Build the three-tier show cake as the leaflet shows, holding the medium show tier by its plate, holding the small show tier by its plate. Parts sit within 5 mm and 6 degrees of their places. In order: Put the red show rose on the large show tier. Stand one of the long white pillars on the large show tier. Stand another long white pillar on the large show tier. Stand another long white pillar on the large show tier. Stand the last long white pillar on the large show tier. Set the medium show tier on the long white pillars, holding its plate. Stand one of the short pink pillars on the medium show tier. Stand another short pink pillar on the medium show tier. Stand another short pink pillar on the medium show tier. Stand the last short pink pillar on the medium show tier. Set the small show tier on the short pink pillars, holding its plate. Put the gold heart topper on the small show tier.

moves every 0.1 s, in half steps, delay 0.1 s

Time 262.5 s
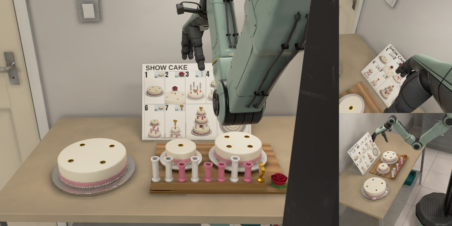C523 R519571520500600500473500596115t519487648i527625649m505626650r484626645e537570428

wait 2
Ri501500500m501500500r500488501
Ri502500500m502500500r500451492
Ri503500500m502500500r502430465
Rm502500500r503441438
Rr504473445
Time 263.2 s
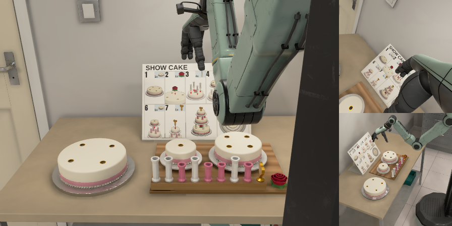C523 R519571520500600500473500596115t519487648i529625649m507626650r483575635e537570428

hold
Rr500500491
Ri500499500
R506494496500502500500t500504501i500494501m500496500
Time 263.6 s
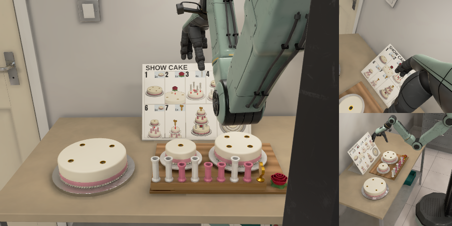C523 R519571520500600500473500596115t519487647i530625649m508626650r487548580e537570428

R516484487500504500500t500507501i500491501m500493500
R535498475500510500500t500510501i500489500m500490500
R556532461498516499500t500510500i500490500m500489500
R568554451498518499500t500510500i500490500m500489500
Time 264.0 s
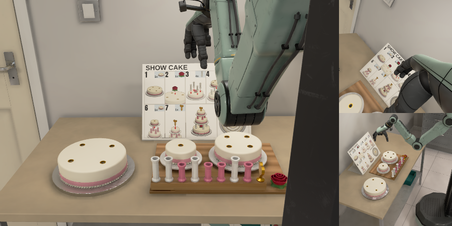C523 R523570517500600500477500597104t520494649i530615650m508619650r487548580e539571426

R570560448497518501500t500510500i500490500m500489500
R570562448497520501500t500511500i500491500m500490500
R570562448498520499500t500505500i500496500m500495500
R571560448499520497500t500504500i500497500m500495500
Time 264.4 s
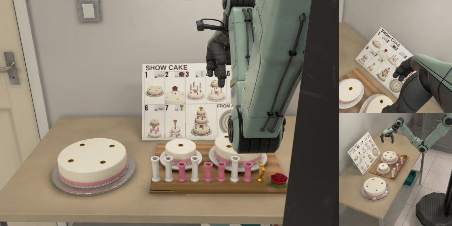C523 R538582506499600499491501600077t520507649i530602650m508605650r487548580e544581412

R571560448498520499500t500499500i501500500m500499500
R569562449498520499500t500510500i500495500m500495500r500500499
R569562449498520499500t500501500i500499500m500498500r499500500
R570562448496520499500t500503500i500498500m500498500r499500500
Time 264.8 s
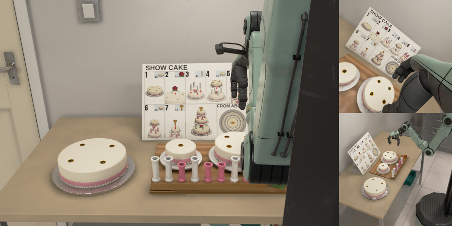C523 R554596494499600498507502600070t520511649i531599650m508601650r487548579e547588395

R570560448496520499500t500498500i500502500m500501500r500500501
R571560450498520499500
R571562450499520497500i500501500
R567562449499518497500
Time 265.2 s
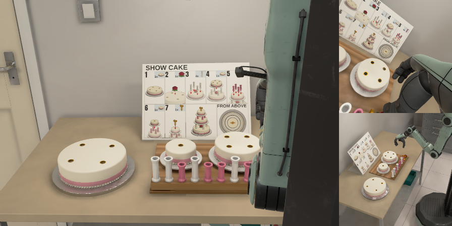C523 R570610483498600497522503597067t520513649i531599650m508599650r486548580e548591381

R564562452498518499500
R548558465498514499500
R524550482
R509532493501502498500
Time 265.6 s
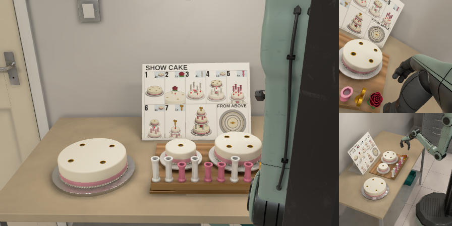C523 R584625472498600496535505594067t520513649i531599650m508600650r487548580e545593369

R503514499501502498500
hold
hold
hold
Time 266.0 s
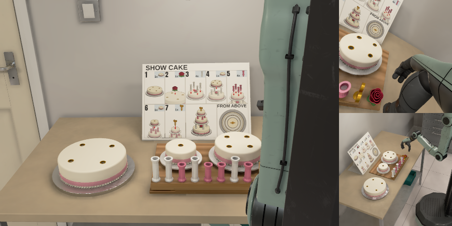C523 R584628472498600496536504593067t520513649i531599650m508600650r487548580e545593369

R500504500
R498518499e500518500
R498536499e500536500
R500542500e500544500
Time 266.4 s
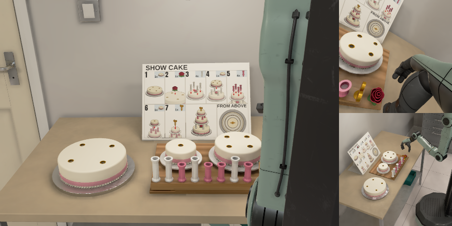C523 R584631472498600496536504593067t520513649i531599650m508600650r487548580e545594368

R501538503e501542503
R500528500e501534503
R500514500
R500502500
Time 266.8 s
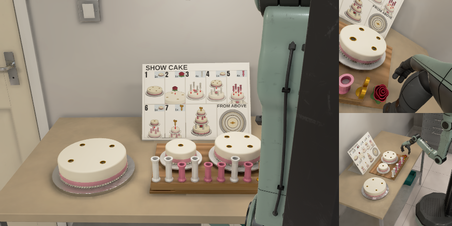C523 R584638472498600496536504593067t520513649i531599650m508600650r487548580e545604369

hold
hold
hold
R498488499
R494478500500498500500
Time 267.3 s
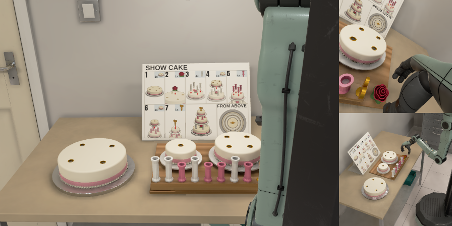C523 R584638472498600496536504593067t520513649i531599650m508600650r487548580e545603369

R482484502500496500500
R473500504500494500500
R480514503500494500500
R491522501
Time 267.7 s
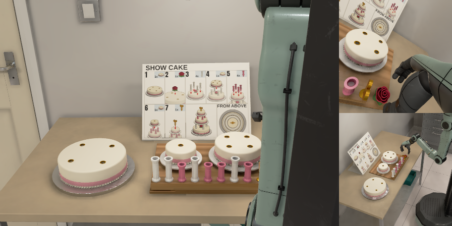C523 R580636472499600496533504594067t520513649i531599650m508600650r487548580e545603368

R498516499
R500504500500500500500
hold
hold
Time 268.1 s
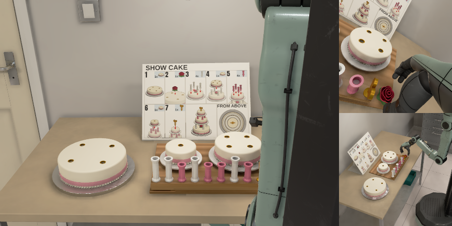C523 R580639472499600496532504595067t520513649i531599650m508600650r487548580e544603368

R499522504
R498544506
R499550504
R500544500
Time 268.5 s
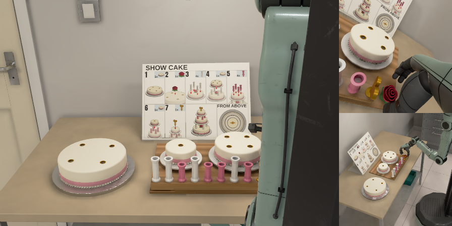C523 R579645473499600496532504595067t520513649i531599650m508600650r487548580e544604367

R501528498
hold
hold
hold
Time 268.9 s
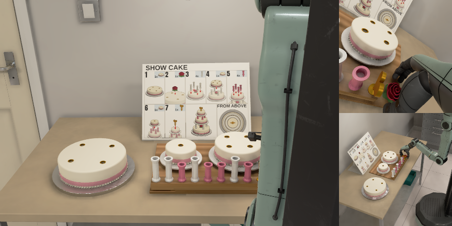C523 R580650473499600496532504595067t520513649i531599650m508600650r487548580e544604366

Rt500503500i500497500m500496500
Rt500505500i500495500m500495500
Ri500495500m500495500
Rt500504500i500495500m500495500
Rt500504500i500495500m500495500
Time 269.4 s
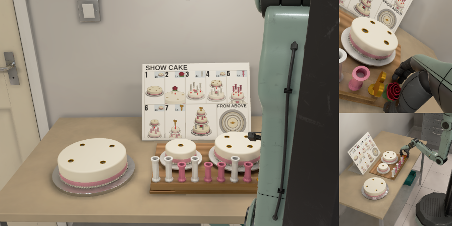C523 R580650473499600496532504595059t520517649i531595650m508595650r487548580e544604366

Ri500495500m500495500
Rt500504500i500494500m500495500
Rt499504500i500495500m500495500
Rt499504500i500494500m500495500
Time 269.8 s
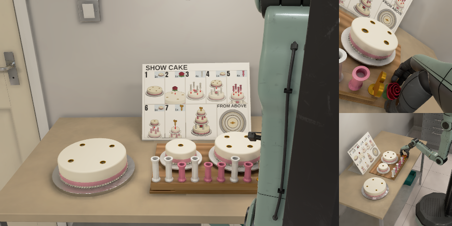C523 R580650473499600496532504595047t520522649i531587650m508588650r487548580e544604366

Rt500505500i500494500m500495500
Rt500500499i500494500m501500500
Rt500501500i500499500m500499500
Rt500507499i500498499m500497499r500500499
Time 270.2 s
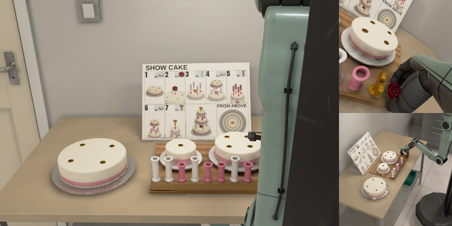C523 R580650473499600496532504595042t519523649i531582650m508585650r487548580e544604366

Rt501513498i500496498m500495498r500500496
Rt501511498
Rt501511498i499495499m500494498r500500496
Rr500500497
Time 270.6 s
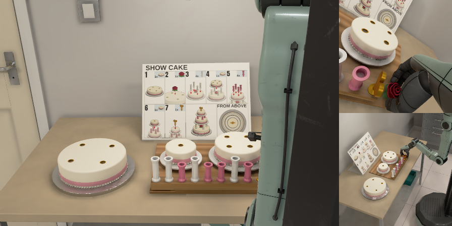C523 R580650473499600496532504595040t519525649i531582650m508585650r487548576e544604366

Rr500500497
Rr500500497
Rr500501497
Ri499494499r500501497
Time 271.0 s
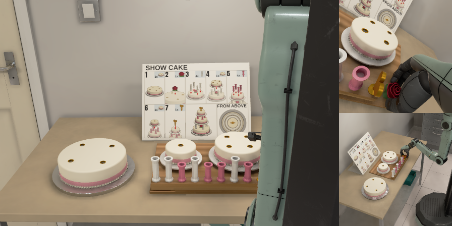C523 R580650473499600496532504595040t520525649i531582650m508585650r487548573e544604366

Rt501511498r500501497
Rt501512498r500501497
hold
R498488499m500493498r500502498
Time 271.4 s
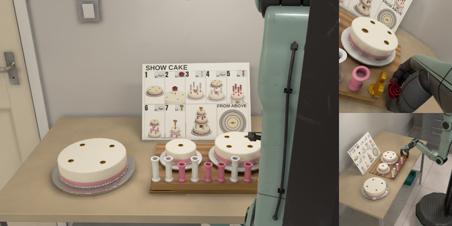C523 R580650473499600496532504595040t520525649i531582650m508585650r486550569e544604366

R497468501
R495442502t501513498
R490416503i499494499
R477406504500496500500t501514498
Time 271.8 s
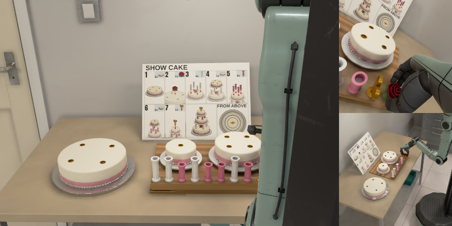C523 R579643473499600497532504595039t520525649i530581650m508585650r486552567e544604367

R458406508498494499500
R439418513497492501500
R421434517499490502500
R407454518499488502500
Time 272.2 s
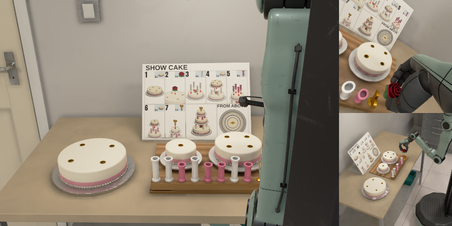C523 R570623475499600497528503596039t520525649i530582650m508585650r486552567e545603373

R398472519497486501500
R396488520497486501500
R394500519499486502500
R394504519501486503500
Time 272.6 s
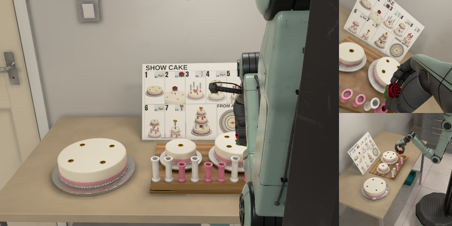C523 R549616479500600496519504598039t520525649i530582650m508585650r486552567e543603378

R394506519501488503500
R396506520500488500500
R395506522500486500500
R396506520501486503500
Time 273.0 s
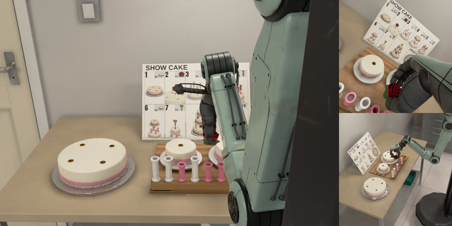C523 R522617484501600496508504600039t520525649i530582650m508585650r486552567e538601384

R396506520501486503500
R396506520499486502500
R396504520501486503500
R396506520501488503500
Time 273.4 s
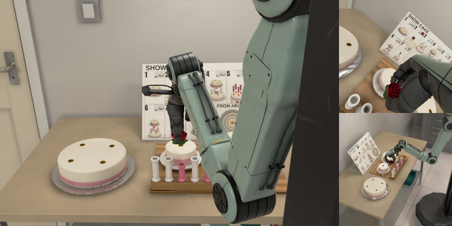C523 R502618488501600495499505600039t520525649i530582650m508585650r486552567e533600389

R396506520499486502500
R394506519501486503500
R396506520501486503500
R397506518501486503500
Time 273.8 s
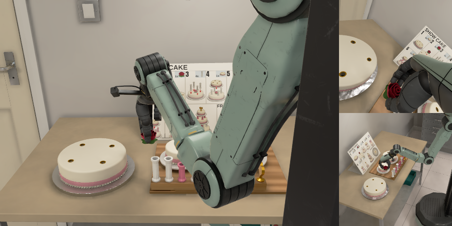C523 R478620492501600496489505599039t520525649i530582650m508585650r486552567e524596397

R396504520501488503500
R396506520502488501500
R396506520502486501500
R400512519501486503500t500513497i500494498
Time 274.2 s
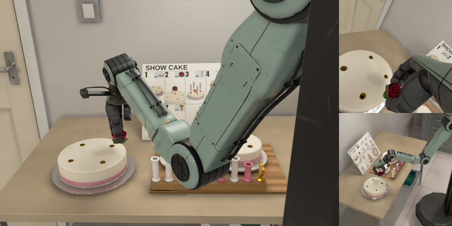C523 R452622497502600496478505597039t520525649i530582650m508585650r486552567e510588406

R407522520501488503500
R432534515501492503500
R465540508501496503500
R490534503
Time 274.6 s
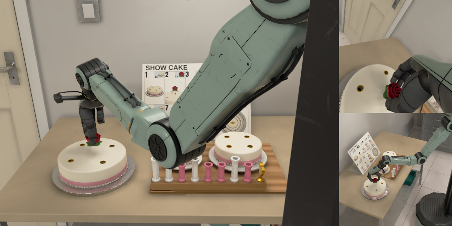C523 R434627500502600495470505595039t519525648i531581649m509585650r486552567e502582411

R500516500
R502504501
hold
hold
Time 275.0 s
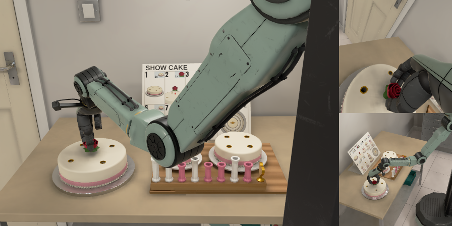C523 R434631500501600496470504595039t519525648i531581649m509585650r486552567e502582410

hold
R501512498
R501524498
R501518498
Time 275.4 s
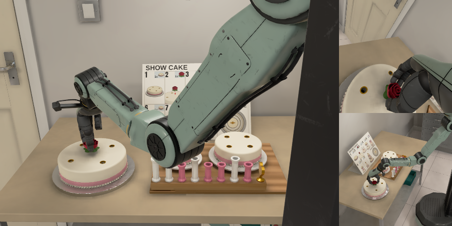C523 R434632500501600496470504595039t519525648i531581649m509585650r486552567e502583410

hold
R500502500
hold
Rt501510498i499496499m499495499
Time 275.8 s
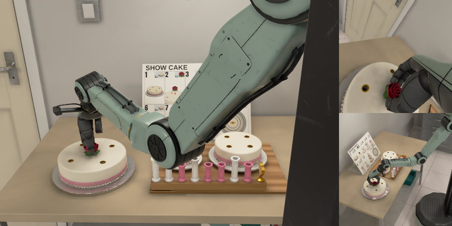C523 R434634500501600496470504595039t519525648i531581649m509584649r486552567e502583410

R500500500t500503500i500499500m500498500
R500498500t500499500i500501500m500501500
hold
Ri500501500m500501500
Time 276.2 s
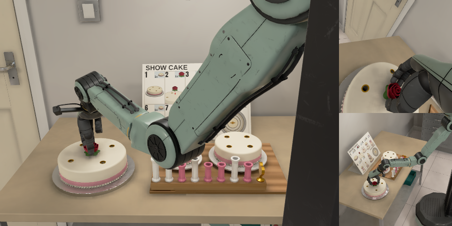C523 R434634500501600496470504595041t519523649i531582650m508585650r486552567e502583410

Rt500499500i500501500m500501500
R500498500t500497500i500503500m500503500
R500488500t500493500i500509500m500508500r500499503
R500474500t500492500i500513500m500510500r500497507
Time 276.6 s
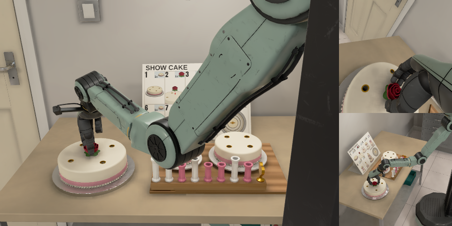C523 R434634500501600496470504595046t519521649i531584650m508588650r486552567e502583410

R500460500t500490500i500514500m500511500r500497508
R500454500t500494500r500498508
R500460500t500498500r500500505
R500472500r500500504
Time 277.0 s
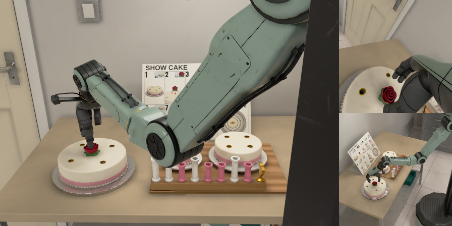C523 R434624500501600496470504595070t519511649i531600650m508600650r487548578e502582411

R500486500
hold
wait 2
Rt500497501i498504501m499494498
Rt500490501i495512501m498478488
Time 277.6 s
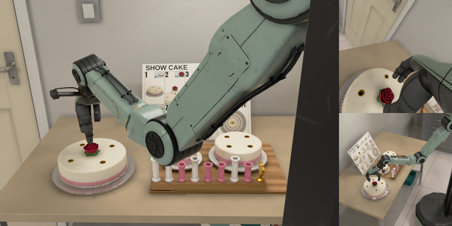C523 R434622500501600496470504595069t519512649i531600650m508600650r487548580e501582411

Rt500482500i493520500m498457463
Rt501480498i492518498m500461453
Rt500485498i493512498m501478457
Rm501494481
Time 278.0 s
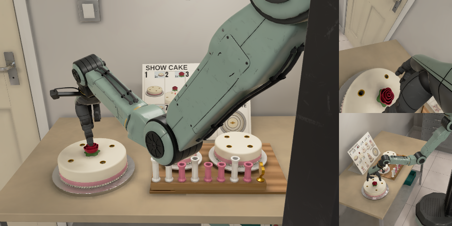C523 R434622500501600496470504595075t519495649i524620650m506558614r487548580e501582411

Rm501498492
Rt501500500m500500495
R500496500t501502501i500498501
R508482497t501505501i500495501
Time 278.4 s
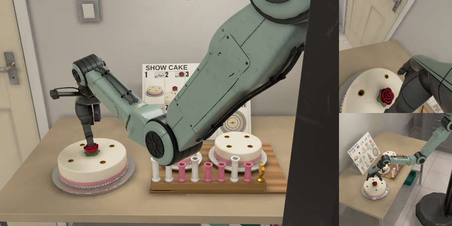C523 R434622500501600496470504595082t519487647i520624649m508552592r487548580e501582411

R522470493500502500500t500508501i500492501
R552478488500504500500t500510501i500491501
R581492480500506500500t500510501i500490500
R595500477498508499500i500490500
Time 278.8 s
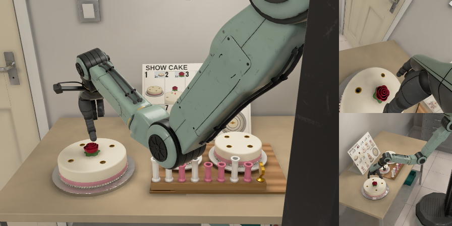C523 R442617498501600497472504596068t520496649i520614650m508552589r487548580e507586408

R600504474498510499500t500504499i500490500
R600506474498510499500t500503498i500490500
R600506474499510497500t500506499i500490500
R599506476499510497500t500509500i500490500
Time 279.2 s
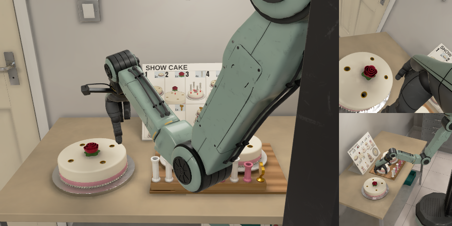C523 R463618492500600496479504598053t520504649i520600650m508552589r487548580e519594399

R600506474498508499500t500510500i500496500
R600506474498508499500t500511500i500496500
R599506476499510497500t500510500
R599506476499510497500t499500500i500495500
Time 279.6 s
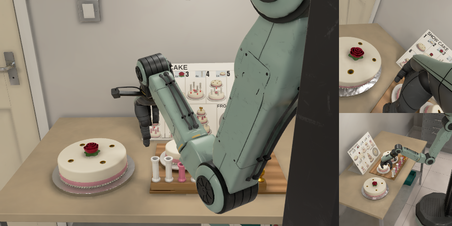C523 R485619487500600496485504599038t520516649i520593650m508552589r487548580e530599389

R600504474499508497500t500503500i501492499m500500498r500500498
R600504474498508499500t500501500i500499500m500500501r500500501
R600504474500510500500i499500500m500500501r500500501
R599506476501510498500t500503500i499504500r500500501
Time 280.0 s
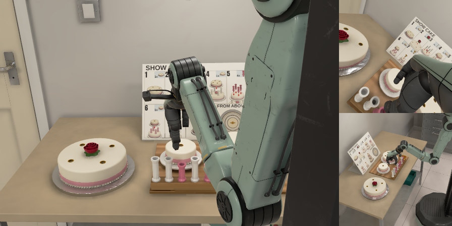C523 R508620481500600496492504600032t520519649i520588650m508552589r487548580e538602380

R599506476499510497500
R597504475499510497500
R598504474499510497500
R595506477498508499500
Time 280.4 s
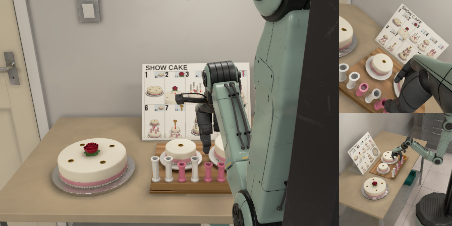C523 R530621475500600496500504600031t520521649i520591650m508552590r487548580e542603371

R585512479498508499500
R557524486
R528532494501502498500
R510522497
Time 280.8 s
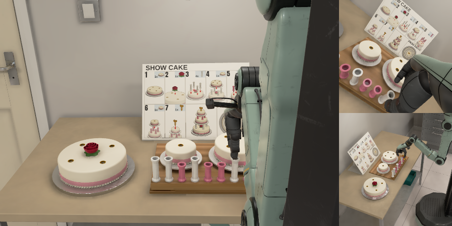C523 R545623471499600496504504600031t520522649i520591650m508552590r487548580e543604367

hold
hold
hold
R500518504t500504500i500497500
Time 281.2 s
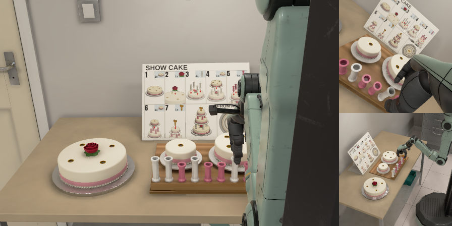C523 R546626471500600496504504600031t520522649i520591650m508552590r487548580e543604365

R502534507t500506500i500495500
R503538503
R502534501t500505500i500495500
R500520500t500505500i500495500
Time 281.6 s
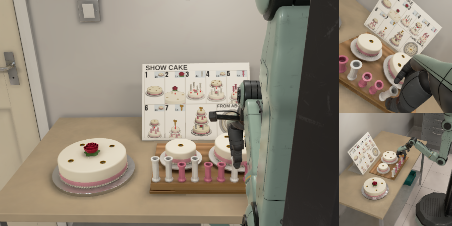C523 R546633472500600496504504600024t520527649i520587650m508552590r487548580e543604363

Rt500505500i500495500
Rt499505500i500495500
Rt499505500i500495500
Rt500505500i501495500
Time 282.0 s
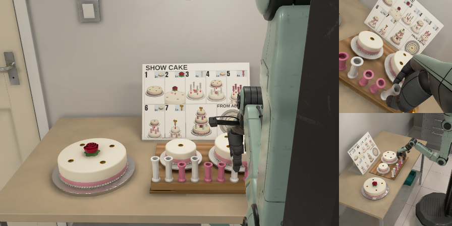C523 R546635472500600496504504600015t519533649i520581650m508552590r487548580e543604363

Rt500505500i500495500
Rt500505500i500495500
Rt500505500i500495500
Rt500506500i501494500
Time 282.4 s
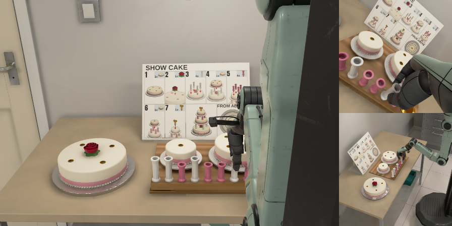C523 R546635472500600496504504600006t519539649i521576650m508552590r487548580e543604363

R500498500t500502499i500498499
R500480500t501507498i501494498m500500499r500500499
R498456499t501512496i502488496m500500496r500500496
R493428502t501516495i502485495
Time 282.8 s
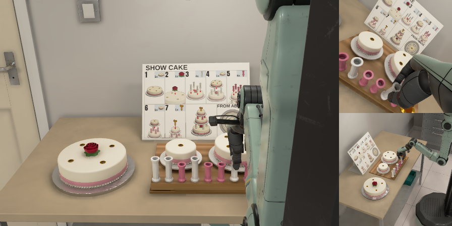C523 R546633472500600496504504600004t520540649i521574650m508552590r487548580e543604363

R484408507m500500496r500500496
R463410518498496499500i502485495m500500496r500500497
R441424526498494499500t502515495r500500497
R420448535498492499500m500500496r500500497
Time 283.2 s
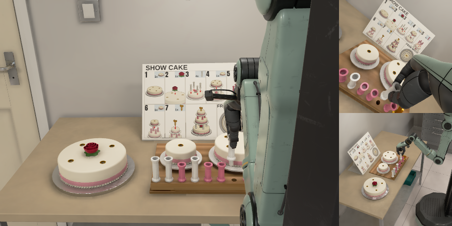C523 R542615473500600496503504600002t519541649i521573650m508552584r487548575e543603373

R408472539500492500500m500500496r500501497
R402488542500492500500
R401496541499490502500m500500497r500501497
R401500541499490502500m500500497r500501497
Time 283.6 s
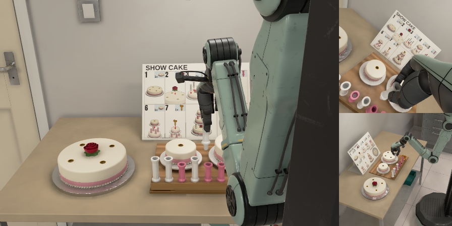C523 R523607482501600496498504600002t520542648i521573650m508553580r487549571e539601387

R402502543501490503500
R402502543502490501500m500501498r500501498
R402502542502492501500
R401502541501492503500
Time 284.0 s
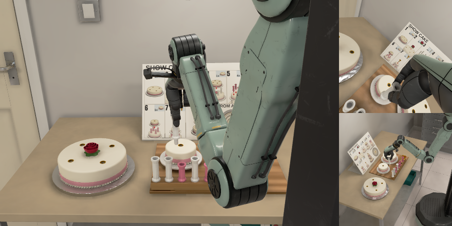C523 R498608493502600495490505599003t520542648i521573650m508553576r487551568e528596400

R401502541501490503500
R402500542501490503500
R402500542502490501500
R402502542502492501500
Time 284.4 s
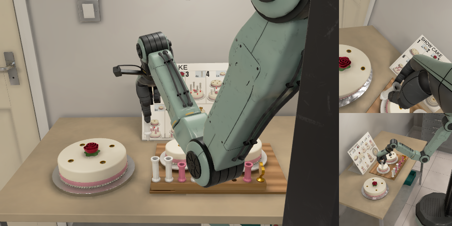C523 R479608501501600495484505599003t520542648i521573650m508554576r487551567e521591407

R402504542501492503500
R408512539501490503500
R420522535503492503500
R448534523
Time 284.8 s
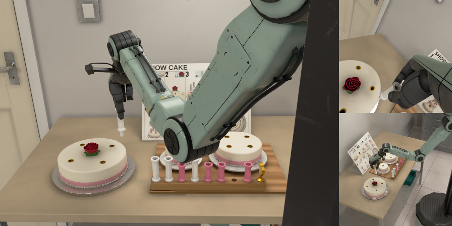C523 R455610511502600495476506597003t520542648i521573650m508554576r487551567e507580418

R479540511502498501500
R497526503
R502508501
hold
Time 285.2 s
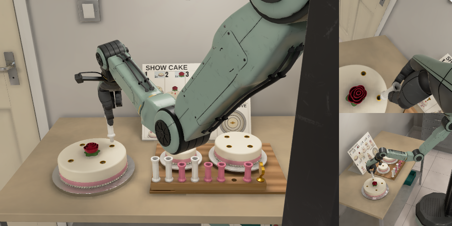C523 R450616513502600495475505597003t520542648i521573650m508554576r487551567e506580418

R500502500501500503500
hold
hold
R502502494504500501500
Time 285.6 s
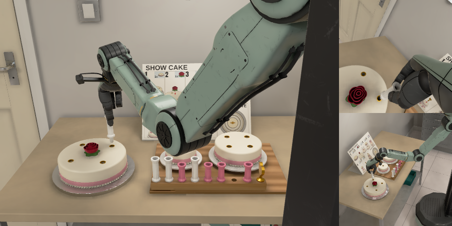C523 R450616513501600496474504597003t520542648i521573650m508554576r487551567e507580418

R504504491507500503500
R502506490509500504500
R502506490509500504500
R502508494
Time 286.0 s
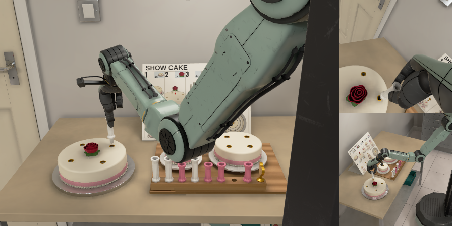C523 R450617512499600501474499597003t520542648i521573650m508554576r487551567e509583414

R502512501
R502518501
R500522500
R500524500
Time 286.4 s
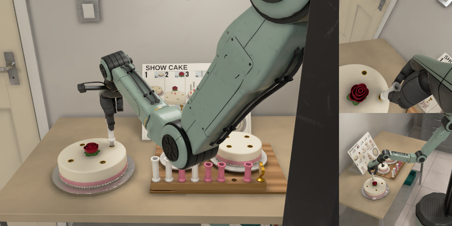C523 R450621511498600503474497597003t520542648i521573650m508554576r487551567e510585412

R500528500
R500520500
hold
hold
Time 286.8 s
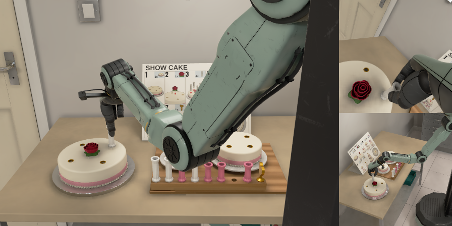C523 R450625511498600503474497597003t520542648i521573650m508554576r487551567e510586411

hold
R500498500t501507498i501492498
R500498500t500501500i500499500
Rt500499500i500501500
hold
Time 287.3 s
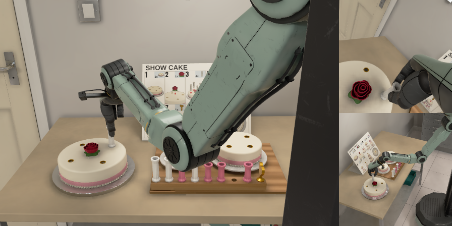C523 R450625511498600503474497597006t519540649i521575650m508554576r487551567e510586411

Rt500499500i500501500
R500496500
R500478500t500495500i499505500m500500501r500500501
R503458497t500491500i499508500m500501504r500498506
R522448487500504500500t500488500i499511500m500499505r500497508
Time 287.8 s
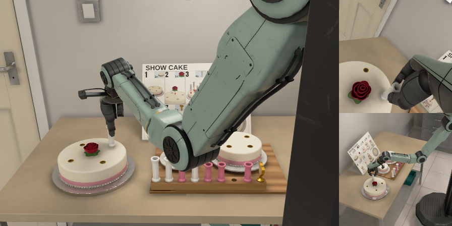C523 R450623511498600503474497597008t519538649i521576650m508554576r487551567e510585412

R546452475498506499500t500488500i499511500m500499509r500498508
R568476462498508499500t500490500i499508500m500499505r500500506
R583502453496510499500t500494500m500502504r500500504
R590514449494512498500m500500503
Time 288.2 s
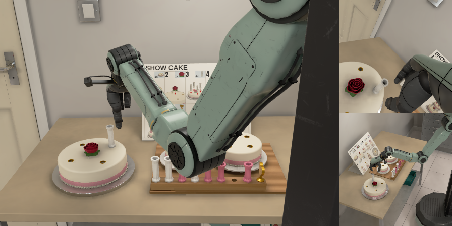C523 R459614506498600503479497598028t519524649i519590650m508553585r487548577e514589408

R591514447494512498500m500500503
R591514447496512499500r500500501
R590512449496512499500m500500502
R592512450495512496500
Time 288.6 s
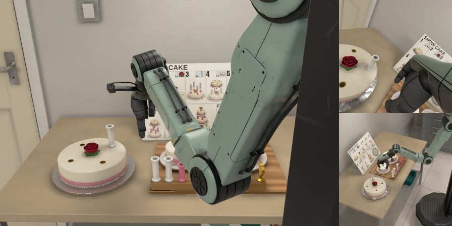C523 R482617493498600501489499599032t519521649i519591650m508553588r487548579e528598393

R593514448495512496500
R591514447494512498500
R590514449494512498500
R588516450496512499500
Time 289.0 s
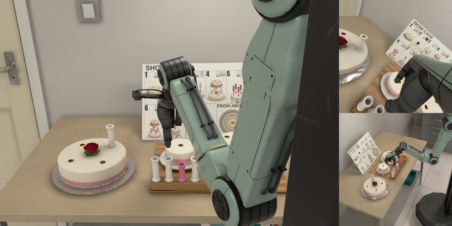C523 R502619481499600498498502600032t519521649i519591650m508553589r487548580e536602380

R580520454496510499500
R553530469497506497500
R525534486499504497500
R510524495
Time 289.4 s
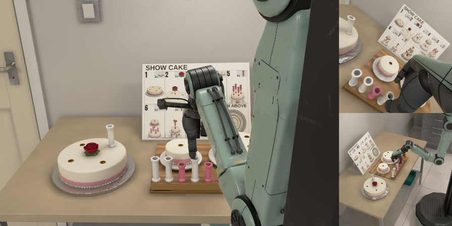C523 R515623473499600497504503600032t519521649i519591650m508553589r487548580e540603371

R503510499
hold
hold
R502516501t500502500i500497500
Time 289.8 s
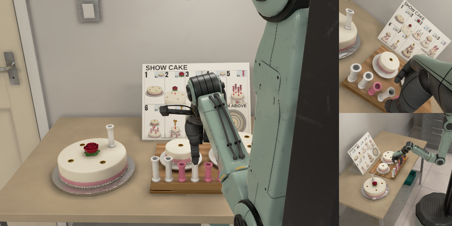C523 R517627473500600496505504600032t519521649i519591650m508553589r487548580e541603369

R503532503t500506500i500494500
R501538503i500493500
R500534500t500505500i501493500
R501520498t500504500i501493500
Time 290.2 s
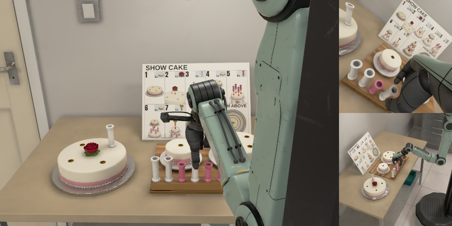C523 R517633473500600496505504600024t519526649i519586650m508553589r487548580e542604366

Rt500504500i501493500
Rt500505500i500493500
Rt500505500i501494500
Rt500505500i501493500
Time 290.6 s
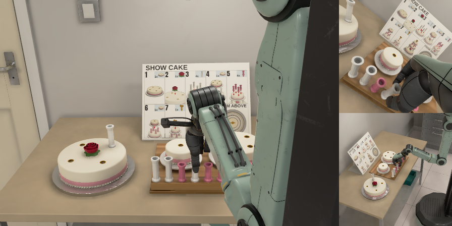C523 R517635473500600496505504600016t519530649i521578651m508553589r487548580e542604366

Rt500505500i501494500
Rt500505500i501494500
Rt500506500i501494500
Rt500504499i500495499
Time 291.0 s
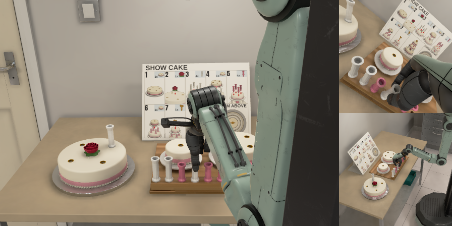C523 R517635473500600496505504600007t520536649i522571651m508553589r487548580e542604366

R500496500t501509497i501490496m500499498r500501498
R500480500t501514495i502484494m500500496r500500496
R499458502t502516495i503484494
R495432502t501516495i503484494m500500496r500500496
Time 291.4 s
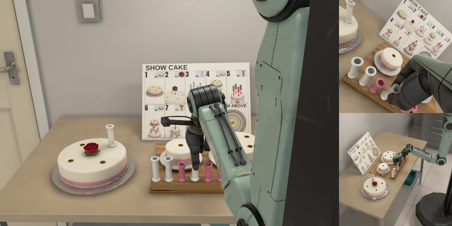C523 R517632473500600496505504600005t520537649i521570650m508553586r487548577e541603367

R487412506m500500496r500500497
R471408514498496499500t501515496m500500496r500500497
R453414522498494499500m500500496r500501497
R434432532498492499500
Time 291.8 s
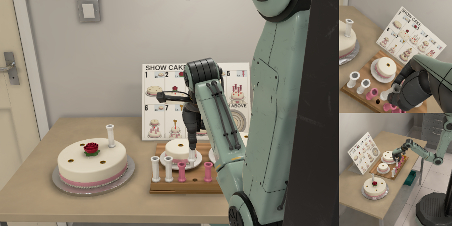C523 R514615474500600497504503600004t520538648i522569650m508553582r487548573e539603376

R418452539498490499500m500500497r500501497
R411470541500490500500m500500497r500501497
R407482541499490502500
R406488543499490502500m500501498r500501498
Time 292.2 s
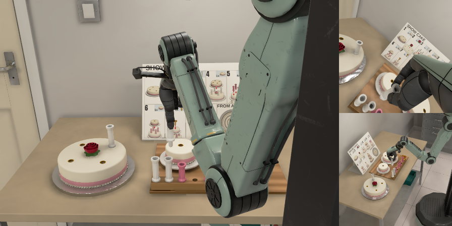C523 R494604483501600496496504600004t520538648i522569650m508553578r487550569e527597396

R408490544502490501500
R405490545502490501500
R405490545501490503500
R406490543501490503500
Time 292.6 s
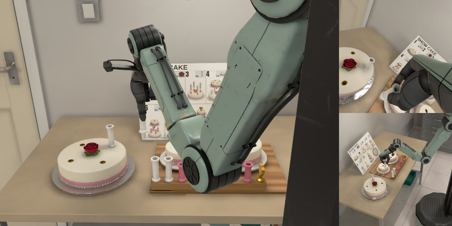C523 R473601493502600495488505599005t520538648i522569650m508554576r487551568e516590407

R406490543501490503500
R406488543501490503500
R406490543501488503500
R407492546502490501500
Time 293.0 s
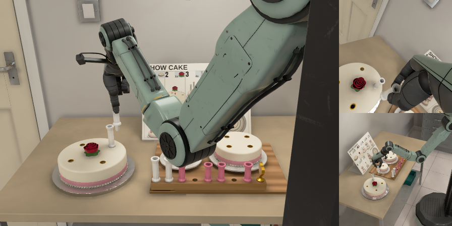C523 R452599503502600495480505598005t520538648i522569650m508554576r487551568e504580416

R408494544504490501500
R414510540503490503500
R421528538503492503500
R438552532503494503500
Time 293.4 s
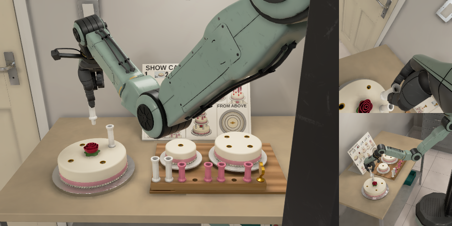C523 R435599511502600495474505596005t520538648i522569650m508554576r487551568e496570423

R455574521501494503500
R476572512
R492554505
R500532500
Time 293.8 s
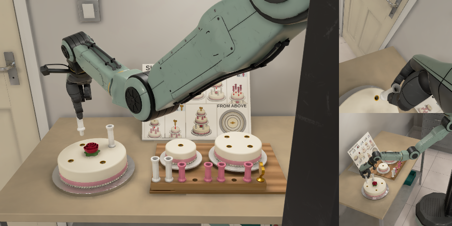C523 R424612516503600495470506595005t520538648i522569650m508554576r487551568e491563426

R503514499
hold
R502502501502500501500
hold
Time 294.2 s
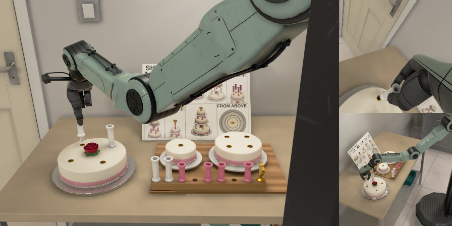C523 R424616516502600496470505595005t520538648i522569650m508554576r487551568e491564425

R500500500
R499502497502500501500
R498508495504500501500
R500512496504500501500
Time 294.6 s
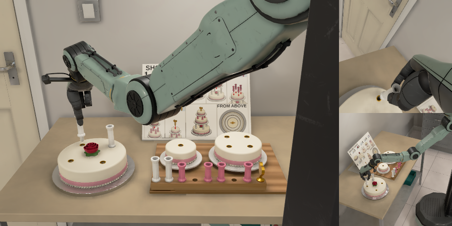C523 R424617516501600497470504595005t520538648i522569650m508554576r487551568e492565424

R501512498
R500516500t502516496m500500499r500501500
R500520500
R500526500
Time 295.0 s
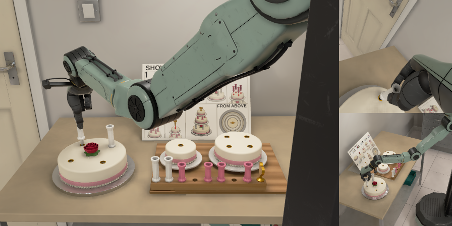C523 R424620516501600498470502595005t520538649i522569650m508554576r487551568e492567423

R500530500
R500520500
hold
hold
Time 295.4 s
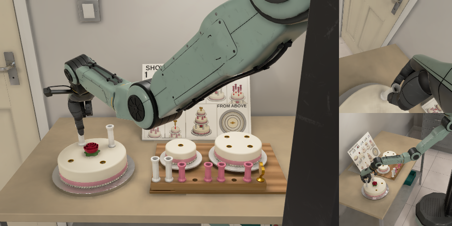C523 R424625516501600498469502595005t520538649i522570650m508554575r487552568e492567423

R500500500
Rt502513496i502486495
Rt501505499i501494499
R500498500t500499500i500501500
hold
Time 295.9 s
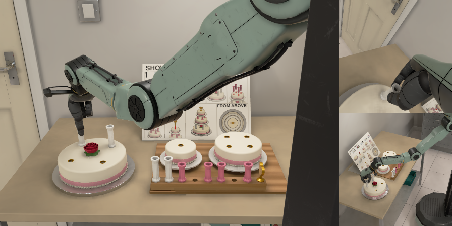C523 R424625516501600498470502595006t520538649i522571651m508554575r487552568e492567423

R500498500t500499500i500500499
Ri500500499
R500498500t500498500i500502500
R501482498t500494500i499508500m500500502r500499502
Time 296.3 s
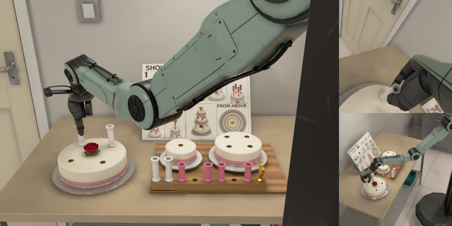C523 R424625516501600498470502595008t520536649i522572650m508554575r487552568e492567423

R503462499t500491500i498511500m500499506r500498506
R514442492500502500500t500490500i498512500m500497507r500499506
R530432484498504499500t500490500i499511500m500500506r500499507
R552452471498506499500t499492500i499508500m500500503r500499506
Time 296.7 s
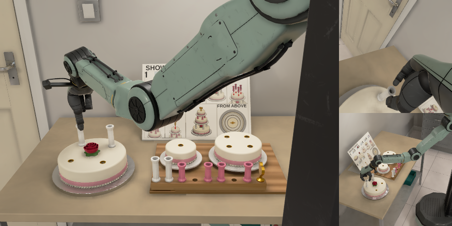C523 R426615514500600499471501596023t520526649i520584650m508552582r487550573e494570422

R572486459498510499500t500496500m500501507
R585508453498512499500t500499500r500499503
R588512450499512497500t500501500
R590514449497512497500
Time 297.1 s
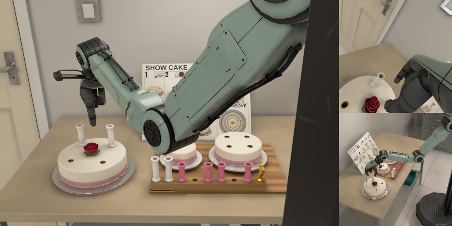C523 R439612507500600499477501597032t519521649i519590650m508553588r487549579e502580415

R590514449496514499500
R590514449496514499500
R593514448497512497500
R593514448497512497500
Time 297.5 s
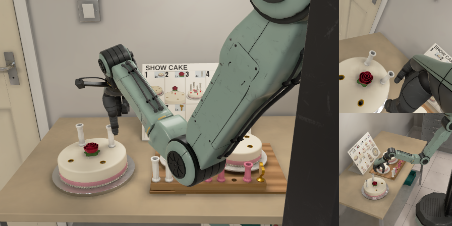C523 R461615494500600498488502599031t519521649i519591650m508553589r487548580e517593400

R590514449496512499500
R590514449498512499500
R590514449499514497500
R588518450497514497500
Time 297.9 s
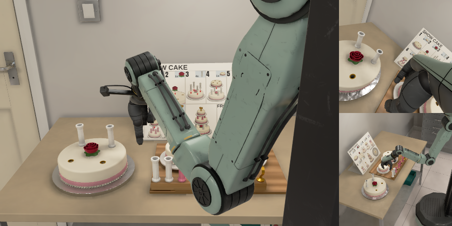C523 R479617484499600497495503600031t519521649i519591650m508553589r487548580e526598390

R582528454496512499500
R560538467
R530542484499504497500
R510532495
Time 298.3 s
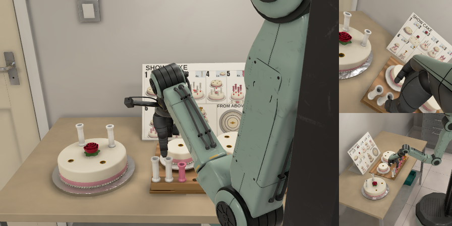C523 R497624474499600496504504600031t519521649i519591650m508553589r487548580e536603376

hold
R500502500
hold
Rt500501500i500499500
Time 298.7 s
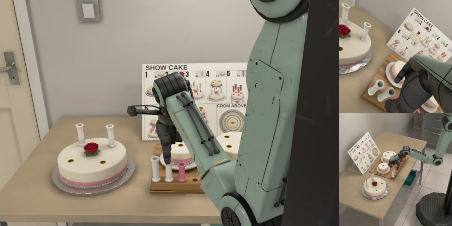C523 R497627474500600496505504600031t519521649i519591650m508553589r487548580e536603375

R502510501t500505500i500495500
R504528501t500506500i500494500
R502536501t500505500i500494500
R502536501t500505500i501494500
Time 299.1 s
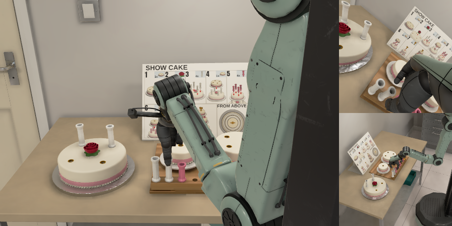C523 R498629474500600496505504600026t520525649i520587650m508553589r487548580e537603374

R500526500t500505500i501494500
R500510500t500505500i501494500
Rt500505500i501494500
Rt500505500i501494500
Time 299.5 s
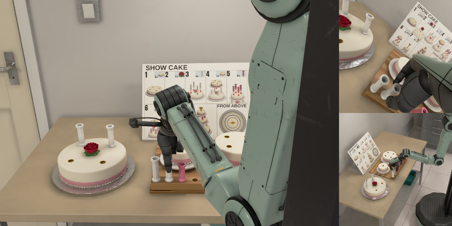C523 R498635474500600496505504600016t520531649i521580650m508553589r487548580e538603373

Rt499505500i500494500
Rt500505500i500494500
Rt500506500i500494500
Rt500501499i500498499
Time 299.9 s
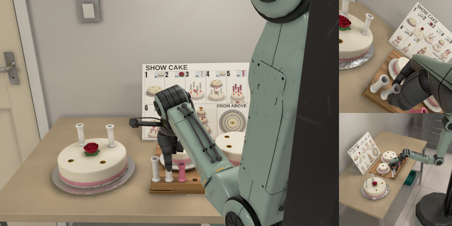C523 R498635474500600496505504600007t519537649i521573651m508553589r487548580e538603373

Rt500507498i501493498m500500499r500500499
Rt501512496i502488496m500499496r500500496
R500488500t502517495i503484495
R500468500m500500496r500500496
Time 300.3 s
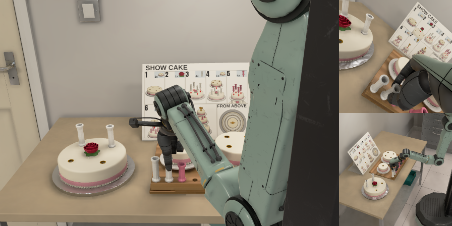C523 R498635474500600496505504600005t519538649i521571650m508553588r487548578e538603373

R498444499m500500496r500500497
R496422500m500500496r500500497
R486410503498496499500m500500496r500501497
R473406509498494499500
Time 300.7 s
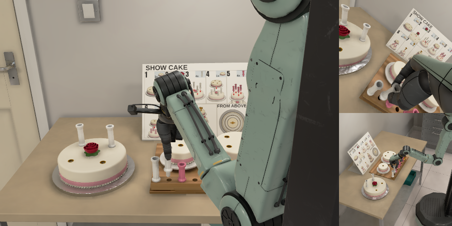C523 R497623474500600497505503600004t520539648i522571650m508552583r487548573e536602377

R454414512498490499500m500500496r500501497
R435428518500488500500
R419448520500484500500m500500497r500501497
R410468523497482501500m500501498
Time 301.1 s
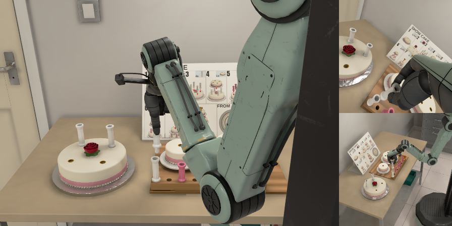C523 R485603477501600497496503600004t520539648i522571650m508553578r487550570e524597393

R404486525497480501500
R404500525500480500500m500501499r500501499
R404512525502482501500
R405520523501482503500
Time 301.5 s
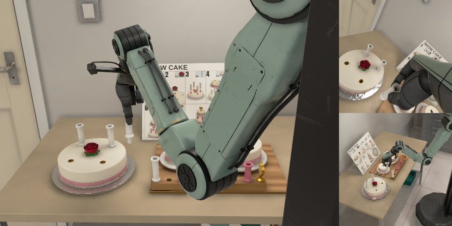C523 R464601483502600495482505598004t520539648i522571650m508554576r487551568e514592401

R417536520501482503500
R436556516501486503500
R460562510501492503500
R483554504
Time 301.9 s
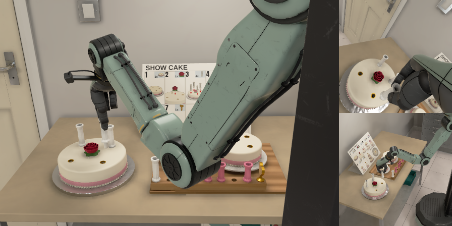C523 R448610487503600495470505595004t520539648i522571650m508554576r487551568e509589403

R497536501
hold
hold
R500500500
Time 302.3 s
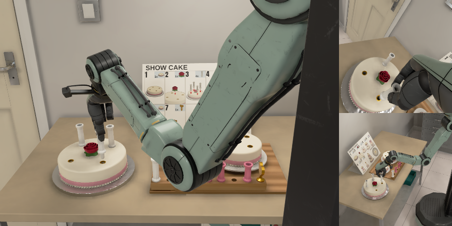C523 R446616487502600496470505595004t520539648i522571650m508554576r487551568e510590401

R499504497504500501500
R500506494506498502500
R501506492507498503500
R500506494506500502500
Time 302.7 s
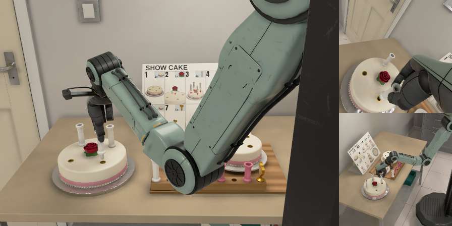C523 R446617487501600498469502595004t520539648i522571650m508554576r487551568e511592400

R501510498
R500514500502500501500
R500518500
R500520500
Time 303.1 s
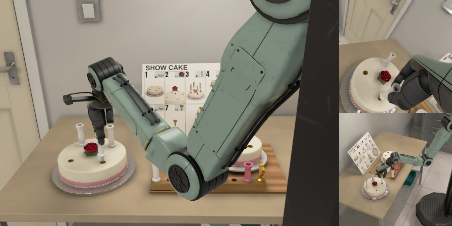C523 R446620486500600501469499595004t520539648i522571650m508554576r487551568e513593397

R500526500
R500528500
R500518500t503515496i502484494
R500506500
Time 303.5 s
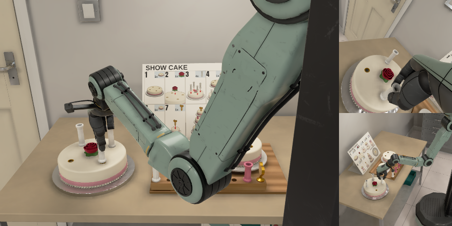C523 R446625486500600501469499595004t520539648i522571650m508554576r487551568e514594396

hold
hold
Rt501508498i501492498
R500498500t499500500i501500500
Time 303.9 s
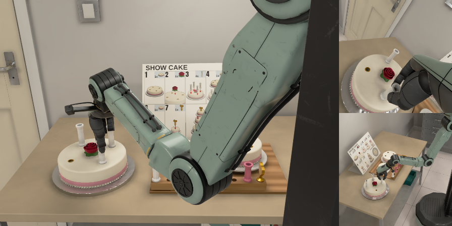C523 R446625486500600501469499595004t520539649i522570650m508554576r487551568e514594396

Ri500501500
Rt500499500
Rt500499500i499500500
R500496500i500501500
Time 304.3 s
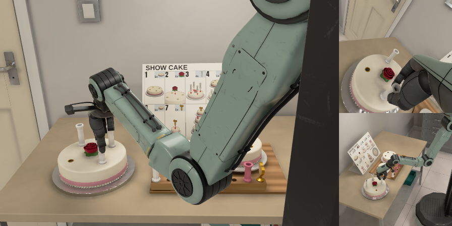C523 R446625486500600501469499595007t520537649i522573651m508554576r487551568e514594396

R500478500t500495499i499505499m500500501r500500501
R504458500500502500500t500492500i499509499m500500502r500498506
R526452493498508499500t500490500i498511500m500499508r500499506
R553458486498512499500t500489500i499512500m500499505r500499507
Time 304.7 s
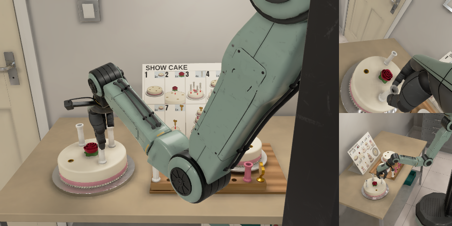C523 R447620486500600501470499595014t520533648i521577650m508554577r487551569e513593397

R577484478496518499500t500491500i499510500m499499508r500499506
R594510472494524498500m499500506r500499505
R601520471496526499500t500498500m500500506r500499503
R601522471496524499500
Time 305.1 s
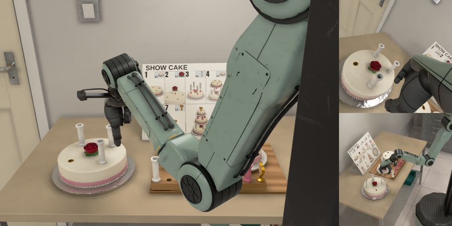C523 R462616481500600499483501599031t520521649i519590650m508552586r487549578e520597392

R599526472494524498500m500500502r500500501
R591528475494524498500
R561534485496516499500
R529536492499508497500
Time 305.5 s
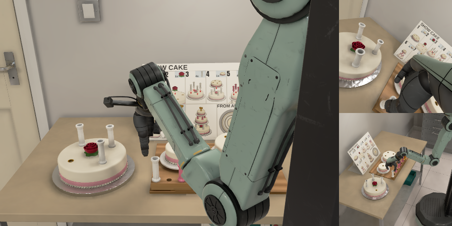C523 R485622475499600496503504600032t520521648i519591650m508552589r487549580e532602380

R510524497
R503510499
hold
hold
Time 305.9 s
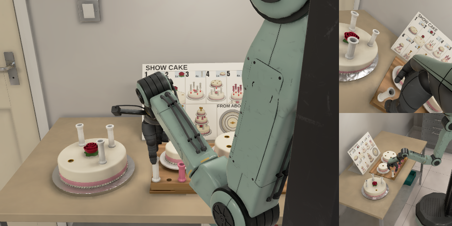C523 R487627474500600496505504600032t520521648i519591650m508552589r487549580e533602379

R502516501t500502500i500498500
R503532503t500505500i500495500
R503538503
R502532501t500504500i500495500
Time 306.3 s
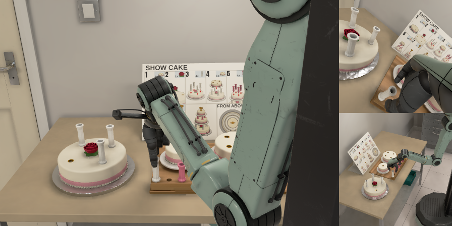C523 R488631474500600496505504600027t520524649i519588650m508552589r487549580e534602377

R501520498t500503500i501495500
Rt500503500i501495500
Rt500504500i501495500
Rt500504500i500495500
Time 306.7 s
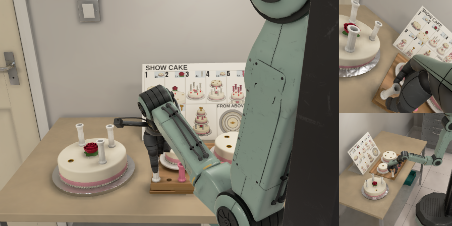C523 R488635474500600496505504600022t520527649i520584650m508552589r487549580e534602377

Rt500504500i500495500
Rt500504500i500495500
Rt499504500i500495500
Rt499504500i500495500
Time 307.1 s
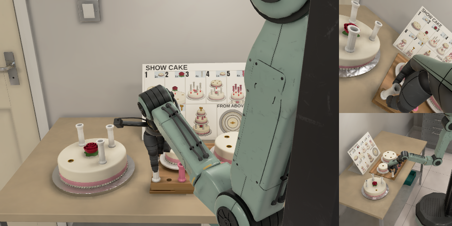C523 R488635474500600496505504600014t520532649i521578650m508552589r487549580e534602376

Rt500504500i501495500
R500496500t500504500i501495500
R500476500t500504500i501495500
R499452502t500501500i500498500
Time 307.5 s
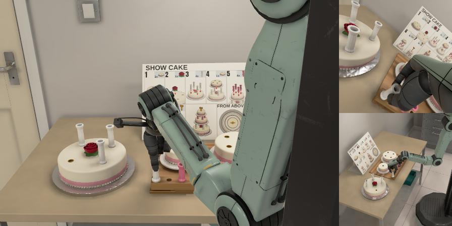C523 R488635474500600496505504600007t519536649i522572650m508552590r487549580e534602376

R493426502500498500500t501506498i501493497m500500499r500500499
R485406505t501512496i501488495m500500496r500500496
R467402509498494499500t501515495i502486494
R447408514498490499500i502487496m500500496r500500496
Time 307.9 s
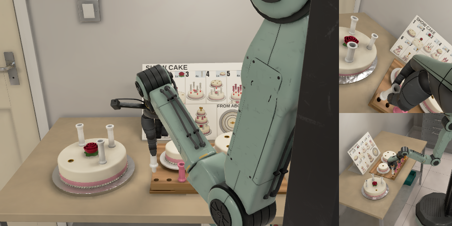C523 R486619475500600497504503600005t520537648i521570650m508553588r487549578e531601382

R426424519498488499500i502486496m500500496r500500497
R410442521498484499500t502514496m500500496r500500497
R401458522500482500500m500500496r500501497
R399468523499482502500
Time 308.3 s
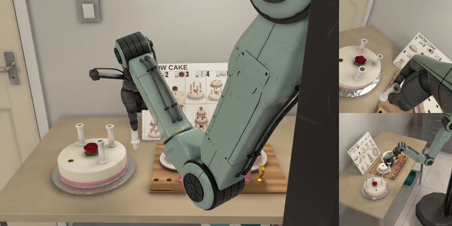C523 R471602478501600496495504600004t519539648i521570650m508553583r487549573e518595396

R398472525499482502500m500500496r500501497
R396476526502482501500
R394482525501482503500m500500497r500501497
R394492524501482503500m500501497
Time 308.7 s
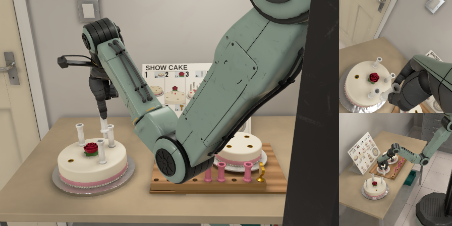C523 R448596484502600496481505598004t519539648i521570650m508553578r487550570e505586405

R401516524501482503500
R412544522501484503500r500501499
R436570516501488503500
R460586510503492503500
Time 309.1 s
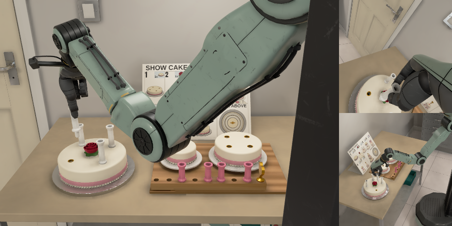C523 R425601490503600495467505594004t519539648i521570650m508554576r487551568e493577411

R481578504
R494558500
R500532500501500503500
hold
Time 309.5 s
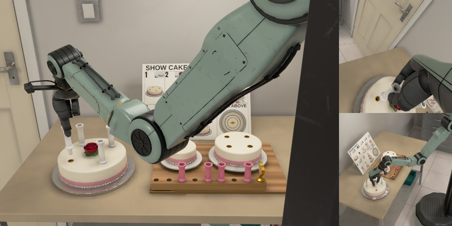C523 R420615491502600496465505593004t519539648i521570650m508554576r487552568e494579409

hold
hold
R501502496503500503500
R502506494507500505500
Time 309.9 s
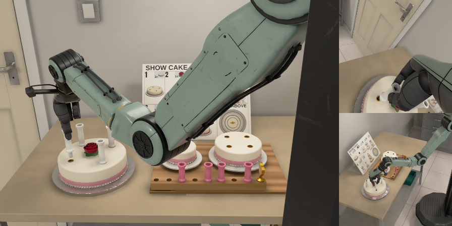C523 R421616491501600497464504593004t519539648i521570650m508554576r487552568e495580408

R503508493509500505500
R502506494509500505500
R501508496
R500512500
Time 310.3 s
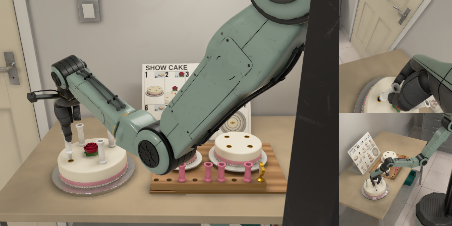C523 R421618489498600502464497593004t519539648i521570650m508554576r487552568e498584405

R499518502
R500522500
R501526498
R501528498
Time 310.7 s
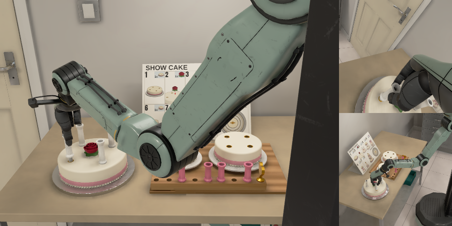C523 R421622490498600502464497593004t519539648i521570650m508554576r487552568e499584404

R502518501
hold
R500500500
hold
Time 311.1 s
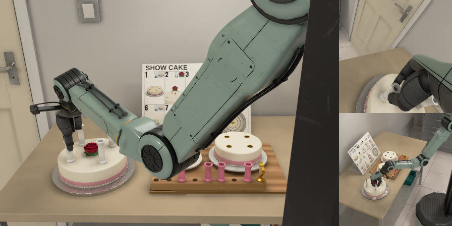C523 R421625490498600502464497593004t519539648i521570650m508554576r487552568e499584404

Rt502510498i502489496
Rt501503499i501496499
R500498500t500499500i500501500
hold
Ri500501500
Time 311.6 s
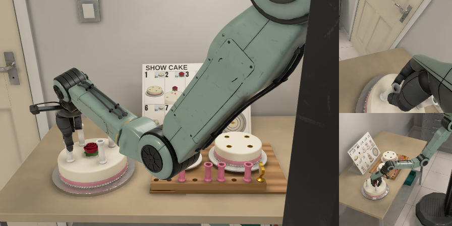C523 R421625490498600502464497593006t519537648i522571650m508554576r487552568e499584404

Rt500499500i500501500
R500496500t500497500i499503500
R500476500t500492500i498509499m500499503r500499503
R504454501t500490500i498512499m500499505r500499506
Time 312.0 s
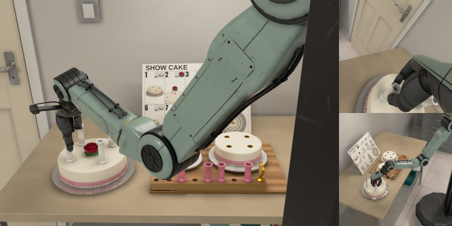C523 R421625490498600502464497593009t519536648i521573650m508554576r487552568e499584404

R518432505501502498500t501489501i499512500m500499509r500499506
R538426508500504494500t500489500i499511500m500499508r500499507
R568454513500508489500t500491500i500509500m500501505r500499506
R591494520501510487500t500495500i500505500m500500503r500498505
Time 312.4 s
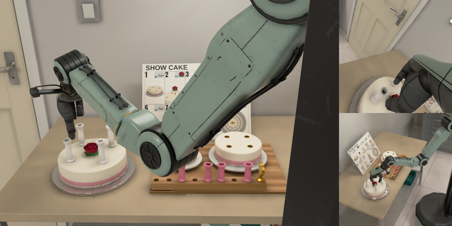C523 R427610491500600503466497594030t519521649i519589650m508552585r487550576e500584406

R603516523501512485500t500499500m500500504
R605522523499512485500t500501500
R603526523499512485500
R603526523501512485500
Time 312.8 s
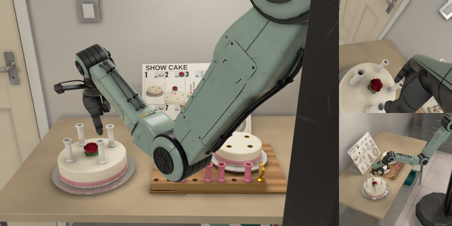C523 R450613496510599503475499597034t519519648i520592650m508552589r487548580e508588405

R603524523501512485500
R603522523501510485500
R601524522502510484500
R601524522502512484500
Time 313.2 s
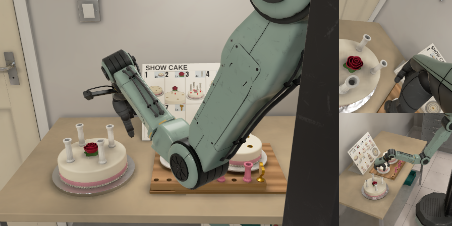C523 R470618500519598503482501598034t519519648i520592650m508552590r487548580e515591403

R601524522501512485500
R601524522501512485500
R603524523501512485500
R602524524501512485500
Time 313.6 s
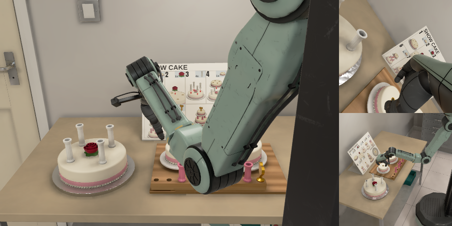C523 R496624506531595501492501600034t519519648i520592650m508552590r487548580e523594402

R603524523502512484500
R599526521501510485500
R591534520502510488500
R581544518502508488500
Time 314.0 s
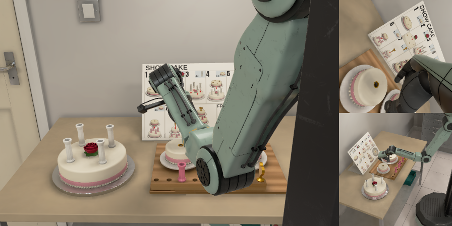C523 R517629510540592499500501600034t519519648i520592650m508552590r487548580e528595402

R551548511502506490500
R520544503
R502528501
hold
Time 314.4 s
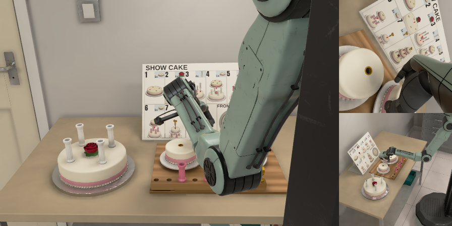C523 R529639512546589497505501600034t519519648i520592650m508552590r487548580e531595402

hold
R500498500
hold
R500500500
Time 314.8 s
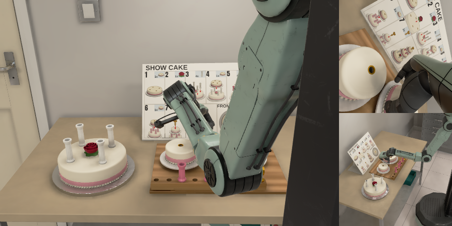C523 R529640512546589498505500600034t519519648i520592650m508552590r487548580e531595402

R500512500
R500530500
R500546500
R503556499
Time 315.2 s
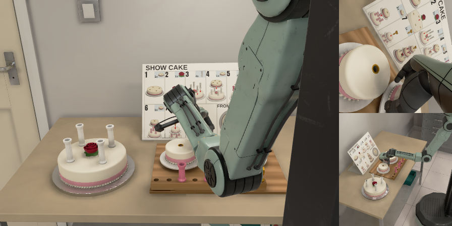C523 R529644512546589498505500600034t519519648i520592650m508552590r487548580e531595401

R509546499
R520522499
R529502498
R531498497
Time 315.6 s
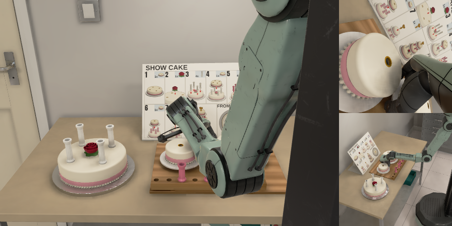C523 R533652512546589498505500600034t520519649i520593650m508552590r487548580e532596400

R530500499
R530500499
R529500498
R529500498
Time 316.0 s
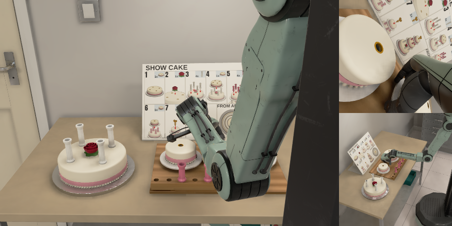C523 R539652512545589498505500600034t520519649i520593650m508552590r487548580e535597399

R530500499
R529500498
R529500498
R529500498t500501501
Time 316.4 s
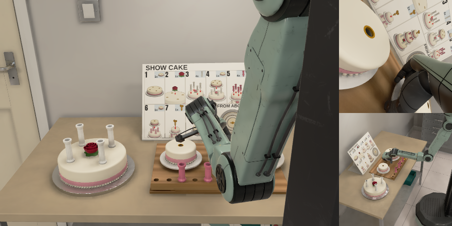C523 R545652512545589498505500600034t520519649i520593650m508552590r487548580e536597398

R513490499
R492472499t500501500i499500500
R483448500
R490420503t500500499
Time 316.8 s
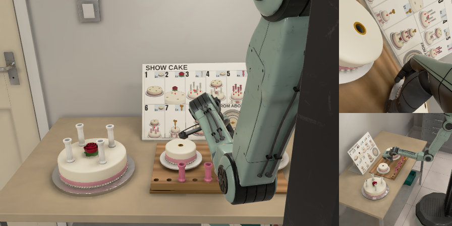C523 R546647511545589498505500600033t520520649i519593650m508552590r487548580e537598397

R497416501t500499500i501500500
R500434500
R500458500
hold
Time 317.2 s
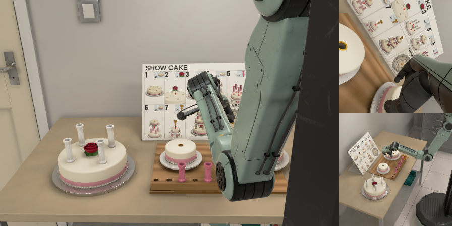C523 R546631511545589498505500600034t520519649i520593650m508552590r487548580e536597399

hold
hold
R500498500
Rt500499500i500502500m500500501
Rt500493501i502510501m499501513
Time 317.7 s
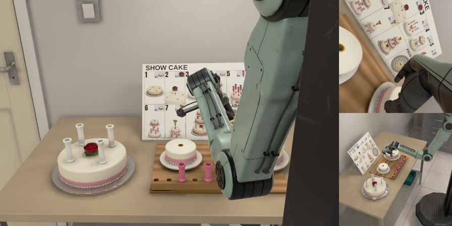C523 R545630511546589498505500600034t520519649i520593650m508552590r487548580e536597400

Rt500481501i505519502m498512537
Rt500475500i508526500m499546554
Rt500476498i507522498m501569544
Rt500485497i506512497m502551520
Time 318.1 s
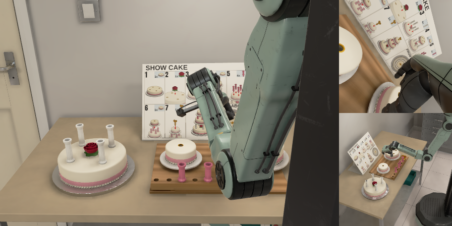C523 R545630512546589498505500600069t519502650i525613652m506566629r487548580e536597400

Rm502528502
Rm501512499
Rm500508500
hold
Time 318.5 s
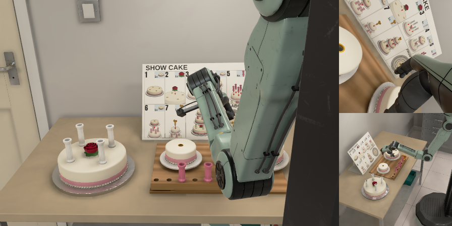C523 R545630512546589498505500600115t519487647i530620651m508624649r487548580e536597400

hold
R502478501t500508501i500500499m500495500
R504458500501506503500t500512501i500496499m500492500
R519458501500522511500t500514501i501494499m500489500
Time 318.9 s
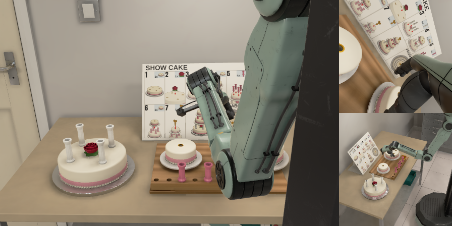C523 R546629512546589498505500600114t519489648i530619651m508624650r487548580e536596400

R534468500497538518500t500512500i501494498m500489500
R542482501498546521500t500511500i500494499m500489500
R542498501498548521500t500511500i500492500m500489500
R543502500498550523500t500511500i500490500m500489500
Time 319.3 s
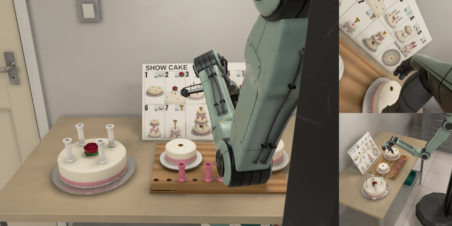C523 R551622511533594488529502596086t520505649i531611650m508610650r487548580e537594407

R543500500498550523500t500505500i500489500m500489500
R544502498498550521500t500503500i500490500m500495500
R546504498500548522500t500503500i500495500m500495500
R546504498500548522500t500502500i500499500m500499500
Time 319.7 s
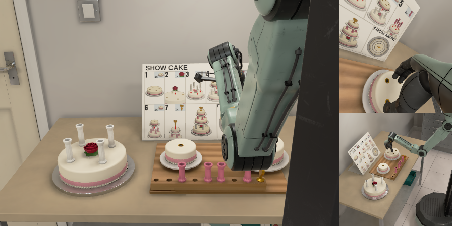C523 R561623510506597478566513574063t520515649i531597650m508598650r487548580e543589416

R546502496498550523500t501514499i499494500m500492499r500500498
R545502496498550523500t500501500i500498500m500499500r500500501
R545504496500548522500t500507500i500495500m500496500r500500499
R545504496500548522500t499495501i501502500m500502501r500500501
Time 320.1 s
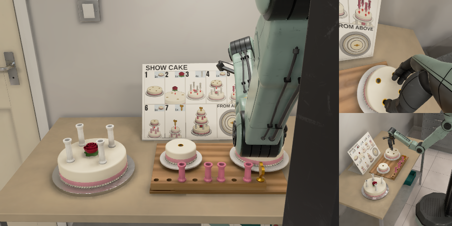C523 R569623510483596479584525548050t520523648i530593650m508592649r487548579e548585421

R543502493498548523500i500502500
R543504493498548523500t500495500m500502500
R543504495500548522500
R543506493498550521500
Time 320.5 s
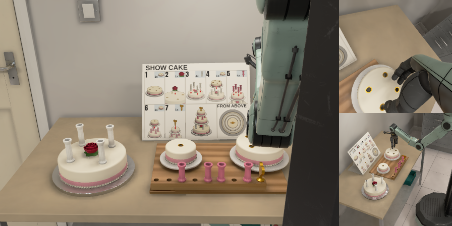C523 R579624509458590492590543511057t519518649i531594650m508594650r487548580e558581425

R544504491498550521500
R542504491500548523500
R542506492500548523500
R542506492500548522500
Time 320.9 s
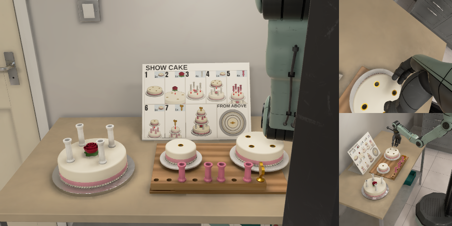C523 R587625508444583508581556481058t520517649i530595650m508594650r487548580e565579426

R540510492500548522500
R534530490499544519500
R529550492498536516500
R517556496498522510500
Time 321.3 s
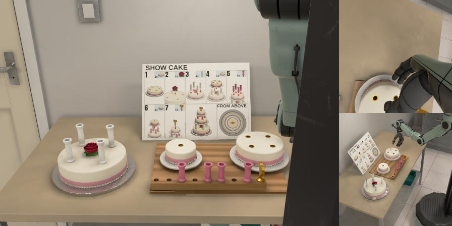C523 R596630507438572531556568453058t520517649i530595650m508594650r487548580e574578423

R507546498
R500526500500502500500
hold
hold
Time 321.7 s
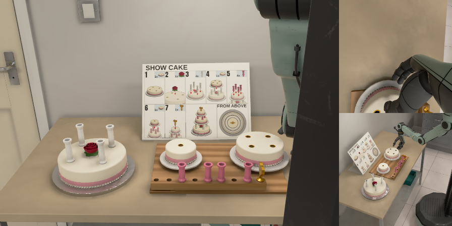C523 R597638507438570535550570449058t520517649i530595650m508594650r487548580e574578423

Rt498490500r500498494
Rt497487502
R500500500t496481500r500498494
Rt497482498r500499496
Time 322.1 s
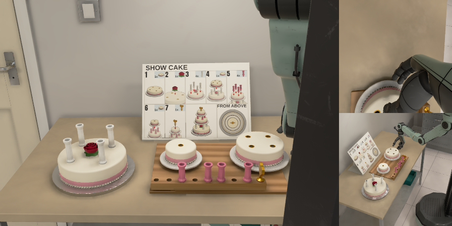C523 R597638507438570535550570449069t517506650i530595650m508594650r487546574e574578423

Rt497480495r500499497
Rt497483495
Rt498487496
hold
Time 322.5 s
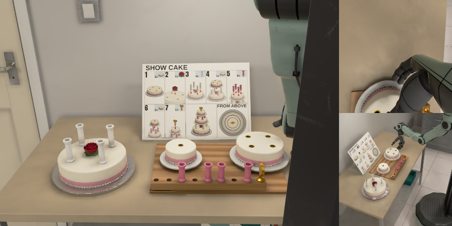C523 R597638507438570535550570449090t514486646i530595650m508594650r487545571e574578423

hold
hold
R500520500
R501538498
R501546498
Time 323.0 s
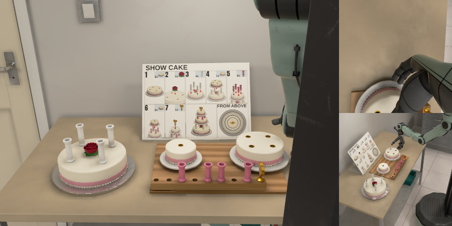C523 R598640507438570535550570449096t513479644i530595650m508594650r487545571e574578423

R500544500
R493528502
R483510504
R478502507
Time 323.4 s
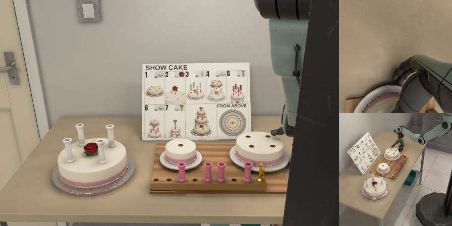C523 R597648507438570535550570449096t513479644i530594650m508594650r487545571e574578423

R476502506
R476502506
R479502505
R486502503
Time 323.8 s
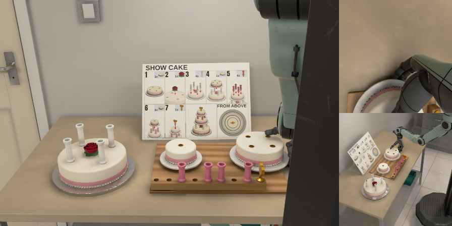C523 R592649508438570535550570449096t513479644i530594650m508594650r487545571e572579423

hold
hold
hold
R500492500507496505500
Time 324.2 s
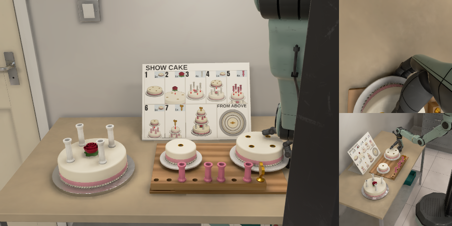C523 R591649509438571535550570449096t513479644i530593650m508594650r487545571e571579423

R499484497513492510500
R500480496515484512500
R500480496511476515500i500499500
R501482498509474516500
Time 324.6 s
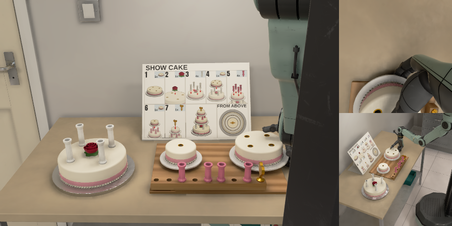C523 R590645508430563535549577460097t513479644i531595650m508595650r487545571e572581420

R500484500509474516500
R500486500512474513500
R499490497512476507500
R497494497507484503500
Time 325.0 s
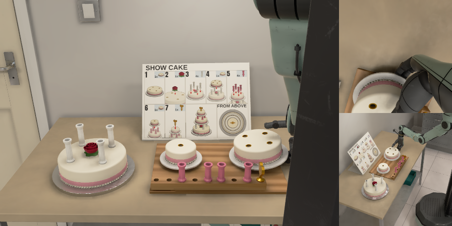C523 R589642507417552523547585478097t513479644i531594650m508596650r487545571e577577423

hold
hold
R500500500503500499500
R500498496513496499500
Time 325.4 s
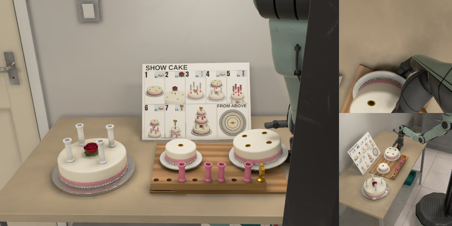C523 R589641507417551521548586481097t513479644i531594650m508596650r487545571e577577423

R499496491526494499500
R498498489530500499500
R496500488530510499500
R495500490525520503500
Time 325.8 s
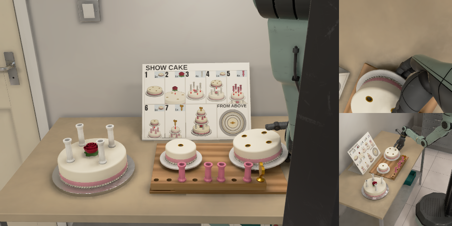C523 R589641506417548530549587497097t513479644i531595650m508595650r487545571e575584414

R496502494517530506500
R495500496512534507500
R494498498507534509500
R500498500496528516500
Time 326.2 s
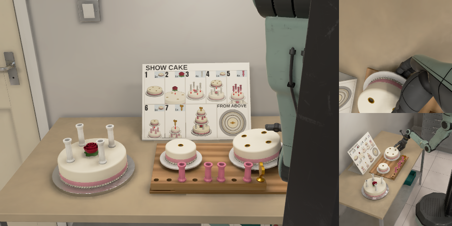C523 R588641505425540553545589498097t513479644i531596650m508595650r487545571e568593402

R505498504488518521500
R505498504490508513500
Ri500499500
R501498498500500500500
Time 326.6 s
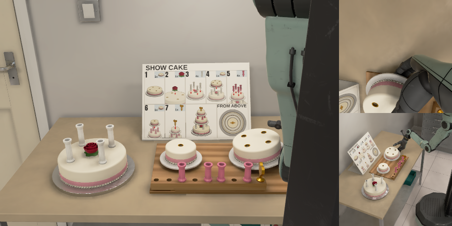C523 R589640506428535559535593487097t513479644i531595650m508595650r487545571e568593401

R501498498499500502500
R503500503491496512500
R505502508482492519500
R507502509485482516500
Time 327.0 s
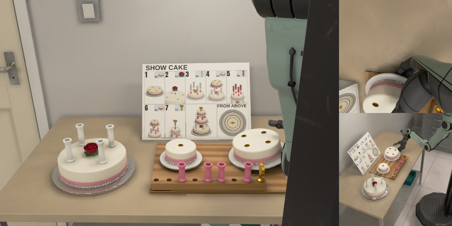C523 R589640507423533555528594482097t513479644i531595650m508596650r487545571e573589407

R503500508492474510500
R499494502502474507500
R496488499510476506500
R495484496519482505500
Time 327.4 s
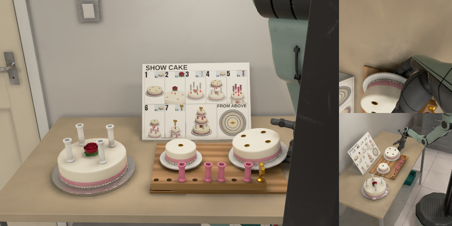C523 R589639507412527539524596488098t513479644i531595650m508596650r487545571e580581415

R497478497521490506500
R496478499515496510500
R495476502509500516500
R495476502505500519500i500498500m500499500
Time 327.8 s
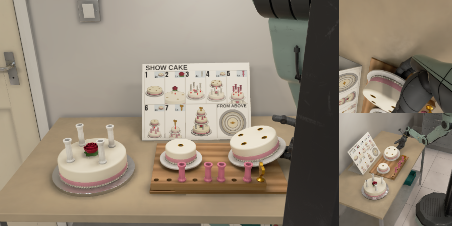C523 R587634507409515538516599500098t513479644i531596650m508596650r487545571e581581414

R495476502504498517500
R497484501
R498494499501500503500
R498500499
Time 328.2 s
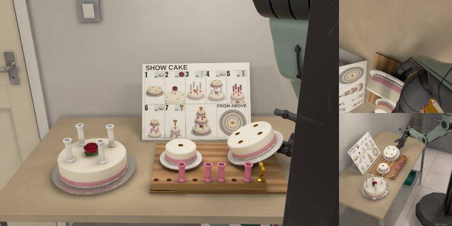C523 R587630507408507537509600503098t513479644i531595650m508596650r487545571e583580414

hold
Rt503515505
Rt504526506
Rt505535507
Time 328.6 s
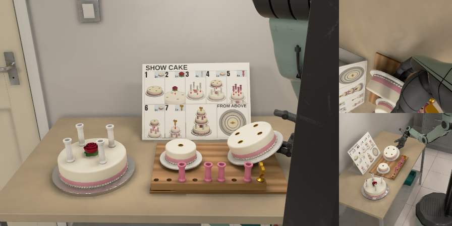C523 R587630507408507538508600503090t514487647i531595650m508596650r487545571e583580414

Rt504535504
Rt505537499
Rt505537495
Rt506536491
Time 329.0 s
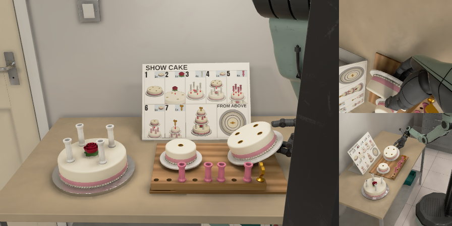C523 R587630507408507538508600503039t521538650i531595650m508596650r487545571e583580414

Rt506533488
Rt506530485
Rt505531482
R500498500t504531479m500494499
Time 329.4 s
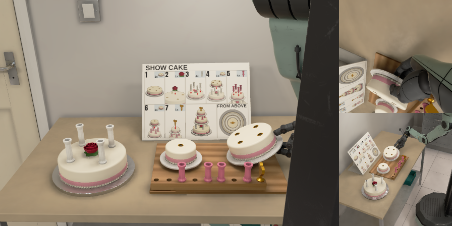C523 R587631507408507538509600503022t526560644i531601650m508602650r487545571e583580414

Rt504531477
Rt503529477
Rt504527479i499487500m499486499
Ri498485500m499484499
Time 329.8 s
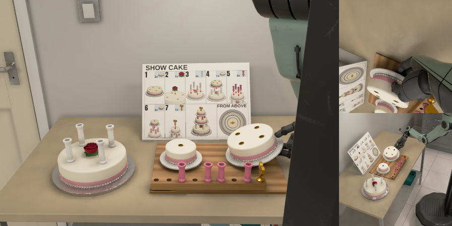C523 R587631507408508538509600502022t524567640i532607650m509609650r487545571e583580414

hold
R499496497
hold
hold
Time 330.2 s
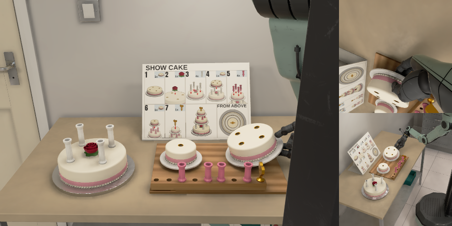C523 R587631507408508538509600502022t524567640i531607650m509609650r487545571e583580414

R500496500
hold
R500490500500502504500
R499476497503504508500
R500462496506506511500
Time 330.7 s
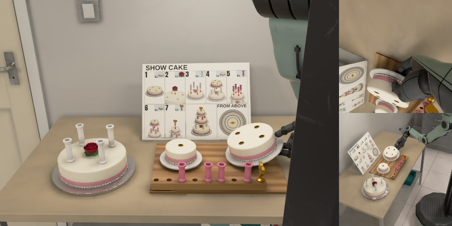C523 R587629507408506539508600503022t524567640i531607650m509609650r487545571e582581413

R500454496508508514500
R506450490507510516500
R514446480509514521500
R522452472509514521500
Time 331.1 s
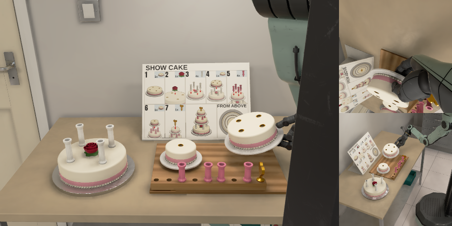C523 R588618506411496546500600507022t524567640i531607650m509609650r487545571e581585407

R526470467508510518500
R521484474506506513500
hold
R501498498
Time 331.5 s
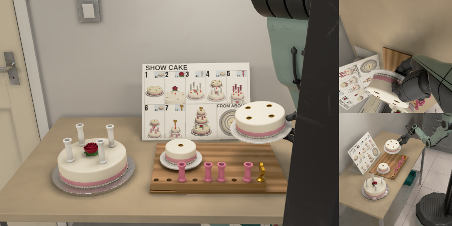C523 R593612500416486552491599512022t524567640i531607650m509609650r487545571e581588402

hold
hold
R500498500503500503500
R496498500
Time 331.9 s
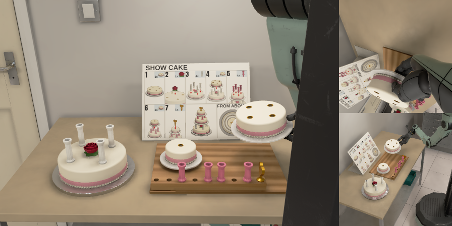C523 R593612500415486551490599512022t524567640i531607650m509609650r487545571e581587402

R478494502500500504500
R455488504498500506500
R435484507498500506500
R421482510500498506500
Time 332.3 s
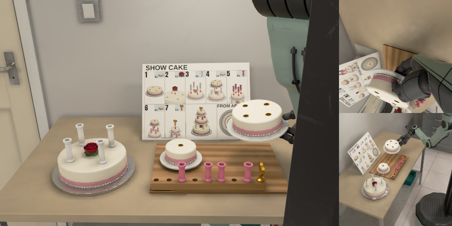C523 R588611501416484552489599512022t524567640i531607650m509609650r487545571e578589401

R417480511499498508500
R417480511499500508500
R417482511499500508500
R417482511499500508500
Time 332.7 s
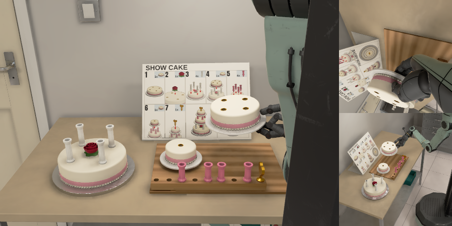C523 R570607504416483552486598510022t524567640i531607650m509609650r487545571e569594398

R415480508500498506500
R416482506500498506500
R417484504497500507500
R416484502
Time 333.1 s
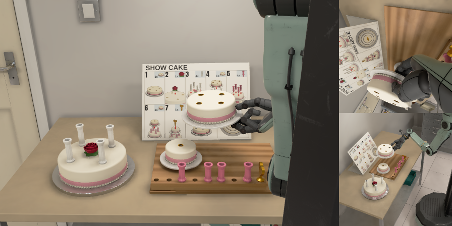C523 R551604506416481551482598508022t524567640i531607650m509609650r487545571e561597396

R414484501500498506500
R415488499500498506500
R415488497
R416490495500500504500
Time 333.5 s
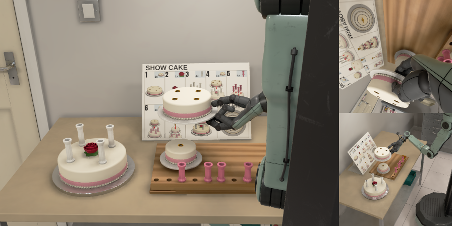C523 R532601506417479551479598506022t524567640i531607650m509609650r487545571e554599392

R417490494500500506500
R416492489
R417492487500498504500
R415494486
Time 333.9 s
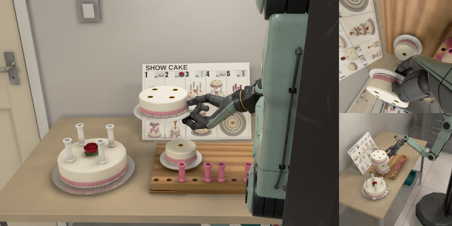C523 R513599505417478552478597505022t524567640i531607650m509609650r487545571e548600388

R416494485
R417496483
R417498481
R418498479
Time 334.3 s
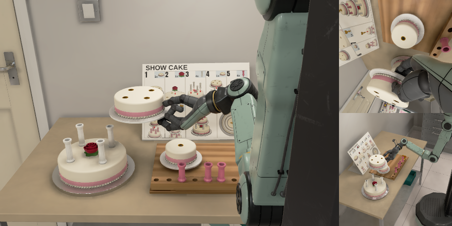C523 R494598502417478551477597505022t524567640i531607650m509609650r487545571e543601384

R418498479499498502500
R418498479
R417498481501498503500
R418500479
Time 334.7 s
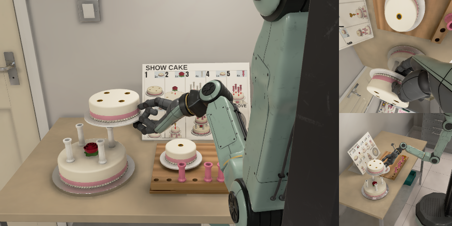C523 R475598498417478551477597504022t524567640i531607650m509609650r487545571e540602381

R424512481
R434524483
R459536489
R486540497
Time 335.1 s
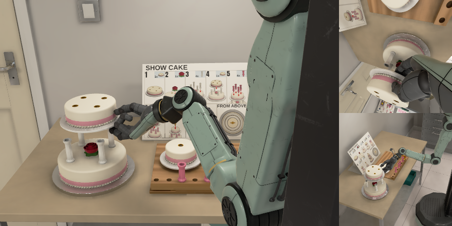C523 R458601493416478550477597504022t524567640i531607650m509609650r487545571e537602380

R500526500
hold
hold
hold
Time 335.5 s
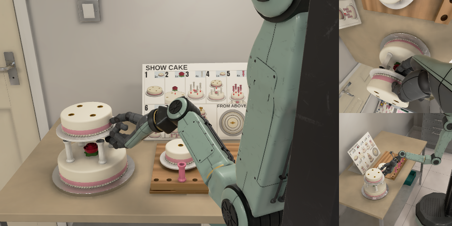C523 R456607493416478550477597504022t524567640i531607650m509609650r487545571e537602379

R501502503501498503500
R501508503501496503500
R502510501
R500508500
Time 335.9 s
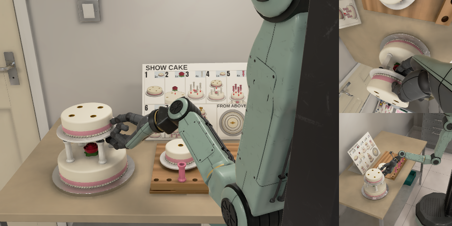C523 R456608493416478549477597504022t524567640i531607650m509609650r487545571e537602379

R501510498
R501510498
R503510499
R503506499
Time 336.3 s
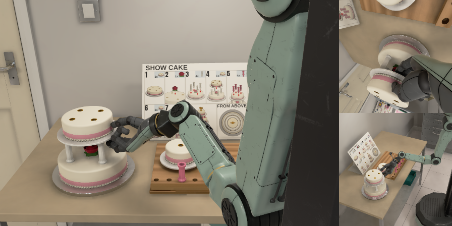C523 R456611493416478549477597504022t524567640i531607650m509609650r487545571e537602379

R503502499
hold
hold
hold
hold
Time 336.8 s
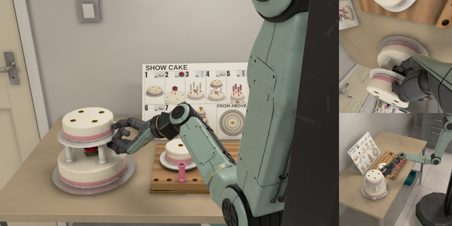C523 R456612493416477549476597504022t524566640i531607650m509609650r487545571e537602379

R500500500
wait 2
Rt502508495i500507500m500505500
Rt502511492i500508500m500508500
Rt503515489i500509499m501510500
R503504499t504516487i501505499
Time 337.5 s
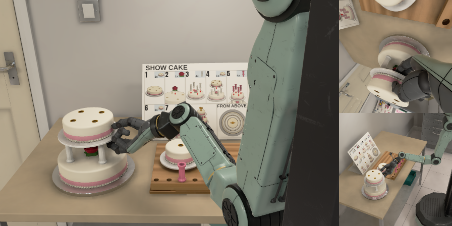C523 R456611493416476549476597505027t524569639i531614650m509615650r487545571e537602379

R503510499t504516487i500499500m500498500
Rt503516488i500496501m499494500
Rt503516489i500495501m499494500
R501512498t503517490i500492501m499490500
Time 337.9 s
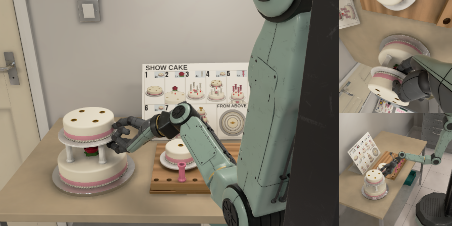C523 R456610493416476548475597505026t525571637i532615650m509617650r487545571e537602379

Rt503517490i500490501m500486500
Ri499490500m500484499
Rt504518487i499489500m500484499
Rt503517488m500484499
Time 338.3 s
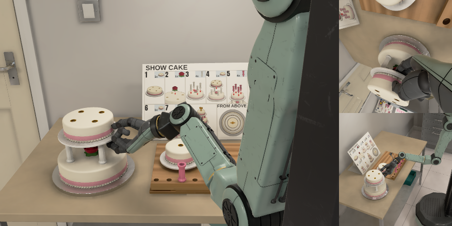C523 R456611493416476549475597505024t524569640i532611650m509613650r487545571e537602379

R503506499497498497500t503515490i499491501
R510504497497496492500
R521500495497492486500
R535498492495488481500
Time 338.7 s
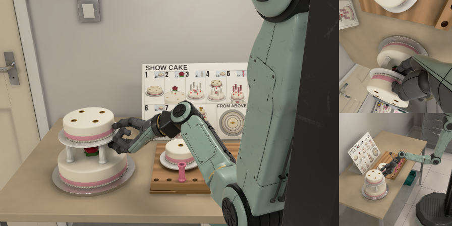C523 R457611493414479547478598503023t525568641i532609650m510610651r487545571e537602379

R545496489494486476500
R545496489495488479500
R535498492495492485500
R519500495497496492500
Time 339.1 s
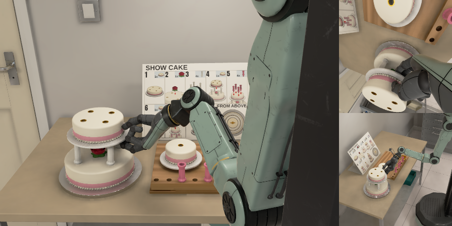C523 R465611490408494540492600498022t525568641i531609650m510609651r487545571e538602382

hold
hold
hold
R504502500499500497500
R503502499
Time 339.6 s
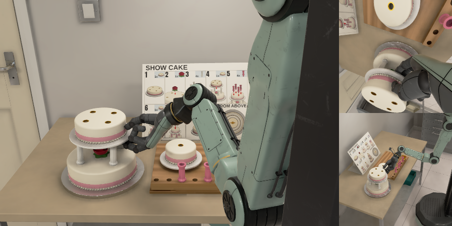C523 R466611490408495539494600498022t525568641i531609650m510609651r487545571e538602383

R500502500
R496502500500500496500
R494502500498502495500
R492502499498502495500
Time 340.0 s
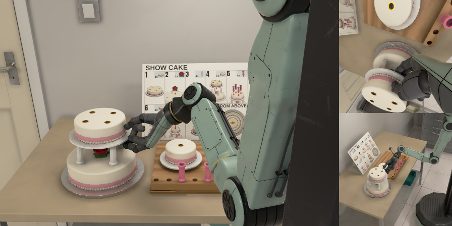C523 R466611490408496539495600498022t525567641i531608650m510609651r487545571e538601383

R491502501
R493502502500500496500
hold
hold
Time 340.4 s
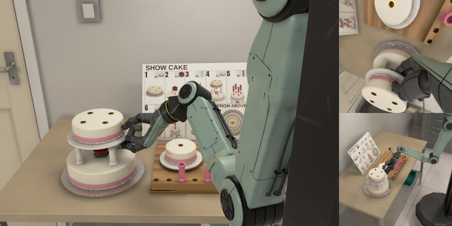C523 R464611491408499540498600497022t525568641i531609650m510609651r487545571e537601384

R498502499t497491505i500500501m501511500
Rt496485507i499497502m501516499
R498500499t494479509i499494502m501516499
R498498499t495480506i499500501m500508499
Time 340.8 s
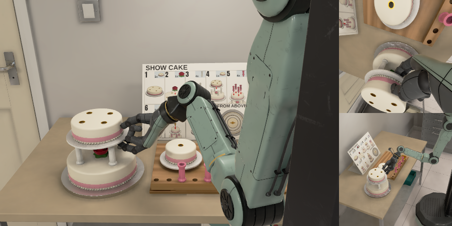C523 R464611490408500540498600497040t521556647i531607652m511624650r487545571e537601384

Rt498489502i501507499m500498500
Rt501503498i501511499m500495501
Rt503513496i501509499
Rt503514495i501506499
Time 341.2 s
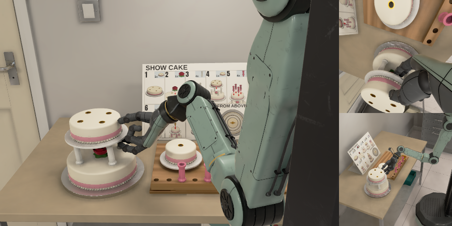C523 R464611490408500539499600497048t521551647i531616651m511621651r487545571e537601384

Rt502509497m500499500
Rt501504498
Rt501504498
hold
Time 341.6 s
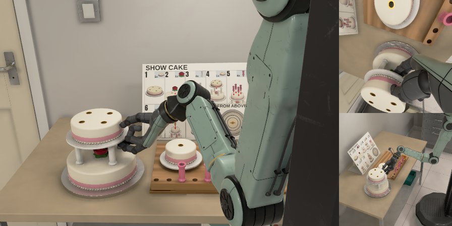C523 R464611490408500539499600497040t523561644i532619651m511620651r487545571e537601384

Ri499501500m498500500
R500502500501502503500t500501500i497501500m497501500
R503504499505502504500i496501499m496501499
R503506497508500507500
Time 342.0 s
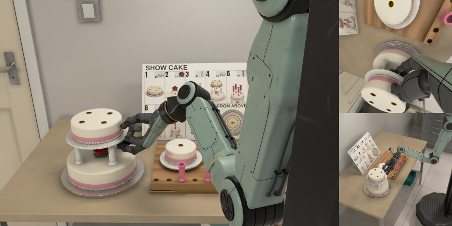C523 R464611490408498540497600498038t523563643i530620651m508620651r487545571e537601384

R506508496513500511500m498501499
R506510496516502513500i499501500
R504508495513502510500
R503504497509502505500
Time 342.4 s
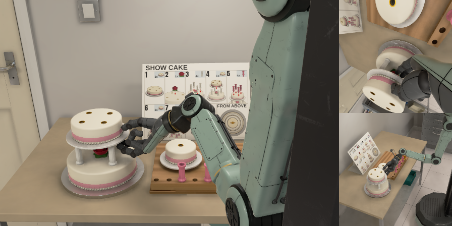C523 R465613490409487540490599508039t523564643i528621650m506621650r487545571e539602378

R503502499505500504500
hold
hold
Rt502511492
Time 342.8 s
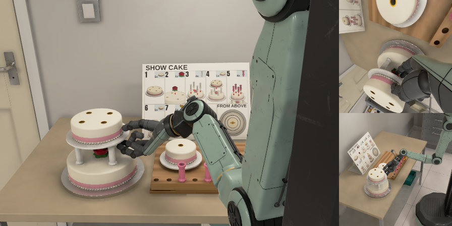C523 R465613489410484539487599511039t523563643i527621650m506621650r487545571e539603376

Rt502513491
Rt502511492
hold
hold
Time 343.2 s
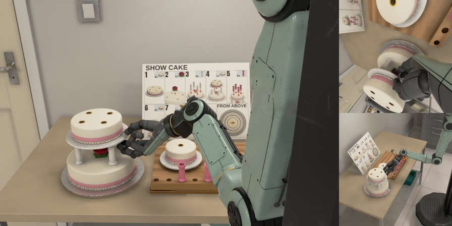C523 R465613489410484539487599511026t526576634i527621650m506621650r487545571e539603376

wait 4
R495500502
R490502505
R488502504
R489502502
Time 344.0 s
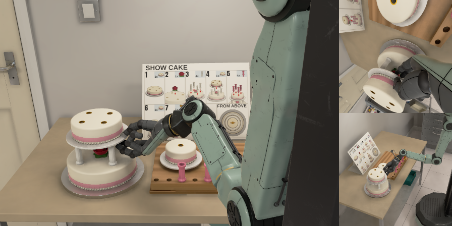C523 R464613490409484539487599511025t526577633i527621650m506621650r487545571e539603377

R493500502
hold
hold
hold
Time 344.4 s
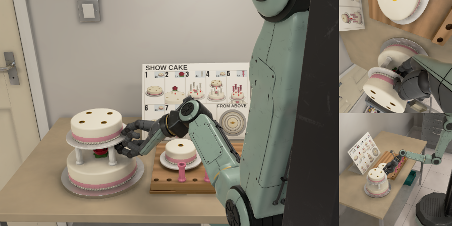C523 R462613490410484539487599511025t526577633i527621650m506621650r487545571e539602378

Ri500495501m500484500
Ri500489502m499484500
Rm499484500
Ri500492501m500487500
Ri500494500
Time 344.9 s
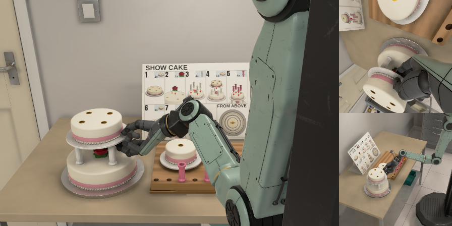C523 R462613490410484539487599511013t526577633i527611652m505605650r487545571e539602378

Ri500495500m501491500
Ri500495500m500488499
Ri500495500m500487499
Ri500496499m500486497
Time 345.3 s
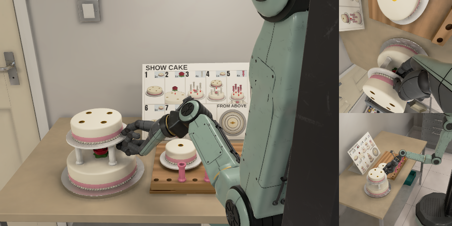C523 R462614490409484539487599511006t526575634i527604652m505598650r487545571e539602378

Rt500503498i500497499m501486497
Rt500505497i500497499
Rt501507495i500496499m501488497
R500498500
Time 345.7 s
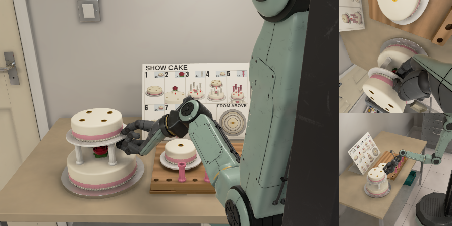C523 R462613490409484539488599511003t526575635i527599651m505595650r487545571e539602378

R500488500
R500478500t499503498i500495499m499501499
R500474500t499504498i500491499m499502499
R500472500t499505497i500488499m499502499
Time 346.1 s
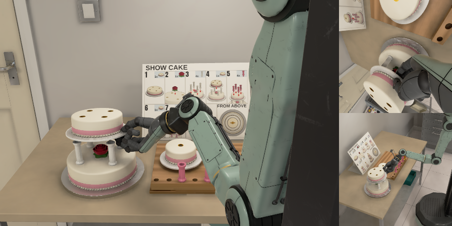C523 R462610490409484540488599511005t525575635i527599650m505599650r487545571e538602378

R500466500t500507495i500485498m500498499
R500460500t501509494i500485498m501493499
R500462500t501511493m501489500
R500464500
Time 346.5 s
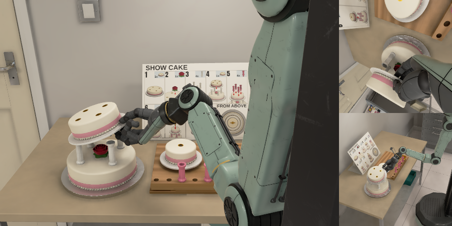C523 R462603490409485540488599510008t524572637i527599650m505600649r487545571e538602379

R500478500
R500490500t501509492i500494500m500495499
Rt502514488i500491501m501494498
Rt503517484m501492498
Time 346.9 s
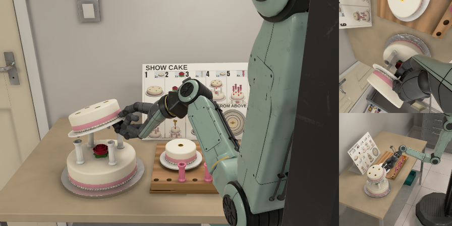C523 R462600490409485540488599510009t525571637i527600650m505599650r487545571e538602381

Rt504520482i500490501m501489497
Rt505524478i500487500m501486497
Rt504522480i500484499m500486498
Ri500484499
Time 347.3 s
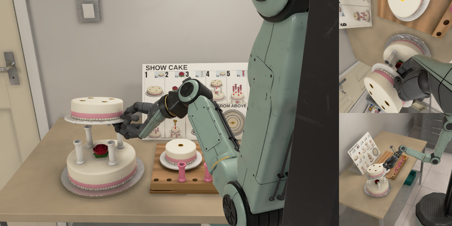C523 R462600490409485539488599510000t528582628i527602651m506593649r487545571e538602381

Rt502514487i501483499m499492500
R501500498501500503500t501512489i501484499m499497501
hold
hold
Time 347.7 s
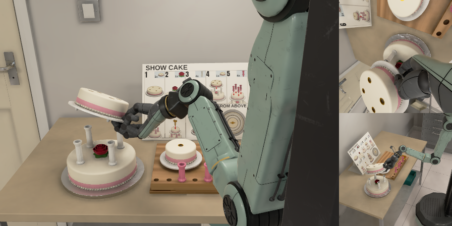C523 R462600490409485540488599510000t529584628i527603650m504592650r487545571e538602380

Rm502506499
Rm503508498
Rm503507497
Rm502505498
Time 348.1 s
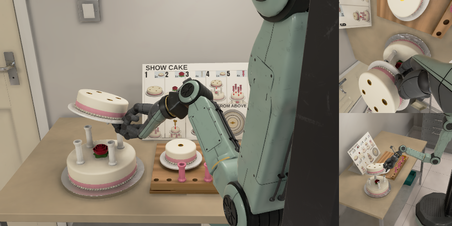C523 R463600490409485540488599510000t528585627i528603650m507600649r487545571e538602380

Ri500481499m500499499
Rm498493501
R498502499505498498500
R496506499507494492500
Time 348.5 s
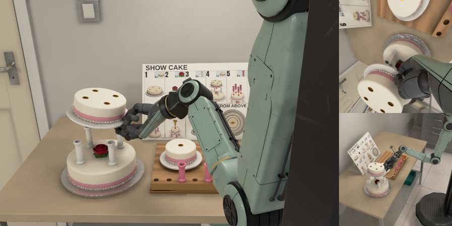C523 R462600490409485539489599512000t528585626i528602650m506599649r487545571e538602380

R496512499508492486500
R494518498509490482500
R493518495512488481500
R495516496511488483500
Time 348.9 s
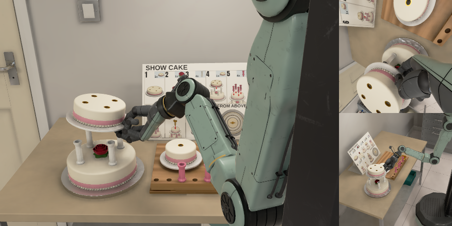C523 R461604489405494532500599516000t528585626i528602650m505598649r487545571e537602382

R496512499510490487500m500497501
R496508499507492492500m500495501
R499504497503496497500m500492501
Rm500490500
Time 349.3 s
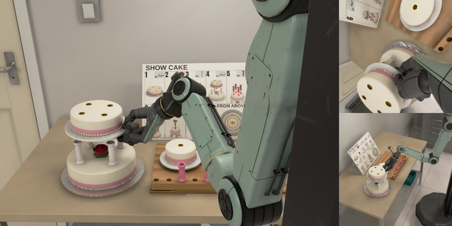C523 R460607489403502525508597522000t528585626i528602650m505598651r487545571e536601384

Rm500488498
Rm501488497
R500498500502500501500
R500502500503500497500
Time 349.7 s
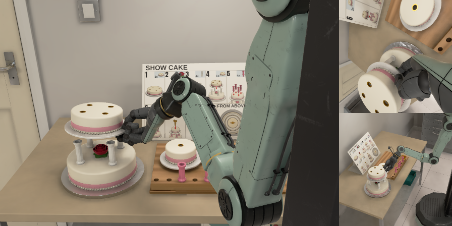C523 R460607489403503525508597522000t528585627i528602650m505595651r487545571e536601384

R498504499505500493500
R498506499505502493500
R500506500505502493500
R500508500
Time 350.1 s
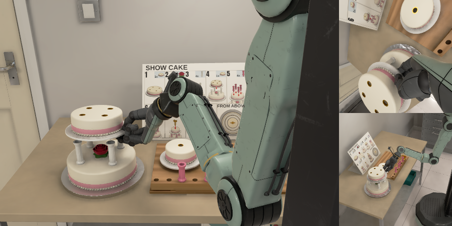C523 R460609489404508526515596525000t528585627i528603650m505595650r487545571e536601384

R500510500
R501510498
R503510499
R503510499
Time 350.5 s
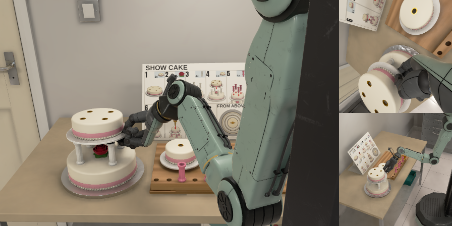C523 R460612489404509526516596525000t528585627i528602650m505595650r487545571e536601383

R503508499
hold
Rm500502499
hold
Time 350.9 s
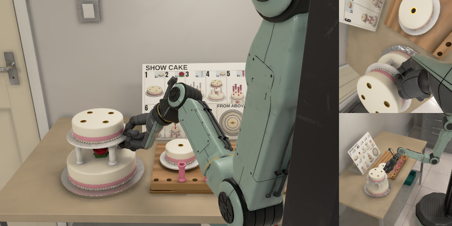C523 R460613489404509526516595525000t528585627i528602651m505595650r487545571e536601383

Rm499502498
Rm499500498
Rt497492507i500509500m500512500
Rt495487510i500512499m501516501
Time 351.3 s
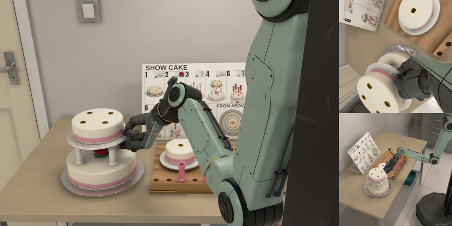C523 R460613489404509526515596525000t528585627i528602651m505598648r487545571e536601383

Rt494482513i500515498m501516501
R500502500499500497500t496486509m500507500
Rt499495502i500502500m500501500
Rt503507494i500496501m500498500
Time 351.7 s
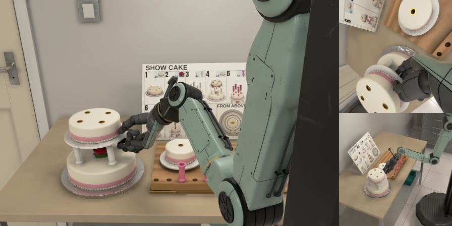C523 R461613489404510526516595525027t523570637i528617649m505615650r487545571e536601383

Rt505512492
Rt506516489i500497501
Rt504513489
Rt499502499
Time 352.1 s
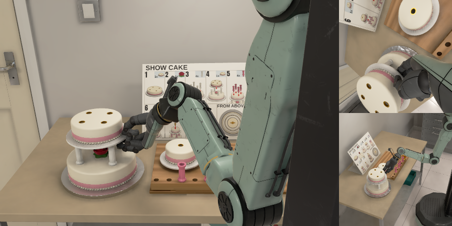C523 R460613489404510526516595525010t528584628i528613650m505613650r487545571e536601383

Rt497494504
Rt496488508
Rt496487508
Rt498496503i500501500
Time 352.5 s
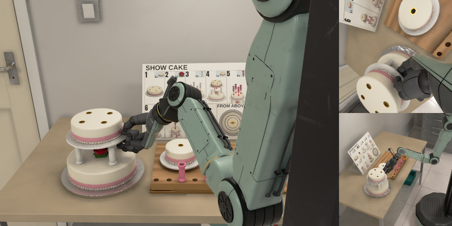C523 R460613489404510526516595525018t525576633i528613650m505613650r487545571e536601383

R505498498t500502500
R520496493500498500500t502507497
R532496489499494497500
R539496487497488490500t500502498
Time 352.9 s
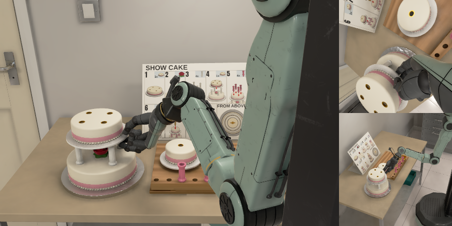C523 R463613488404510525516595525015t526579632i528614650m505613650r487545571e536602382

R539496489496484488500t499499500
R529496492497486490500
R517498496498490493500
R507500498500494496500
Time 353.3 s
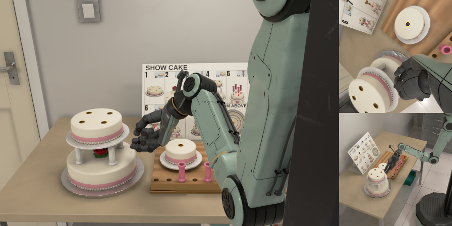C523 R471612485403518515521595525015t525580631i528614650m505613650r487545571e538601384

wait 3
Rm500501500
hold
R499500502
hold
hold
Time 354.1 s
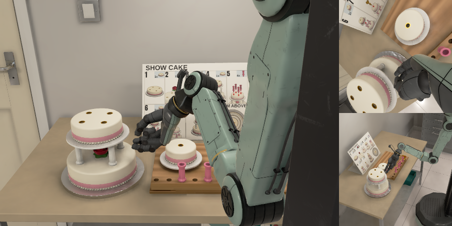C523 R471613485403519514522594525015t525579631i528614650m505614650r487545571e538601385

hold
Rt499494504i499501499m500496500
Rt496472516i496505500m500478493r500500501
Rt495444520i494509499m501450473r500501504
Rt496427513i493509498m502449453r500501505
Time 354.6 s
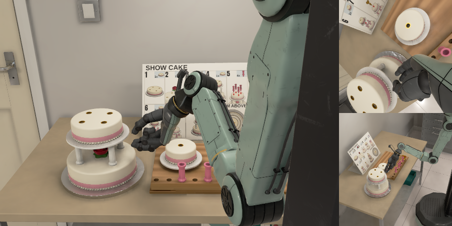C523 R471613485403519514522594525032t521552647i524620650m506587640r487545572e538601386

Rt499439502m502466450r500502505
Rt499460495r500502505
Rr500502504
Rm500499496
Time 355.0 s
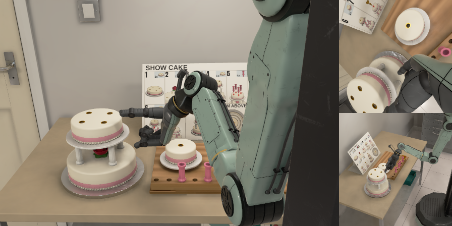C523 R471613485403519514522594525078t520492649i519625648m508553592r487547578e538601386

hold
hold
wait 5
R503502499501500498500t500502501i500498501
R515502501509494493500t500510502i500490502
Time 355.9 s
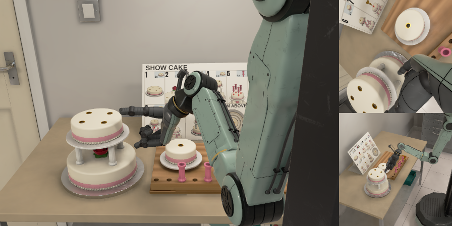C523 R471613485403519514522594525082t519487647i519625648m508553589r487548580e538601386

R531504503518488486500t500513502i500487502
R551506502528482479500t500514501i500486501
R566508502537476471500t500510500i500489500
R574510503538474468500t500509499i500490499
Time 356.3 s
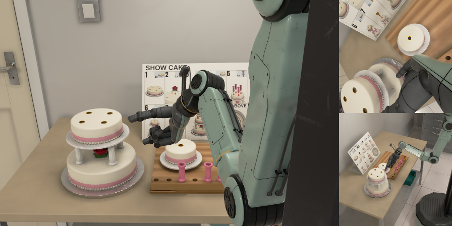C523 R482615485406533506532582547058t519503649i519607650m508553589r487548580e539602383

R577510502537474465500t500509500i500490500
R579512496537472461500t500510500i500490500
R580512492535470460500t500511500i500495500
R583510489531470458500t500509500i500495500
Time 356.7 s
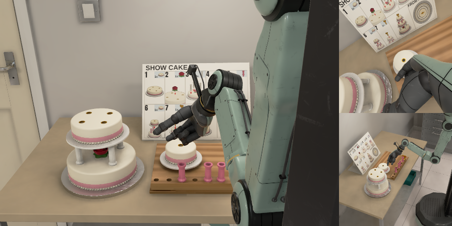C523 R500618484419558499538554575040t519515649i519596650m508553589r487548580e542602379

R586512488528470455500t500502500i500495500
R589512485524470454500t500503500
R591510481521470452500t500504499i500495499
R592510478519470451500t501515498i501486498m500500497r500500497
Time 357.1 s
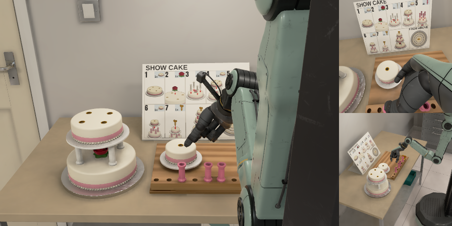C523 R519621481440580496534529590033t519520649i520591650m508553589r487548580e543603376

R593508476514470452500t501500500i499500500m500500501r500500501
R594506474511470450500t500497501i499504501m500500501r500500501
R593506471509470450500i499507501
R586512471505470453500
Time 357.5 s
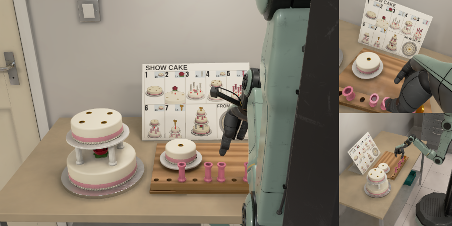C523 R541624476475597496518509598029t520523649i519590650m508552589r487548580e544603371

R575520473503474460500t500499500
R545532483501486475500
R517538494500496489500
R503526499
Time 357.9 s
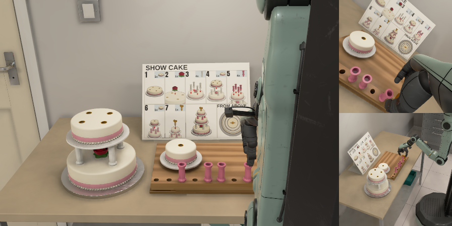C523 R556629471499600496505504600031t519522649i519591650m508552589r487548580e543604365

hold
hold
R498500499
R500504500t500503500i500498500
R501516503t500506500i500494500
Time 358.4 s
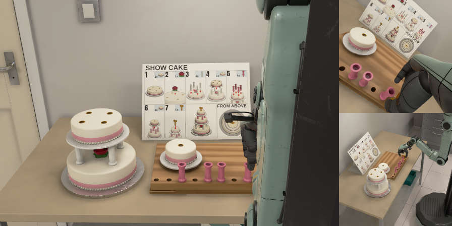C523 R556632471500600496505504600031t519521649i519591650m508552589r487548580e543604364

R500532504
R501538503t500505500i500494500
R500534500t500504500i501494500
R500520500t500504500i501494500
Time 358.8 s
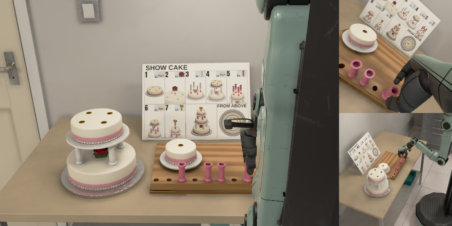C523 R556638471500600496505504600022t520528649i520585650m508552589r487548580e542604362

Rt500505500i501494500
Rt500505500i500494500
Rt500505500i500494500
Rt500505500i501494500
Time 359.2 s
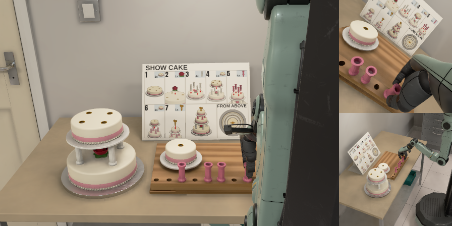C523 R556640471500600496505504600014t520533649i521578650m508552589r487548580e542604362

Rt500505500i501494500
Rt500505500i501494500
Rt500501500i500498500
Rt500506498i500494498m500500499r500500499
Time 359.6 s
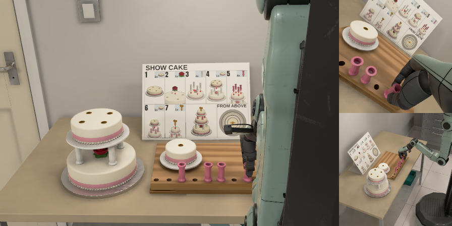C523 R556640471500600496505504600006t520537649i522572651m508552589r487548580e542604362

R501496498t501512496i502488496m500500496r500500496
R500480500t501516494i502485494
R497458501t501515495m500500496r500500496
R490434503500498500500t501516496i502484495m500500496r500500497
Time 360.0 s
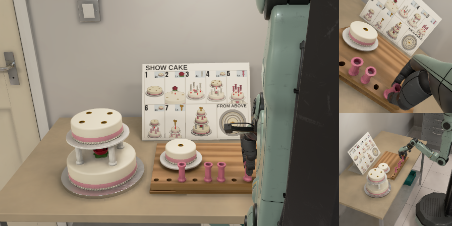C523 R556637471500600496505504600004t520539648i521571650m508553586r487548576e543604363

R478418507r500500497
R453424516500496500500m500500496r500500497
R430438525498494499500i503484494m500500496r500501497
R416452530497492501500
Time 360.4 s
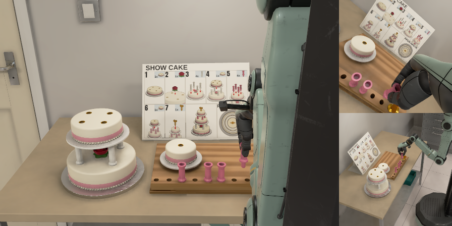C523 R550622473500600497503503600004t520539649i521571651m508553582r487548573e543603369

R410460532499492502500m500500497r500501497
R409464531500492500500m500501497r500501497
R407464530499492502500
R409464531499492502500
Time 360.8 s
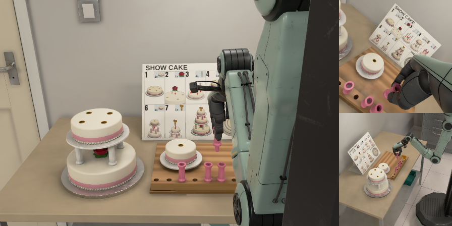C523 R531613480501600496497504600004t520539649i522571650m508553578r487550569e541602381

R409464529499492502500m500500499r500502499
R409464529499492502500
R410464532502492501500
R409464531502492501500
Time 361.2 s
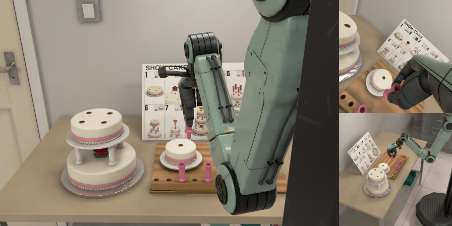C523 R511605487501600496491505600004t520539649i522571650m508554576r487552567e535599394

R409464531499492502500
R409464531499492502500
R411464530502492501500
R409464529502492501500
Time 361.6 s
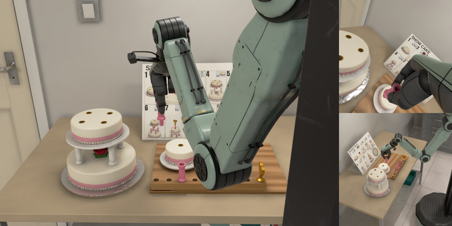C523 R490597494501600495485505599004t520539649i522571650m508554576r487552567e524592406

R409464529501492503500
R409462531501492503500
R410464532502492501500
R413472531500492500500
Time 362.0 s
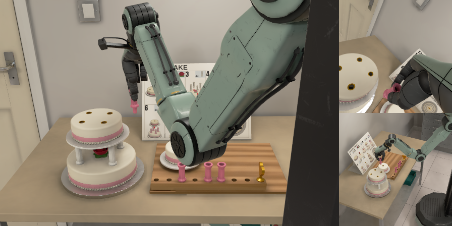C523 R470589501501600496479504598004t520539649i522571650m508554576r487552567e513584416

R419484527499492502500
R446506518
R477526508
R495522502
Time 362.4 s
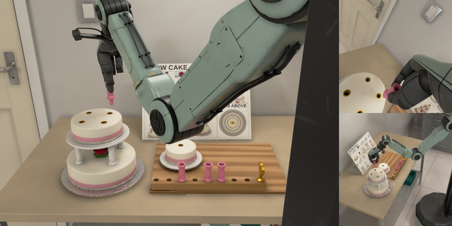C523 R453586506502600495474505597004t520539649i522571650m508554576r487552567e503575422

hold
R503502499502500501500
hold
R499502497502500501500
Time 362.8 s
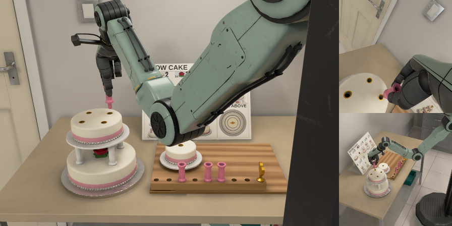C523 R452589507501600496474504597004t520539649i522571650m508554576r487552567e504576421

R498504493504500501500
R498510489506500502500
R499512491
R501514496502500501500
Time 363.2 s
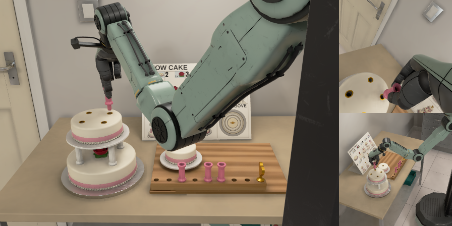C523 R452590505500600499474501597004t520539649i522571650m508554576r487552567e505578418

R500516500
R499520502
R500526500
R502530501
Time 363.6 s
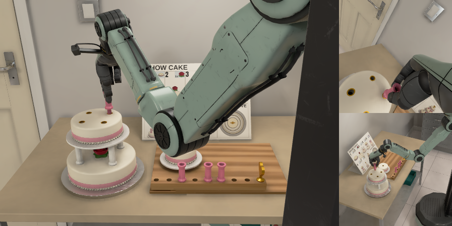C523 R452594505500600499474501597004t520539649i522571650m508554576r487552567e506581416

R502520501t502516495
hold
hold
Rt501508498i501492498
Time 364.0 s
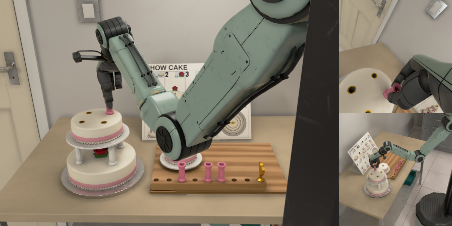C523 R452598505500600499474501597004t520539649i522571650m508554576r487552567e507582415

R500498500t500499500i500499500
Ri500501500
Rt500499500
hold
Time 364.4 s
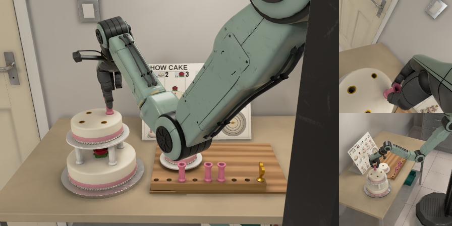C523 R452597505500600499474501597006t520537649i522572651m508554576r487552567e507582415

R500496500t500499500i500501500
R500478500t500495500i499505500m500500501r500500501
R503458499t500491500i498510499m500500502r500498505
R521446491500498500500t500490499i498511499m500499508r500499506
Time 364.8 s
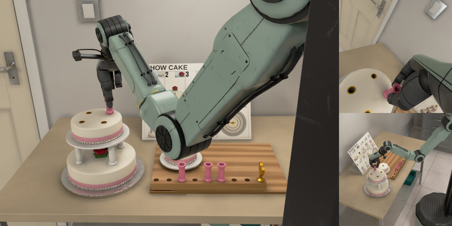C523 R452595505500600499474501597009t520536649i522574651m508554576r487552567e506581416

R543450482t500490500i499511500m500499505r500499506
R566486474498496499500t500491500i499509500m500499508r500499506
R581526467496494499500t500495500m500500506r500498505
R590546466498494499500m500500506r500498504
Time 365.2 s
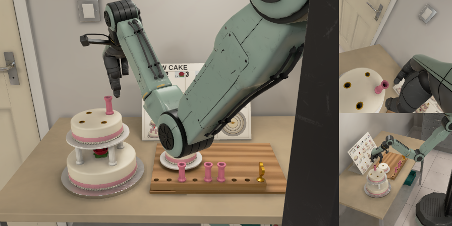C523 R460587502500600500473500596028t519524649i520588650m508552583r487550575e509582416

R590548466498494499500i500501500
R589548464496494499500m500500502
R588546466496494499500r500500501
R588546466498494499500
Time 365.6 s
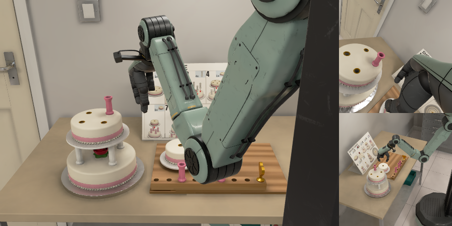C523 R480597494500600499468501595031t519522648i519591650m508552589r487548579e523592406

R588546466499496497500
R588548466499496497500
R588548466498494499500
R588546466498494499500
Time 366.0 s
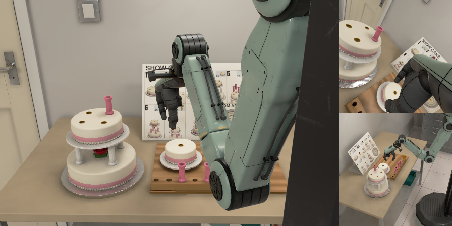C523 R500607486501600498464502593031t519522648i519591650m508552589r487548580e534599393

R588546466498496499500
R588546466498496499500
R586546467499494497500
R581548467499494497500
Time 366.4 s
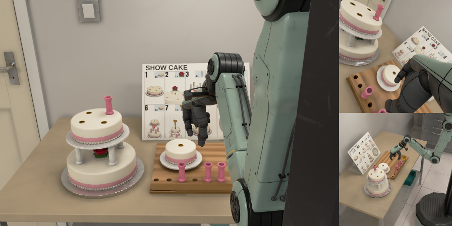C523 R520618478500600497460503592031t519522648i519591650m508552589r487548580e541602379

R573550472
R548548482499498497500
R523542492
R505526498
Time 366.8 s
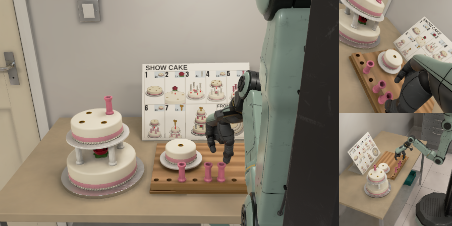C523 R536630472502600497457503590031t519522648i519591650m508552589r487548580e543603369

hold
hold
R500498500500500500500
R502502501t500501500i500498500
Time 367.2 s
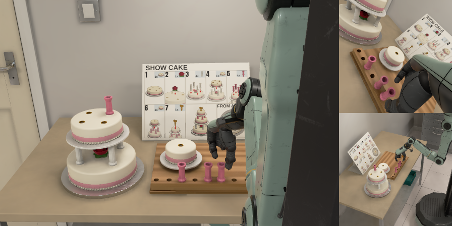C523 R536632472502600497457504590031t519522648i519591650m508552589r487548580e543603368

R501516503t500505500i500495500
R501530503
R502536501t500504500i500495500
R502532501t500503500i500495500
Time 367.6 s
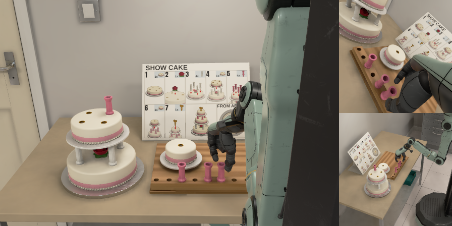C523 R536636472502600496457504590025t520526648i520587650m508552589r487548580e543604367

R500518500t500503500i500495500
R500506500t500503500i501495500
Rt500504500i501495500
Rt500504500i501495500
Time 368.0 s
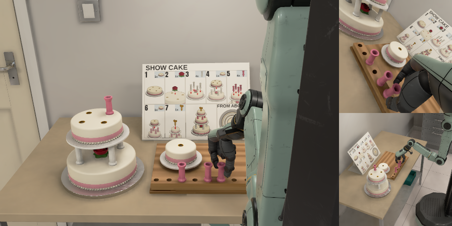C523 R537640472502600497457504590019t520529649i520581650m508552589r487548580e543604367

Rt500504500i500495500
Rt500504500i500495500
Rt500504500i500495500
Rt500504500i501495500
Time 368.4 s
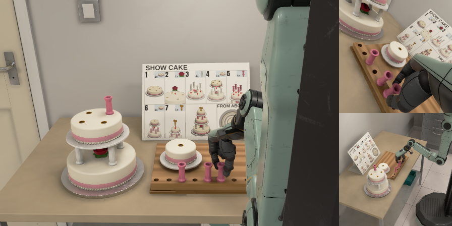C523 R537640472502600497457504590012t520533649i521576650m508552590r487548580e543604367

Rt500504500i501495500
R500496500t500504500i501495500
R500478500t500502499i500498499
R498456499t500507498i501492497m500500498r500500498
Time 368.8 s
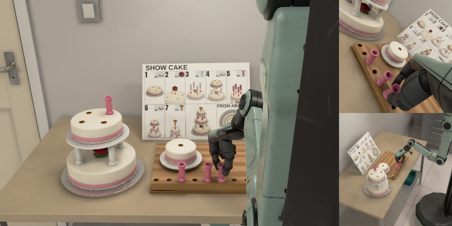C523 R537639472502600497457504590006t520536649i522571651m508552590r487548580e543604367

R493430502t501513496i502487495m500499496r500500496
R484412507t501515496i502486495
R465410514498502499500m500500496r500500496
R445418520m500500496r500500497
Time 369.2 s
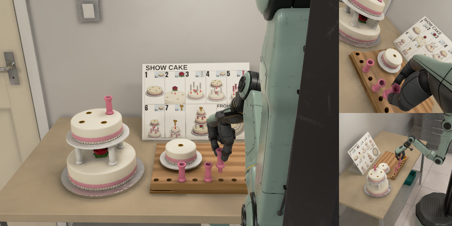C523 R535625473502600497457503590004t519538648i522570650m508552586r487548576e543603372

R428432526497502501500t502514496m500500496r500500497
R418442530499504502500m500500496r500501497
R413448531
R412450533500502500500m500500496r500501497
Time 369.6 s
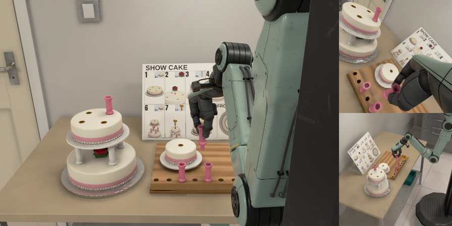C523 R520609478502600496460504591004t519538648i521570650m508552582r487549572e541601385

R412452533500504500500
R411452530t503514496m500501497r500501497
R411452530501504503500
R413450531
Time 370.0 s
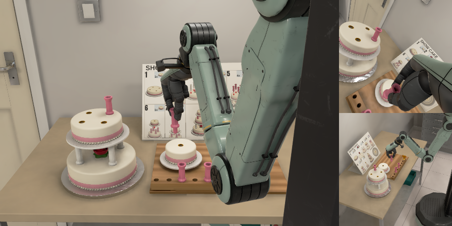C523 R500599485502600496462505592004t519538648i521570650m508552578r487550569e532596399

R413450531500502500500m500501499r500501499
R413452531500504500500
R412452533
R413450531502504501500
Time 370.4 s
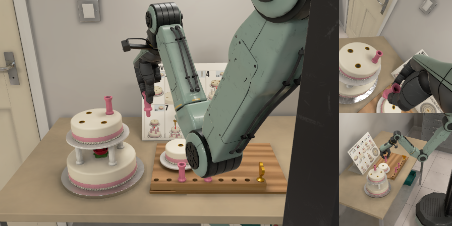C523 R478586493502600496465505594005t520538648i521570650m508554576r487551567e517586415

R413450531
R411452530501502503500
R410454532501504503500
R410462532502504501500
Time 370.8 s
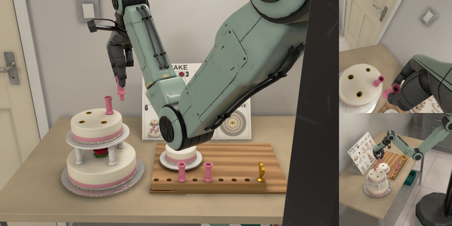C523 R458576500502600495467505594005t520538648i521570650m508554576r487551567e503574424

R410484532502504501500
R413512531
R433550523502502501500
R460576515
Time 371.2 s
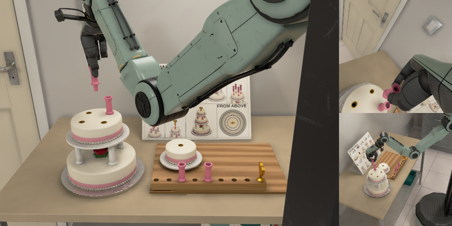C523 R441573506502600495470505595005t520538648i521570650m508554576r487551567e495566427

R484572507
R497554503
R502530501
hold
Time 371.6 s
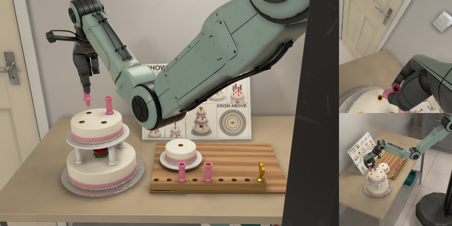C523 R435587508502600495470505595005t520538648i521570650m508554576r487551567e495568424

hold
hold
hold
hold
R503500499
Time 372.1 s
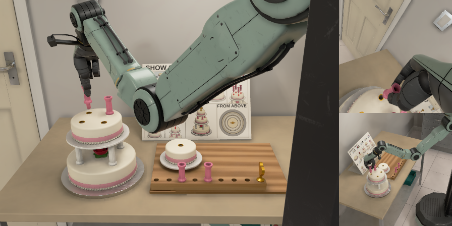C523 R435589508502600496470504595005t520538648i521570650m508554576r487551567e495569423

hold
hold
hold
R500504496503502503500
R498510493505502504500
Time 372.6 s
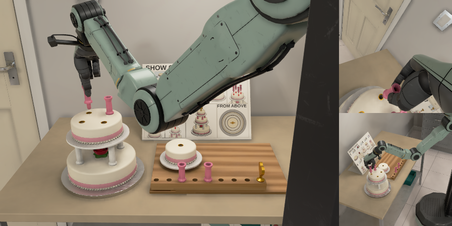C523 R435589508502600496470504595005t520538648i521570650m508554576r487551567e495569423

R500512494
R501512498
R500516500
R500520500
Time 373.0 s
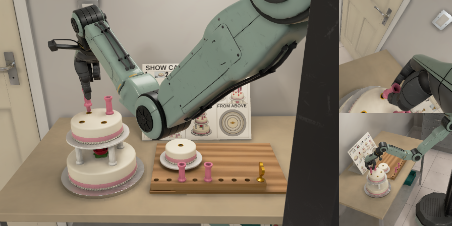C523 R435591507500600498471502596005t520538648i521570650m508554576r487551567e496572421

R500526500
R500530500
R500520500
hold
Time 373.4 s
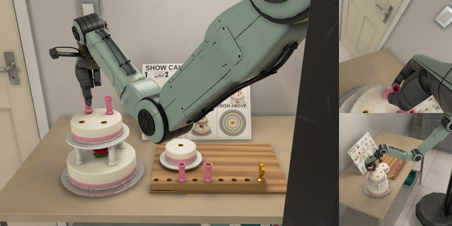C523 R435597507500600498471502596005t520538648i521570650m508554576r487551567e497574420

hold
Rt503511497i502490497
R500498500t501504499i501497499
Rt500499500i500501500
hold
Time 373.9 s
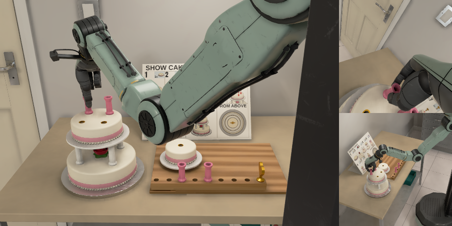C523 R435597507500600498471502596006t520538648i522571650m508554576r487551567e498574419

Rt500499500
R500494500t500499500i500501500
R500476500t500497500i499503500
R503454499t500493500i499509500m500499503r500499503
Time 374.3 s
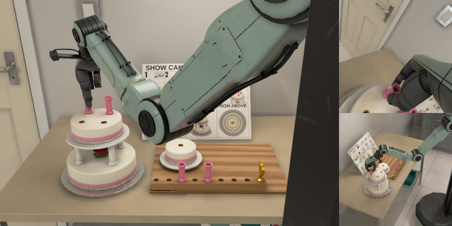C523 R435596507500600498471502596009t520536648i522572650m508554576r487551567e497573420

R510428495t500490500i498512500m500498505r500497507
R523414492500502500500t500489500i499513500m500499509r500498509
R553442480498506499500t500490500i499511500m500501506
R582484470498508499500t500495500m500500503r500500505
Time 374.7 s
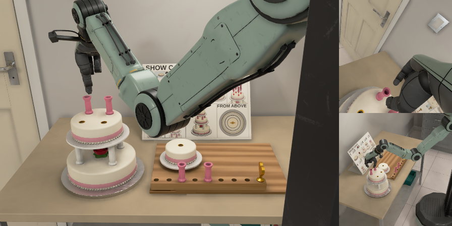C523 R438582506499600499472501596023t519526648i520584650m508552582r487549574e496570422

R595520464498510499500m500500505
R595540464498510499500r500500502
R595548466496510499500r500500501
R593550465497510497500
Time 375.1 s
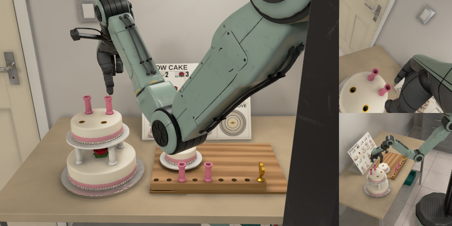C523 R457584499499600499478501598032t519521648i519591650m508552588r487549579e506581416

R594552463497510497500
R594552463498510499500
R593550465498510499500
R593550465497510497500
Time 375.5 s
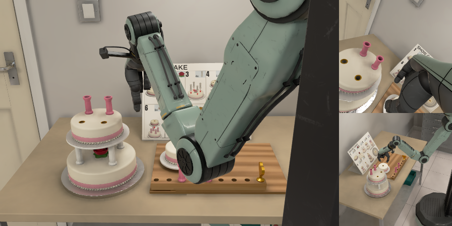C523 R477595491499600498486502599032t519521648i519591650m508553589r487549579e519592405

R593550465497510497500
R593548465499510497500
R593548465499512497500
R591548464498512499500
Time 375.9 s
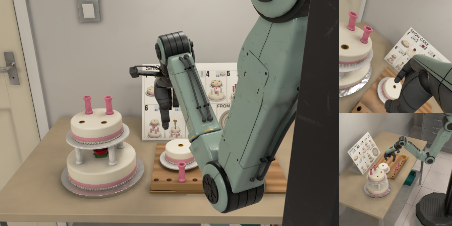C523 R498606483500600497493503600032t519521648i519591650m508553589r487549579e531599391

R591548464498510499500
R588552467499508497500
R575564471499508497500
R558574477501508498500
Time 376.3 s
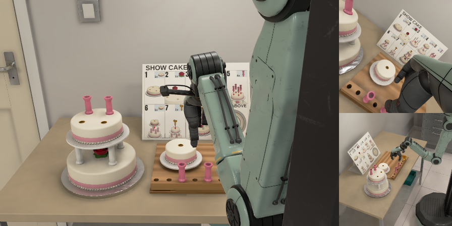C523 R518617476499600496501504600032t519521648i519591650m508553589r487549579e540603376

R533568487
R513552494
R503528499
hold
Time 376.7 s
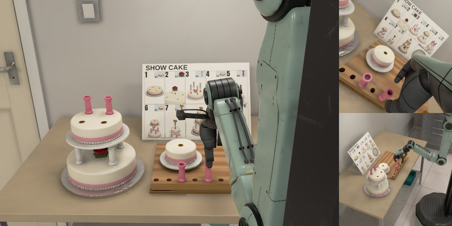C523 R527632472500600496504504600032t519521648i519591650m508553589r487549579e542604364

hold
hold
hold
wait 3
R499514502t500503500i500496500
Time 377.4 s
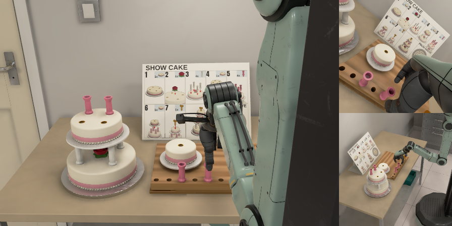C523 R527632472500600496505504600032t519521648i519591650m508553589r487549579e542604364

R500530504t500505500i500495500
R501538503i500495500
R502534501t500504500i500495500
R501520498t500503500i500495500
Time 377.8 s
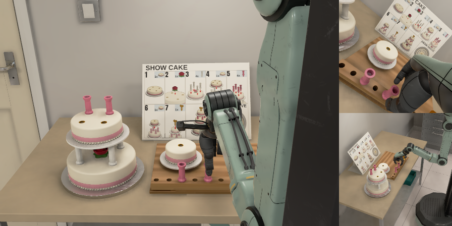C523 R527638473500600496505504600025t520525648i520586650m508553589r487549579e543604363

Rt500503500i501495500
Rt500503500i501495500
Rt500504500i501495500
Rt500504500i500495500
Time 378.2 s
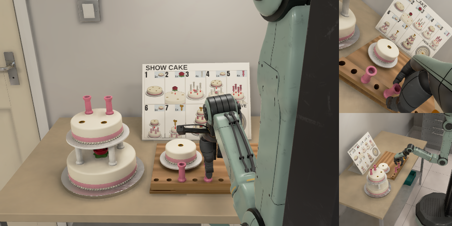C523 R527640473500600496505504600017t520529649i521579650m508553589r487549579e543604362

Rt500504500i500495500
Rt499504500i500495500
Rt500504500i501495500
Rt500504500i501495500
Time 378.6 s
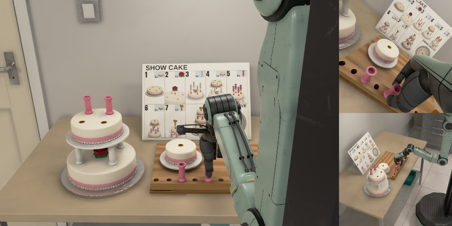C523 R527640473500600496505504600011t519534649i521574650m508553589r487549579e543604362

R500496500t500504500i501495500
R500478500t500504500i500495500
R497456501t500504499i500495498
R486432503498498499500t501510497i502490496m500500496r500500497
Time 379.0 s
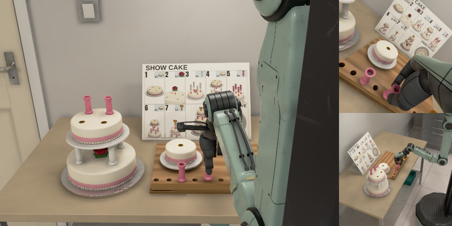C523 R526635473500600497505503600006t519536649i521570651m508553589r487549579e542604364

R469418507498496499500t502515495i503485494
R443424514500492500500m500500496r500500496
R420438518499490502500t501515496i502485495m500500496r500500497
R411446519497488501500t501514496m500500496r500500497
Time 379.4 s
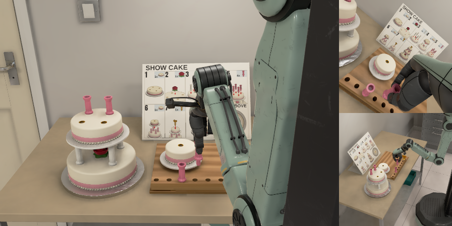C523 R515619475500600497499503600004t520538648i522570650m508553584r487549575e539603375

R408448520498488499500m500500496r500500497
R407448520500488500500m500500496r500501497
R408448520499488502500
R408448520499488502500m500500497r500501497
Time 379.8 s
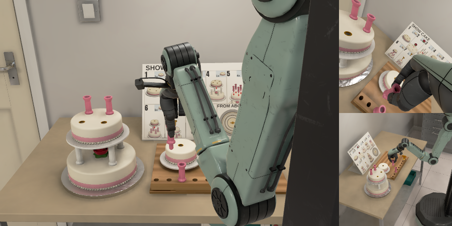C523 R497609479501600496491504600004t520538648i522570650m508553580r487549572e533601386

R408448520499488502500m500501497r500501497
R408450520499488502500
R410450521500488500500r500501498
R410448521500488500500
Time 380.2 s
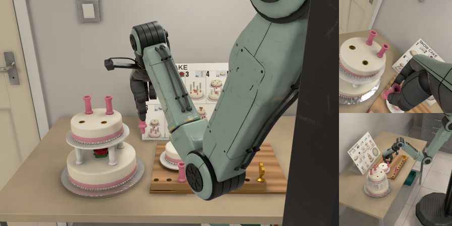C523 R474596485502600496481504598005t520538648i522570650m508554576r487551568e518593402

R409448519499488502500
R411452519501488503500
R418462518501488503500
R442492512
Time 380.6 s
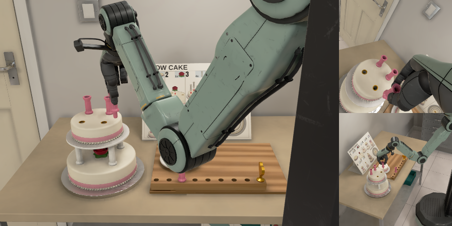C523 R454586489502600496472505596005t520538648i522570650m508554576r487551568e506583412

R470520506502496501500
R490520503
hold
R503500499499500502500
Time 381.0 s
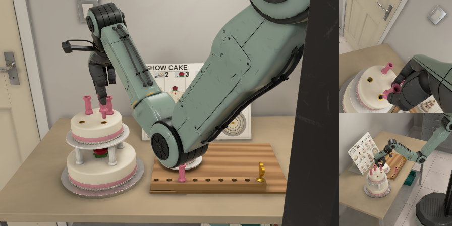C523 R450588490502600496471504596005t520538648i522570650m508554576r487551568e504583411

hold
hold
R499506497506500502500
R497512492509500504500
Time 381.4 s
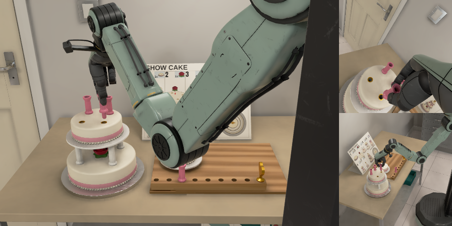C523 R450589490501600497471504596005t520538648i522570650m508554576r487551568e505583411

R498512493
R500510496
R500516500
R500524500
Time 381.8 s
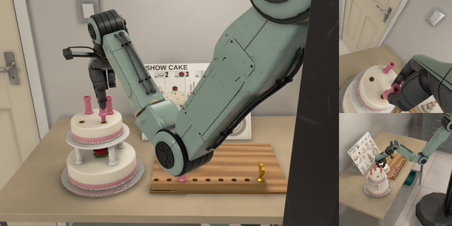C523 R450592489500600500471500596005t520538648i522570650m508554576r487551568e507586407

R500528500
R500528500502500501500
R500518500
hold
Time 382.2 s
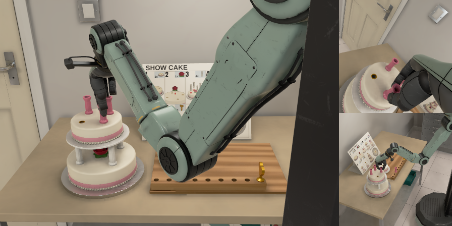C523 R450597489500600500471499596005t520538648i522570650m508554576r487551568e508588406

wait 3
R500500500t501507499i501492498
Rt500499500i500499500
R500500500i500501500
hold
Rt500500499i500501500
R500496500t500499500i500501500
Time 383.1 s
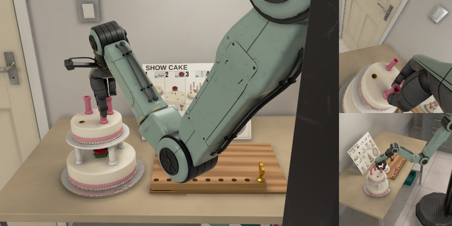C523 R450597489500600501471499596008t519536648i522571650m508554576r487551568e508588405

R500478500t500495500i499505499m500500501r500500501
R504460500t500491500i498511499m500501504r500498506
R519450495500504500500t500489501i498513500m500499508r500497508
R538454491498508499500t500489500i499513500m500499505r500498508
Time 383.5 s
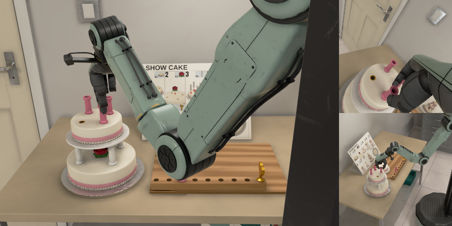C523 R450593489500600501471499596015t519531648i521576650m509554578r487550569e507587407

R560494484498510499500t500492500i499509500m499499507r500500506
R574540481498512499500t500496500m499498505r500500504
R581560480498514499500t500499500m500499505
R581562478496514499500t500501500i500501500m500500503
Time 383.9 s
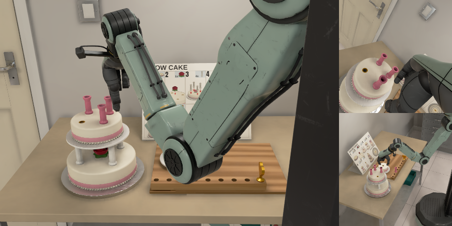C523 R464593485500600500479500598032t519520648i519590650m508552587r487548579e516592401

R580562477496514499500
R579560479498514499500
R579560479498514499500
R579560479498514499500
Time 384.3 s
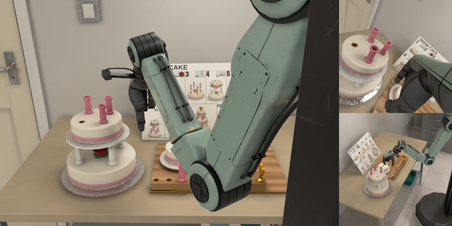C523 R480605480499600498489502599031t519521648i519591650m508552589r487548579e525598392

R579560479499514497500
R577562478499514497500
R572562481498512499500
R562562483498510499500
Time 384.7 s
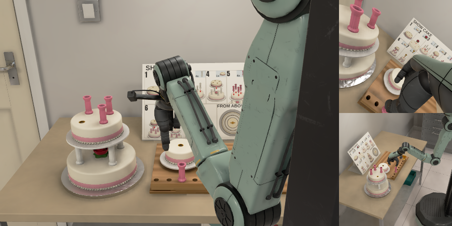C523 R498619476500600497499503600031t519521648i519591650m508552589r487548579e535602379

R539556489499506497500
R517544496501504498500
R505526498
hold
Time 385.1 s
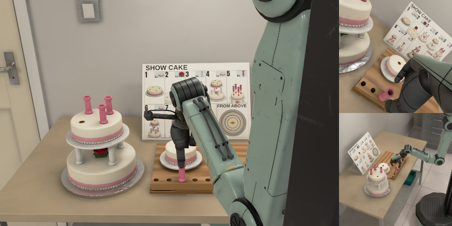C523 R507631473500600496504504600031t519521648i519591650m508552589r487548579e540603370

hold
hold
R501516503t500503500i500497500
R502532505t500505500i500495500
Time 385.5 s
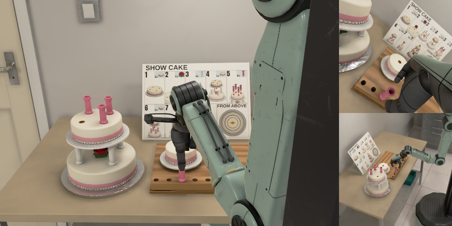C523 R507632473500600497505503600031t519521648i519591650m508552589r487548579e540603370

R503536503
R502532501t500504500i500496500
R500520500500500500500t500503500i500496500
Rt500503500i500496500
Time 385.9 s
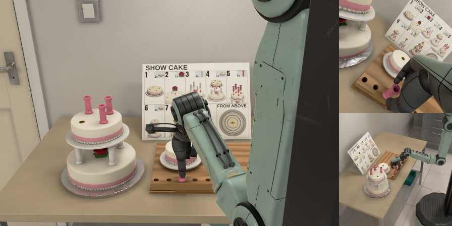C523 R508640474500600496505504600024t519527648i520586650m508552589r487548579e541603368

Rt500503500i500495500
Rt500504500i500495500
Ri501495500
Rt500504500i501495500
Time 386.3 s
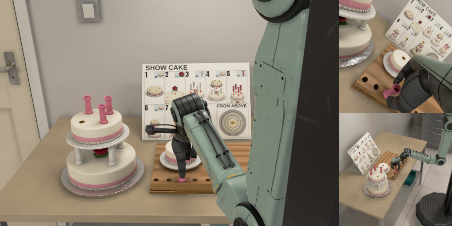C523 R507640474500600496505504600016t520531649i520580650m508552589r487548579e541603368

Rt500504500i501495500
Rt500504500i500495500
Rt500504500i500495500
R500496500t500504500i500495500
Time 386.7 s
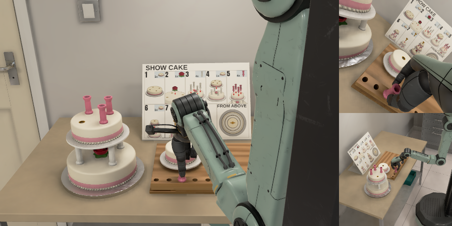C523 R507640474500600496505504600010t520535649i521575650m508552589r487548579e541603368

R500478500t500504500i501495500
R498456499t499501500i500497500
R496430500t500505498i501495498m500500499
R489410502498498499500t501511497i502490496m500500496r500500497
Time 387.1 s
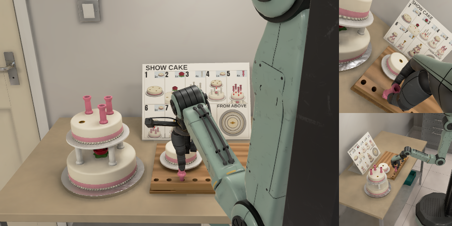C523 R507630474500600497505503600006t519537649i521571650m508552589r487548579e540603371

R474404507498496499500t502515496i503486495r500500496
R457408511498494499500m500500496
R441416514498490499500m500500496r500500497
R429424518500488500500i501486495m500500496r500500497
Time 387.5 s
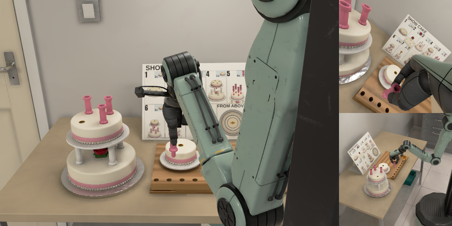C523 R498610476500600496500504600004t520539648i523571650m508553584r487548575e533601384

R422430519500488500500m500500496r500500497
R420434518497488501500t502514496m500500496r500501497
R419436520497488501500r500501497
R419436520500488500500m500500497r500501497
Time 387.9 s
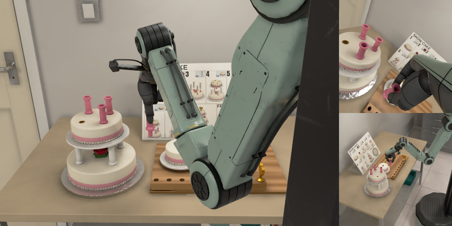C523 R483597479501600496492504600004t520539648i521571650m508553580r487549571e524597395

R419436520500488500500
R417434520499488502500t502512497i502488497m500501497r500501498
R418434518499488502500t502510497i502490497
R418436518502488501500t501508498i501491498r500502499
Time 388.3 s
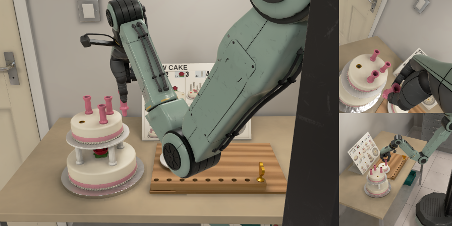C523 R464582484501600496483505598004t520539648i521571650m508553576r487550569e510587408

R417442520502488501500i501491497r499502499
R415452521501486503500t501509498i501490497
R410480521499486502500t502511497i502489496
R415516521499488502500t502513496i502488495
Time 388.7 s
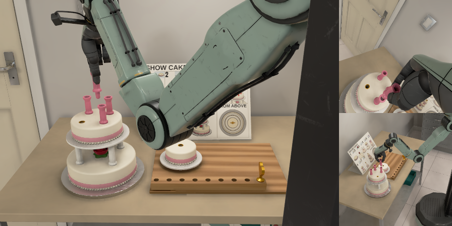C523 R446571488502600496473504596005t520538649i521571650m508554576r486552567e497575417

R439554515501490503500t502515496i502486495
R467580509
R486576503t501514496
R497554501
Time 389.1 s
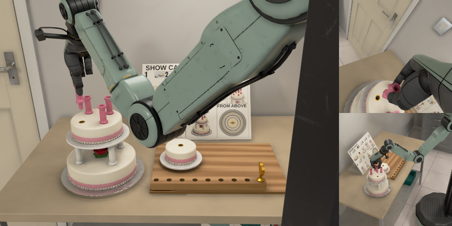C523 R433585491502600495468505594004t520539648i521571650m508554576r486552567e494575415

R502528501
R503510499t501508498i502490497
Rt501504499i501494499
Ri501494498
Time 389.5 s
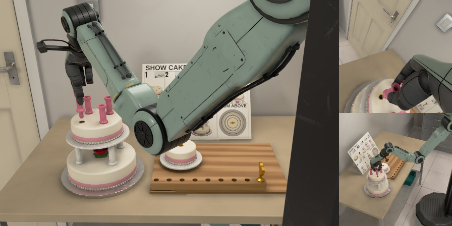C523 R433588491501600496468504595005t520539648i521571650m508554576r486552567e496577414

R500502500502498501500m500500501r501499501
R501506496506498502500
R502510490507500503500
R501512492
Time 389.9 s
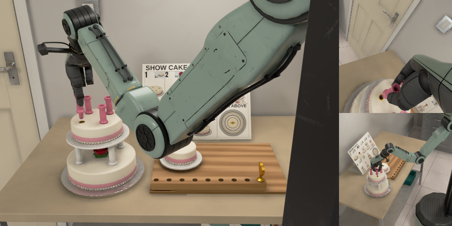C523 R433589491500600499467501594005t521538649i521571650m508554576r487551568e496578413

R501512498502500501500
R500516500
R500522500
R500528500
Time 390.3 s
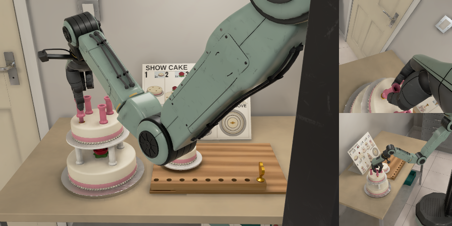C523 R433593490500600500467500594005t521538649i521571650m508554576r487551568e498580410

R500530500
R500518500
hold
hold
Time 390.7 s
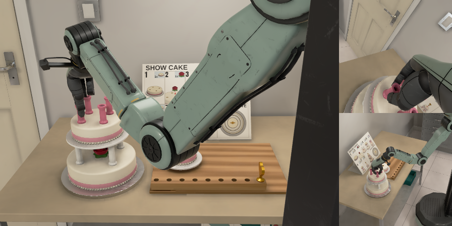C523 R433597490500600500467500594005t521538649i521571650m508554576r487551568e499582409

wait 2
R503502499
R503504499t500506498
Rt500507498i501493498
Rt500508498i501492498
R500502500t500509497i501490497r500500499
Rt500511497i502489497m500500499
Rt500505499i501494499
R500500500t500499500i500501500m500500501r500500501
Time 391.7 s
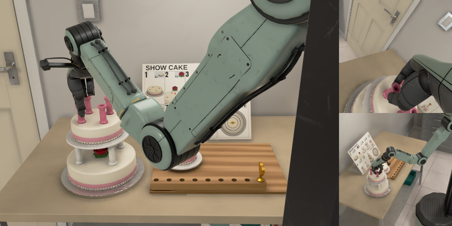C523 R434597490500600500467500594005t520538648i522571650m508554576r487551567e500582408

Rm500500501r500500501
Rt500499500
Rt500499500i500501500
hold
R500488500t500495500i499506500
R500468500t500491500i499510500m500498504r500498505
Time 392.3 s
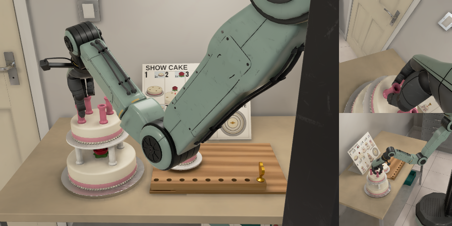C523 R434597490500600500467500594008t520536648i521573650m508554577r487551568e500582408

R502440501501500498500t499489500i498512500m500497506r500499506
R506416502t500488500i499512500m500499509r500499507
R519410505502500494500t500490500i499510500r500499506
R543424510504502489500t500494500m500501506r500499505
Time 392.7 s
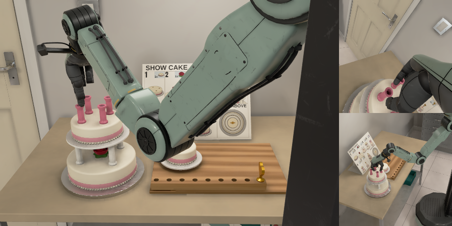C523 R434585490500600501467499594024t519525648i520586650m508551583r487550574e496578412

R564460516505502482500t500498500r500499503
R578510520505500476500
R580548520507500477500
R578566520506502479500
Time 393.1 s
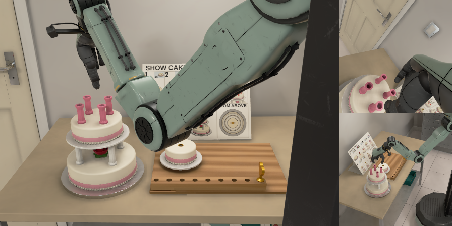C523 R450578494515599505468500595034t520519648i519592650m508552589r487548579e499579414

R573570517506502479500m500500501
R573572517506502479500
R570574519508502479500
R568574518507502481500
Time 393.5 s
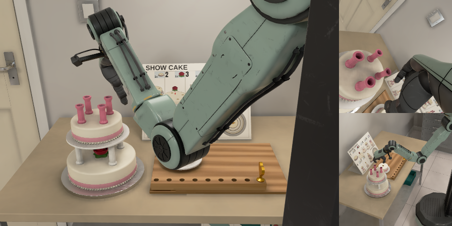C523 R467594499530595509469500595034t520520648i519592650m508552590r487548579e508586408

R565578514507500481500
R559584514506500483500
R549590512505500487500
R539596509504500489500
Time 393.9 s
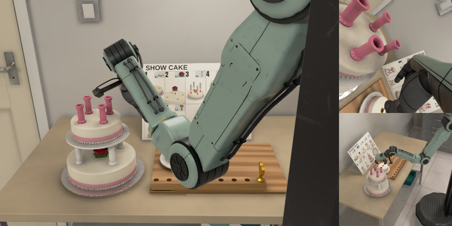C523 R480609502541590513470500595034t520520648i519592650m508552590r487548579e515591403

R531598508504502491500
R521598506502500494500
R512584502503500497500
R504564500
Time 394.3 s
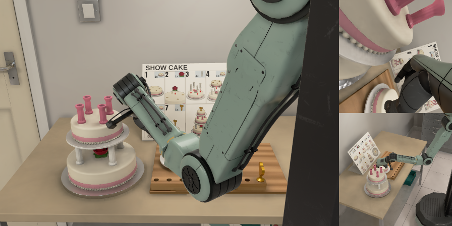C523 R488631504548587514470501595034t520520648i519592650m508552590r487548579e520595398

R501540498
hold
hold
hold
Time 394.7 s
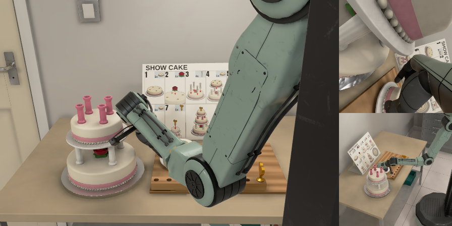C523 R489640504548586515471500596034t520520648i519592650m508552590r487548579e521596396

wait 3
R497500501
hold
R500498500
hold
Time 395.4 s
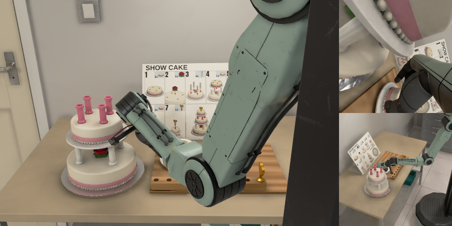C523 R488640504548586515470500596034t520520648i519592650m508552590r487548579e521596396

hold
R500522500
R500546500
R504554501
R510550502
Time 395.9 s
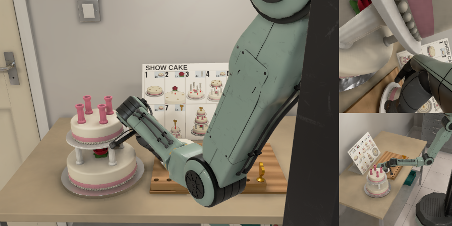C523 R488645504548586515471500596034t520520648i519592650m508552590r487548579e521596396

R528532500
R548510499
R563500499
R566500496
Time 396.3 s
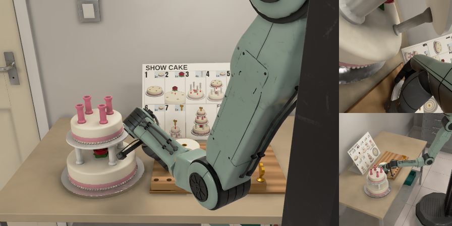C523 R494652504548586515470500596034t520520648i519593650m508552590r487548579e524597394

R566500496
R565500497
R565500497
R567500498
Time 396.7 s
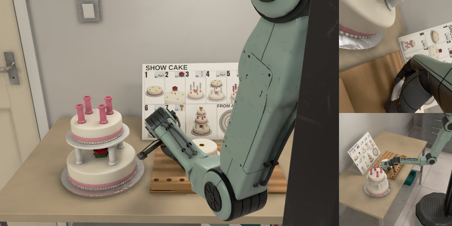C523 R509652503548587515470500595034t520520648i519593650m508552590r487548579e531600389

R567498498
R565500497
R565500497
R565500497
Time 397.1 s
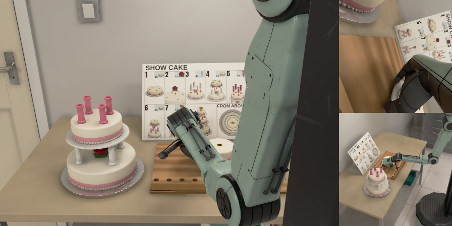C523 R525652503547587515470500595034t520520648i519593650m508552590r487548579e537601384

R565500497
R565498497
R566500496i500500499
R566500496
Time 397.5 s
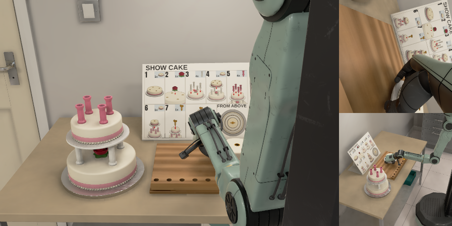C523 R540652502547587515470500595034t520520648i519593650m508552590r487548579e540602380

R563500497
R561500498
R550500498
R539500498i500500501
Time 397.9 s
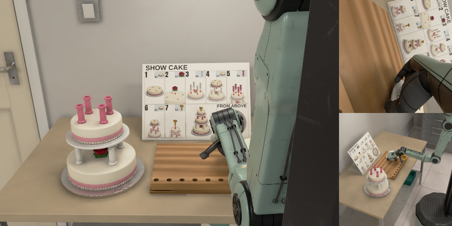C523 R554652501548587515470500595034t520520648i519593649m508552590r487548579e542602379

R532500500
R524498499
R504482495
R486460492
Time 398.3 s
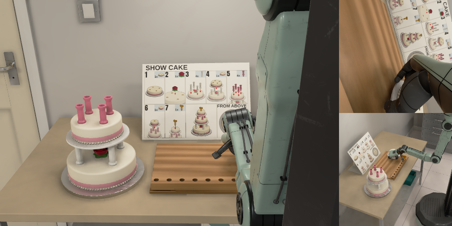C523 R560651501548587515470500595034t520520648i519593650m508552590r487548579e543602379

R486432497
R494414500
R498424499
R500446500
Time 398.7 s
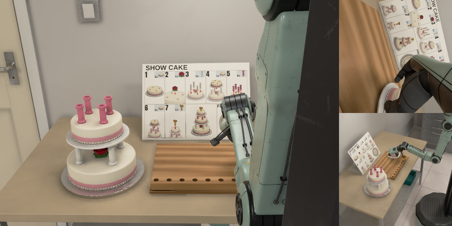C523 R558638500548586516470499595034t520520648i520593650m508552590r487548579e543602379

R499472502
R499490502
hold
hold
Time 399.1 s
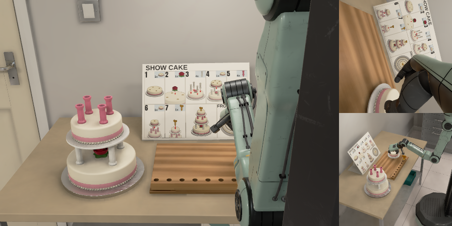C523 R558630500548587515470500596034t520520648i520593650m508552590r487548579e543602381

hold
Rt500497501i501505501m499500505
Rt499487502i504516502m499503524
Rt500477501i506523501m498527549
Rt500474499i508521499m500564552
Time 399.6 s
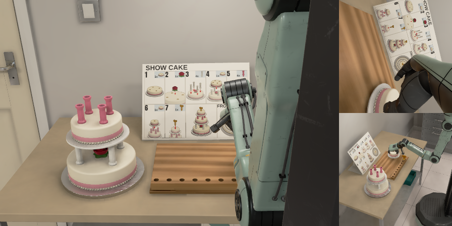C523 R558630500548586515470500596057t519507650i523609652m507556618r487548579e543602381

Rt500480497i508516497m501561532
Rm502545509
Rt500496499m501520500
hold
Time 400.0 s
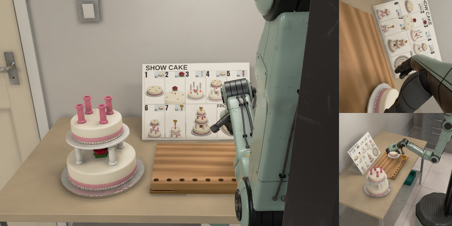C523 R558630500548586515470500596115t519487648i531624649m508620650r487548579e543602381

hold
R500498500i500499500m501500500
R504482501499504502500t500503501i500494501m500496500
R507466503498512506500t500507501i500491501m500492500
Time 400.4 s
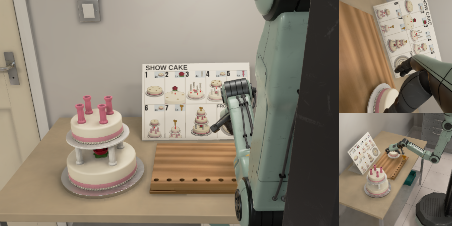C523 R558630500548587515471500596115t519487648i531624649m508625650r487548579e543602381

R515476506498528512500t500510501i500490500m500490500
R525494508497542518500t500511500i500490500m500489500
R529502509498548523500t500510500i500490500m500489500
R528502511498550523500t500510500i500490500m500489500
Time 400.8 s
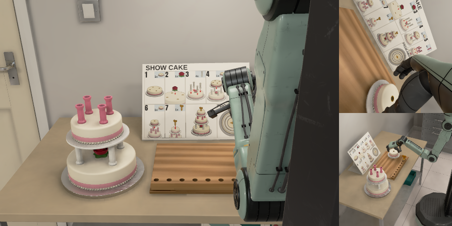C523 R562626501540592503495499600093t519499649i531610650m508613650r487548579e543601387

R529504509496550522500t500510500i500489500m500490500
R531502508498548521500t500511500i500489500m500490500
R531502508498548521500t500511500i500496500m500495500
R529504507498550523500t500503500i500496500m500495500
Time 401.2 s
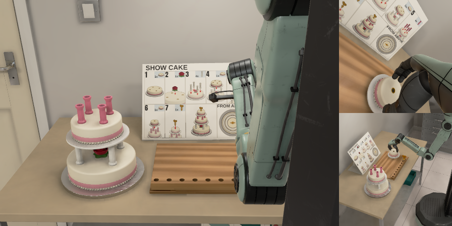C523 R567627502521597489533503594067t519512649i531597650m508600650r487548579e544598396

R529504507496550522500t500503500m500496500
R531504508496548522500m500498500
R531504508498548521500t501515499i499492499m500493499r500500498
R530504505498550521500t500501500i500500499m500499500r500500501
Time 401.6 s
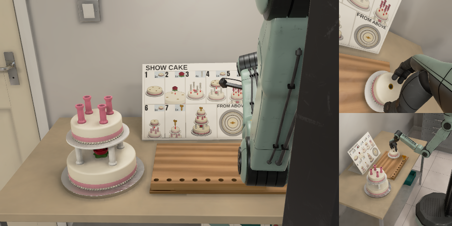C523 R573628504498598483564515575059t519517649i531594650m508596650r487548579e548594406

R531504503496550522500t500499500i500502500r500500501
R531504503496550522500
R531504503498550521500
R531506503498548521500t500499500
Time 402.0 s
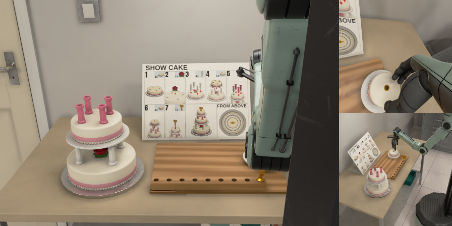C523 R579629505475596486585529545057t520519649i531595650m508595650r487548580e552590413

R531506503498548523500
R531504503498548523500
R530506501496550522500
R530506501496550522500
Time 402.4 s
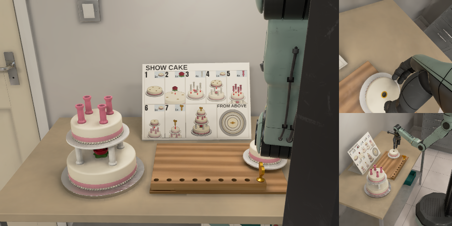C523 R586631506453588500588547506058t519518649i531595650m508595650r487548580e560585420

R530506501498548523500
R528506500498548521500
R528506500498550521500
R528506500498550523500
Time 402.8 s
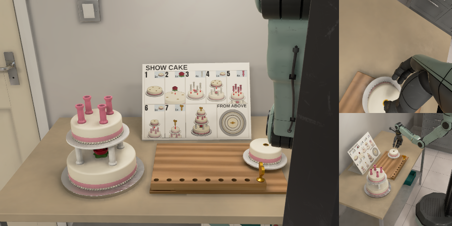C523 R592632507442579519574561473058t519518649i531595650m508595650r487548580e567581422

R526508499496548522500
R523510500497544520500
R515524499499530515500
R509534499500514506500
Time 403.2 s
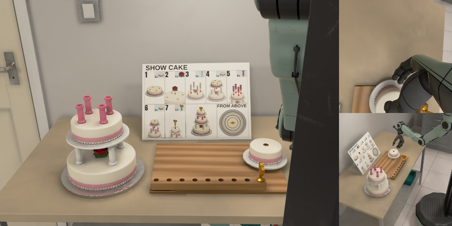C523 R596634508440571536554569452058t519518649i531595650m508595650r487548580e572579422

R503524499499506502500
hold
hold
hold
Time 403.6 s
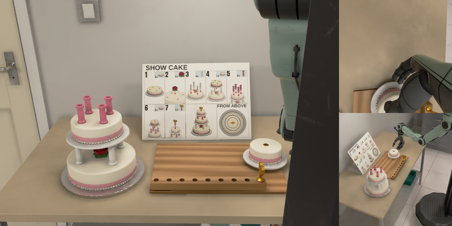C523 R597638508440570538550570450058t519518649i531595650m508595650r487548580e573579422

Rt497481500r500498494
Rt496483501
Rt496481500r500498494
Rt497483498r500498496
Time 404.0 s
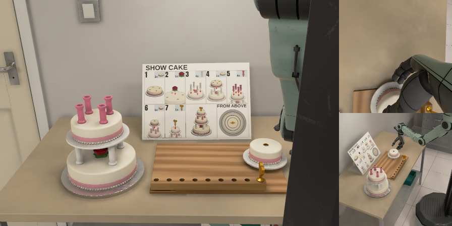C523 R597638508440570538550570450074t516502649i531595650m508595650r487547574e573579422

Rt498482496r500499497
Rt498484495
hold
hold
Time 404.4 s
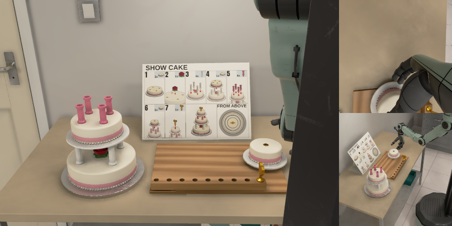C523 R597638508440570538550570450095t513480644i531595650m508595650r487545571e573579422

hold
R500512500500494500500
R499528502497488501500
R499542502497488501500
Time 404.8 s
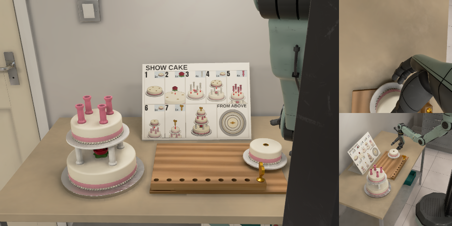C523 R596641508438570535552570452097t513479644i531595650m508595650r487545571e574578423

R499548502500492500500
R491536501500496500500
R484514502
R480502503
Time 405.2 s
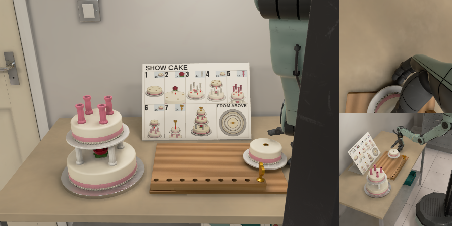C523 R595648508436570532554570453097t513479644i531595650m508595650r487545571e574577424

R476500501
R475502503
R478502502
R487500501
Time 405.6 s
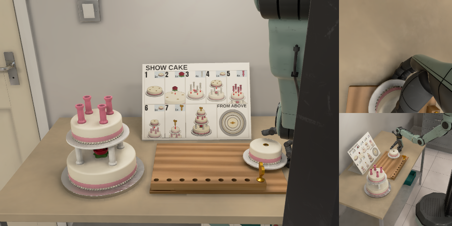C523 R590648509437570532554570453097t513479644i531594650m508595650r487545571e570579423

hold
hold
R498494499507496505500
R499488497512490509500
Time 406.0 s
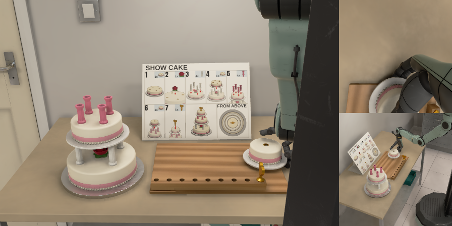C523 R589648509436570532554570454097t513479644i531595650m508596650r487545571e570579423

R499486497509480514500m500498500
R498486499506472517500
R500488500504470519500
R500490500504470519500
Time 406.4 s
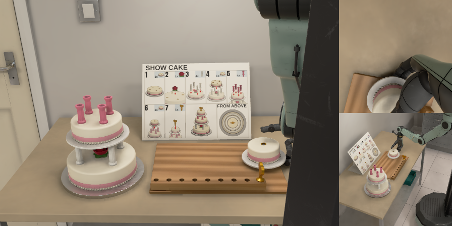C523 R588645508424560524552579468097t513479644i531595650m508596650r487545571e573578423

R498490499508468514500
R499492497510470508500
R499494497507482505500
hold
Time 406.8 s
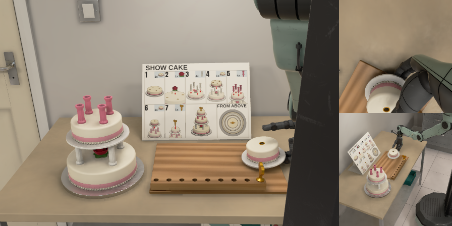C523 R587643507415552509550585484097t513479644i531595650m508596650r487545571e579571428

R500500500
R500500500503500499500
R500498496513496501500
R499498491525494503500
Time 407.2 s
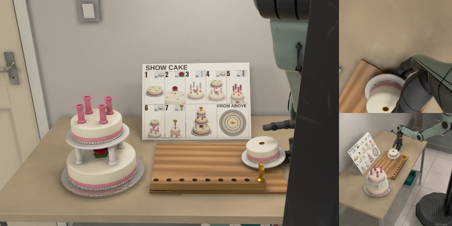C523 R587643507414551509550586489097t513479644i531595650m508596650r487545571e579573426

R500498489531500503500
R500500489531510503500
R497502490524520505500
R496502494517530506500
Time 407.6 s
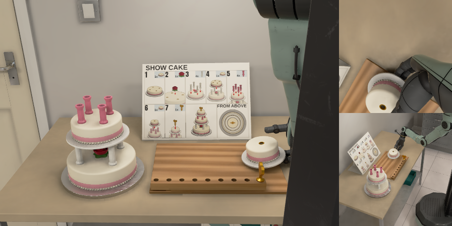C523 R587642505415546525548587505097t513479644i531595650m508595650r487545571e574585413

R495502496510534508500
R495500496505534510500
R500498500494528515500
R503498503486520518500
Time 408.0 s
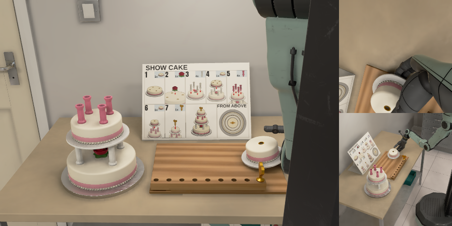C523 R587642505420539545543590498097t513479644i531595650m508595650r487545571e570590405

R505498504490510513500
hold
hold
R498498499497498501500
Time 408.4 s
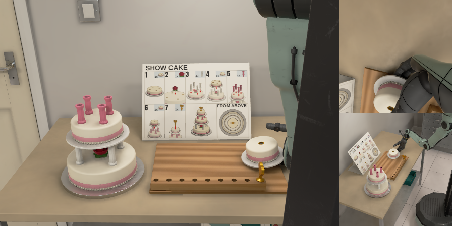C523 R588642506420536549536593490097t513479644i531595650m508595650r487545571e572589406

R500502504488496508500
R505502510480492514500
R505498510481482510500
R499494508488474504500
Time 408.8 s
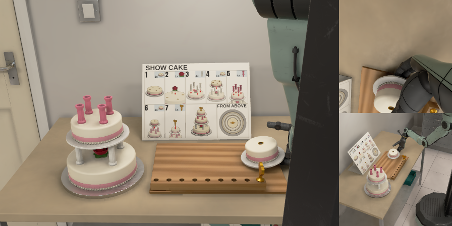C523 R588642507416534541530594482097t513479644i531595650m508595650r487545571e576584413

R492488503498474499500
R489480500507476494500
R487474499514482492500
R485468499517490494500
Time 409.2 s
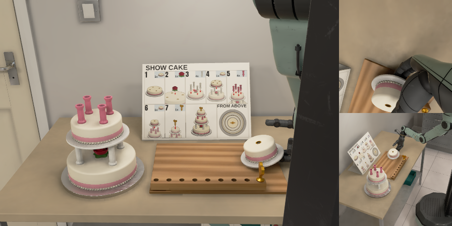C523 R586639507410536525534593489097t513479644i531595650m508596650r487545571e580577421

R482468497514494497500
R480470501
R478470502504498501500
R478472502504496501500
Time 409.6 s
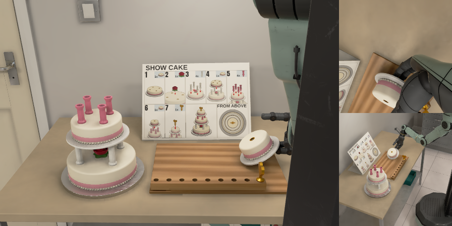C523 R582632507410536524537593498097t513479644i531595650m508595650r487545571e576582417

R485484501
hold
hold
hold
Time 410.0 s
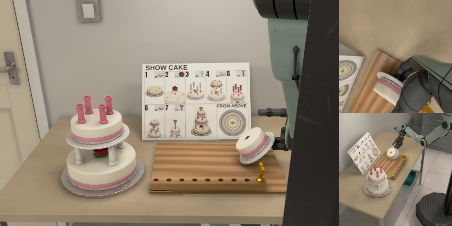C523 R579629507409535523536593500097t513479644i531595650m508595650r487545571e575583416

Rt503519505
Rt505527506
Rt505536507
Rt504534503
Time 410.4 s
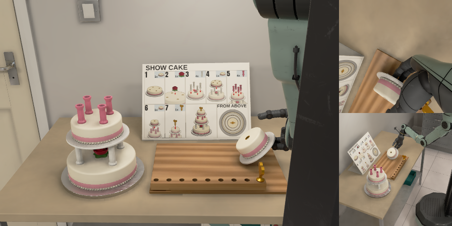C523 R579629507409535523536593500076t516500649i531595650m508595650r487545571e575583416

Rt504536499
Rt505536495
Rt506534492
Rt506530490
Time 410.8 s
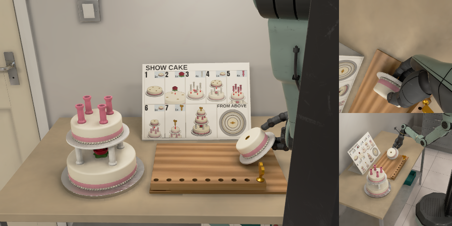C523 R579629507409535523536593500027t523550647i531595650m508595650r487545571e575583416

Rt504521491
Rt502513493
Rt501505497
Rt500504496
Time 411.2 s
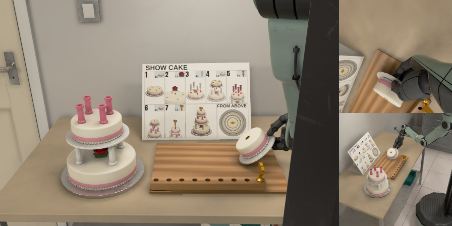C523 R579629507409535523536593500008t527569639i531596650m508596650r487545571e575583416

Rt501510492
Rt501514488
Rt501516486
Rt501517485i500496500
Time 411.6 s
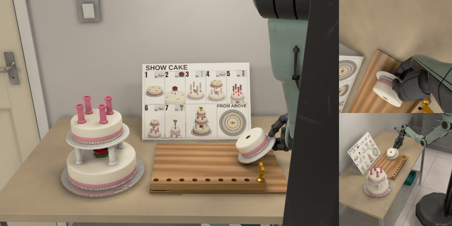C523 R579629507409535523536593500005t527574634i531598650m508598650r487545571e575583416

Rt501513489
Rt500507497
hold
hold
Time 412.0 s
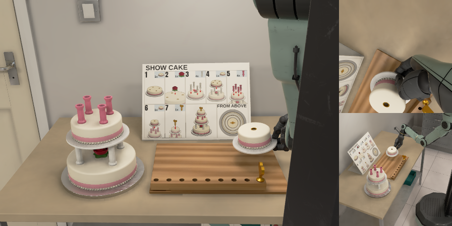C523 R579629507409535523536593500000t526584627i531599650m508598651r487545571e575583416

hold
hold
R501486498502504505500
R501474498505510510500
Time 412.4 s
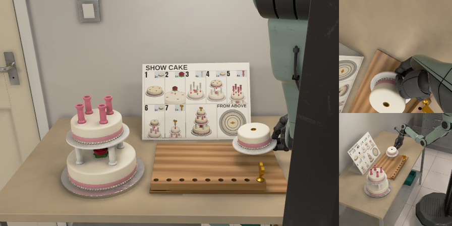C523 R579629507409535524536593500000t526584628i531600650m508599651r487545571e575583416

R501468496506512513500
R500464496507512516500
R500462496508514518500
R499462497508514518500
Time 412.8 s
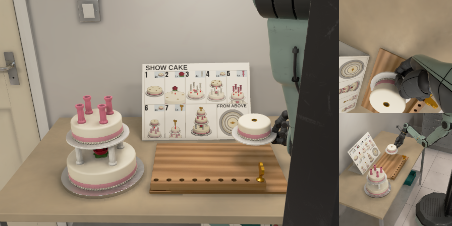C523 R579620507409523535525597502000t526585628i531600650m508599651r487545571e575586411

R499464497506512517500
R501462496507512520500
R505454493509516521500
R509448488508518523500
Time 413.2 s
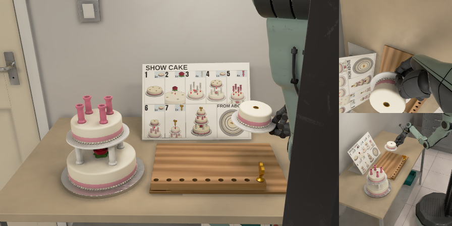C523 R579612507411510545513599505000t526585628i531600650m508599651r487545571e575588408

R515446482508516523500
R522444476509514521500
R530446473508514518500
R533450470507512516500
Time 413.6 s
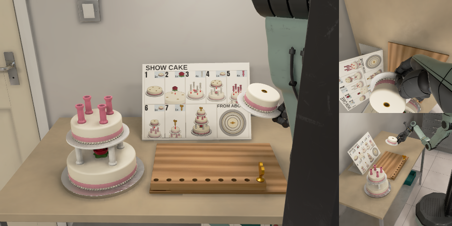C523 R584599503417494556499600510000t526585628i531600650m508599651r487545571e574591401

R530458473506508513500
R523466479505506510500
R513480488503504508500
hold
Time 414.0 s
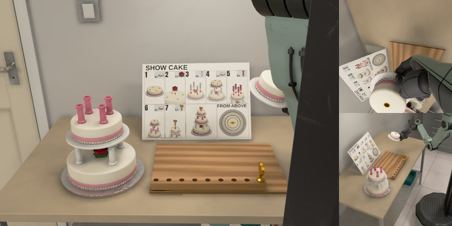C523 R590590498422486561492599513000t526585628i531599650m508599651r487545571e576592397

hold
hold
R478496500501498498500
R455492500499496497500
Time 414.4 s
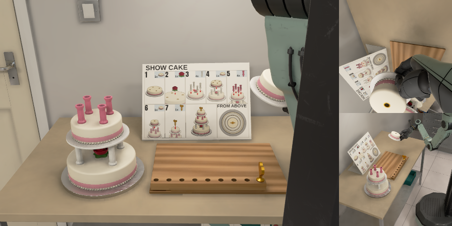C523 R589590498422485561492599514000t526585628i531599650m508599651r487545571e575592397

R434490498497494497500
R419488499496494494500
R415486499496494494500
R417486498496494494500
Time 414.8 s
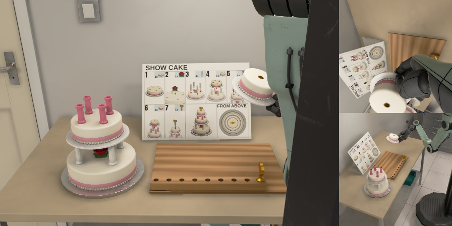C523 R574588498420490558495599511000t526585628i531599650m508599651r487545571e570594396

R417488498496494494500
R417488498498492495500
R416486500498492495500
R416486500496494494500
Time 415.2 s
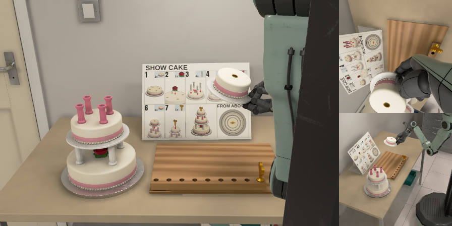C523 R555585498416496555500600508000t526585628i531599650m508599651r487545571e562597395

R417486498496494494500
R417486498495492496500
R417488498495492496500
R417488498496494494500
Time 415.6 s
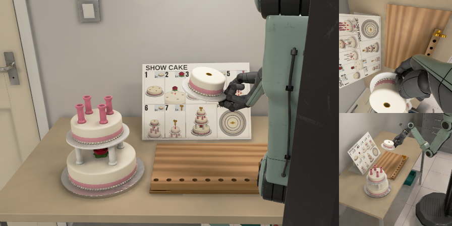C523 R537583497414502551504600504000t526585628i531599650m508599651r487545571e556597395

R417488498496494494500
R415486497498494495500
R416486500498494495500
R416486500496492494500
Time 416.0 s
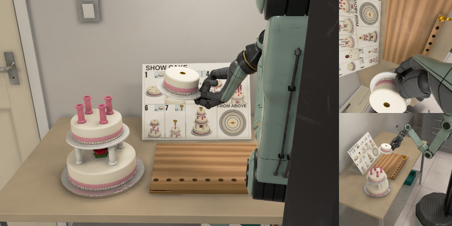C523 R517581497412507547509600501000t526585628i531599650m508599651r487545571e550597398

R417486498496492494500
R417486498496494494500
R417486498496494494500
R416486500496494494500
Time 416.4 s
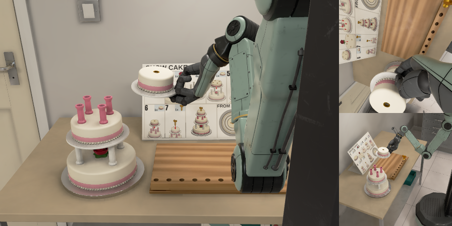C523 R499578497410514542514599498000t526585628i531599650m508599651r487545571e544596402

R416486500495494496500
R416486500495494496500
R417488498496494494500
R417486498496494494500
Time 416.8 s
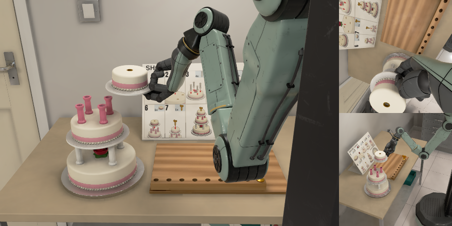C523 R480576497409519538519598495000t526585628i531599650m508599651r487545571e536593409

R417486498496492494500
R419488499496494494500
R423502500496494494500
R430516499498494495500
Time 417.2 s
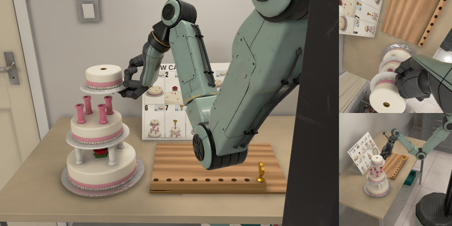C523 R459574496409526532525597493000t526585628i531599650m508599651r487545571e524587416

R458530499
R485534499
R501524498
hold
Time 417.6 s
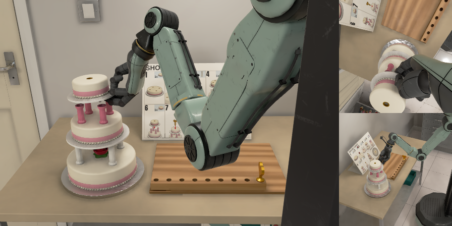C523 R453580496409527530526596493000t526585628i531600650m508599651r487545571e522588413

hold
R500500500498500499500
hold
hold
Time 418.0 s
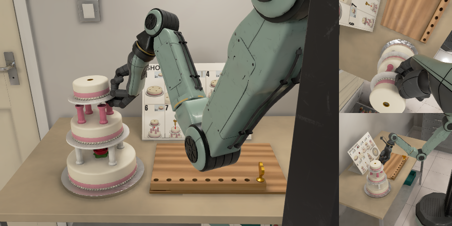C523 R453581496409528530526596492000t526585628i531600650m508599651r487545571e522588414

hold
hold
R505502498502500505500
R508506495506500507500
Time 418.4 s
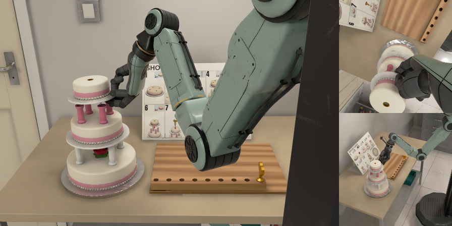C523 R453581496409527530526596493000t526585628i531600650m508599651r487545571e522588414

R508508497
R503508499501500503500
R500512500
R502512501
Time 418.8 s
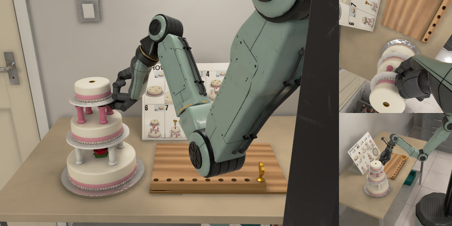C523 R454583495408524531524597494000t526585628i531600650m508599651r487545571e524590411

R503508499
R503506499
hold
hold
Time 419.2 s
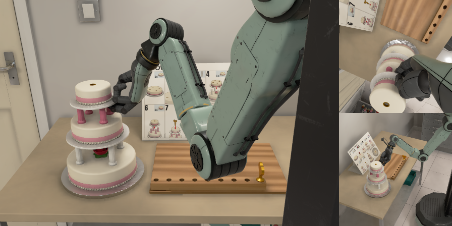C523 R455585495408524531523597495000t526585628i531600650m508599651r487545571e524591409

R500500500
hold
hold
hold
hold
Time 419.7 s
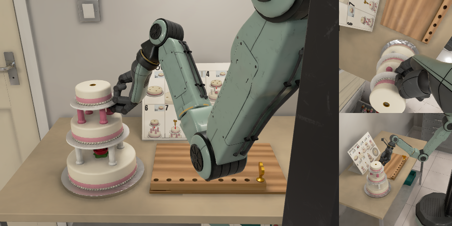C523 R455585495408524531523597495000t526585628i531600650m508599651r487545571e524591409

hold
hold
Rt496482511i501511500m501512500
Rt495473515i501516499m501515500
Rt495472514i501516498m501515500
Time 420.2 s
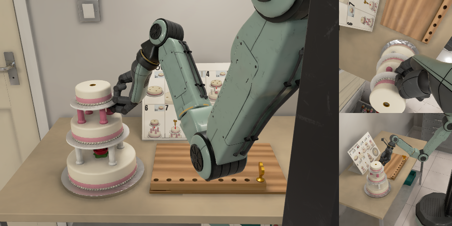C523 R455585495408524531523597495009t524577633i532605651m509605651r487545571e524591409

Rt499490505i499504500m499504500
Rt502507497i499496501m499497500
Rt505520490i499494501m499495500
Rt505522487i500496500m500496500
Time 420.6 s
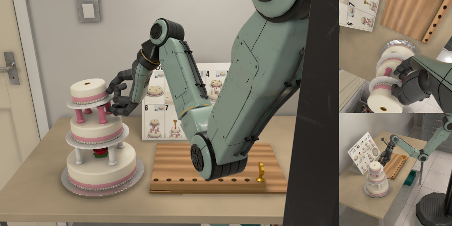C523 R455585495408524531523597495027t523566639i531612650m508612651r487545571e524591409

Rt506522485i500498500
Rt501506496i499499500m499499499
Rt498493505i498500500m498500499
Rt494481512i498500500
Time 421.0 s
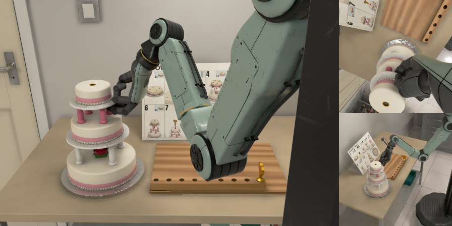C523 R454585495408524531523597495004t528586627i531609650m508609651r487545571e524591409

R500502500t495481511
Rt498494503i499500500m499500500
Rt500503498i499500500
Rt502510494
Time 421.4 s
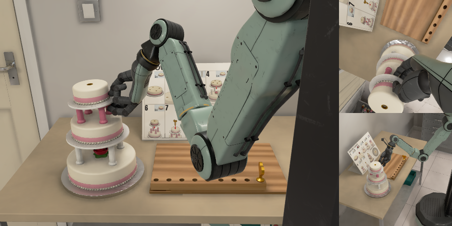C523 R455585495408524531523597495022t523568638i529609650m506609650r487545571e524591409

Rt503512493
Rt502505497
Rt500499501i499500500
R511500498t499495503
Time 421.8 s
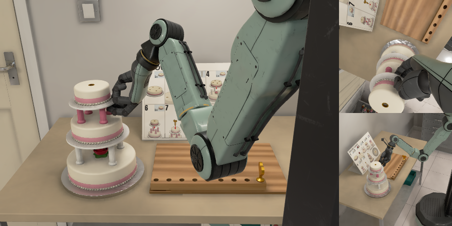C523 R455585495408524531523597495010t526580631i528609650m506609650r487545571e524591409

R525500497
R538500495500506500500
R543500493500514500500
R539498494500516500500
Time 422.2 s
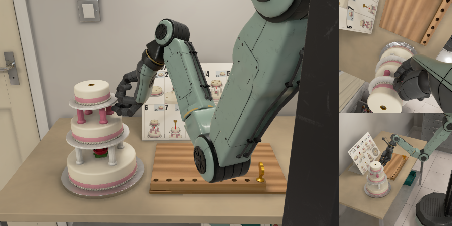C523 R460585495409524533523597494014t525576634i527609650m506609650r487545571e527592408

R528500494500514500500
R514500497
R504500500
hold
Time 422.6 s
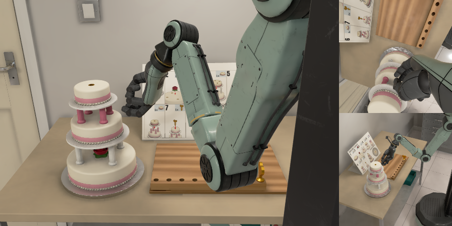C523 R466585494412524541523597492014t525576634i527609650m506609650r487545571e529594404

hold
hold
R500492500e500494500
R500480500e500480500
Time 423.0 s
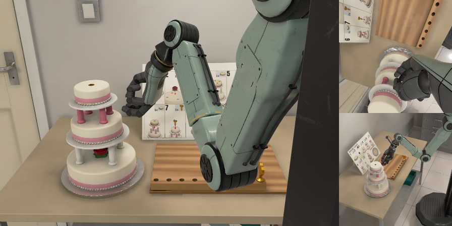C523 R466585494412524541523597492014t525576634i527609650m506609650r487545571e529594404

R500464500e500466500
R500452500e499458502
R500448500e499456504
R500454500e499458502
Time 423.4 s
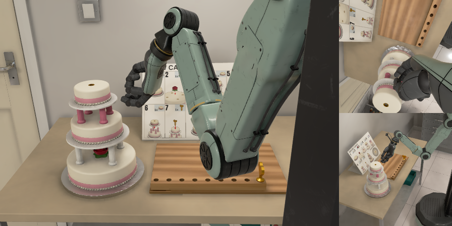C523 R466575494412524541522597492014t525576634i527609650m506609650r487545571e529585405

R500458500e500460500
R500460500e500460500
R500460500e501460498
R500458500e501460498
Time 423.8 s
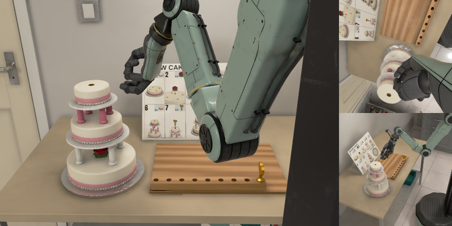C523 R466565494412524541522597492014t525576634i527609650m506609650r487545571e529575405

R500460500e501460498
R500470500e503464493
R500486500e504476491
hold
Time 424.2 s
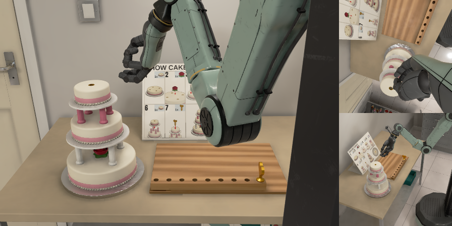C523 R466559494412524541523597492014t525576634i527609650m506609650r487545571e529568404

hold
hold
hold
Rt498491505i503488500m501491500r500501504
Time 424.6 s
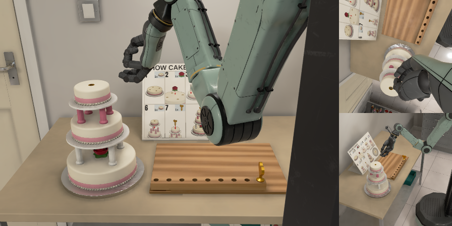C523 R466559494412524541522597492014t525576634i527609650m506609650r487545571e529568404

Rt495443515i503485500m503486500r500503509
Rt495444514i503492500m502491500r500503508
Rt498456508i501503500m501501500
Rt499474501i500509500m500508500
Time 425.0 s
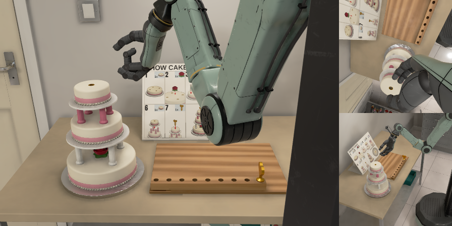C523 R466559494412524541522597492052t520526649i531597650m508598650r487548579e529568404

Rt500482500i500510500m500510500
Rt499484499i500510500m500511500
Rt500487499i500511500m500511500
Rt500489500i500508500m500511500
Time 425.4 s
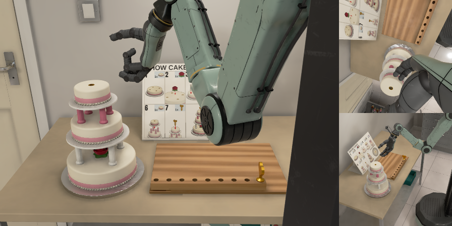C523 R466559494412524541522597492088t519503649i531610650m508610650r487548580e529568404

Rt500491500i500510500m500511500
Rt500492499i500510499m500510500
Rt500493499
hold
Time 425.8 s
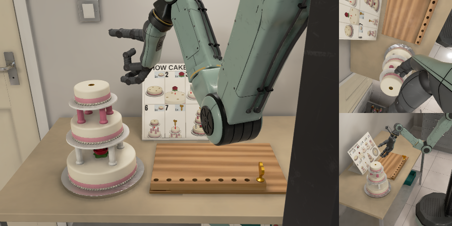C523 R466559494412524541522597492114t519491649i531624650m508624650r487548580e529568404

Rt500502500i500499500m500500499
R512510502501502496500t500508501i500496500m500496499
R528526506502502488500t500510501i500493501m500493500
R547544512503502480500t500511500i500493499m500491500
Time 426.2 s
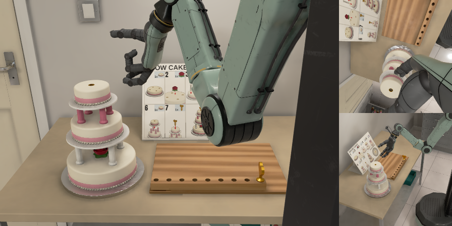C523 R469562495413527542526596493105t520495649i530616652m508621650r487548580e530568403

R562558517504502474500t500511500i500496498m500490500
R573566517501502468500t500511500m500489500
R577570512502504467500t500510500i501496499m500489500
R578570509500502466500t500511500i500493500m500489500
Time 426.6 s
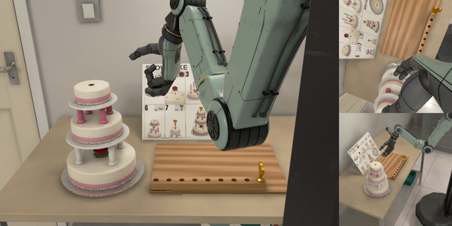C523 R483575498421542544544589494085t520507649i530612650m508610650r487548580e532569401

R580566503498500465500t500511500i500490500m500489500
R582564498498500467500t500510500i500490500m500489500
R584564494496500466500t500509500i500489500m500489500
R583562489494498466500t500508500i500489500m500489500
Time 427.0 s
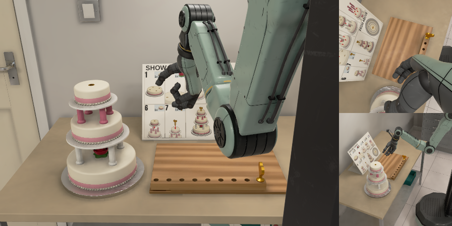C523 R501590498433561543565576494059t520520649i531600650m508596650r487548580e535571397

R584558483492498465500t500507500i500489500m500490500
R585554479490498464500t500501500i500489500m500495500
R587554474488496463500t500502500i500495500m500497500
R587550469486494465500t500500499i500499500
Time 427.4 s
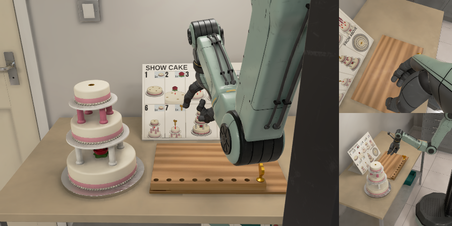C523 R521604494450579536583556492040t520526649i531586650m508585650r487548580e537573393

R586548467485494466500t501511498i500496499m500494499r500500498
R585544462483494466500t500501500i500498500m500499500r499500500
R585540458481494465500t500504499i500496499m500498499r500500499
R583536453479494466500t499496501i500501500m500503500r500500501
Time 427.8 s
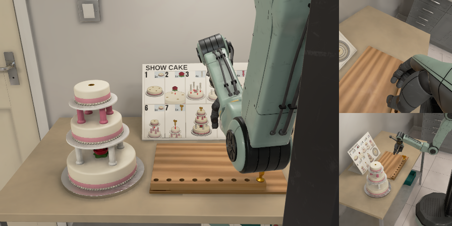C523 R544616484474594521595529491032t520531648i531583650m508582649r486548579e539574387

R584534449477492465500
R580534449478492468500m500502501
R573540451477494470500
R550544466485496479500
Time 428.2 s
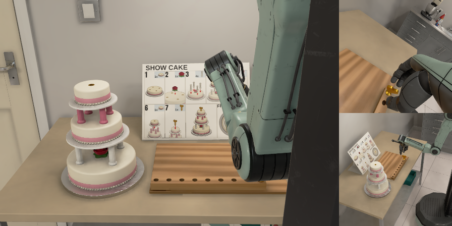C523 R561623474493600506600507494036t519529649i531584650m508584650r487548580e541575383

R520546486493498491500
R505534498
R500514500
hold
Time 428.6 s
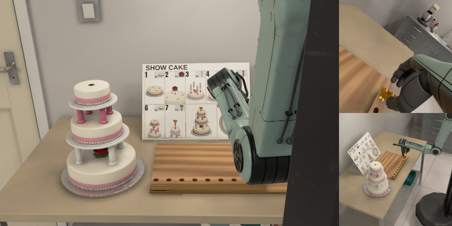C523 R566631470500600500600500495036t519529649i531584650m508584650r487548580e541576382

hold
R502516501t500501500m500499500
R503532503t500504500i500497500m500495500
R503536503t500505500i500496500m500495500
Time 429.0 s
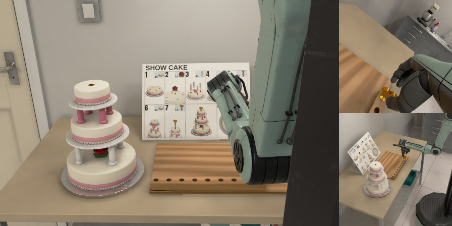C523 R566634470500600500600500495036t519529649i531584650m508583650r487548580e541576382

R501532503t500505500m500495500
R500520500t500504500i500496500m500495500
Rt500504500i500496500m500495500
Rt500504500i500496500m500495500
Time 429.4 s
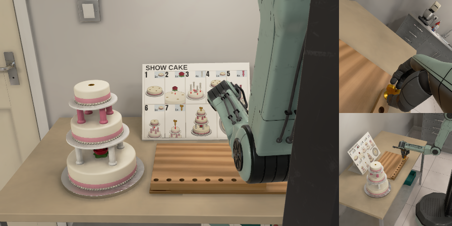C523 R566640471500600500600500495024t520535649i531579650m508576650r487548580e541575382

Rt500504500i500496500m500495500
Rt500504500i500496500m500495500
Rt500504500i500496500m500494500
Rt500504500i500496500m500494500
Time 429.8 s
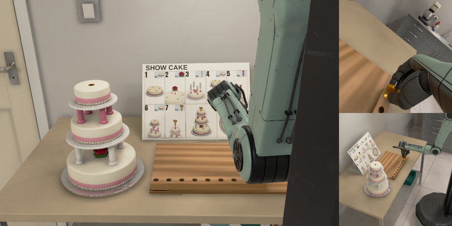C523 R566639471500600500600500495012t520540649i531573650m508569650r487548580e541576382

Rt500504500i500496500m500494500
Rt500504500i500496500m500494499
R500496500t499500500i500496500m500499499
R500480500t500503499i500499500m500498499
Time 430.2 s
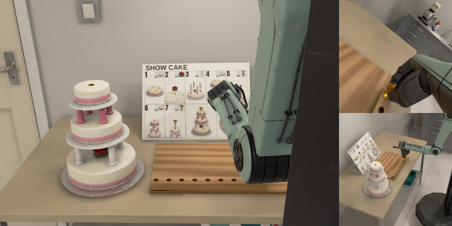C523 R566639471500600500600500495006t520542649i531569650m508565650r487548580e541576382

R498460499t500510497i499498499m500495498r500500498
R487440501500496500500t501516495i499496498m499492497r500500496
R472430506500490500500t501516495i499494498m499492496
R446432513498482499500t501516495i499493498m499491496r500500496
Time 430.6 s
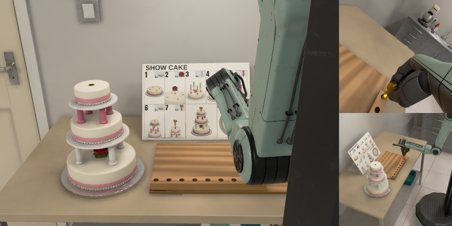C523 R563627471500600501600500499004t520544649i531569650m508564650r487549576e541576381

R422442519498474499500r500500497
R410446521500470500500r500500497
R408448520500468500500r500501497
R411448519499468502500
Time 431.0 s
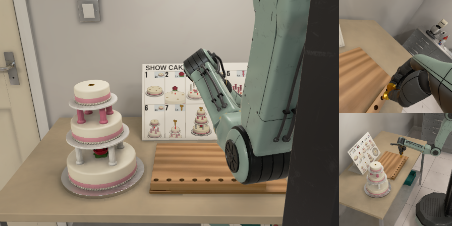C523 R545614475501600501598499520003t520544649i531568650m508564651r487549572e537575383

R410446521499468502500r500501497
R410446521499468502500
R410448521499468502500r500501497
R410448521499468502500
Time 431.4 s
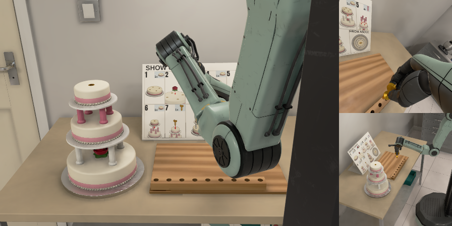C523 R527604479501600501591499541003t520544649i531568650m508564651r487550569e533574387

R410446521499468502500
R411446519499468502500r500501499
R411446519499468502500
R412446522500470500500
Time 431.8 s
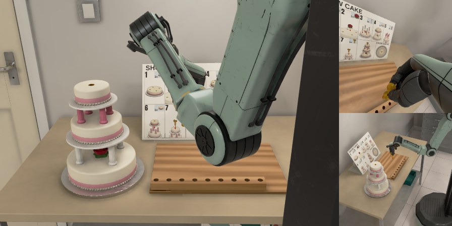C523 R507592484501600500579500562003t520544649i531568650m508564651r487551567e526571393

R412446522500470500500
R411448519499468502500
R411448519501468503500
R413446520501470503500
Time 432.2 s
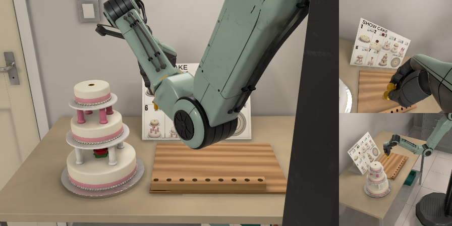C523 R487580488501600500561500579003t520544649i531568650m508564651r487551567e516567400

R413446520499470502500
R411446519499468502500
R413446520501468503500
R413446520502468501500
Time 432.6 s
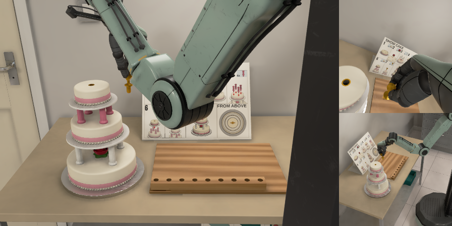C523 R467568493501600500541500591003t520544649i531568650m508564651r487551567e506559408

R413448520500468500500
R414456518499470502500
R420470518501472503500
R446502513501480503500
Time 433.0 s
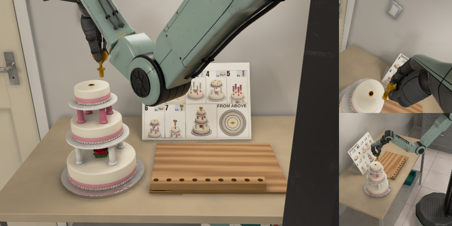C523 R446557498501600500515500599003t520544649i531568650m508564651r487551567e494548415

R476528506
R496526500501498503500
hold
hold
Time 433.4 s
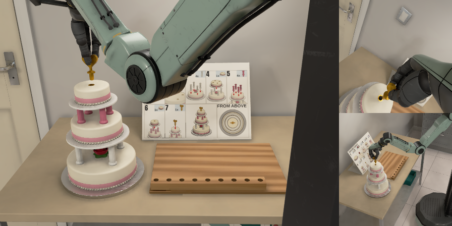C523 R443561498500600500511500599003t520544649i531568650m508564651r487551567e494549414

hold
R498502499502494501500
R498504499504490500500
R499506497504484500500
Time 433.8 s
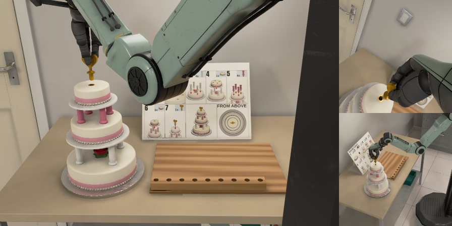C523 R442561499500600502508498600003t520544649i531568650m508564651r487551567e495550414

R495508496504480500500
R495506496506484500500
R497506497504488500500
R499508497
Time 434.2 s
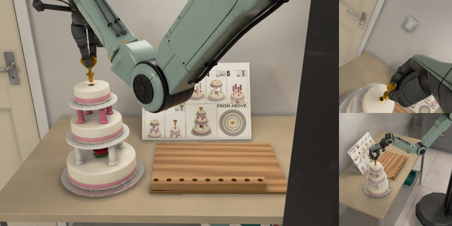C523 R442563498500600505496495600003t520544649i531568650m508564651r487551567e497552412

R500510500
R502516501
R502520501
R500522500
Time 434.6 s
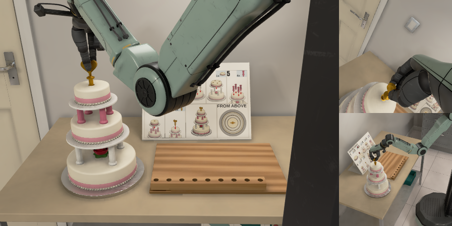C523 R442566498500600505494495600003t520544649i531568650m508564651r487551567e498554411

R500522500
R503516499
R505508498
R505502498
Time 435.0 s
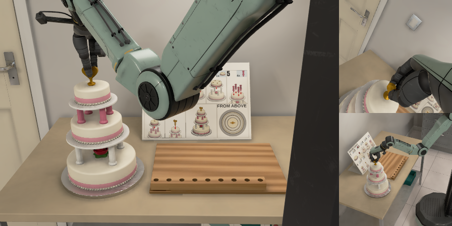C523 R442570498500600505494495600003t520544649i531568650m508564651r487551567e500555409

R507502498
hold
R502504501
R500502500
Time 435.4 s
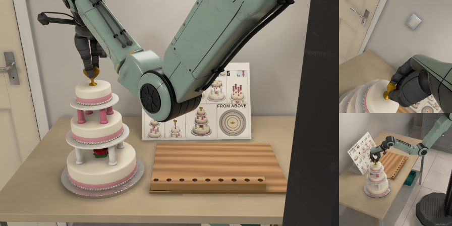C523 R443570498500600505494495600003t520544649i531568650m508564651r487551567e500556409

hold
hold
Rt501511496i499495498m499493496
Rt500504499i500498499m500497499
Rt500499500i500501500m500501500
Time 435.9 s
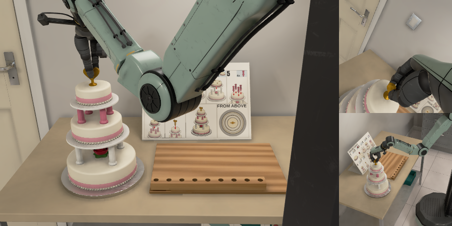C523 R443570498500600505494495600004t520544649i531568650m508564650r487551567e500556409

hold
Ri500501500m500501500
Rt500499500i500501500m500501500
Rt500497500i500503500m500503500
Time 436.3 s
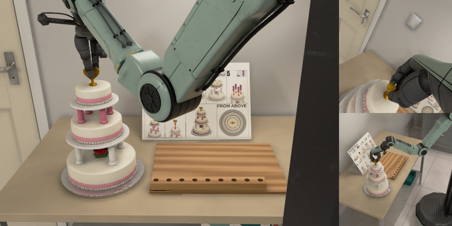C523 R443570497500600505494495600007t520542649i531570650m508566651r487551567e500556409

Rt500493500i500507500m500509499r500499504
Rt500491500i500509500m500512499r500499506
Rt500490500i500511500m500513499r500499506
Rt500490500i500511500m500511500r500499507
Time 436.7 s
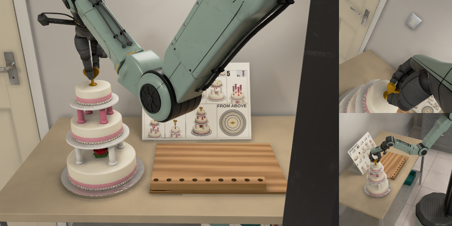C523 R443570497500600505494495600024t520534649i531578650m508576650r487550572e500556409

Rt500492500i500508500m500509500r500499506
Rt500496500i500504500m500505500r500499505
hold
Ri500499500r500499501
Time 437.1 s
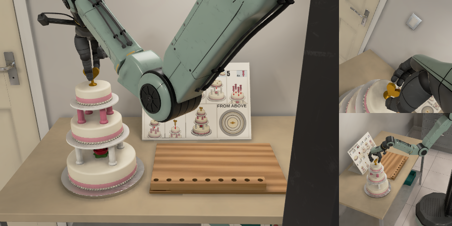C523 R443570498500600505494495600042t520526649i531587650m509587650r487549579e500556409

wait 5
R500496500
R500478500
R500462500
R500456500
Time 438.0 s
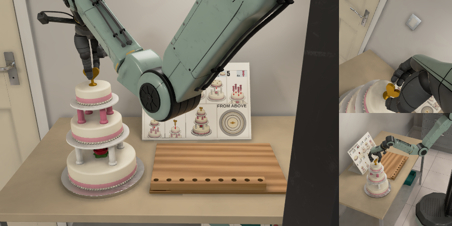C523 R443568498500600506494494600042t520526649i531586650m509587650r487548579e500555409

R500458500
R500476500
hold
hold
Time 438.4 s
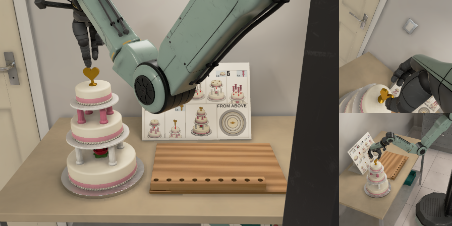C523 R443560497500600506495495600042t520526649i531586650m509587650r487548579e497553412

R510496487
R522492472
R534488455
R544486442
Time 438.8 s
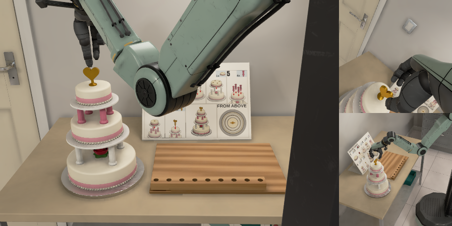C523 R445560495500600506494494600042t520526649i531586650m509587650r487548579e499554410

R545486438
R544488442
R534490455
R523492468
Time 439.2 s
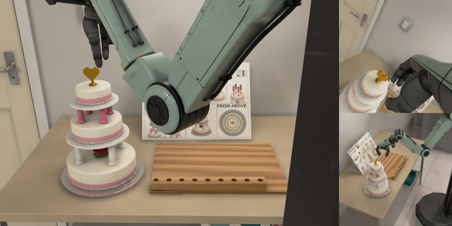C523 R454556482499600506494494600042t520526649i531586650m509587650r487548579e504561403

R510498485
R503500497
R500500500
hold
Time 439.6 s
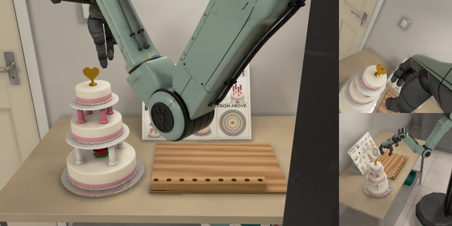C523 R458556477500600506494494600042t520526649i531586650m509587650r487548579e505562401

hold
hold
hold
hold
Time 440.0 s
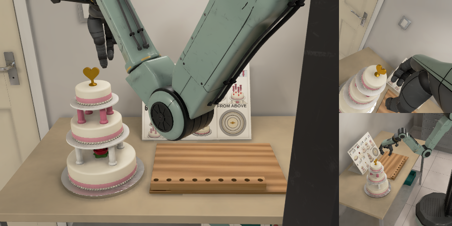C523 R458556477500600505494495600042t520526649i531586650m509587650r487548579e505562402

hold
hold
hold
hold
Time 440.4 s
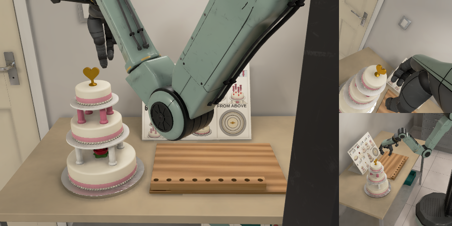C523 R458556477500600505494495600042t520526649i531586650m509587650r487548579e505562402

done
